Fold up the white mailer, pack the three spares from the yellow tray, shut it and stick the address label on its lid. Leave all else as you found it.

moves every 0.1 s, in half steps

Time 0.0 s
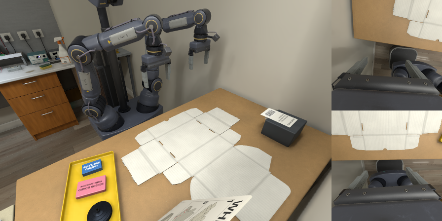C535 R484578419500600500423500436110e409540424 L538579470500600500423500436110e474536513

R498498500 L498498502
R498496502 L498494500
R498486502e500486500 L498484500e500486500
R498470502e500470500 L498472502e500470500
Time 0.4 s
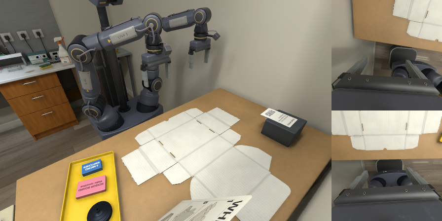C535 R484577420500600500423500436110e409539425 L538578470500600500423500436110e474535512

R498456500e500458500 L498458502e500458500
R498448500e502458500 L496448500e502456498
R498446500e504456500 L498444500e502456498
R498452502e500458500 L498452502e500456500
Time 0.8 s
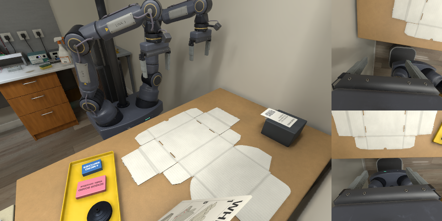C535 R484565419500600500423500436110e409530425 L538566470500600500423500436110e474526512

R498456502e500458500 L498456502e500458500
R498456500e500458500 L498456500e500458500
R498456500e500456500 L498454500e500456500
R498456502e500456500 L498456502e500456500
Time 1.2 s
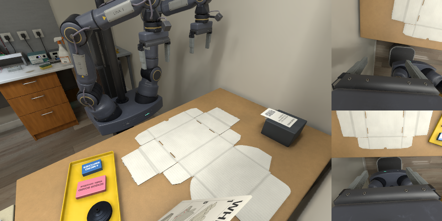C535 R484557419500600500423500436110e410521425 L538558470500600500423500436110e474517512

R498458502e498456500 L498458502e500458500
R498456502e500458500 L498456502e500458500
R496458500e500458500 L496458500e500458500
R498458500e498458500 L496458500e500458500
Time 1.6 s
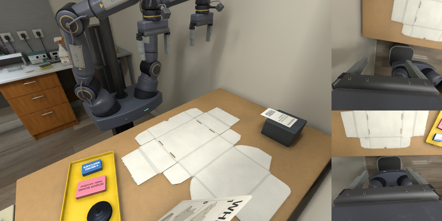C535 R484547419500600500423500436110e409512425 L538548470500600500423500436110e474508512

R498466500e496458498 L498466502e498458502
R498478502e496466498 L498478502e498466502
hold
hold
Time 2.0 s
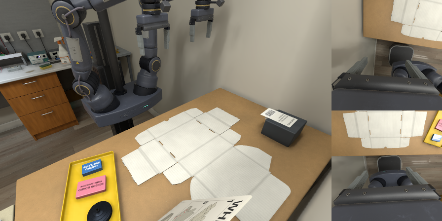C535 R484544420500600500423500436110e409505424 L538545470500600500423500436110e474501513

hold
hold
hold
B503500500
B513499500
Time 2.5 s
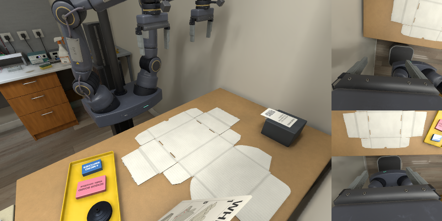C535 R484543420500600500423500436110e409506424 L538545470500600500423500436110e474502512

B527498500
B535497500
B531498500
B518499500
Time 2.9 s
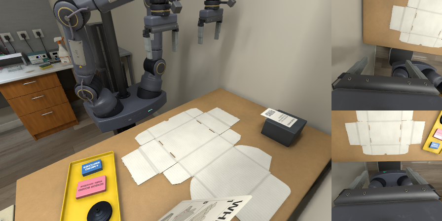C535 R493544407500600500423500436110e416506414 L547545458499600500423500436110e482502502

hold
hold
hold
hold
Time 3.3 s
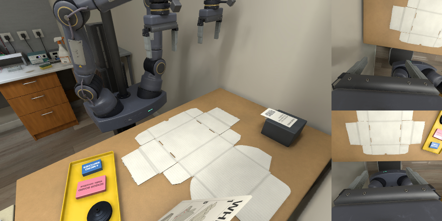C535 R492543409500600500423500436110e417505413 L546545459500600500423500436110e482501502

hold
hold
hold
hold
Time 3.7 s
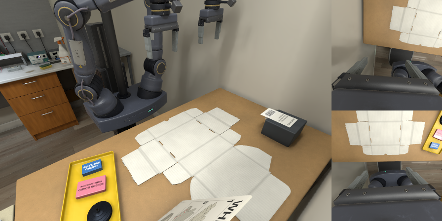C535 R492544408500600500423500436110e417506413 L546545459500600500423500436110e482502501

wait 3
L500496502498500500500
L502496502496500500500e507502513
L506494503494498497500e510502521
L510494503490498497500e513504526
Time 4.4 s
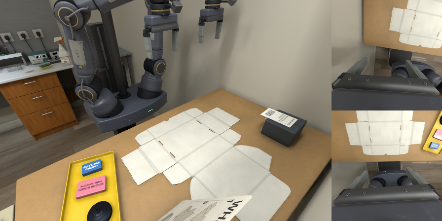C535 R492544408500600500423500436110e417506413 L547544459500600497424499435110e483502504

L512494503488498499500e517504528
L516496502488498499500e524506533
L518498498488498499500e530508534
L523502495486496500500e538512535
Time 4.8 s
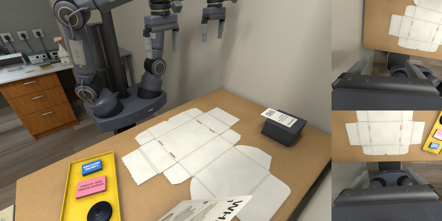C535 R492544408500600500423500436110e417505413 L550544459501599490425494435110e488503510

L525508491486496502500e547516533
L528516483485498504500
L529522475487498507500
L528528465491498507500e563522511
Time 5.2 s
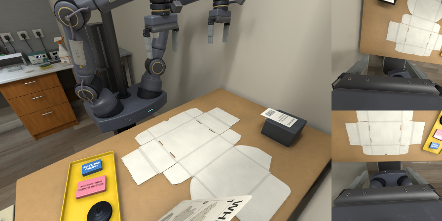C535 R492544408500600500423500436110e417506413 L557547456498598479427484434110e499507516

L525536455493500507500e566522500
L520542444495502507500e564522487
L517550436497502508500e563524477
L508556426499502506500e562526465
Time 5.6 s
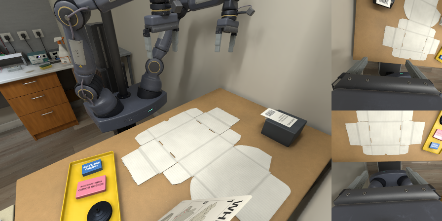C535 R492544409500600500423500436110e417505413 L563556444492597476427478435110e513512514

L501558420501504506500e558524454
L493558419506504505500e551522445
L485558416508504503500e543520437
L477558417508506501500e534520431
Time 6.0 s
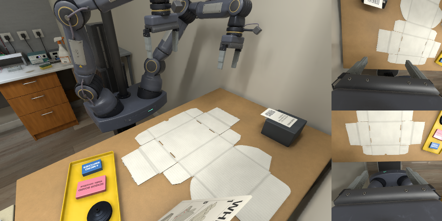C535 R492544408500600500423500436110e417505413 L562570427488597480427477436110e524517503

L473556422508506499500e524518430
L468554426510506497500e516516429
L466548430511506495500e510512431
L465542438509506495500e503510438
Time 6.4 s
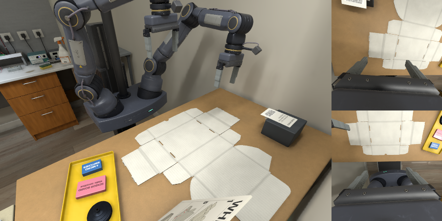C535 R492544408500600500423500436110e417505413 L556581411488599488423483438110e528520488

L465536450507506495500e498510445
L471532458507506495500e495508451
L476524467505504494500e495506459
L479518473505504494500e496506467
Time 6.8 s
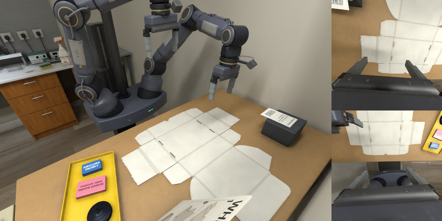C535 R492543408500600500423500436110e417505413 L550589401491599493420489440110e527522478

L486512484e496504479
L493504493
L494500497
hold
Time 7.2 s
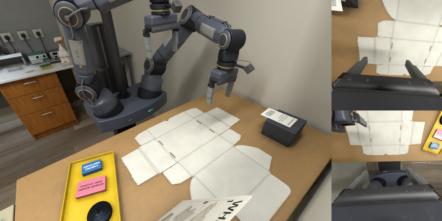C535 R492544408500600500423500436110e417505413 L548590399493600495420491441110e526522475

hold
L500498502
hold
hold
L498496502
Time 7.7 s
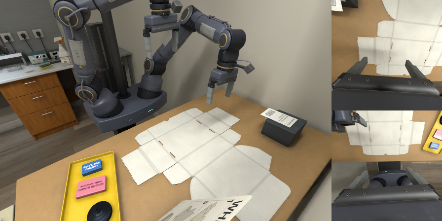C535 R492544408500600500423500436110e417505413 L548590399493600495420491441110e526522475

hold
hold
hold
R500530468500502498492 L503508490500502500485
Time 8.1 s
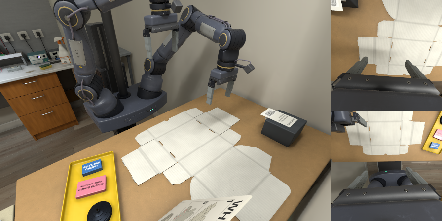C535 R492544408500600500423500436110e417505413 L548590399493600494420491441110e526522475

R502560434502502498483 L508520481500502498470
R502574416502502498500 L513526475
R502574416502502496475 L513524475500500500460
R501574418 L513524477500500500461
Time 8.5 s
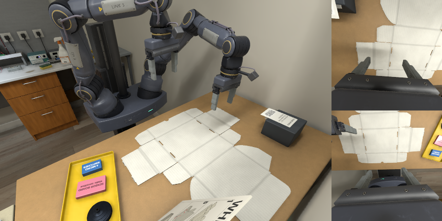C535 R493558393501600502422502437085e416507408 L551595394493600495419491442093e528526470

R501572420500502496492 L512526479500500500465
R501572420500504496500 L514526481
R501574418502504496491 L516528482500500500488
R503572422 L516528484
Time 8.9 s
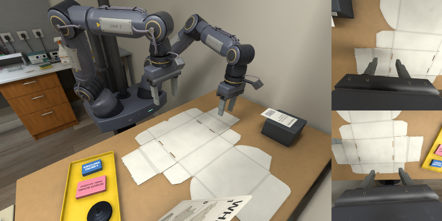C535 R494576373504600504421505439068e418510401 L555602389493600495419491442052e531530465

R503574418500502498492 L518530486500500498500
R503572420500504496500 L517530490
R501572420500504496492 L517530494
R501572420500502496500 L515530496
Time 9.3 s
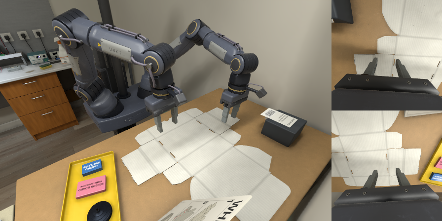C535 R495590358505600504420507440052e424516393 L558608387493600495419492442052e532535461

R503574422500502496500 L515532496500500500497
R502580428 L514532498
R499584436500502498500 L512534501
R494594447 L510534503
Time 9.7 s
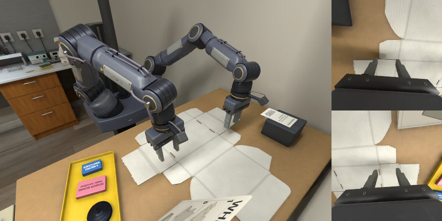C535 R495609340507600505419509442052e430525383 L562616386493600495419492442049e535539459

R488594460500500500497 L510536503
R490572481500500500497 L506536505
R495550493 L502534504
R500530502 L498528502
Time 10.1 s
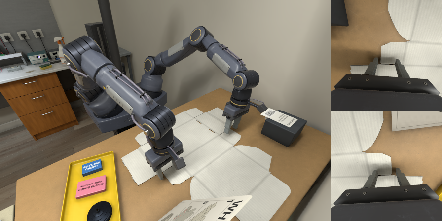C535 R494624336507600506419509442052e433532377 L563624387493600496419492442049e536542459

R500520502498500500497 L498522500
R498512502498500500497 L498512502
R498508502500500500497 L498504502
hold
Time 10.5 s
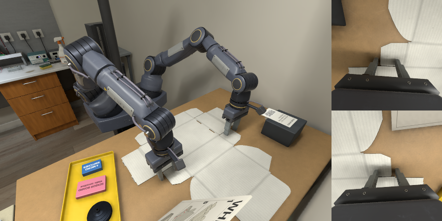C535 R494625336507600504419508442049e434533377 L563625387494600495419492442049e537543458

hold
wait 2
R509504507 L494502497
R519504512 L491502493
R522502515 L487502490
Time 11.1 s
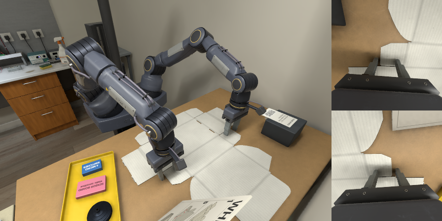C535 R495625337505600504419507442050e435533377 L563625386494600496419493442050e536543457

R519500514 L487500490
R509494509 L489492493
R505486507 L491484495
R505474507 L491474495
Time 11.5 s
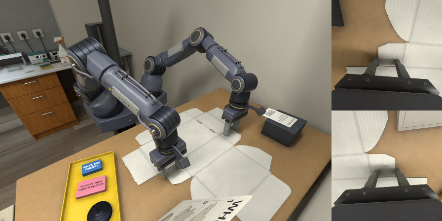C535 R497625338506600504419507442050e435533378 L562625385494600496419493442050e536543457

R507466509 L489468495
R511464511 L487466492
R511472511 L487470492
R498500502 L498498502
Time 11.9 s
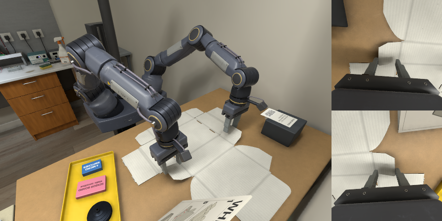C535 R497619338506600504419508442050e435531379 L561619385494600496419493442050e534540457

R487530492 L511530509
R487538492 L513544512505500494500
R496524500 L507538507510500487500e498514484
R503508506 L500518502507500489500e495508487
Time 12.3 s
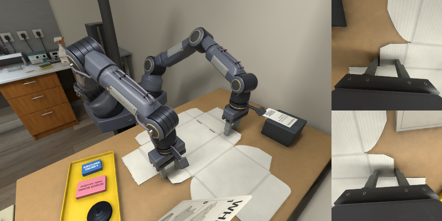C535 R496624337507600505419509442049e435533377 L563625386496600498419496442049e535543456

R507498509 L500510502503500494500
R509480509
R513462510
R519450514505500494500
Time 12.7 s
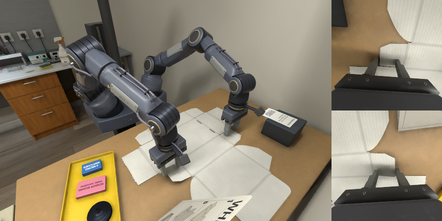C535 R497622338507600505419508442050e435532379 L563625386500600500419500442049e535543456

R526448519507498489500
R531452526510498485500 L498510502
R539458531512500483500
R548474538510500487500
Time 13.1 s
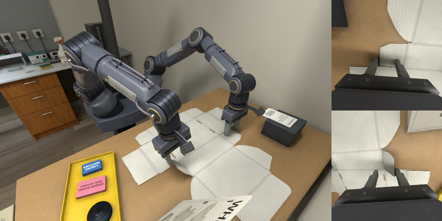C535 R502612342514599510420517442049e433530379 L563625386500600499419500442049e535543456

R554488540507500489500
R554506542507500489500
R546520535507500489500
R539532531509500489500
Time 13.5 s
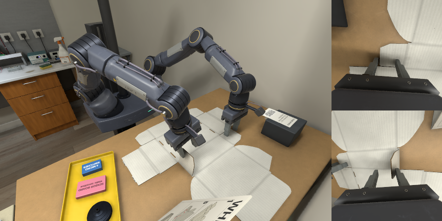C535 R514612351523596516422528443049e436532380 L563625386500600499419499442049e535543456

R528540521509500489500
R519538514
R511534511
R507524507500500498500 L496504502495500506500
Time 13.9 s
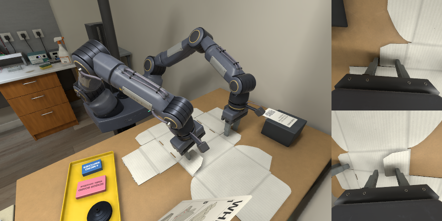C535 R519620354527594520424534445049e439536378 L563625386500600499419499442049e535543456

R502520504 L494498499490500513500
R500512502 L488494497
L487492492498500504500
L489478493
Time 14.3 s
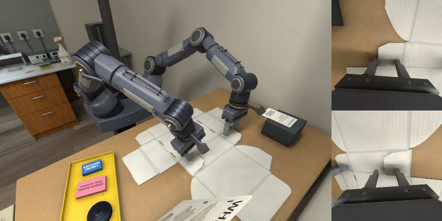C535 R519621354527594520424534445049e439536377 L562625386494600495419492442050e536543457

L485460490
L478448485495500506500
L472446481493500511500
L465450476488500515500
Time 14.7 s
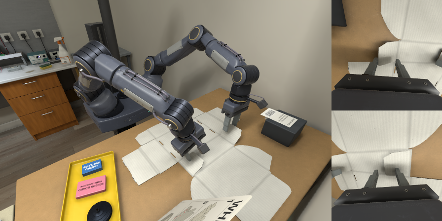C535 R519622354527594519424533445049e439536378 L560617384492600494420490441051e535540458

L459458471488502517500
L452474466490502513500
L444488459493500511500
L442506459491500511500
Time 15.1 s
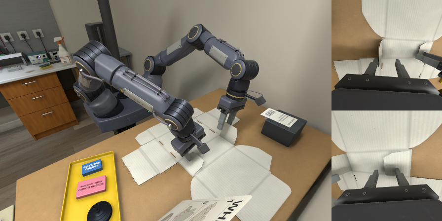C535 R519622354527594519424533445048e439536378 L550610376482597487421477443050e533540457

L450520466491500511500
L461532473491500511500
L470540480493500511500
L481538488495500507500
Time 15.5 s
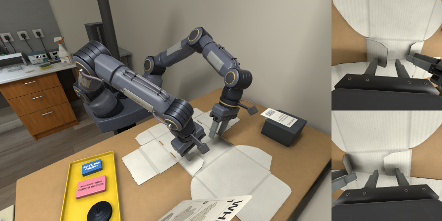C535 R519622354527594520424534445049e439536378 L541616370474595481423468445049e534543455

L485534492
L491526495
R498506502500500500500 L498516500500500498500
R491490495495500507500 L507492507507500491500
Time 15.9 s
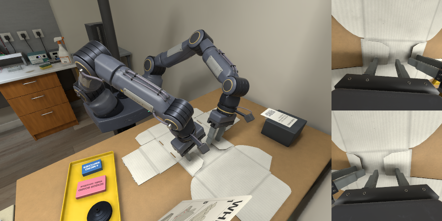C535 R519622354527594519424533445049e439536378 L539621369473594480423467445049e535545453

R478474485488500517500 L520474516512500483500
R452470466484500520500 L548470536515500478500
R428478460484500520500 L562476557515500478500e498480516
R420488495490500515500 L528488574512500485500e503468543
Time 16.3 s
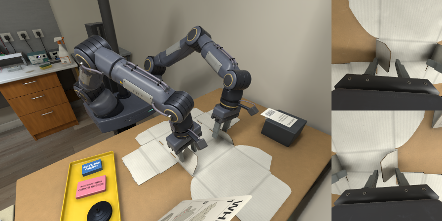C535 R512618349516598511421519442049e439532381 L546617374485598489420481443049e532540454

R427492544 L481492582
R428494564498500502500 L460494588
R421498561498500504500 L465498595502500498500
R417500555498500504500 L473500596502500496500
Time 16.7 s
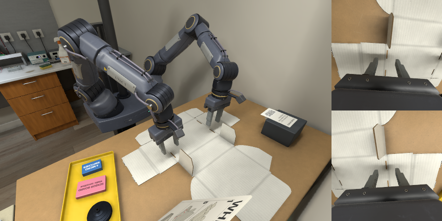C535 R494616359510599507420513442049e427521387 L543616394490599493419488442049e531529469

R415500553498500504500 L475500594502500496500
R414502553498500504500 L475502596504500496500
R415504553498500504500 L475504596504500496500
R420512549 L477512592
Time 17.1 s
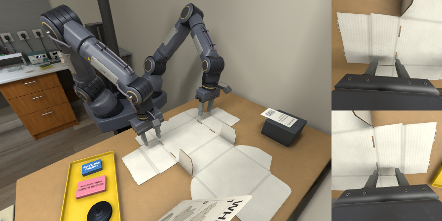C535 R476617370508600505419510442049e414512394 L538617414493600495419491442049e526519484

R424518546500500502500 L478518586
R450514531 L485514557
hold
R498500500 L500500502
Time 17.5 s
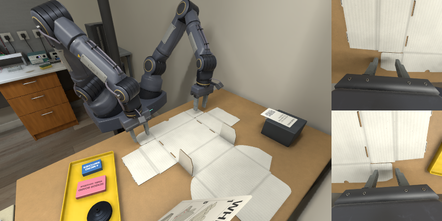C535 R466620376508600505419509442049e408510397 L535619426493600495419492442049e523516491

hold
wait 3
R498498502
hold
hold
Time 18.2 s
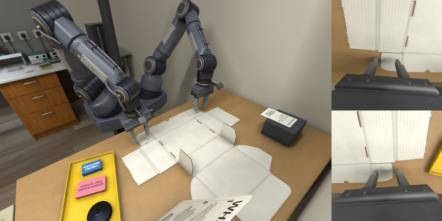C535 R466619376507600505419509442049e408510397 L535619426493600495419492442049e523516491

hold
R500516500 L500518500
R502532500 L500534500
R502534500 L498534500
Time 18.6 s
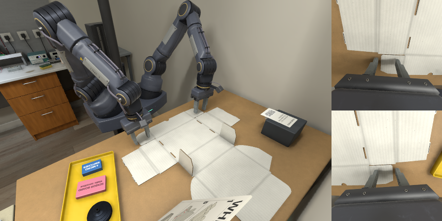C535 R466623376507600505419509442049e410511396 L535623426493600495419492442049e524517489

R502520502 L496518498
R505508507 L491506495
R509504509 L487504492
R511504511 L485504492
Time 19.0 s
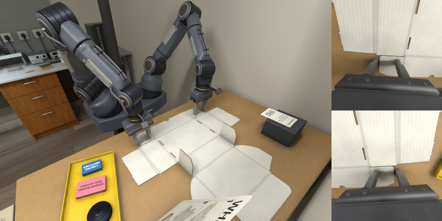C535 R467625376506600504419508442050e412511395 L535625425494600496419493442050e525518488

R511502511 L487502492
R509494509 L489494495
R505486507 L492486497
R505474507 L491476495
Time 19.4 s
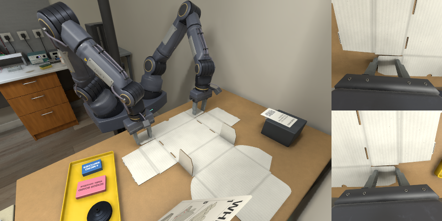C535 R468624377506600504419507442050e412511396 L534624425494600496419493442050e524518488

R507470507 L489470495
R511468509 L487466492
R511472509 L487472492
R498500502 L500500500
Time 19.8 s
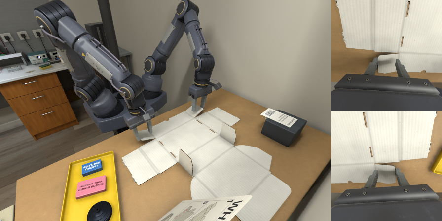C535 R469618378506600504419508442050e410510398 L533618424494600496419493442050e522516490

R487530492 L511532509500500500500
R487536492 L513544512505500493500
R496524498 L505536507508500487500
R504510504 L500520502505500489500e506506481
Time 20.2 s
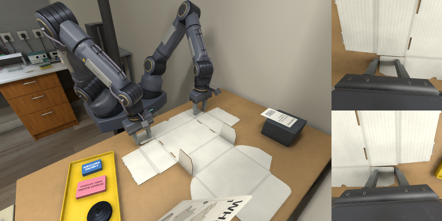C535 R468625377507600505419509442049e412511396 L535625425500600499419499442049e524517486

R507500509
R509482509 L500512502502500500500
R511462509
R519450514505500494500
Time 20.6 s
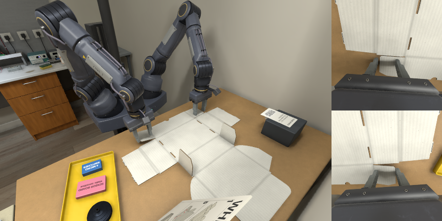C535 R469621378507600505419508442050e411510397 L535625425500600499419499442049e524518486

R526448517507500489500
R534450524510500485500
R539456529510498483500
R546474535510498487500
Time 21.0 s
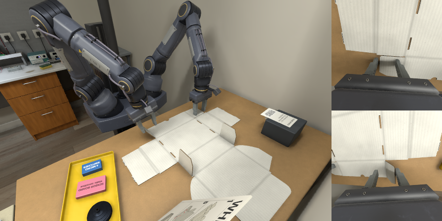C535 R476611383516598511421520442049e406509399 L535625425499600499419499442049e524518486

R554488540509500489500
R556506541507500489500
R548520538508500487500
R537532530510500487500
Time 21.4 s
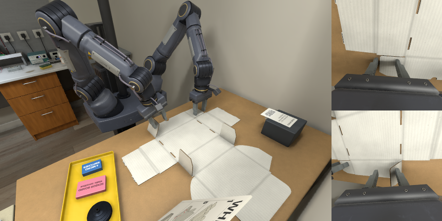C535 R486612390523596516422528443049e411510397 L535625425499600499419499442049e525518486

R526538521509500489500
R519538514
R513534512 L498510502
R507526507 L496504500497500506500
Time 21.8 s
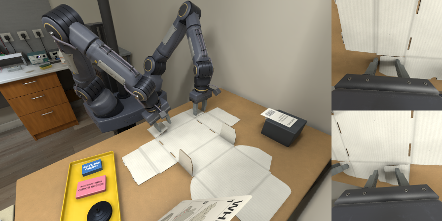C535 R491621393527594520424534445049e417513394 L535625425499600499419499442049e524518486

R502520502 L494498499493500511500
L491496495493500509500
L487492492
L489478493
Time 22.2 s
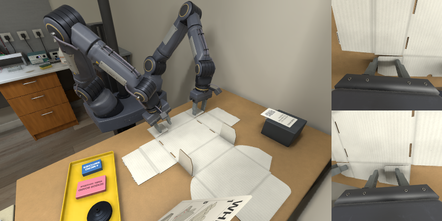C535 R491622393527594520424533444048e418513393 L534625425493600496419492442051e525518488

L485462492
L478450485495500506500
L472446481491500511500
L466450476488500515500
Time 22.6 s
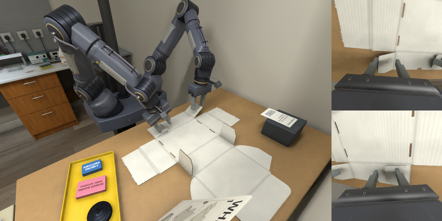C535 R490622393526595519424533444049e418513393 L530615422490599492420487442050e522516491

L459458471488500517500
L452474466490500513500
L444488461491500511500
L442506461491500511500
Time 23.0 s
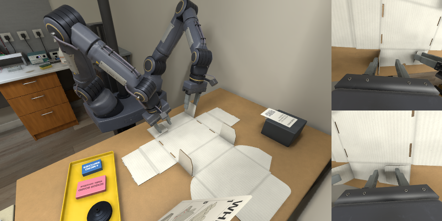C535 R490622393526595519424533444049e418513393 L520610415481597486421476443050e521515491

L450520466493500511500
L461532473493500511500
L470540478491500511500
L479538486493500507500
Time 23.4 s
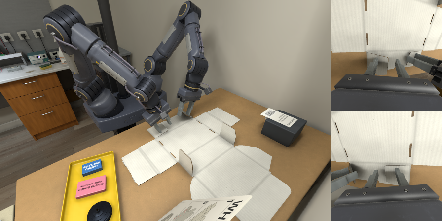C535 R490622393526594519424533444049e418513393 L512618409473594481424467445049e525518486

L485532490
L491526495
R500506502 L498516502500500498500
R492490497495500506500 L507492507507500491500
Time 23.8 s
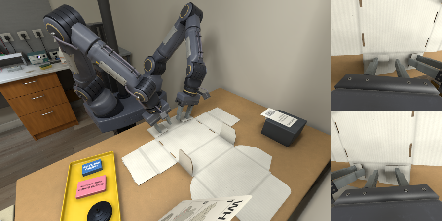C535 R490621393526595519424532444048e418513393 L511621408474595481423468445048e526520483

R479474488488500517500 L520474516514500483500
R452470466483500522500 L546470537517500478500
R434480446484500520503 L569480546515500478500
R464490423490500513500 L581490509510500485500
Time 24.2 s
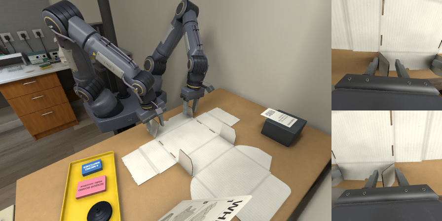C535 R482617386513599510420516442049e415510399 L520617414487599490420484442049e522516485

R506494408495500506509 L584494467505500494508
R501500400495500506500 L594500470505500494500
R466502408495500507511 L599502501505500493517e529526489
R446502409493500507500 L602502522505500491500e528522499
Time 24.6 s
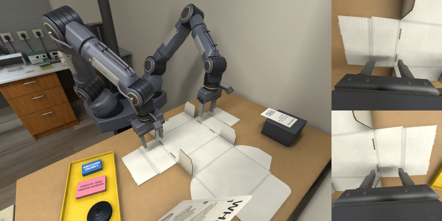C535 R480617367508599507420510441067e417514393 L540617410492599494419490442065e527521481

R442504409493500507523 L605506528505500491525e528522499
R440512409495500506500 L603512530505500493500e528526499
R445516417498500504500 L594516527
R464512448 L558510519
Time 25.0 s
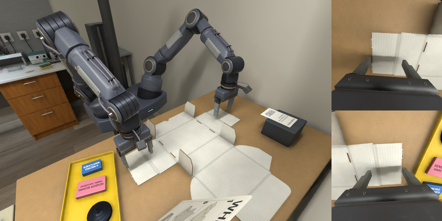C535 R466619346504600503419505441090e415516387 L564620417496600498419495441090e533526481

R486504482 L523502509
hold
hold
hold
hold
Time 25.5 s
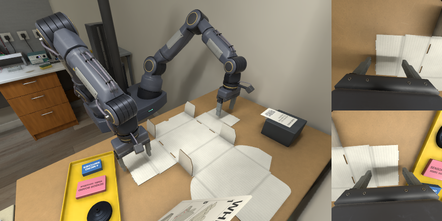C535 R466620345504600503419505441090e415517386 L565620417496600497419495442090e534527481

R498498502 L496500500
L496500498
hold
hold
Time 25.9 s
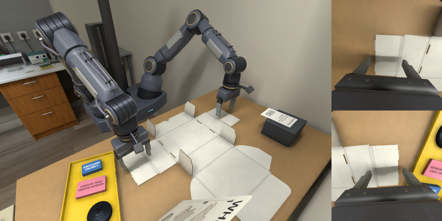C535 R466620345504600503419505441090e414517386 L564620417496600497419496441090e534527481

hold
R498516500 L498516502
R498532500 L496530502
R500534500 L496532502
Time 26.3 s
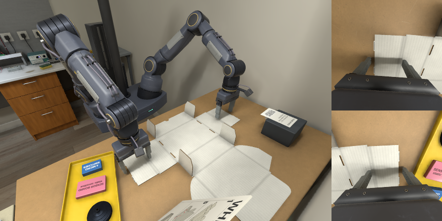C535 R466624345503600503419505441090e416518385 L564624417496600497419496441090e534528480

R502520502 L496518500
R505508507 L490508497
R509504511 L487502492
R513502514 L485502492
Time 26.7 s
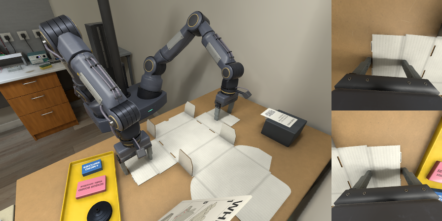C535 R466625346503600502419504441090e417519385 L563626416497600498419496441090e535528479

R511500511 L489498493
R507490507 L491490495
R504480504 L494478497
R505468507 L492468497
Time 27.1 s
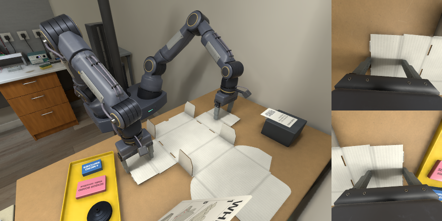C535 R468624347503600503419504441090e417518386 L562624415497600498419496441090e534528479

R507462509 L491464495
R513458512 L485458490
R519456514 L479454486
R526456521 L472454481
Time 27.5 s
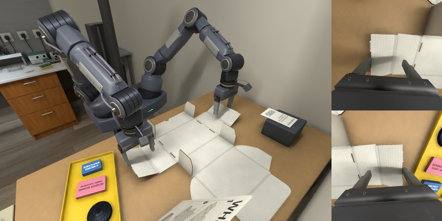C535 R470615348503600502419504441091e415516388 L560615414497600498419497441091e531525480

R530460523 L470462478
R522474519 L476476485
L487490492
hold
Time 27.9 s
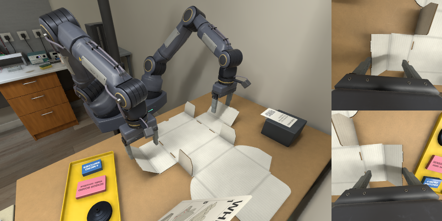C535 R473610350503600502419504441090e416515390 L557610412497600498419497441090e529523480

hold
R485522490 L513520512
R466542478 L532542524
R464548478 L533548526
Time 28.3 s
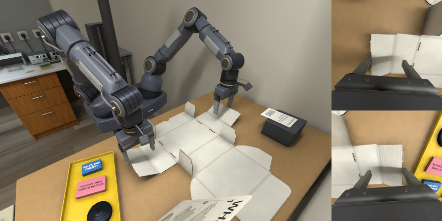C535 R469616347503600503419504441090e415516389 L561616415497600498419496442090e531525480

R474540483 L524540519
R485530492500500496500 L511534511502500496500
R494526499502500496500 L504534504505500494500
R505516507 L498532502505500493500
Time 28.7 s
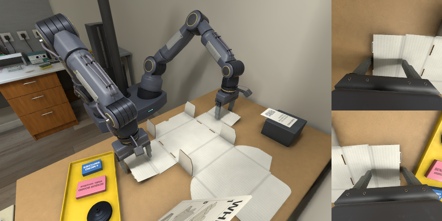C535 R466623346505600504419507441090e415518385 L564624416499600500419499441090e533527479

R515504512 L498526502503500494500
R515482514 L498516502
R513466512500500498500
R519450514505500493500 L500512502502500498500
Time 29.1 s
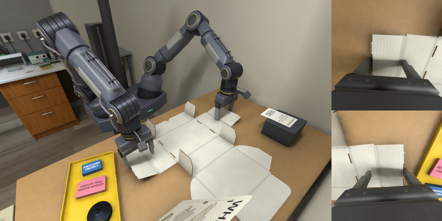C535 R469619348506600504419507441090e416517386 L563625416500600500419500442089e534528478

R526444519510500487500
R532444522510500485500
R537448526510500483500
R548462536510500485500
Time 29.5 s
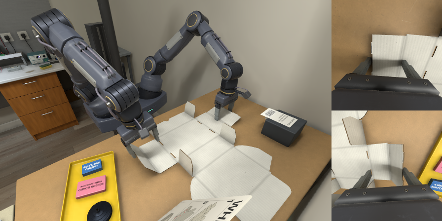C535 R476608353516598511421520443090e411515389 L563625416500600500419500442089e534528478

R558478543509500489500
R561500547507500491500
R557516545507500489500
R544532535510500487500
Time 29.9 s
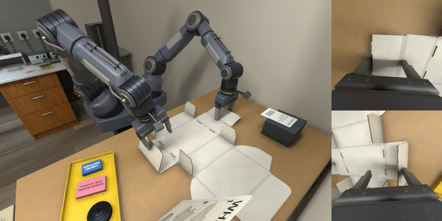C535 R488609362523596516422528444090e415516389 L563625416500600499419499442090e534528478

R533540528510500487500
R524540519
R519538514502500496500
R509532509
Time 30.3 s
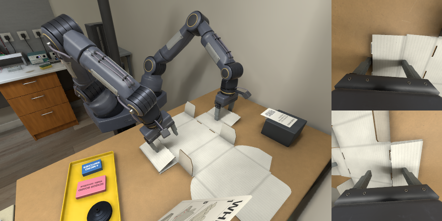C535 R493616365527594520424534445090e419519385 L563625416499600499419499442090e534528478

R502520502500500500500
R487492492493500509500
R472470481488500519500
R448478462483500522500
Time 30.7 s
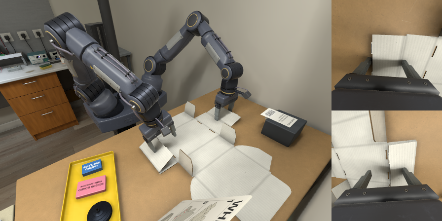C535 R491616364521597515422526443090e420518387 L563625416499600499419499442090e534528478

R431508450483500522500
R450538466483500522500
R485556490483500522500 L498508502502500498500
R504552504486500519500 L500496502498500504500
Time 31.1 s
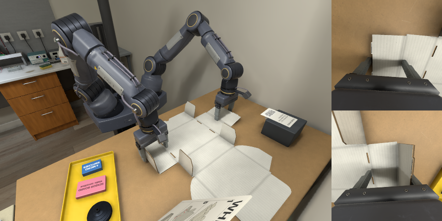C535 R482622357505600504419506441090e424518389 L563625416499600499419499442089e534528478

R506536505490500513500 L498484502493500509500
R502516504 L490480497
L483488490
L481482486
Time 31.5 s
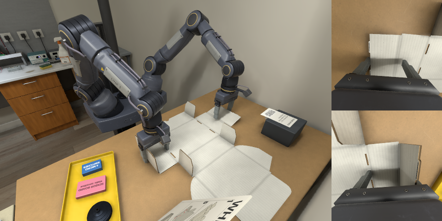C535 R482625357501600500419501441089e428519390 L562623415495600496419494442091e534528480

L485466490500500502500
L478450485495500507500
L472444481490500513500
L466444476488502517500
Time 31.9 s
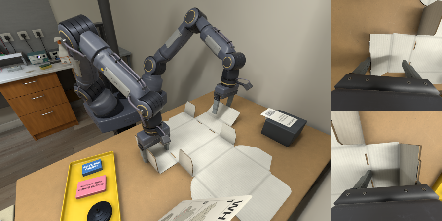C535 R482625357501600500419501441089e428519390 L558613412490599493420487442090e532525481

L461448471486502517500e500496516
L450462464488500513500e499498506
L440478457491500511500
L437498457493500511500
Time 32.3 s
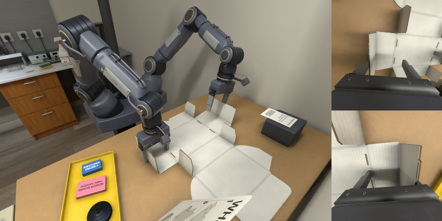C535 R482625357501600500419501441089e428520390 L549606406482597487421478443090e531524482

L442516459492500513500
L450532466490500513500
L465538476491500511500
L481526488495500507500
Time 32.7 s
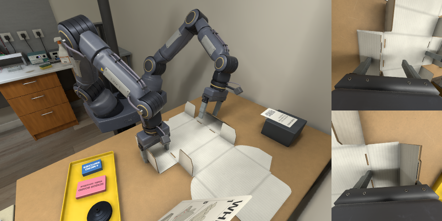C535 R482625357501600500419501441089e428520390 L539613398474595481423467445090e533526479

L494510497498500504500
hold
hold
hold
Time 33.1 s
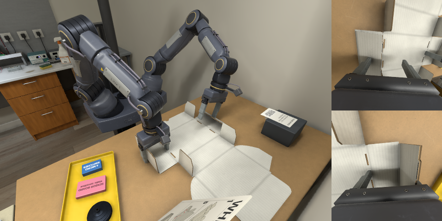C535 R482625357501600500419501441089e428520390 L538613398473594480423467445090e533527479

L491516495
L485530490
L487532492
L496522500500500498500
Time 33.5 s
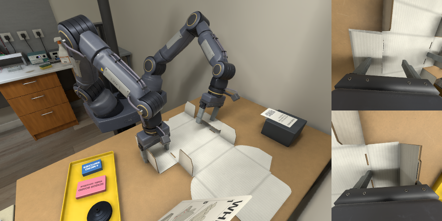C535 R482625357501600500419501441089e428520390 L536618397473594480423467445089e534529477

L511492509507500491500
L526470521514500483500
L550478538517500478500
R498510502 L567508550515500478500
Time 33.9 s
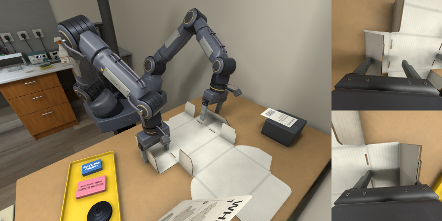C535 R482625357501600500419501441089e428520390 L544615402486598490420482442090e531526477

R498502502505500494500 L548540536512500481500
R498494502510500487500 L511558509510500487500
R502490504 L487542492
R509492509502500496500 L481516490
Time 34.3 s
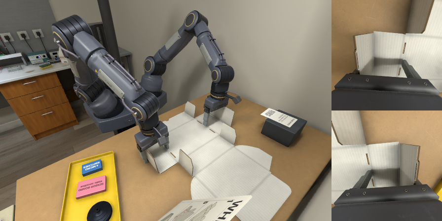C535 R483625358507600505419508441090e425519388 L547624404493600495419491442090e531527473

R511488511 L487490494500500498500
R505480507 L492480497
R505470507 L491470495
R509464507 L489464493
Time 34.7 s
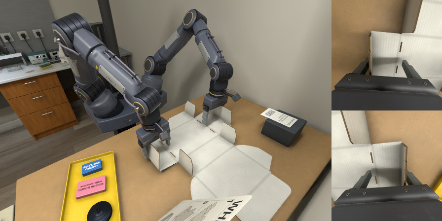C535 R484620359506600505419508442090e424518389 L546620404494600496419493442091e529526473

R513462510 L483462490
R513462512 L483464490
R492476497 L504476504
R470484480 L528484521
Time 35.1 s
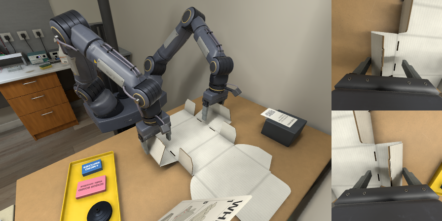C535 R484615359507600505419508441090e423516391 L546614404494600496419493442090e528524474

R463456474498494504500 L535454526502500498500
R472418481493486507500 L524416523505500493490e487480525
R481402490491480509500 L507400525505500489500
R492416497493476507500 L486416531501500488461
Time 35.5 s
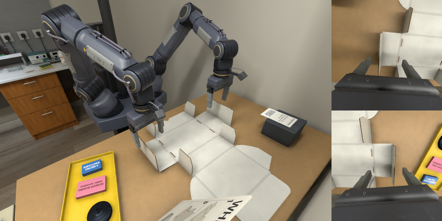C535 R479599355502600501426502433090e416513394 L550598409500600498419499442090e525519480

R513450510495470506500 L452450537495500487500
R530484523498464502500 L418486545489500489460
R539502531500462500500 L408514548485500490466
R543502533500462500500 L408530546485500490477
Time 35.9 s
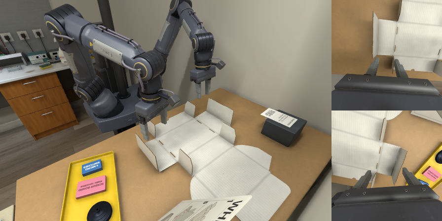C535 R485595359500600500446500416090e418513395 L534597418508599490419500442037e514511494

R543502533500462500500 L413546542489500491500
R541502531500460500500 L419552541489500493500
R539504531500462500500 L451534527
R537506530500462500500 L483512510
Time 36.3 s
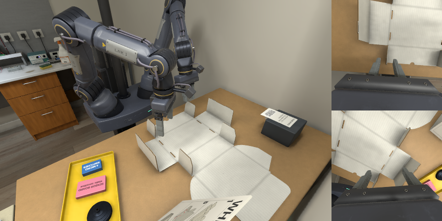C535 R494596366500600500472500404090e424515394 L521605425513598483419500442036e507508502

R535512528500462500500
R530518523500462500496 L500500500500500500500
R526522523500462498500
R524526523500462498494 L498498502
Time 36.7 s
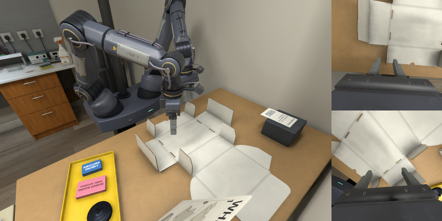C535 R501600371500600500500500400084e429517393 L521605424513598483419500442036e507508501

R524526521500462500500
R524526521500462500500
R524526521500462500500
R524528523500462500496
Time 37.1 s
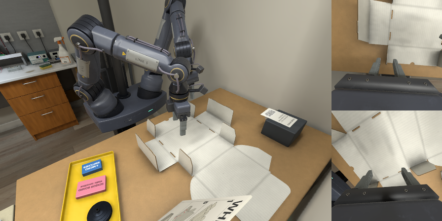C535 R506606375499600500528500404080e434520392 L521605424513598483419500442036e507508502

R522536521500462498500
R520548518500462498500
R513572512500462500500
R507588507500466500500
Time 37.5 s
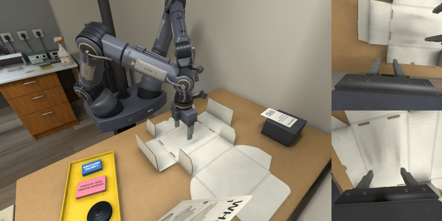C535 R510619379500600500554500416080e439525390 L521605425512598483419500442036e507508502

R502578504500478500500
R500550502
R498522500
hold
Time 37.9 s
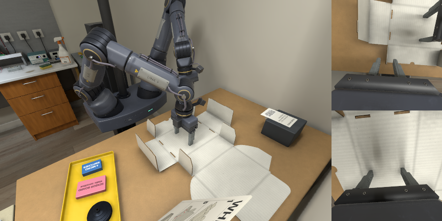C535 R510625379500600500559500419079e442529388 L521605425513598483419500442036e507507501

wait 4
L500498500
hold
hold
L500516500
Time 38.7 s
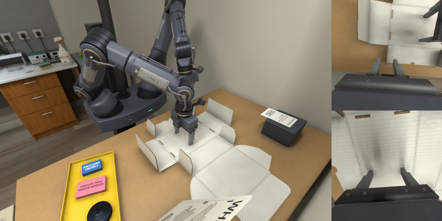C535 R510625379500600500559500419079e442529388 L521605425513598483419500442036e508508501

L500534502
L496546502
L494544497
L494530497
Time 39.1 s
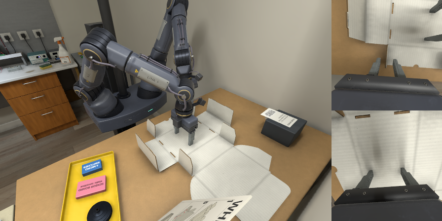C535 R510625379500600500559500419079e442529388 L520613424512598483419500442036e510509496

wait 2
L500498500500500500496
hold
L498498500500500500496
hold
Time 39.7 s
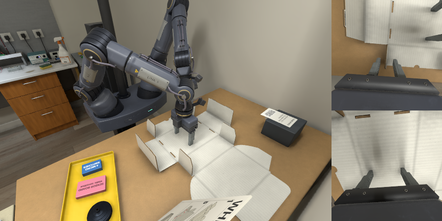C535 R510625379500600500559500419079e442529388 L520615424512598483419500442032e511509495

L500500500500500500496
L500500500
hold
hold
L500498500500500500496
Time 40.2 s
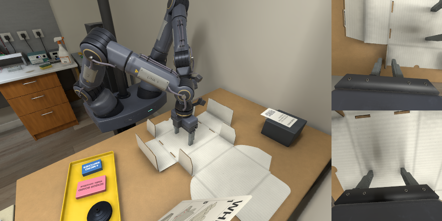C535 R510625379500600500559500419079e442529388 L520615424512598483419500442028e511509495

hold
L500500500500500500496
hold
L498500500500500500496
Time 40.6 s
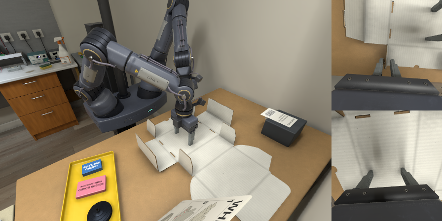C535 R510625379500600500559500419079e442529388 L520615424512598483419500442020e511509495

hold
L500498500500500500496
hold
L500500500500500500497
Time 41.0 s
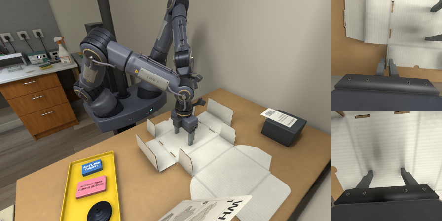C535 R510625379500600500559500419079e442529388 L520615424512598483419500442012e511509495

hold
L498500500500500500497
hold
L502498500
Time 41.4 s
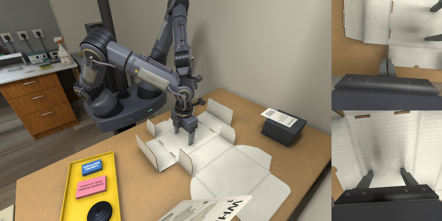C535 R510625379500600500559500419079e442529388 L520615424512598483419500442003e511509495

L506492497506500503500
L511486489511500505500
L516480482515500510500
R496522502500500500500 L519478474517500512500
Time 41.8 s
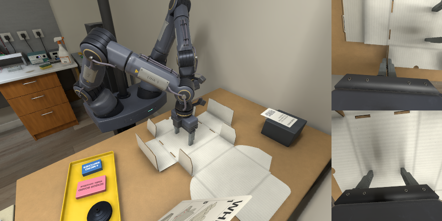C535 R511625379500600500558500419079e442529388 L521613422507599491419500442003e514510492

L524478468519500512500
L526480463521500512500
L529486459521498514500
L529492457521496514500
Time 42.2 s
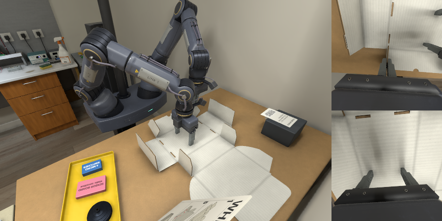C535 R511625378501600500558500418079e442529388 L526610416494599508418500443003e520516481

L529502455521498512500
L529510457521498512500
L527518459521498512500
L524526465521498514500
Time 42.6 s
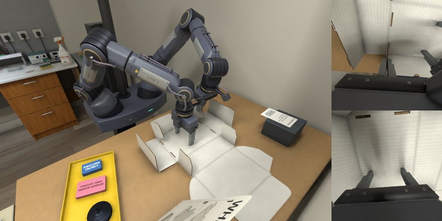C535 R511625378501600500558500418079e442529388 L532611409482595525418500442003e527526465

L520530470519498512500
L515532476515498510500
L508532487509500505500
L503530494502500500527
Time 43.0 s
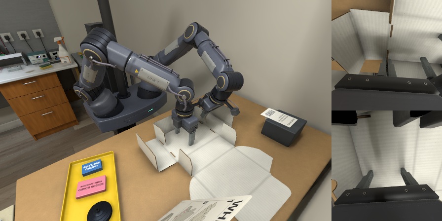C535 R511625378501600500558500418079e442529388 L535615404474590536419500442003e529538454

hold
L495518506
hold
hold
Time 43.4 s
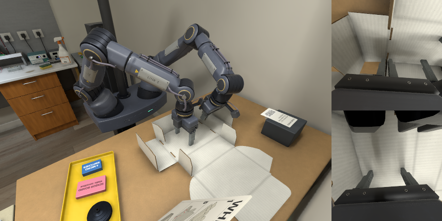C535 R511625378501600500558500418079e442529388 L535618403474590536418500442015e530539453

hold
hold
hold
L500494496498500498500
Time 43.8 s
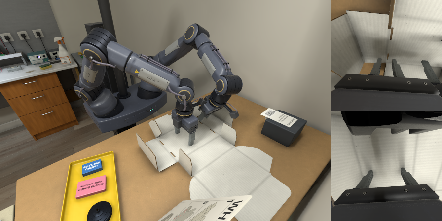C535 R511625378501600500558500418079e442529388 L535618404475590536419500442030e530538453

L514474479489500493500
L529452459478500485500e494482513
L536442448472500481500e492480513
L538448446472500479503
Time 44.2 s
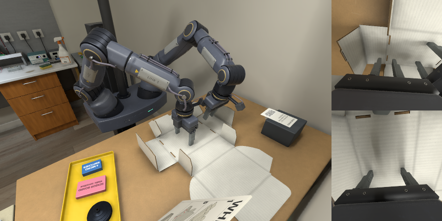C535 R511625378501600500558500418079e442529388 L539612398481595526419500442030e528535456

L547464437472500479500
L554484432472500479506
L559498426472500481500
L557506426474500481500
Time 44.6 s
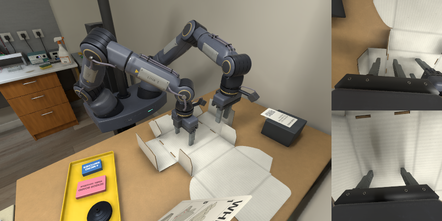C535 R511625378501600500558500418079e442529388 L551605382498600504419500442036e527536453

L541538440481500486500
L523564460491500493500
L510552479
L501520492498500498500
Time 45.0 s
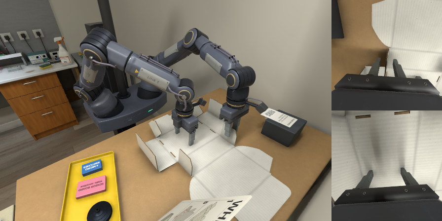C535 R511625378501600500558500418079e442529388 L558615373504600495419500442036e528542448

hold
L498498502498500500496
hold
L500500502500500500496
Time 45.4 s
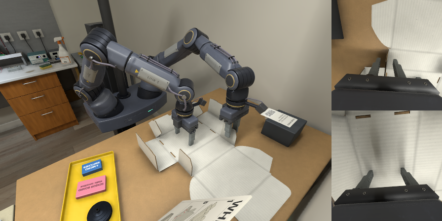C535 R511625378501600500558500418079e442529388 L558615373504600494419500442036e528542448

L498500500
L498500500500500500496
hold
L498498502500500500496
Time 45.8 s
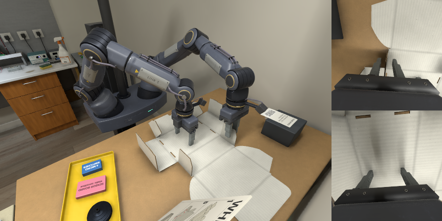C535 R511625378501600500558500418079e442529388 L558615372504600494419500442030e528542448

L498498502500500500496
L498498500500500500496
L498500500500500500496
L498500500500500500496
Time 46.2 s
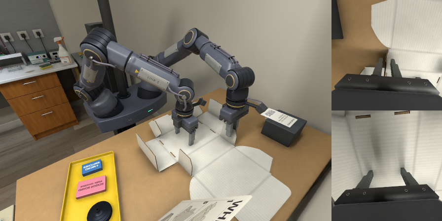C535 R511625378501600500558500418079e442529388 L558615372504600494419500442022e528542448

L500500502500500500496
L500498502500500500496
L500498502500500500496
L498498500500500500496
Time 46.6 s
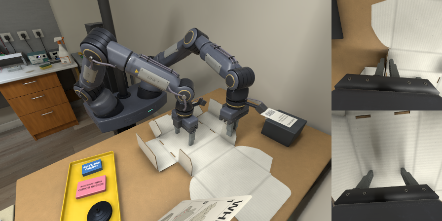C535 R511625378501600500558500418079e442529388 L558615373504600494419500442014e528542448

L498500500500500500496
L498500500500500500497
L498500502500500500497
hold
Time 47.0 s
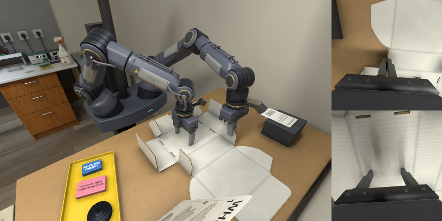C535 R511625378501600500558500418079e442529388 L557615372504600494418500442004e528542448

L500498502500498498497
hold
hold
hold
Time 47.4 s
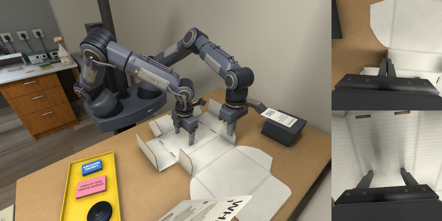C535 R511625379501600500558500418079e442529388 L557615372504600494419500442002e528542448

L499492508496500496500
L494486513491500491505
L487478523487498488500
L483474528487500490500
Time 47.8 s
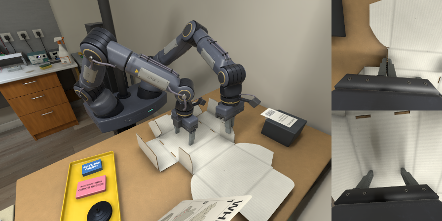C535 R511625379501600500560500420079e442529388 L556613375511598486419501441003e528535454

L476472534489500493500
L470476537493502495505
L465482540496502498500
L463490540500502500500e494474538
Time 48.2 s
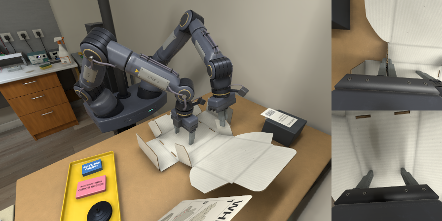C535 R511625379500600500561500420079e442529388 L551610382516597479420500440003e525526464

L463498542
L463508544
L463518544
L463528542
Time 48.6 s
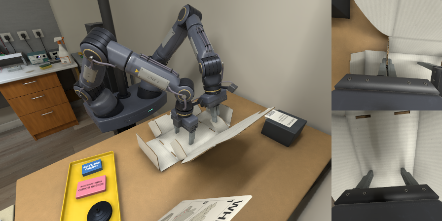C535 R511625379501600500561500421079e442529388 L546612390516596478420500440003e523521471

L468534535
L475536529
L479536522
L482534516
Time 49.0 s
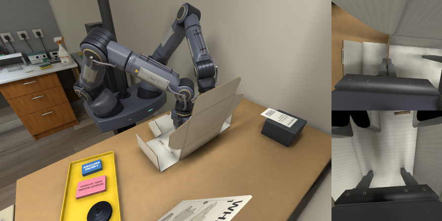C535 R511625379501600500561500421079e442529388 L542617395516596479420500440003e522520473

L487524509
hold
hold
L496510502
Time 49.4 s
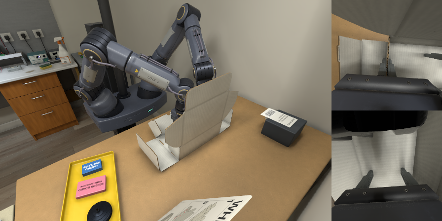C535 R511625379501600500561500421079e442529388 L541619396516597479420500441003e522520473

R493516495
R490484501
R485448506 L496508500
R484414514
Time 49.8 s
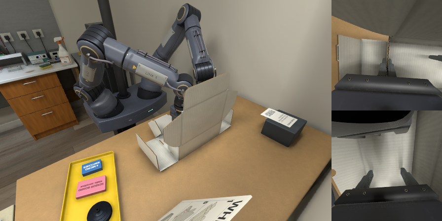C535 R510621380500600500559500420080e440527389 L541619396515597480419500441003e522520473

R478408518500502500496
R462418520
R443434520500500500492
R428444518
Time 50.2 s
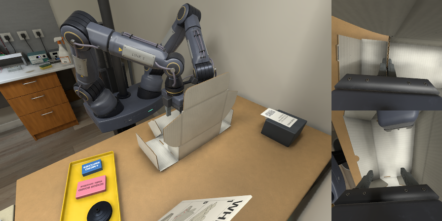C535 R500602384500600500559500419076e429518393 L541619396515597480419500441003e522520473

R420456515
R413476506
R412498498
R428530494
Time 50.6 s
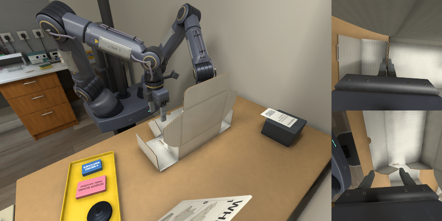C535 R482599385501600500559500419072e412511396 L541619396515597480419500441003e522520473

R453552491
R491544477
R518522462
R531500457
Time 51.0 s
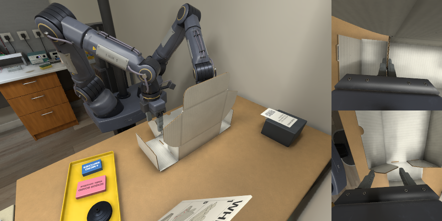C535 R481606380500600500559500419072e412512393 L541619396515597480419500441003e522520473

R529492461
R528496463
R531500461
R531508461
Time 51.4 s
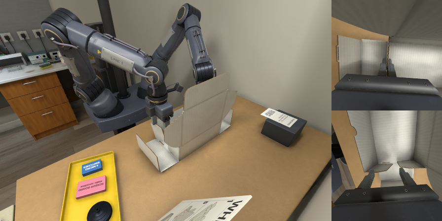C535 R488605371500600501559501419072e418515390 L541619396515597480419500441003e522520473

R528514463
R521518472
R512520483498502500492
R505518493
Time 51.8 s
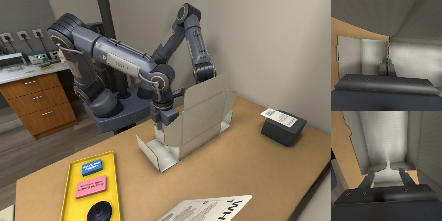C535 R492607366499600501559501419071e423519387 L541619396515597480419500441003e522520473

R502520496
R500520498498500498500
R500520498
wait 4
L498502500502502500521
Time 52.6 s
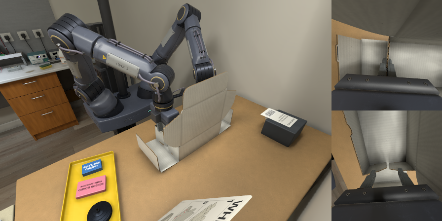C535 R492607366501600500559500419064e423519387 L541620396515597480419500441003e522520473

hold
hold
hold
hold
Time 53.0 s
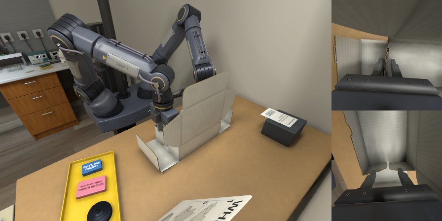C535 R492607366500600500559500419063e423519387 L541620396515597481419501442024e523520472

hold
L500480502504500502500
L500446504509500507500
L499422506513500510504
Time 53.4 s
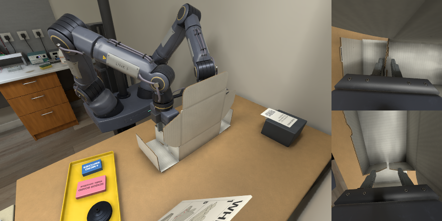C535 R492607366500600500559500419063e423519387 L541617396513598483419501442024e522520473

L499412508515500512500
L502418516517500512540
L505422529521500514540
L519448542514500518540
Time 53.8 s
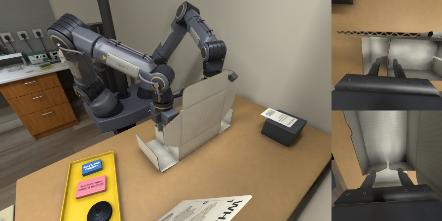C535 R492607366500600500559500419063e423519387 L541599399505600494419500442036e521518475

L542482553499500522540
L547518548485500526540
L529542529481500528538
L503562508481500526500
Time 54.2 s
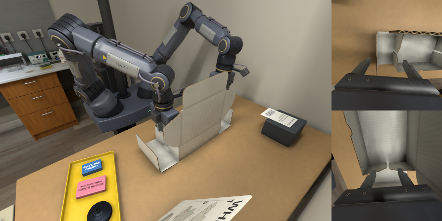C535 R492607366500600500559500419063e423519387 L549598408488599491420485443094e527520483

L487574492481500524500
L481576488486500519500
L485568490e529530493
L487554490
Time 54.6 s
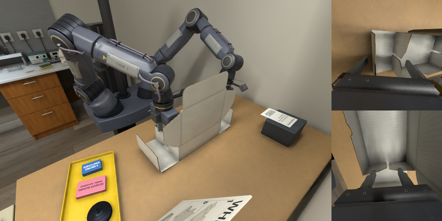C535 R492607366500600500559500419063e423519387 L547615407472594480423466445110e534526483

L487538490
L487524492
L487506492
L487488492
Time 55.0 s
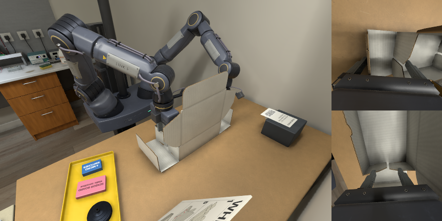C535 R492607366500600500559500419063e423519387 L544620405473594480423466445110e535528481

L487468490
L481452488498500502500
L472444481493500507500
L461444473490500513500
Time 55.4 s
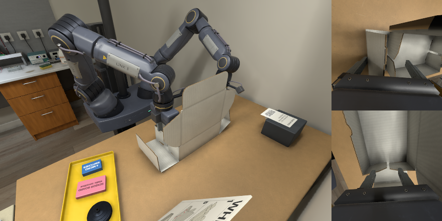C535 R492607366500600501559501419065e423519387 L542613404473594480424466445110e533525482

L450444466488502519500
L448454464483502522500
L453470469481502526500
L468488480483502522486
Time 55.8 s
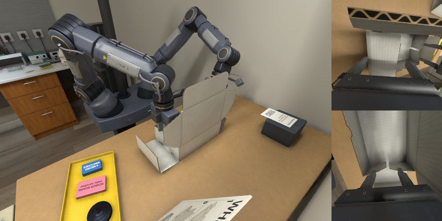C535 R493607366501600500559500419063e423519387 L534601397461587471429451449110e532524484

L487504494490502515500
L498516502495502507470
L504522504
L502520504499502506473
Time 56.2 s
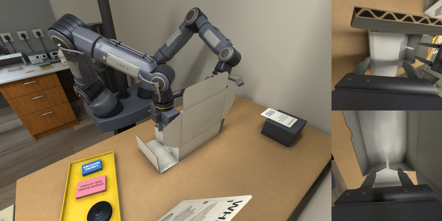C535 R493607366501600500559500419063e423519387 L534601397457584468431447451087e533525485

hold
hold
hold
L492514497502500496495
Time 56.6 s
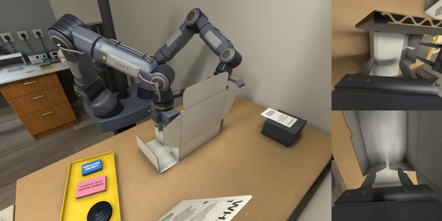C535 R493607366501600500559500419063e423519387 L535602398456584468432446451074e534526485

L491524495510500483500
L493530495514500469492
L496528496512498465500
L502528498506498464492
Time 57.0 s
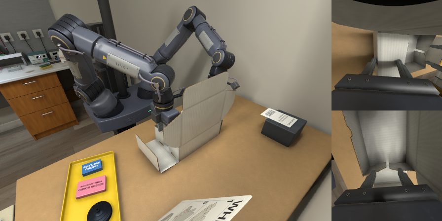C535 R493607366501600500559500419063e423519387 L534607397473593474423463447060e529523482

L508532497502498462500
L513538495498496462493
L517540496492494461500
L519544494490494463495
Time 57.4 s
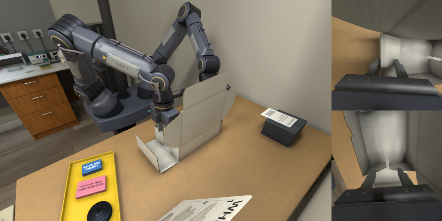C535 R493607365501600500559500419063e423519387 L536614396500596473418485445045e523519478

L519542492490494465496
L515534492491494471500
L509524491493494477500
L506512497494496485478
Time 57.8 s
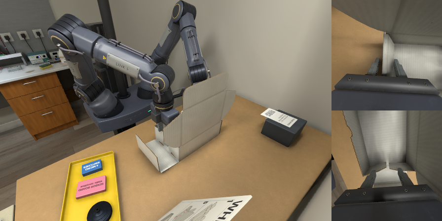C535 R493607365501600500559500419063e423519387 L539621394522592467418498442042e516516472

L508502503497498492500
L509496507500500496460
L511494507502500498460
L511494507500498500460
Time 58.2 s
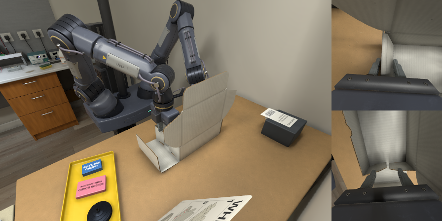C535 R493607365501600500559499419063e423519387 L540622394525591466418500442030e514516471

L511496509500498500470
hold
L502500502
hold
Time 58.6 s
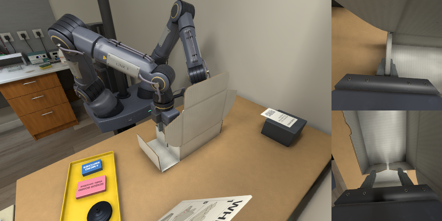C535 R493607365501600500559500419063e423519387 L542622396525591466420500441009e515515472

hold
L498498498
hold
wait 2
L498504500500502500509
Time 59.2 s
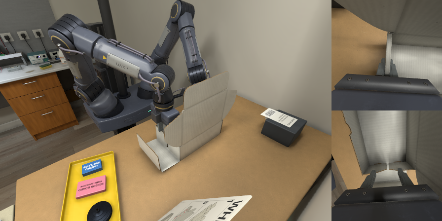C535 R493607365501600500558500419063e423519387 L542621395525591467419501441009e515515472

L500510500
L500514500
L498520502
L498522502
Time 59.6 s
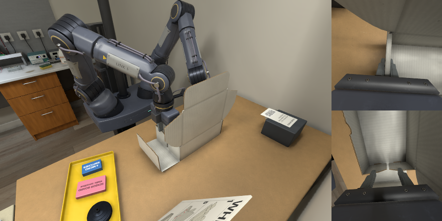C535 R493607365501600500558500419063e423519387 L542622395525591466419501441010e515516471

L498526502500502500509
L500528502
L500530502
L500532500
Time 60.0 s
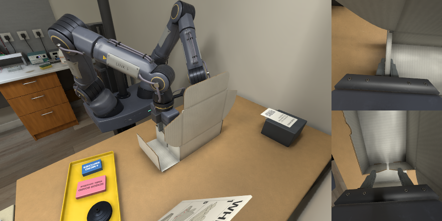C535 R493607365501600500558500419063e423519386 L542623395525591467419501441010e516516470

R494512501 L500534500
R494486503
R491460505500502502507
R491454505498514500500
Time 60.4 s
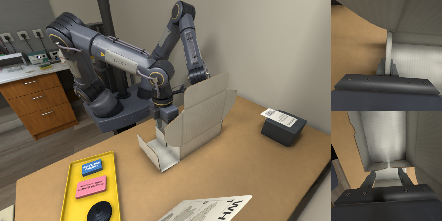C535 R492604366500600500558500419064e422518388 L542623395524591468419501441010e516517471

R489468505500528500514
R488480503500536500500
R488482501500536500513
R488484501500536500500
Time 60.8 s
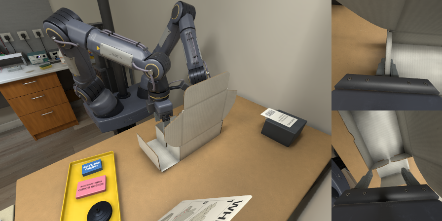C535 R489598366500600500535500406084e419515390 L542624396524592468419501441010e516517471

R488484499500538500505
R488486499500538500500
R490490497500536500504
R491492495500536500500
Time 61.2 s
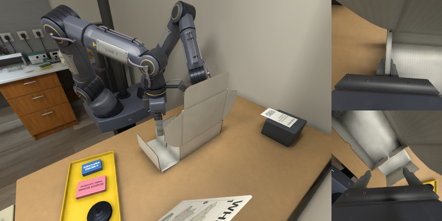C535 R486595366501600500508500400093e417514393 L542624396524592468419501441010e516517471

R489494493500536502504 L502530500
R489496493500536500500 L502520500
R491496493500536500504 L502510500
R491496495500536500500 L500508500
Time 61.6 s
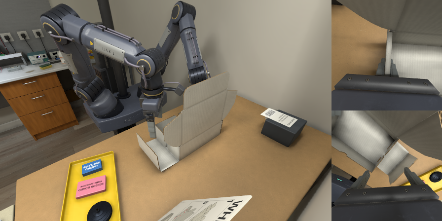C535 R484595364500600500481500402101e416513394 L542623395524592468419500442010e516517471

R489496495500536500503
R487498492500536500500
R489500491500538500503
R489502493500538500500
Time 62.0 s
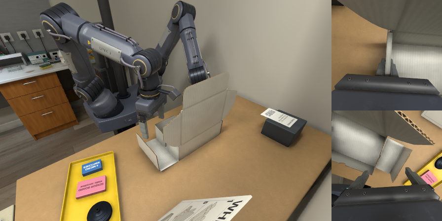C535 R482594363500600500458500409107e415512395 L542623395524592467419500442010e516516471

R489500493500536500503
R489500493500536500500
R491500493500536498500
R491502491505532494500
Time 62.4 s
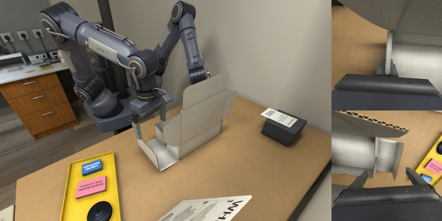C535 R480594361501600500433501426110e414511396 L542623395524591467419500442010e516516471

R491504487511530489500
R490506485514528485500
R489506487512526487500
R493502493507516493500
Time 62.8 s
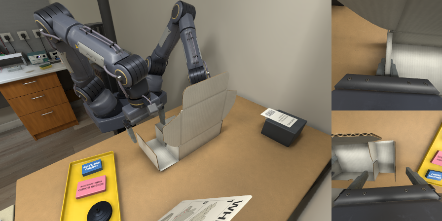C535 R478596358510599508420513441110e411511395 L542623395524591467418500442010e516516471

R498500498502506496500
hold
R500500502
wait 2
R500500502
hold
R500500502
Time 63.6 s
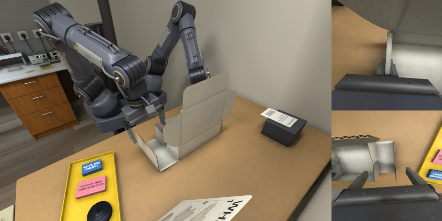C535 R479596358511599508420514442110e411511394 L542623395524591467419500442010e516516471

hold
hold
R505528507507500489500
R511558511514500479500
R515574514517500478500 L502510502
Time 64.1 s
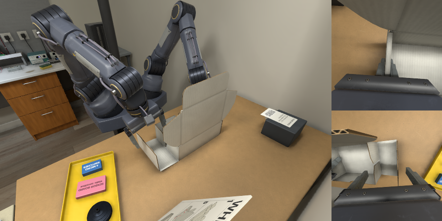C535 R480604359520597515421525443110e410513392 L542623395524591467418500442010e516516471

R519570514514500479500
R515564512510500487500
R511558509
R511546509
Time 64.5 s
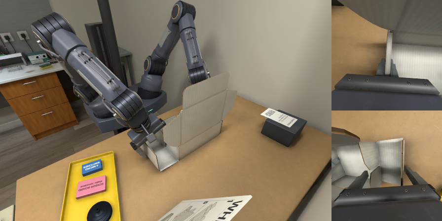C535 R483617361528594521424534445110e413517385 L542623395524591467418500442010e516516471

R511532511
R511514511
R511498509
R513480512
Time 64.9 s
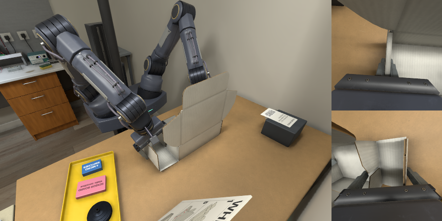C535 R485620363527594520423533445110e415519384 L542623395524591467418500442010e516516471

R518460516
R528446521503500492500
R535442528508500487500
R544444535514498481500
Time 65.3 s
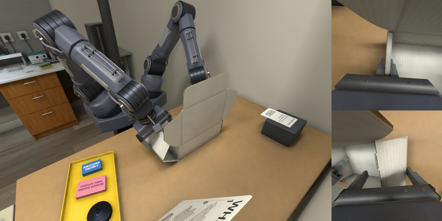C535 R489611365530593521424536446110e413516388 L542623395524591467419501442010e516516471

R548446538516500480500
R541458531517500476500
R528470523515500476486
R511486509510500485500
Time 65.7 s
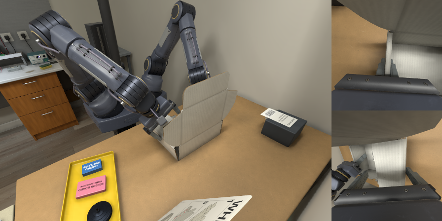C535 R497602372544584532432554451110e411516387 L542623395524591467418500442010e516516471

R498498500505500494470
R491506493502500498500
R489508495
R490506497
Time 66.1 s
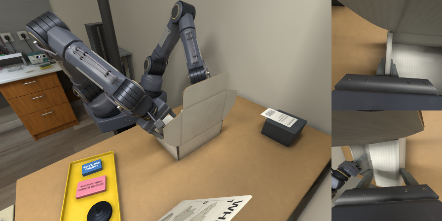C535 R496603370545583533433556452080e409517385 L542623395524591467419501442010e516516471

hold
hold
R500498502500500500494
hold
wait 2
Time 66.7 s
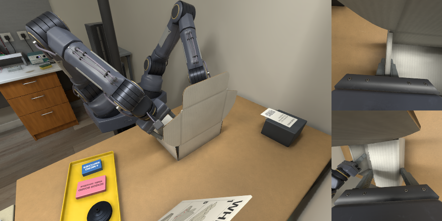C535 R495603370545583533433556452076e409517385 L542623395524591467418500442010e516516471

hold
hold
R502500502498500502494
R504508502489500511500
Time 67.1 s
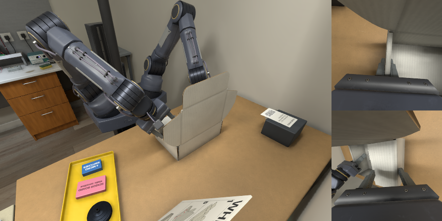C535 R495603370545583532432555451068e409517385 L542623395524591467418500442010e516516471

R506518503478500520491
R504524500471502523500
R502528498467502520492
R499534494464502516500
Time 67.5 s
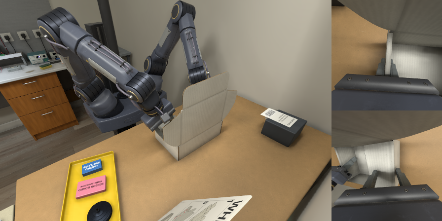C535 R496607370533593518426537444054e416514391 L542623395524591467419500442010e516516471

R501540490464504512493
R500544484463506508500
R502544482462504502496
R500542482462504500500
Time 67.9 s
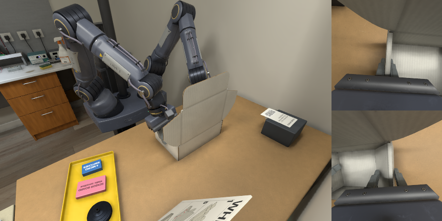C535 R496616367526596488422513439042e424513399 L542623395524591467419500442010e516516471

R502540482466506500496
R504530486472508499500
R501518490480506500480
R497506492488502501500
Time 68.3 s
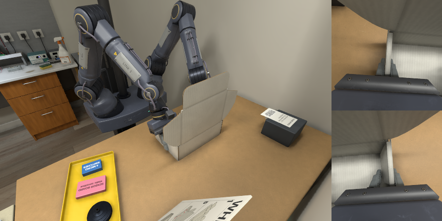C535 R497622364525591468419501441028e434513409 L542623395524591467419500442010e516516471

R495498493496500500490
R493498493498500500490
R491496493498500502490
R493496495498500502491
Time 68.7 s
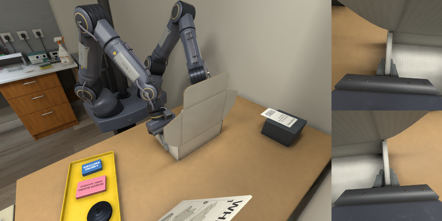C535 R496622363526591467419501441015e433512409 L542623395524591467419500442010e516516471

R496498498498500502493
R500498500498500502495
R500498500498500500495
hold
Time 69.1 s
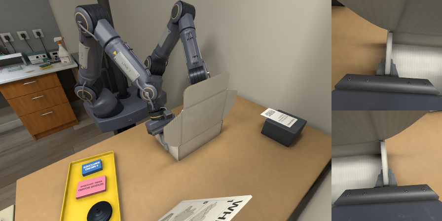C535 R495622362525591466419500441009e433512410 L542623395524591467419501442010e515516471

hold
R500504502500500500509
R500508502
R498516504
R498522504
R498526504
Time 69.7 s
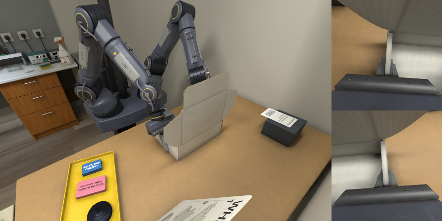C535 R495622362525591466419500441010e434513409 L542623395524591467419501442010e516516471

R498528502
R500530502
R500532502
R500534500
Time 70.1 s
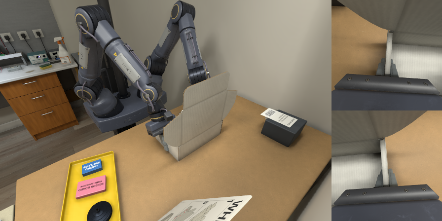C535 R495623362523592467419500441010e434513409 L542623395524591467419501442010e516516471

R500536500
R500536500
R500536500
hold
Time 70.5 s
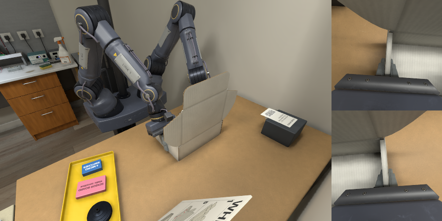C535 R495623362523592468419500441010e434513408 L542623395524591467419501442010e516517471

hold
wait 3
R500536500494500495518 L500512502498500498518
hold
hold
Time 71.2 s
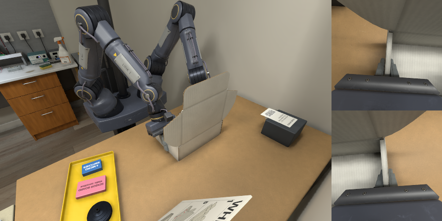C535 R495623363523592468419500441010e434513408 L542623395524591467419501442020e516517471

hold
hold
hold
hold
hold
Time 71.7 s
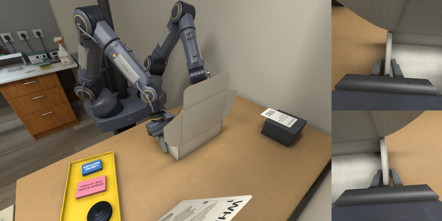C535 R495624363524592469419501441028e434513407 L542623395524591467419500442028e516517471

hold
R496506502492502497504 L499492506496498498504
R493474505 L497468510498498498500
R491436511494500499500 L492432515502500500500
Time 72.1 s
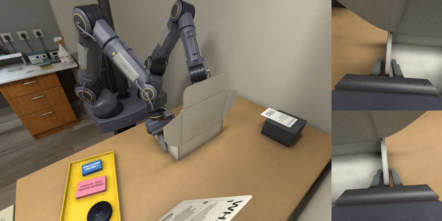C535 R494622363523592469419501441028e432512409 L542621396524591467419500441028e515515473

R486404517500500502506 L488404519506502503500
R478400514506496505500 L490400519508506503500
R469408505507490507504 L494406515510514503500
R455442487507480511500 L505424511510524503500
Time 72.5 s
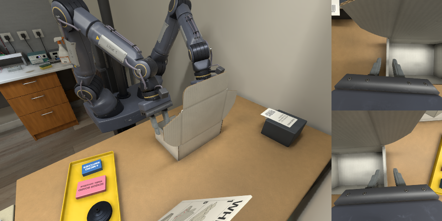C535 R489600365521594473422499437038e417507410 L540598400520594471415502448032e512511485

R445480472505470511504 L515448506508532501504
R442504459505466511500 L520466500508536499500
R438510457505464511504 L522470499506536499500
R438512459503464510500 L522474499506536499500
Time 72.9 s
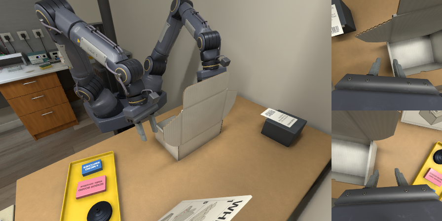C535 R477601357519596481441496420046e407507404 L545590400512595472404504472036e515512488

R438512459503464510504 L522476501506538497503
R440512459503464510500 L522476499506538497500
R438512457503464510504 L522474499506536497500e525514495
R440512459503464510500 L522474499506536499500
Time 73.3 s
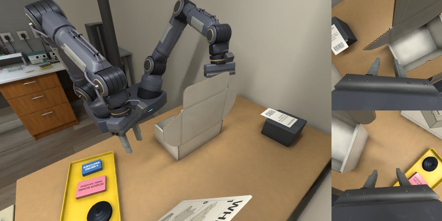C535 R466603349516598487461495408054e402508399 L549586399508596474400507495039e519514487

R438512459503464510505 L524476501506536499503
R440512459503466510500 L522476499506536499500
R438512459503466510504 L520474498504536496500
R438512459503464510500 L522474499504536496500
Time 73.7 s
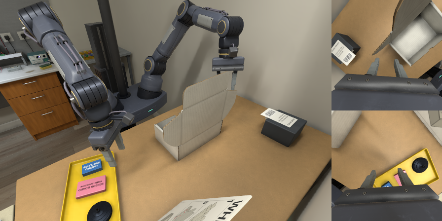C535 R451606339511599494490495401063e400510395 L555580399502597477404508526042e523517485

R438512459503464510504 L522476501506538499503
R438512457503464510500 L522476499506536499500
R438510457503464510504 L522476499506536497500
R438510459503464510500 L520474500506536497500
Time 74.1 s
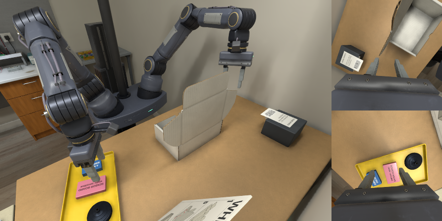C535 R438608329504600499517498401071e398513389 L560574398497598482415507552045e527521480

R444510461503468510500 L522474501506536499503
R465506476501480506500 L522474501506536499500
L522474499506538497500
L522474499506538497500
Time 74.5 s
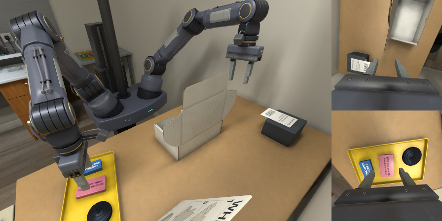C535 R432610325500600501529500404071e398515386 L564570398495599487429505570048e529525473

L520476498504534498500
L514486502502522498500
R498500502 L504494502502508498503
hold
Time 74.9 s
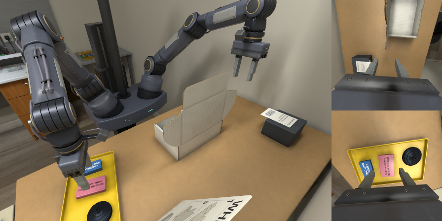C535 R432610325500600500529500404071e398515386 L567566398494599491442504581048e530529467

hold
hold
hold
R500498502
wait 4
L498500504
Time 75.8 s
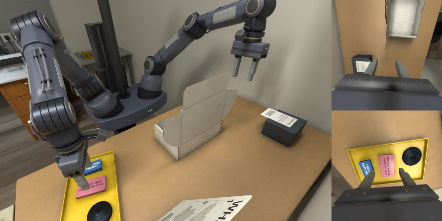C535 R432610325500600500529500404071e398515386 L567567398494599491442504581051e530529467

hold
hold
hold
R498524502500496502500
R498550504500494502500
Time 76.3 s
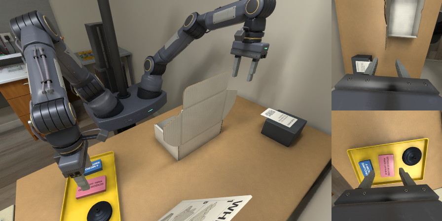C535 R432611325500600500530500404071e398516385 L567567398494599491442504581051e530529467

R498562504500494500500
R498558504
R498542502
R500526502
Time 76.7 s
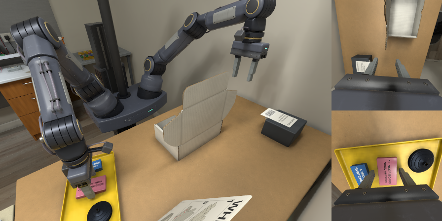C535 R431623325500600500532501405071e400519381 L567567398494599491442504581051e530529467

L500498504
hold
hold
R500498502500500500497
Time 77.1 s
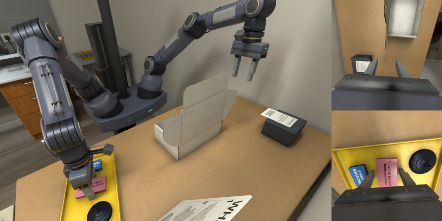C535 R432625325500600500532500405071e401519380 L567567398494599491442504581051e530529468

hold
hold
R500498502500500500497
hold
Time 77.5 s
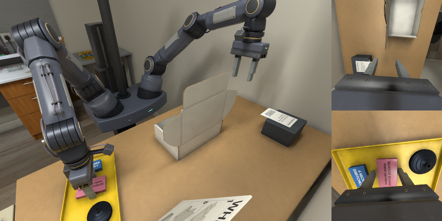C535 R432625325500600500532500405065e401519380 L567567398494599491442504581051e530529468

R498500502498500500497
hold
R500498502500500500497
hold
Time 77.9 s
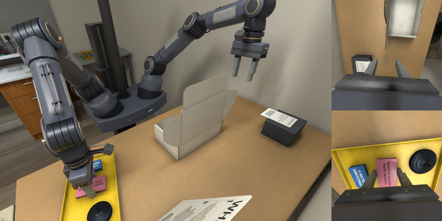C535 R432625325500600500532500405059e401519380 L567567398494599491442504581051e530529468

R500498502500500500497
hold
R500498500500500500497
hold
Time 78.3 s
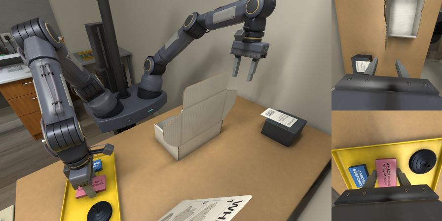C535 R432625325500600500532500405055e401519380 L567567398494599491442504581051e530529468

hold
R498492502
R498482502
R500462502
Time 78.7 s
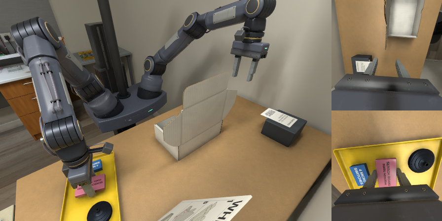C535 R431622325500600500532500405054e400519381 L567567398494599491442504581051e530529468

R500440502
R500440502
R500468502
R500492502
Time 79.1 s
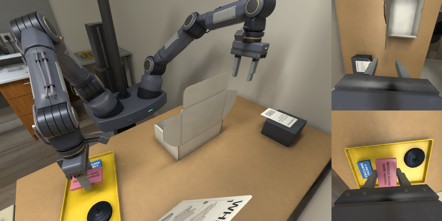C535 R432613325500600500532500405054e398516385 L567567398494599491442504581051e530529468

hold
hold
R524468521
R550442540
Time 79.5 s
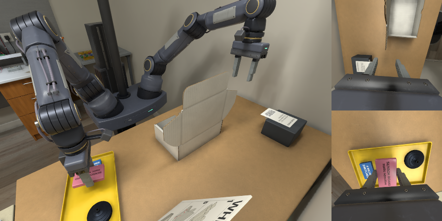C535 R435609328500600500532500405054e398515386 L567567398494599491442504581051e530529468

R570442554500496500500
R574464559500494500500
R582478562500492500500
R581488564500492500500
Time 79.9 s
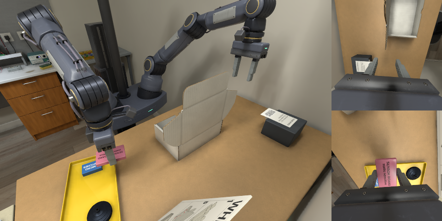C535 R452602340500600500536500407054e401512391 L567567398494599491442504581051e530529468

R583494566500492500500e537496510
R581492564500492500500e541498511
R583492564500490498500
R585492564500490498500
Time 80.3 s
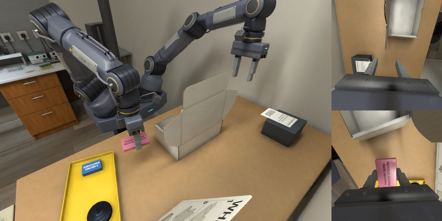C535 R469601353500600500542500409054e408511393 L567567398494599491442504581051e530529468

R585492566500492500500
R583492566500492500500
R581492564500490498500
R581492564500490498500
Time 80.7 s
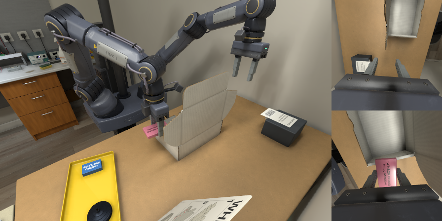C535 R485600365500600500547500412054e418513395 L567567398494599491442504581051e530529468

R583492564500490500500
R583492564500492500500
R583494564500492500500
R581494564500490498500
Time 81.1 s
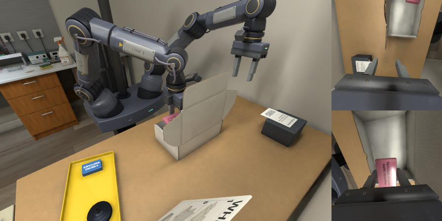C535 R505599380499600500554500416054e431516398 L567567398494599491442504581051e530529468

R581492564500490498500
R580498561500492500500
R565528552500494500500
R544562535500494498500
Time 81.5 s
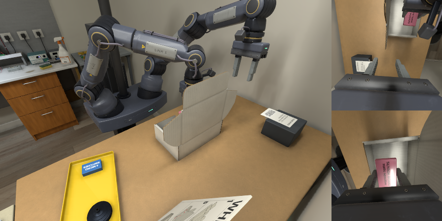C535 R521602392499600500558500419054e444522402 L567567398494599491442504581051e530529468

R522586517
R506594505
R496582500
R496560500
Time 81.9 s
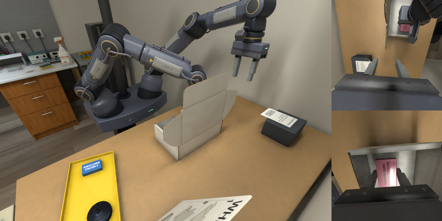C535 R523619393500600500559500419054e451528401 L567567398494599491442504581051e530529468

R496538500
R498520500
R498508500
R498502500500500500507
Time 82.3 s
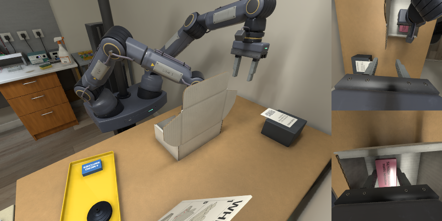C535 R523625393500600500559500420054e453530400 L567567398494599491442504581051e530529468

hold
hold
hold
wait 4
R496496500
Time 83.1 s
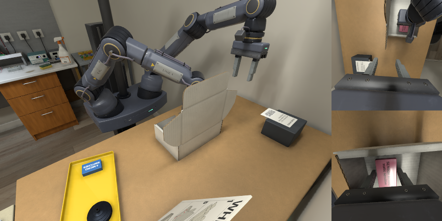C535 R523625393500600500559500420061e453530400 L567567398494599491442504581051e530529468

hold
R496498500
hold
hold
R498454500
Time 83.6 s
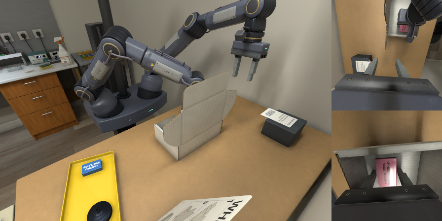C535 R522625393500600500559500420061e453530400 L567567398494599491442504581051e530529468

R496412500
R494390499500502500500
R487402494500506500503
R466428482500518496500
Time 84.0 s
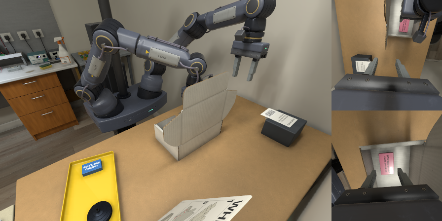C535 R521605392500600500558500418061e446523402 L567567398494599491442504581051e530529468

R441464471498530496504
R428490464498536496500
R427500466499538494500e441466503
R429506466499536494500
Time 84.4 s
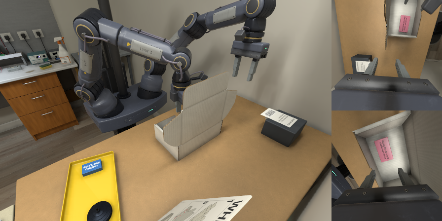C535 R508601385504600498536497407065e433515402 L567567398494599491442504581051e530529468

R429504466499536494504
R430504464499538494500
R430506464499536494500
R430506464498536496500
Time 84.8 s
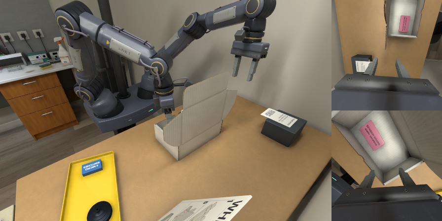C535 R494602378508600496510495401069e421510402 L567567398494599491442504581051e530529468

R428506464498536496505
R430504464497536494500
R430504464497536494500
R428504464499538494500
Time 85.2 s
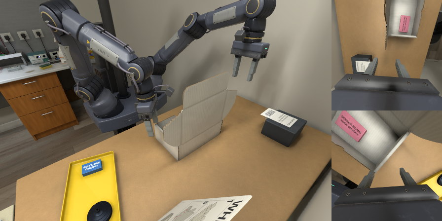C535 R479604370511599492483494402074e410507403 L567567398494599491442504581051e530529468

R431506466498536496504
R430506464498536496500
R430504464499536494500
R428504464499536494500
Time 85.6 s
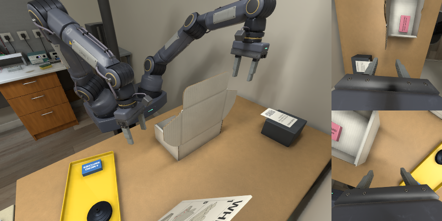C535 R464605362512599488457494410078e400506405 L567567398494599491442504581051e530529467

R428504464499538494504
R428506464498538496500
R429506466496536496500
R429506466497536494500
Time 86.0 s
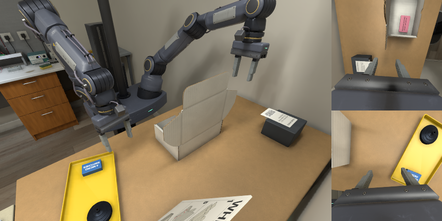C535 R451606355512598484437495423082e392506407 L567567398494599491442504581051e530529467

R428504464499536494504
R428504462499536494500
R431504466498536496500
R431504466498536496500
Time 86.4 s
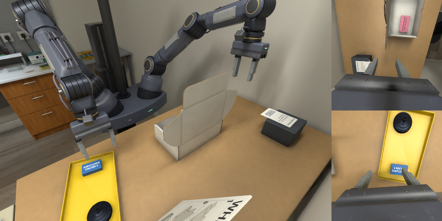C535 R436607347512597480418498443086e386506408 L567567398494599491442504581051e530529467

R433506468498534496500
R458502481498522496500
R485500494
hold
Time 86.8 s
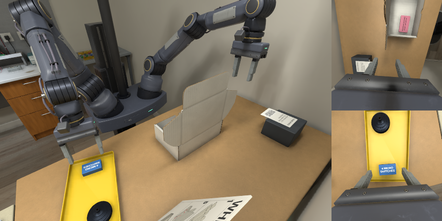C535 R425608342511597477408501460086e384506409 L567567398494599491442504581051e530529467

hold
hold
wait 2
R502498502
hold
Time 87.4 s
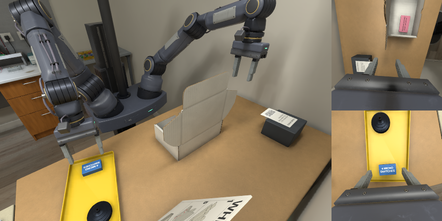C535 R425608342511597477408500460086e384506409 L567567398494599491442504581051e530529467

hold
hold
R498524500
R498550496500498500500
R498562496
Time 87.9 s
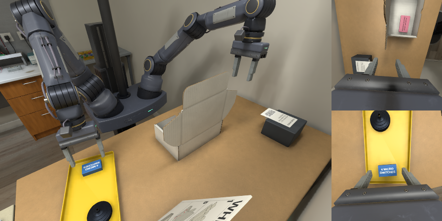C535 R425614341511597477409500459086e388506406 L567567398494599491442504581051e530529467

R498556500
R498540502
R500524502
R500510502
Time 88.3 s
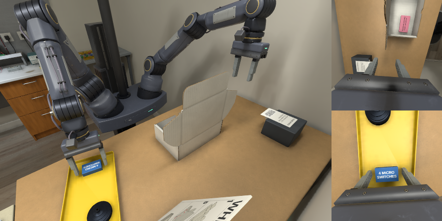C535 R425623341511597477409500459086e394508400 L567567398494599491442504581051e530529467

hold
hold
R500498502500498500497
hold
hold
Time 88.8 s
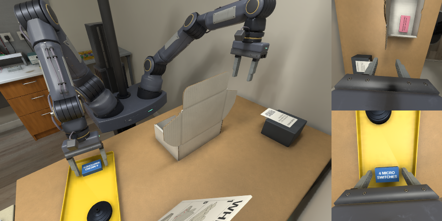C535 R425623341511597477409500458086e394508400 L567567398494599491442504581051e530529467

hold
hold
R498498502500500500497
hold
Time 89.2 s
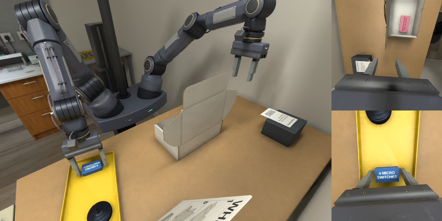C535 R425623341511597477409500458080e394508400 L567567398494599491442504581051e530529467

R500500502498500500497
hold
R500498502500500500497
hold
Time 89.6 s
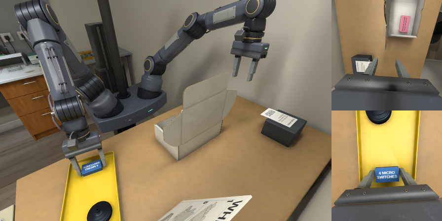C535 R425624341511597477409500458074e394508400 L567567398494599491442504581051e530529467

R500498500500502500497
hold
R498500502500500500497
R498498502
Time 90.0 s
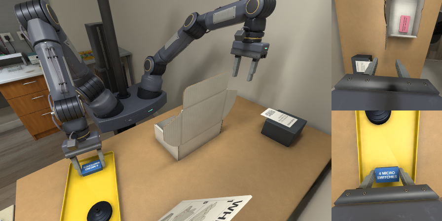C535 R425624341511597477409500459068e394508400 L567567398494599491442504581051e530529467

R500498502500500500497
hold
R500500502500500500497
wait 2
R498496502
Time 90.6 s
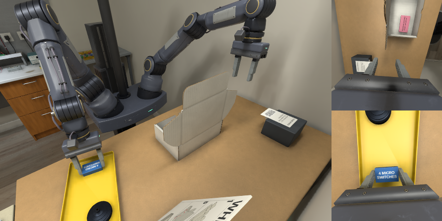C535 R425623341511597477409500459065e394508400 L567567398494599491442504581051e530529467

R498488502
R500474500
R500450500
R498436502
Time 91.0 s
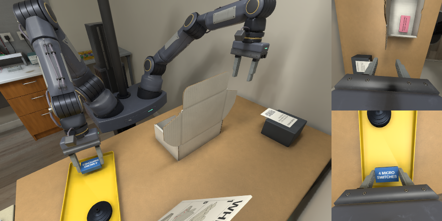C535 R425618341511597477409500459065e390507404 L567567398494599491442504581051e530529467

R498454502
hold
R500498500
hold
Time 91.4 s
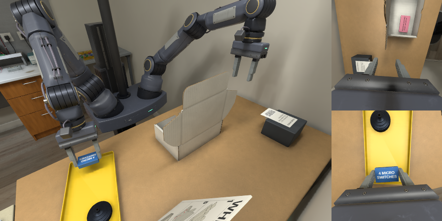C535 R425612341511597477409500459065e387506407 L567567398494599491442504581051e530529467

R504492504
R533468514
R566446524
R589448534500496500500
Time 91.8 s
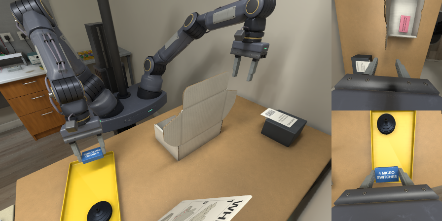C535 R432606343511597477409500459065e386506408 L567567398494599491442504581051e530529467

R598466537500494500500
R604482540500494500500
R604490540500494500500e563496495
R604492540500494500500
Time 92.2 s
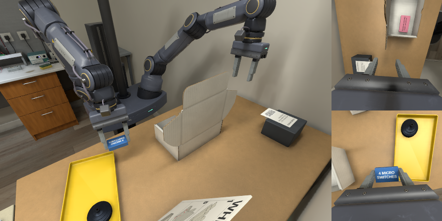C535 R454602351511597477411500455065e395505408 L567567398494599491442504581051e530529467

R606492540500494498500
R606492540500494498500
R606492540500492498500
R604492540500492500500
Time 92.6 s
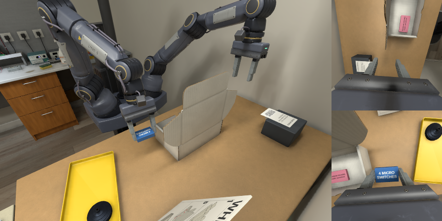C535 R477600359512597478413500451065e410506407 L567567398494599491442504581051e530529468

R604492538500494500500
R602492538500494498500
R604492540500492498500
R602492538498494500500
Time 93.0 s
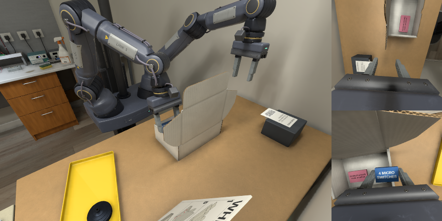C535 R496599366513597479415500447065e425509409 L567567398494599491442504581051e530529468

R604492540500494500500
R604492540500494498500
R599496535500492498500
R589520532
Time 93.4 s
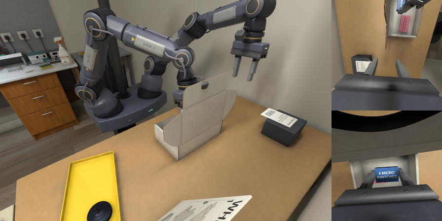C535 R519598375514597479417500444065e442516411 L567567398494599491442504581051e530529468

R571550526500496498500
R539582514
R511598505
R496586500
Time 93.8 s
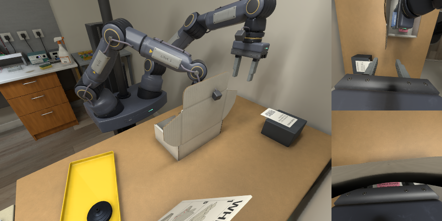C535 R532613379515597480419500441065e453525411 L567567398494599491442504581051e530529468

R494562499498498500500
R496538500
R496522500500500500500
R496508500
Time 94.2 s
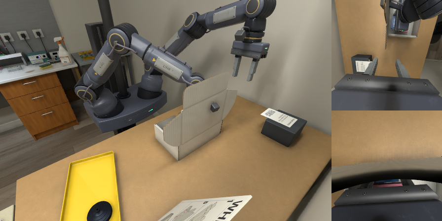C535 R531623379515597479419500441065e456528411 L567567398494599491442504581051e530529468

R498500500500500498507
R498498500
R498498500500500500500
hold
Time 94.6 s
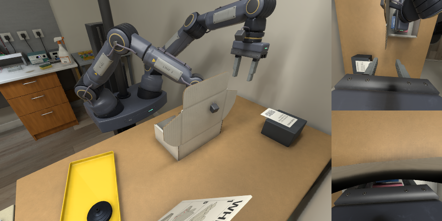C535 R531623379515597479419500441072e456528411 L567567398494599491442504581051e530529468

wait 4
R496498500
hold
R496498500
R496498500
hold
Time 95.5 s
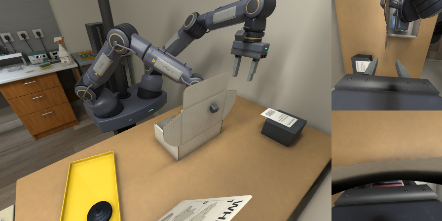C535 R531623379515597479419500441072e456528411 L567567398494599491442504581051e530529468

R498490500
R498454500
R496412500
R490392497
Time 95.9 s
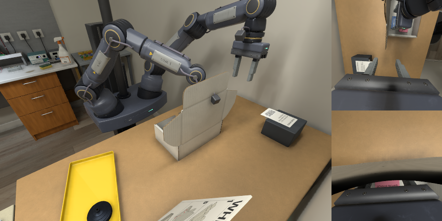C535 R531614379515597479419500441072e453525411 L567567398494599491442504581051e530529468

R477400491502498500500
R449430474504496502500
R418466458504494504500
R403490451505494507500
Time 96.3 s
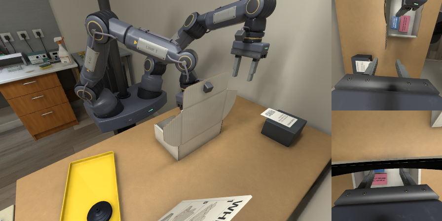C535 R518599372514597482421500438072e442517408 L567567398494599491442504581051e530529468

R401496450506494505500
R399500448506492505500
R399500448505492507500
R403500451505494507500
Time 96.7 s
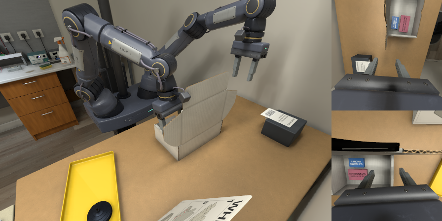C535 R500599363512598486424500435072e427512402 L567567398494599491442504581051e530529468

R401498448505494507500
R399498448506492505500
R403500447504492504503
R410506437503494506500
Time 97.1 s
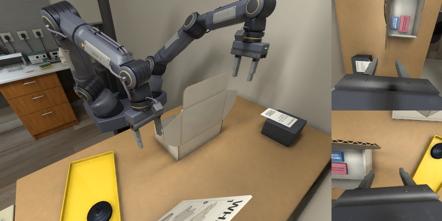C535 R477599350508599490428499430072e415510398 L567567398494599491442504581051e530529468

R422510429505494507500
R431516418506494505500
R437520414506494505500
R441520413504494504500
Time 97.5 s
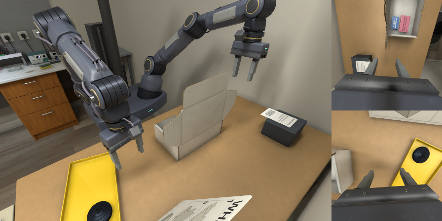C535 R465603335505600495431500427075e412513391 L567567398494599491442504581051e530529468

R440520409504494504500
R440520409504494504500
R442520411504492504500
R441518413504492504500
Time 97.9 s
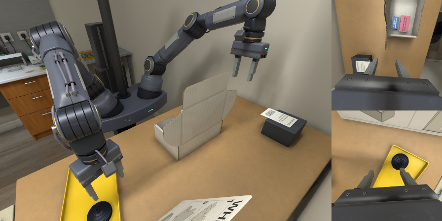C535 R452607315502600498435500424075e412521380 L567567398494599491442504581051e530529468

R447518419504494504500
R465512450
hold
R498496502
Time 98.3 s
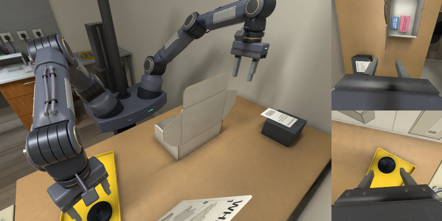C535 R445610304500600500437500422075e413528372 L567567398494599491442504581051e530528468

hold
hold
hold
R502498502
hold
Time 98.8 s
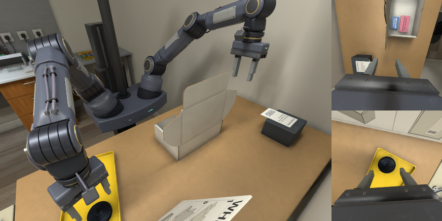C535 R445610304500600500437500422075e413528372 L567567398494599491442504581051e530529468

R502498502
hold
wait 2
R498524500
R498548500
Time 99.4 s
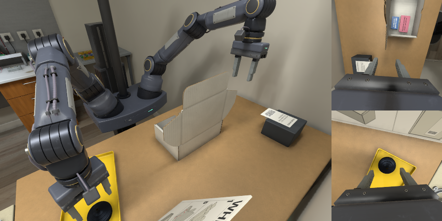C535 R445611304500600500437500422075e413529372 L567567398494599491442504581051e530529468

R498562500
R500558502
R500540502500500500500
R498524502
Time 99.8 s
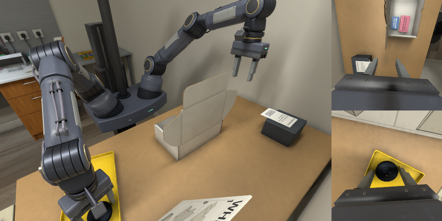C535 R445623304500600500437500422075e414533369 L567567398494599491442504581051e530529468

R498510502
hold
hold
R500498502500500500497
hold
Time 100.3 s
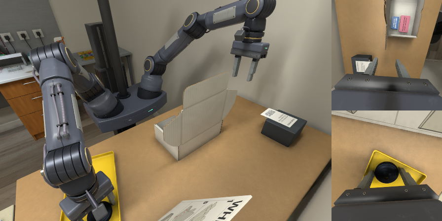C535 R445625304500600500437500422075e415533368 L567567398494599491442504581051e530528468

hold
hold
R500498500500500500497
hold
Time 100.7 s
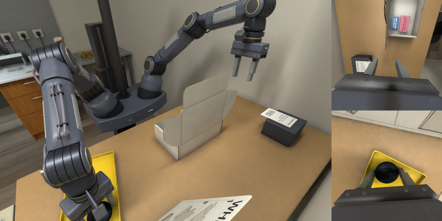C535 R445625303500600500437500422069e415533368 L567567398494599491442504581051e530529468

R498498502500500500497
hold
R500496502
R500486502500500500497
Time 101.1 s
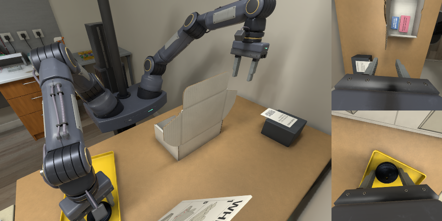C535 R445624303500600500437500422066e415533368 L567567398494599491442504581051e530529468

R500472502
R498450502
R500436502500500500497
R500454502
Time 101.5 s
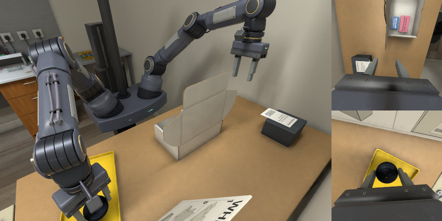C535 R445614304500600500437500422064e413530371 L567567398494599491442504581051e530528468

R500480502
R500498502500500500497
R500498502
R501494506
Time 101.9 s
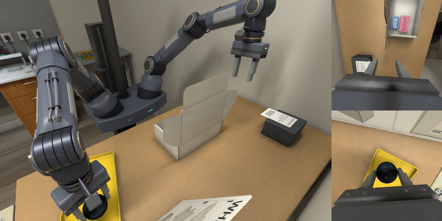C535 R445613304500600500437500422062e413530371 L567567398494599491442504581051e530529468

R519468526500500500497
R539442551500498500500
R550438574498494500500
R553454585500488500500
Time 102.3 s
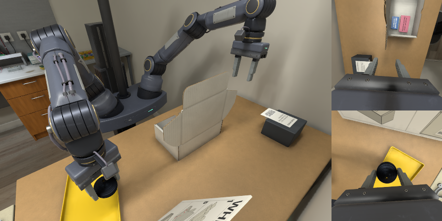C535 R453603315500600500439500420060e413523378 L567567398494599491442504581051e530528468

R554470593500484500497
R554480593500482500500
R554484595500482500500
R552484594502482500500e510478539
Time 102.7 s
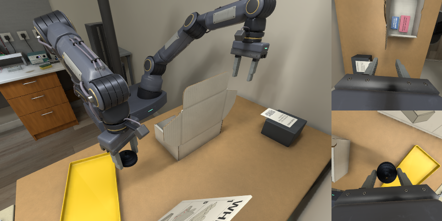C535 R465599335500600500451500413059e413516387 L567567398494599491442504581051e530529468

R554484593502482500500
R558486591500482500497
R565490584500480500500
R572494577500480500500
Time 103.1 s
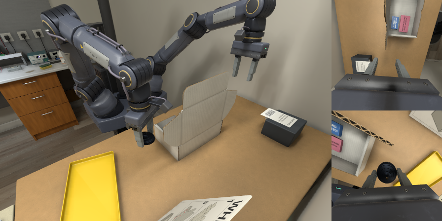C535 R478597353500600500463500407057e416512394 L567567398494599491442504581051e530529467

R582498576500480500500
R582498572500480500500
R584498572502480500500
R577504567502480500500
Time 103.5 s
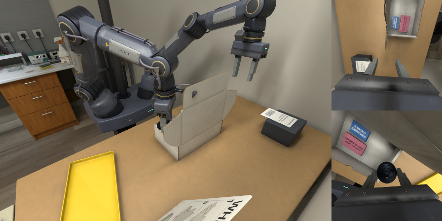C535 R496597368499600500477500403057e426514397 L567567398494599491442504581051e530529468

R564534556500484498500
R546566539500488498497
R524590521
R505598507
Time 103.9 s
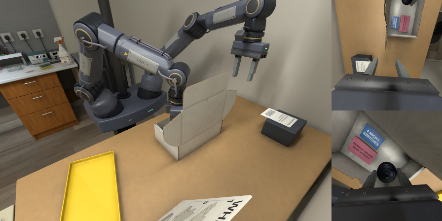C535 R505612375499600500484500401057e436519397 L567567398494599491442504581051e530529468

R496584500
R496562500
R498538500
R498520500
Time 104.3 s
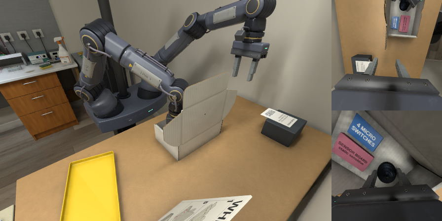C535 R504624375500600500484500401056e441523395 L567567398494599491442504581051e530529468

R498508500
R498502502500500500514
R498498502
hold
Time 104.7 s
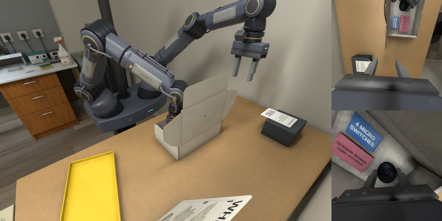C535 R504625375500600500484500401059e441524395 L567567398494599491442504581051e530529468

hold
hold
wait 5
R496500500
hold
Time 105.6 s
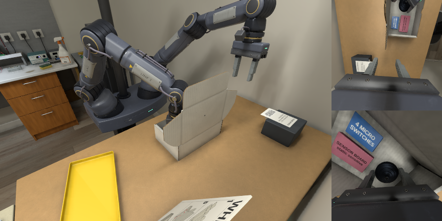C535 R504625375500600500484500401070e441524395 L567567398494599491442504581051e530529468

hold
hold
R498454502
R498412502
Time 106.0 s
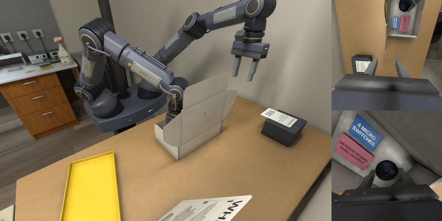C535 R504622375499600500484500401070e440523395 L567567398494599491442504581051e530529468

R496388500498498498500
R489396495500494500497
R472408483500484498500
R455418473500474496500
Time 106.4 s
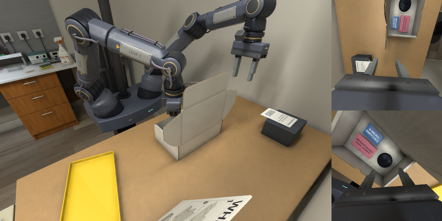C535 R500598372501600500492500400067e431516397 L567567398494599491442504581051e530529468

R443430467498466496497
R440436463498464496500
R444442461500464496497
R447442456501464494500
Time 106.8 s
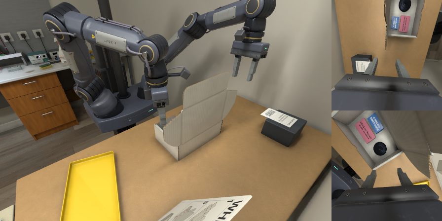C535 R490586366504600500515500401061e417512396 L567567398494599491442504581051e530529468

R459444449499464494497
R473446439498462496500
R484448430500462496497
R494452425500464496500
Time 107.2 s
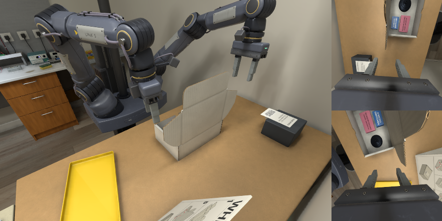C535 R484573351508600502544498410055e412513393 L567567398494599491442504581051e530529468

R505452420498466496497
R512462427498472496500
R509478455498484496500
R504492484500494498500
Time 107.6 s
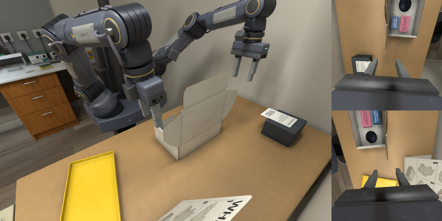C535 R485567338511599504559497419052e419519385 L567567398494599491442504581051e530529468

R500496500
hold
hold
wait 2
R500498504
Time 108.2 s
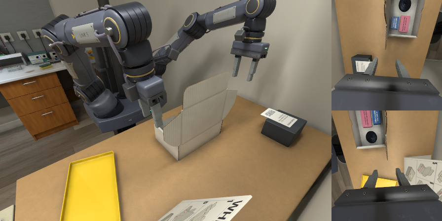C535 R486567338510599504559497419052e419519385 L567567398494599491442504581051e530529468

hold
hold
hold
R524526519498500500493 L478526485500500500494
R547552533498500500478 L459552469500500500479
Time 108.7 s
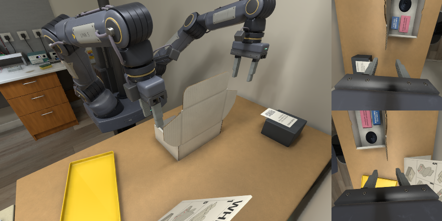C535 R487568339511599503559496419052e420519385 L566568397494599491442504581051e530528468

R546556535 L459556467
R530542523 L468542476
R515522514 L481522490
L492506497498498500500
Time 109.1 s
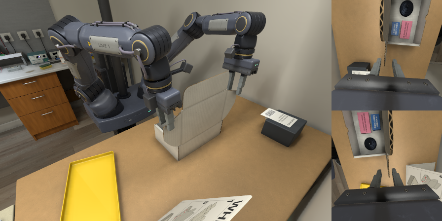C535 R495578345510599503559496419030e423520386 L559578391494599491442504581030e530528468

hold
R498498502500500500470 L498498502500500500470
hold
hold
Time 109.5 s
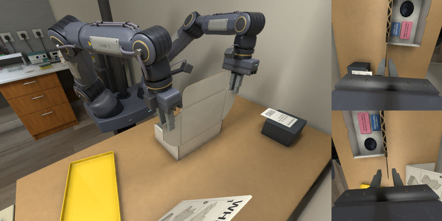C535 R495578345510599503559496419027e423520386 L559578391494599491441504581003e530528468

hold
hold
hold
R498500502500502500500 L498498504500498500500
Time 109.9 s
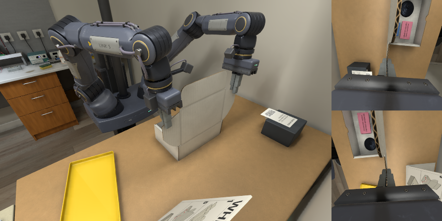C535 R495578345510599503559496419002e423520386 L559578391494599491441504581002e530528468

R493500507500516498500 L493498507498484500500
R490500515500532498500 L488500513496470500500
R488500519500538496500 L486500517496462500500
R490500521500540496500 L484500516496460502500
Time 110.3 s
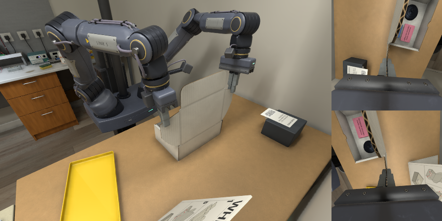C535 R494578347512599500543495410002e420517389 L557578394496599488428506569002e528524472

R492500519500540496500 L484500514496460502500
R492500519500540496500 L483500512496460502500
R494500521500540496500 L483500512496460502500
R494502521500540496500 L481500510496458502500
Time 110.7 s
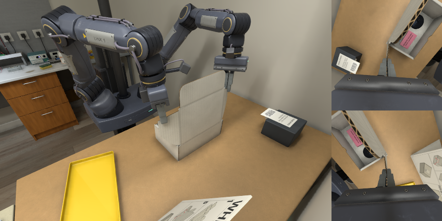C535 R492578351514599496515494401002e416513393 L554578396500599485411507545002e525520478

R496502520500538496500 L481500510496460502500
R498502520500540496500 L481500508496460502500
R500502520500540496500 L481500506496460502500
R500502520500540496500 L481500506496460502500
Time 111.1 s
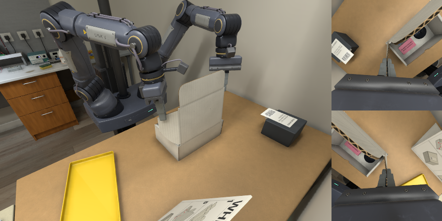C535 R492579355516598491486494401002e414511397 L550579398504598482402507517002e521516482

R500502520500540496500 L479500506496460502500
R502502520500540496500 L479500504496460502500
R504502521500540496500 L480500502496460502500
R504502521500538496500 L480500502496462502500
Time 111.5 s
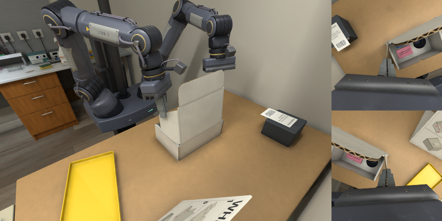C535 R493579359516598487458494410002e414509401 L546579398508598481401506488002e517513484

R506502519503538494500 L480500500496460502500
R506502519503538494500 L480500498496460504500
R508502517503540494500 L482500498496462504500
R508502517501540494500 L482500498496460504500
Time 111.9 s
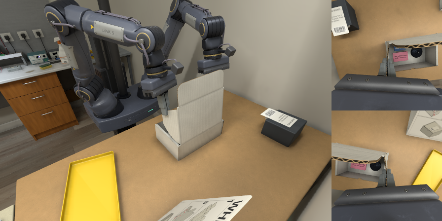C535 R494580363515597483433497425002e415508404 L542580398512597480408503460002e514512484

R508502515501538494500 L482500496494460501500
R506504515499536492500 L482502498492464499500
R496512520488524485500 L481510508483476492500
R485522524476510479500 L480520520474490483500
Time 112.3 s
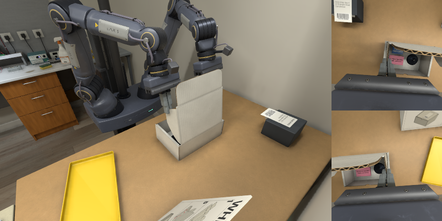C535 R496581366517596476418500443002e414506408 L539581397518595476421500439002e510510486

R477528528470504477500 L478526530468498478500
R479530526468502476500 L481528528468498476500
R479532522468500478500e473488541 L485530524468498476500
R482534520470500478500e487490543 L487530523470498477500
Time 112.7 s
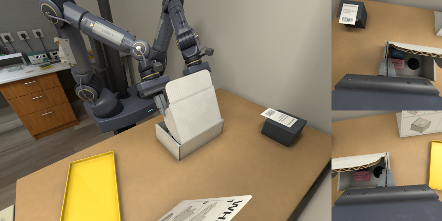C535 R492586371531585457417501444002e405503416 L535586402532585458421500439002e504506499

R484530518474502481500 L488528519474498481500
R486526513478502483500 L490524515478498485500
R491524509481502486500 L493522511481500486500
R493516507487500488500e522498539 L493514509487500490500
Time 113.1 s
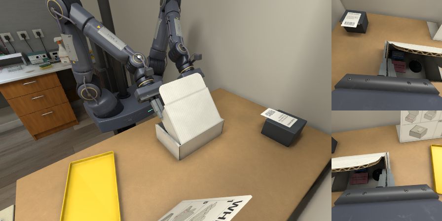C535 R490592374541571443418502443002e407502424 L533592405543570443421499439002e501506502

R495508506e513498524
R496502502
hold
L500500500500498502523
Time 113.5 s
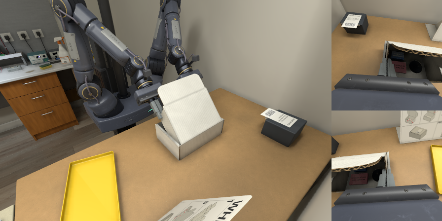C535 R490594375544567440418502443002e408502427 L532594406544567440420499439002e501505502

hold
hold
hold
hold
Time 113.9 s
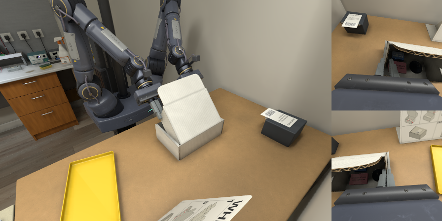C535 R489594375544567440418502443002e408502427 L533594406544567440421498439020e502505502

hold
L496496502
L482476516504500500500
L466454534509500505506
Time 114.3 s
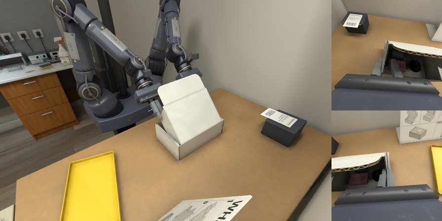C535 R489594375544567440418502443002e408502427 L530591408544568442421499439031e501505504

L460454536517502512500
L461472522526502517505
L463486510530502520500
L465492506532504522505
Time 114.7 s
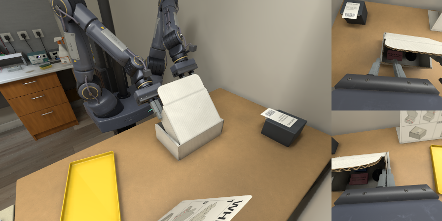C535 R489594375544567440418502443002e408502427 L524585412536580453421500439036e499505511

L467490506532504522500
L468492502530502522506
L470496497530502522500
L473498491530502522507
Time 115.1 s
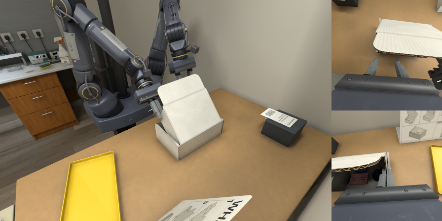C535 R489594375544567440418502443002e408502427 L517584412519595475419501441053e501505503

L476500485528500521500
L476502483530500522506
L478510481528500519500
R500500500502500500523 L482520482524500519500
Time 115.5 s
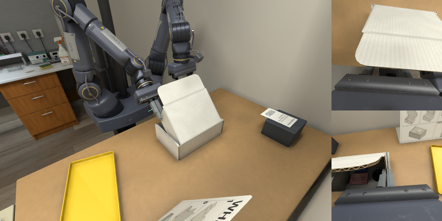C535 R489594375544567440418502443002e408502427 L512585408504600495419501442060e504506489

L487516488517500512500
L494506495
L498502500502500500500
hold
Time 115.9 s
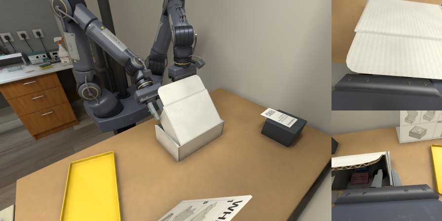C535 R489594375544567440418502443025e409502427 L511587407500600500419500442060e505508483

hold
R498496502
R482474514
R461448526504500502500
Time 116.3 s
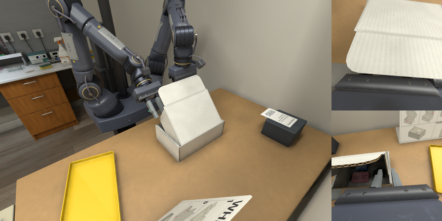C535 R488592375543567440418502443025e405502426 L511587407500600500419500442060e505508483

R444454500513500510500
R437480455520498518500
R438500427526496523500
R441504421528496523513 L498502502
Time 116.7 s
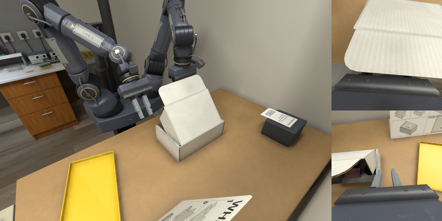C535 R474587366535581453419501442025e389503417 L511587407500600500419500442060e505508483

R480506431528496519500 L491514511
R528510445530496516526 L483528522
R560512452533496514500 L480538530
R567514455535496512517 L480542530
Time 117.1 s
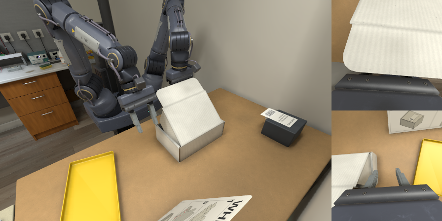C535 R479589355526592471419504441051e403504412 L508592411500600500419500442060e505507485

R567514455535494512500 L486530521
R565512457535494510512
R574510470534496506500
R585508492530498499510 L498500502
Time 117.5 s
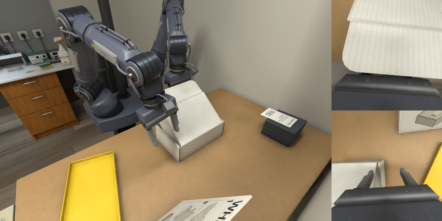C535 R496592346519598500421516441083e425513398 L507596413501600500419500442060e504507486

R595508515527498491500
R595506529524498485510
R596506537522498482500
R596506539522500482504
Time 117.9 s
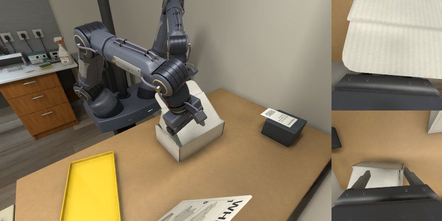C535 R514594351527595516424531443096e438524390 L507596413500600500419500442060e504507486

R591514547518500486500
R582524554511500491500
R575530565
R567536568502500498500
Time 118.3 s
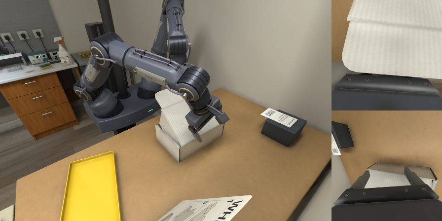C535 R533599362533591525426541447100e448532390 L507596413500600500419500442060e504507486

R544528557500500498500
R518518540
R501508522 L498514502
L498532504
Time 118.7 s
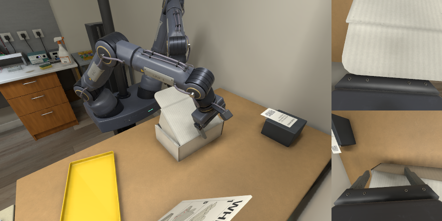C535 R539603371534591524427542446101e451533393 L506597414501600500418500442060e504507486

R495502509 L502538498
L509532489
R492502513504488502500 L514530481
R488502517504472502500 L514532481
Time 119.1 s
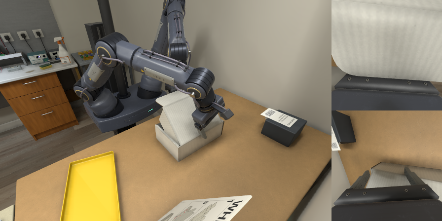C535 R538603371533591526431542441100e451533393 L508603412501600498418500443060e505508482

R484502518504464502500 L512544485
R484500516504464502500 L510558487
R482500514504462500500 L507560493
R480500514502460500500 L502560496
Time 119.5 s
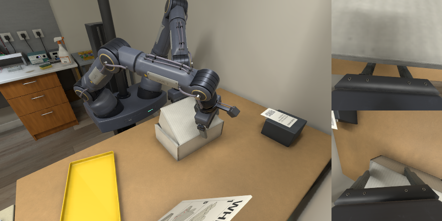C535 R536603374524591535450542425100e453537390 L510614409501600499419501442060e507511475

R485500508502474502500 L500540500
hold
R494500503
hold
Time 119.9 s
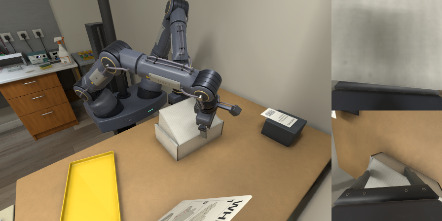C535 R535603375520591536456542421101e454539390 L510618409501600500419501442060e508512472

R494500503502500500500
hold
R496500502
R496506502 L498504502
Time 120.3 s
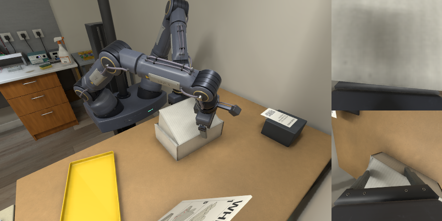C535 R535603375521591537456542420100e454539389 L510618409501600500419500442060e508512472

R496512502 L498508504
R496518504 L496518504
R496520504 L496528504
R496520504e506506503 L495528506
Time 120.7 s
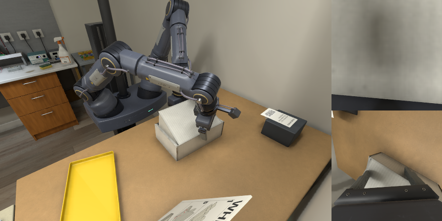C535 R535606374521591537457542420101e454539389 L509622410501600500419500442060e509513470

R495522506 L495520506
R495524506 L493510507
R493528505 L491504509
R493536505 L488490513
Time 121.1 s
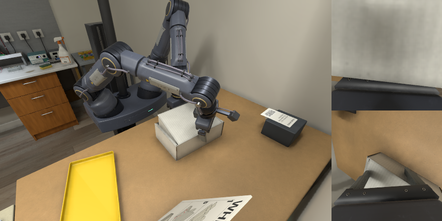C535 R535608375521590538457543421101e455540389 L508625412500600500419500442060e509513469

R496538502 L488478521500498500480
R496530502 L496462532
L511452542500502500500
L533452542498512498500
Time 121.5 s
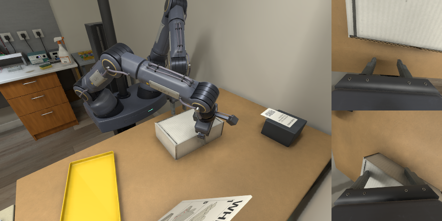C535 R535612375521590538457544421101e455541389 L508618417501600500419500442060e507510479

R496508500 L550460538495524493500
R498480498 L559468533491532489500
R499440494496502504489 L561468531491536489500
R493414493491508505500 L560470521491536489500
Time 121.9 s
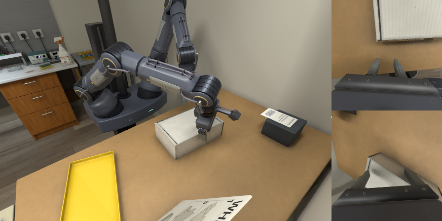C535 R535607374521590537456543421100e455540389 L520610424506600494408503460040e507507492

R481418494487514511477 L563474513493536487500
R470438495484520514500 L566480502494534485500
R464454494482522516465 L568484490494534485496
R462464496482524516500 L567486481496534485500
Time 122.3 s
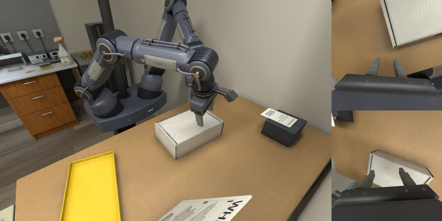C535 R529592373515596523440528425065e452531396 L536605424513598485401511487040e508507498

R462464496482524516482 L569486478496534483494
R464464496482524518500 L569486478494534483500
R464466496482524518487 L567488479494532485500
R464464498480524516500 L569488480496534483500
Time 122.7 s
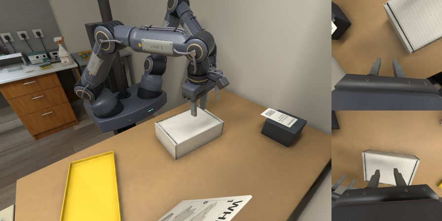C535 R522585372506599508425510434040e449525403 L551603420519596478403522511034e511509496

R464464498480524516500 L569488478494534483497
R474476499487516511500 L565488479492532481500
R488490499495506506500 L561492481488528479500
L554494482487522474500
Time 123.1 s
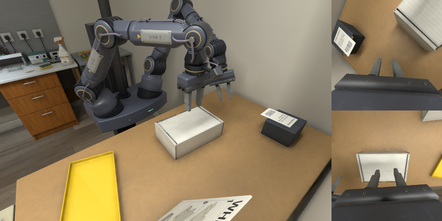C535 R518580372500600500419500441040e448522408 L563601416525591468411534529031e515511495

L548496485483518472500
L542496487481514470500
L540496488479512469500
L536498488479512469500
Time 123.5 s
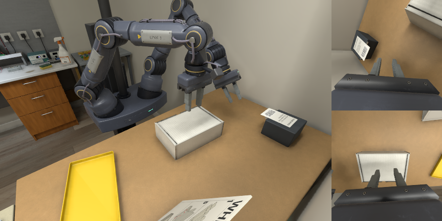C535 R518581372500600500419500441040e448522407 L574601412541577451426559532031e516511496

L535500490479510469500
L532500487481510474500
L526500487483512476500e477496435
L527498491483510474500e480502427
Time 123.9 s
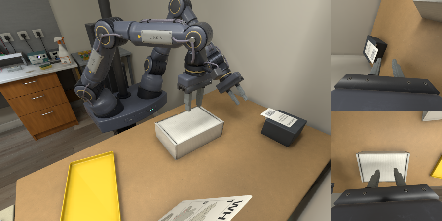C535 R518581372500600500419500441040e448522407 L581602410549562438441575529031e513510487

L531498493479508469500e488510424
L532498498480506467500e504520428
L528502499480506467500e516528433
L524504501480506467500e525536438
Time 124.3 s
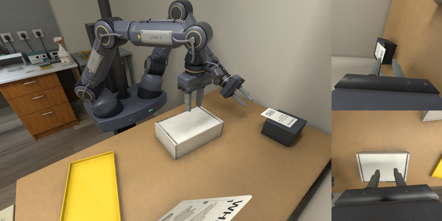C535 R518581372500600500419500441040e448522407 L587602409557539428461590519031e513514473

L520508504482506468500
L518508504482504468500
L518508504482504466500
L518510498482502466500
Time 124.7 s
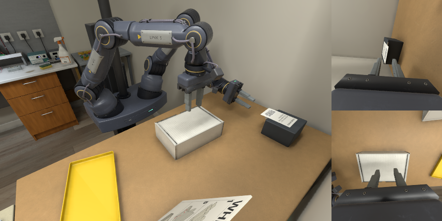C535 R518581372500600500419500441040e448522407 L592605410561516423485599508031e520523462

L524516485482502466500
L522516480487502472500
L511508489494500485500
hold
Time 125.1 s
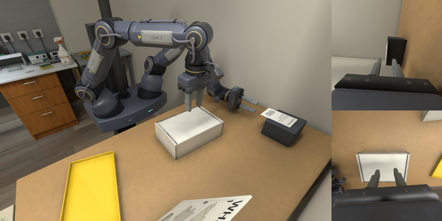C535 R518581372500600500419500441040e448522408 L596607407562500422501600500031e527536454

hold
hold
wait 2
R496500500 L496496498
hold
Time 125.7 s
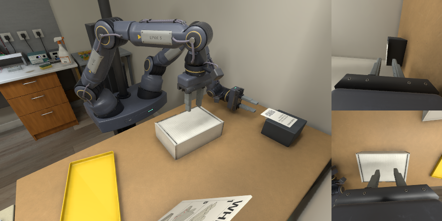C535 R518581372500600500419500441040e448522407 L596607406562500422500600500031e527535453

hold
hold
L517498474
L534498452
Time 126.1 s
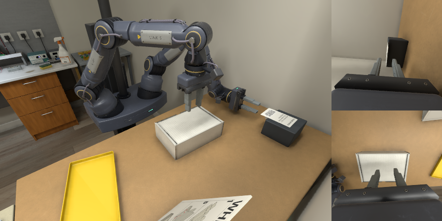C535 R518581371500600500419500441040e448522407 L598607403562500422500600500031e527536453

L534498450
L526498467
L512498483
hold
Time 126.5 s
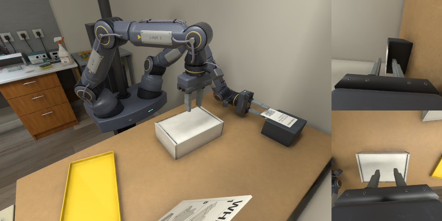C535 R518581371500600500419500441040e448522407 L603607397562500422500600500031e528539450

hold
L498498500500500498469
hold
hold
hold
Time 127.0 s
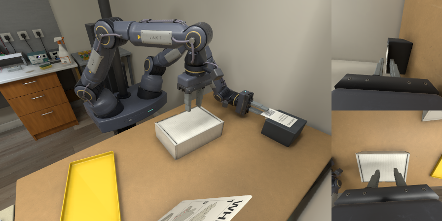C535 R518581371500600500419500441040e448522407 L603607396562499422501600500010e528539450

hold
hold
L496498502
L493494507
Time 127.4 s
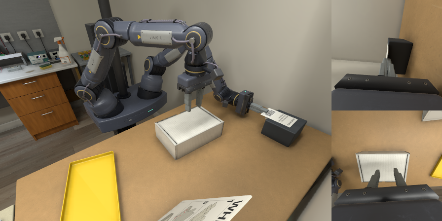C535 R518581371500600500419500441040e448522407 L603607396562499422501600500000e528539450

L486490515
L477478528
L470466535
L467450539506500505500
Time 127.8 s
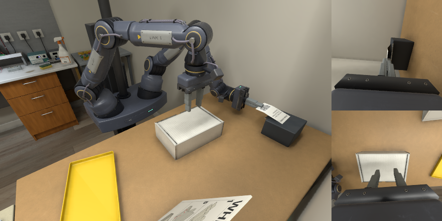C535 R518581371500600500419500441040e448522407 L598602403562500422500600501000e526534453

L470442535511500509500
L481460522
L493484509504500502500
hold
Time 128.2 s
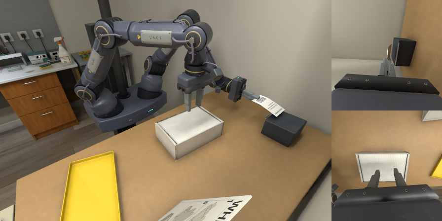C535 R518581371500600500419500441040e448522407 L595596406562507422496600506000e520524461

hold
L455488489504502502500
L414478480507504505500
L392474474509504507500
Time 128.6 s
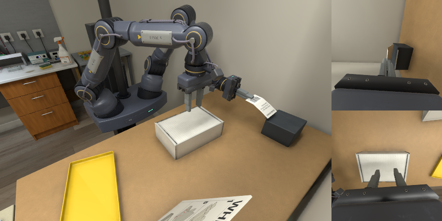C535 R518581371500600500419500441040e448522407 L587594404561510421495600508000e515519463

L396476474509504507500e435454523
L398478474507506507500e437460525
L398480474507506507500
L396484476507504505500
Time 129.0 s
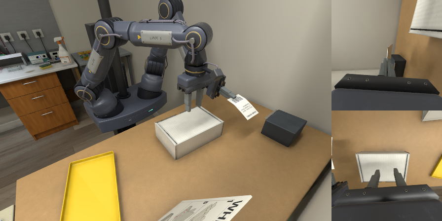C535 R518581371500600500419500441040e448522407 L563589398557519420489598515000e501510469

R498498500 L396486476506504503500
L394490476504504502500
L396492476502504502500
L396496476502506502500
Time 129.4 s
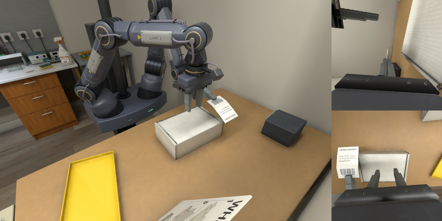C535 R518581371500600500419500441040e448522407 L540587393555522419488598518000e489506472

L398500476500506500500
L398504478
L396506478498504498500
L398504478498504498500
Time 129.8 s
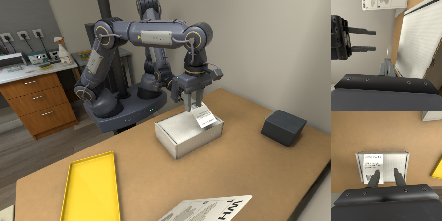C535 R518581371500600500419500441040e448523407 L519588388552521417489598518000e475506470

L406504479498504500500
L437504487498504500500
hold
hold
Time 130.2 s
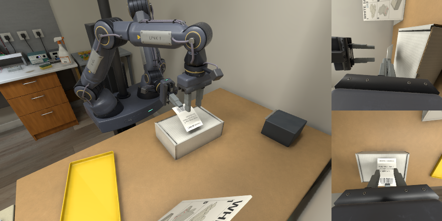C535 R518581371500600500419500441040e448523407 L508589386551520416490598518000e466507468

hold
hold
L498498502
R496514502500506500500 L496512504
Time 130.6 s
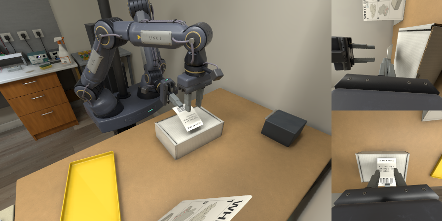C535 R518581371500600500419500442040e448522407 L508589386551520416490598518000e466507468

R492542501500514500500 L491538509
R492566501500516500500 L488552513
R496582500 L490548513
R498582502 L493530511
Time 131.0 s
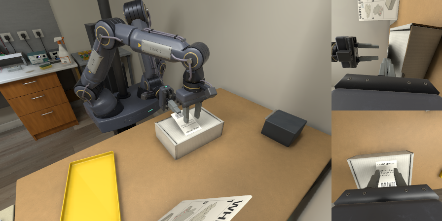C535 R517596371500600500414500449040e449523407 L506599388551520416490598518000e463512458

R498570502
R498554502 L498502504
R500538502
R500520502
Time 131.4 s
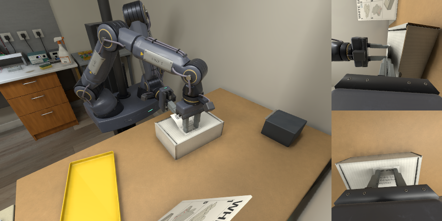C535 R517606371500600500414500448039e451525406 L506600389551520416490598518000e462513456

hold
L500498502500500500514
hold
hold
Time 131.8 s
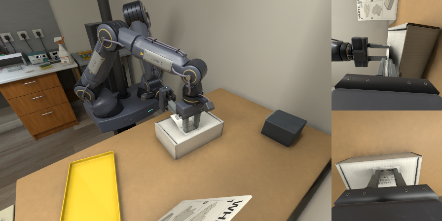C535 R517606371500600500414500448039e451525406 L506600389551520416490598518014e462513456

R498508502
hold
hold
L493496509
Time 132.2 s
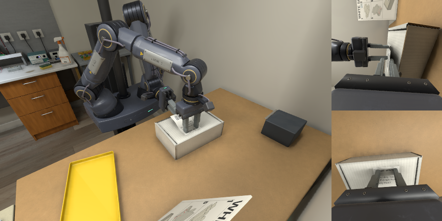C535 R517606371500600500414500448039e450525407 L506600389551520416490598518014e462513456

L483492526
R498502504 L499484544500492500500
R493488505 L540472559502478500500
R485482522 L580470553502472502510
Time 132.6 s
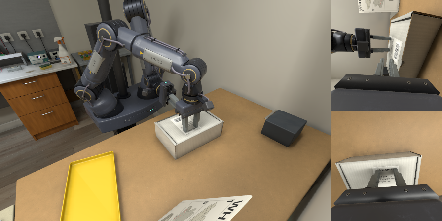C535 R516605372500600500414500448040e450524407 L511596398559521422488598517014e462510463

R473486545 L600472544502474502500
R472504547e478472530 L605476536504478502518
R481518528 L607476536504478502500
R493520511 L607476536502480502526
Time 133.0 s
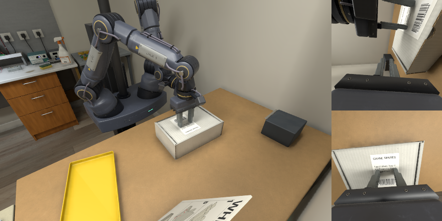C535 R512606379500600500414500448040e446519412 L530592405569524431483597517014e474505471

R496512504 L605476534502480502500
R495500506 L580482525502484502500
R493486509 L537490514
R483480524 L507496505
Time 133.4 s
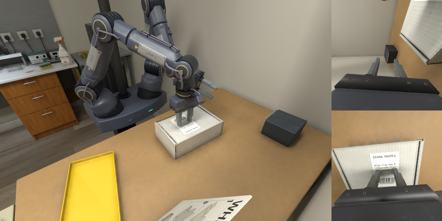C535 R511605381500600500414500448040e445518412 L547588410575526439480597516040e481504476

R471486545
R471504545
R483520528
R493522509
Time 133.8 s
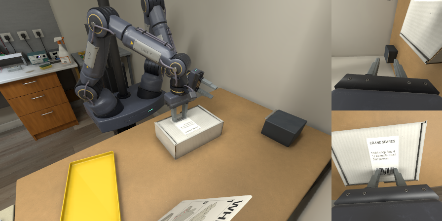C535 R506606388500600500414500448039e441515416 L547588410575526439480597516040e481504476

R498512504
hold
hold
R492470499
R481434494500500500506
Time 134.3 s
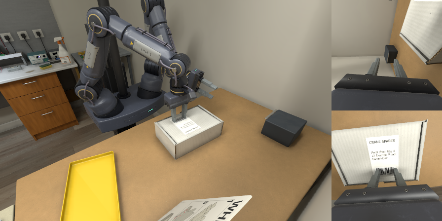C535 R506606388500600500414500448040e440514416 L547588410575526439480597516040e481504475

R460422483
R436438475500500500511
R423450467
R419454465502500500505
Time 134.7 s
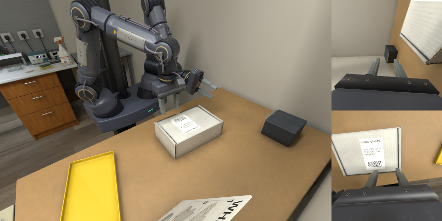C535 R494591383500600500414500449051e427508415 L547588410575526439480597516040e481504476

R419456467
R421456467500500502504
R421456467
R425458469
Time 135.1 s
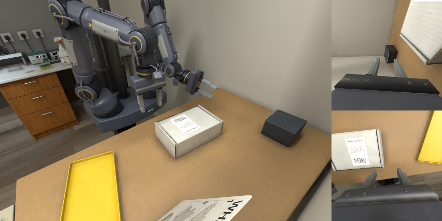C535 R478582376500600500414500448060e412504413 L547588410575526439480597516040e481504475

R452474480500500500500
R483490494
hold
L500498502
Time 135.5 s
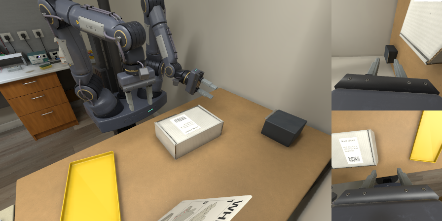C535 R472578373500600500414500448060e406504413 L547588410575526439480597516040e481504475

hold
hold
hold
R502498504
hold
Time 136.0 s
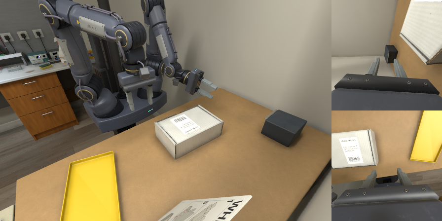C535 R472578373500600500414500448060e406504413 L547588410575526439480597516040e481504476

hold
hold
hold
hold
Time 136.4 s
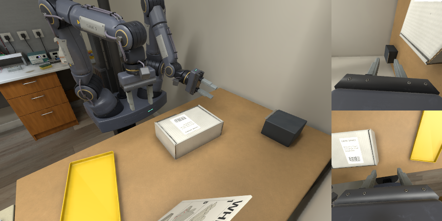C535 R472578373500600500414500448060e406504413 L547588410575526439480597516040e481504476

hold
hold
hold
hold
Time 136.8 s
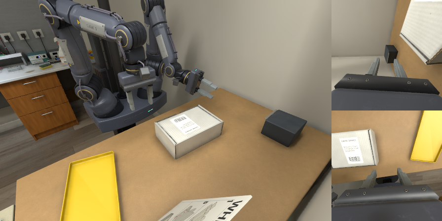C535 R472578373500600500414500448060e406504413 L547588410575526439480597516040e481504476

done
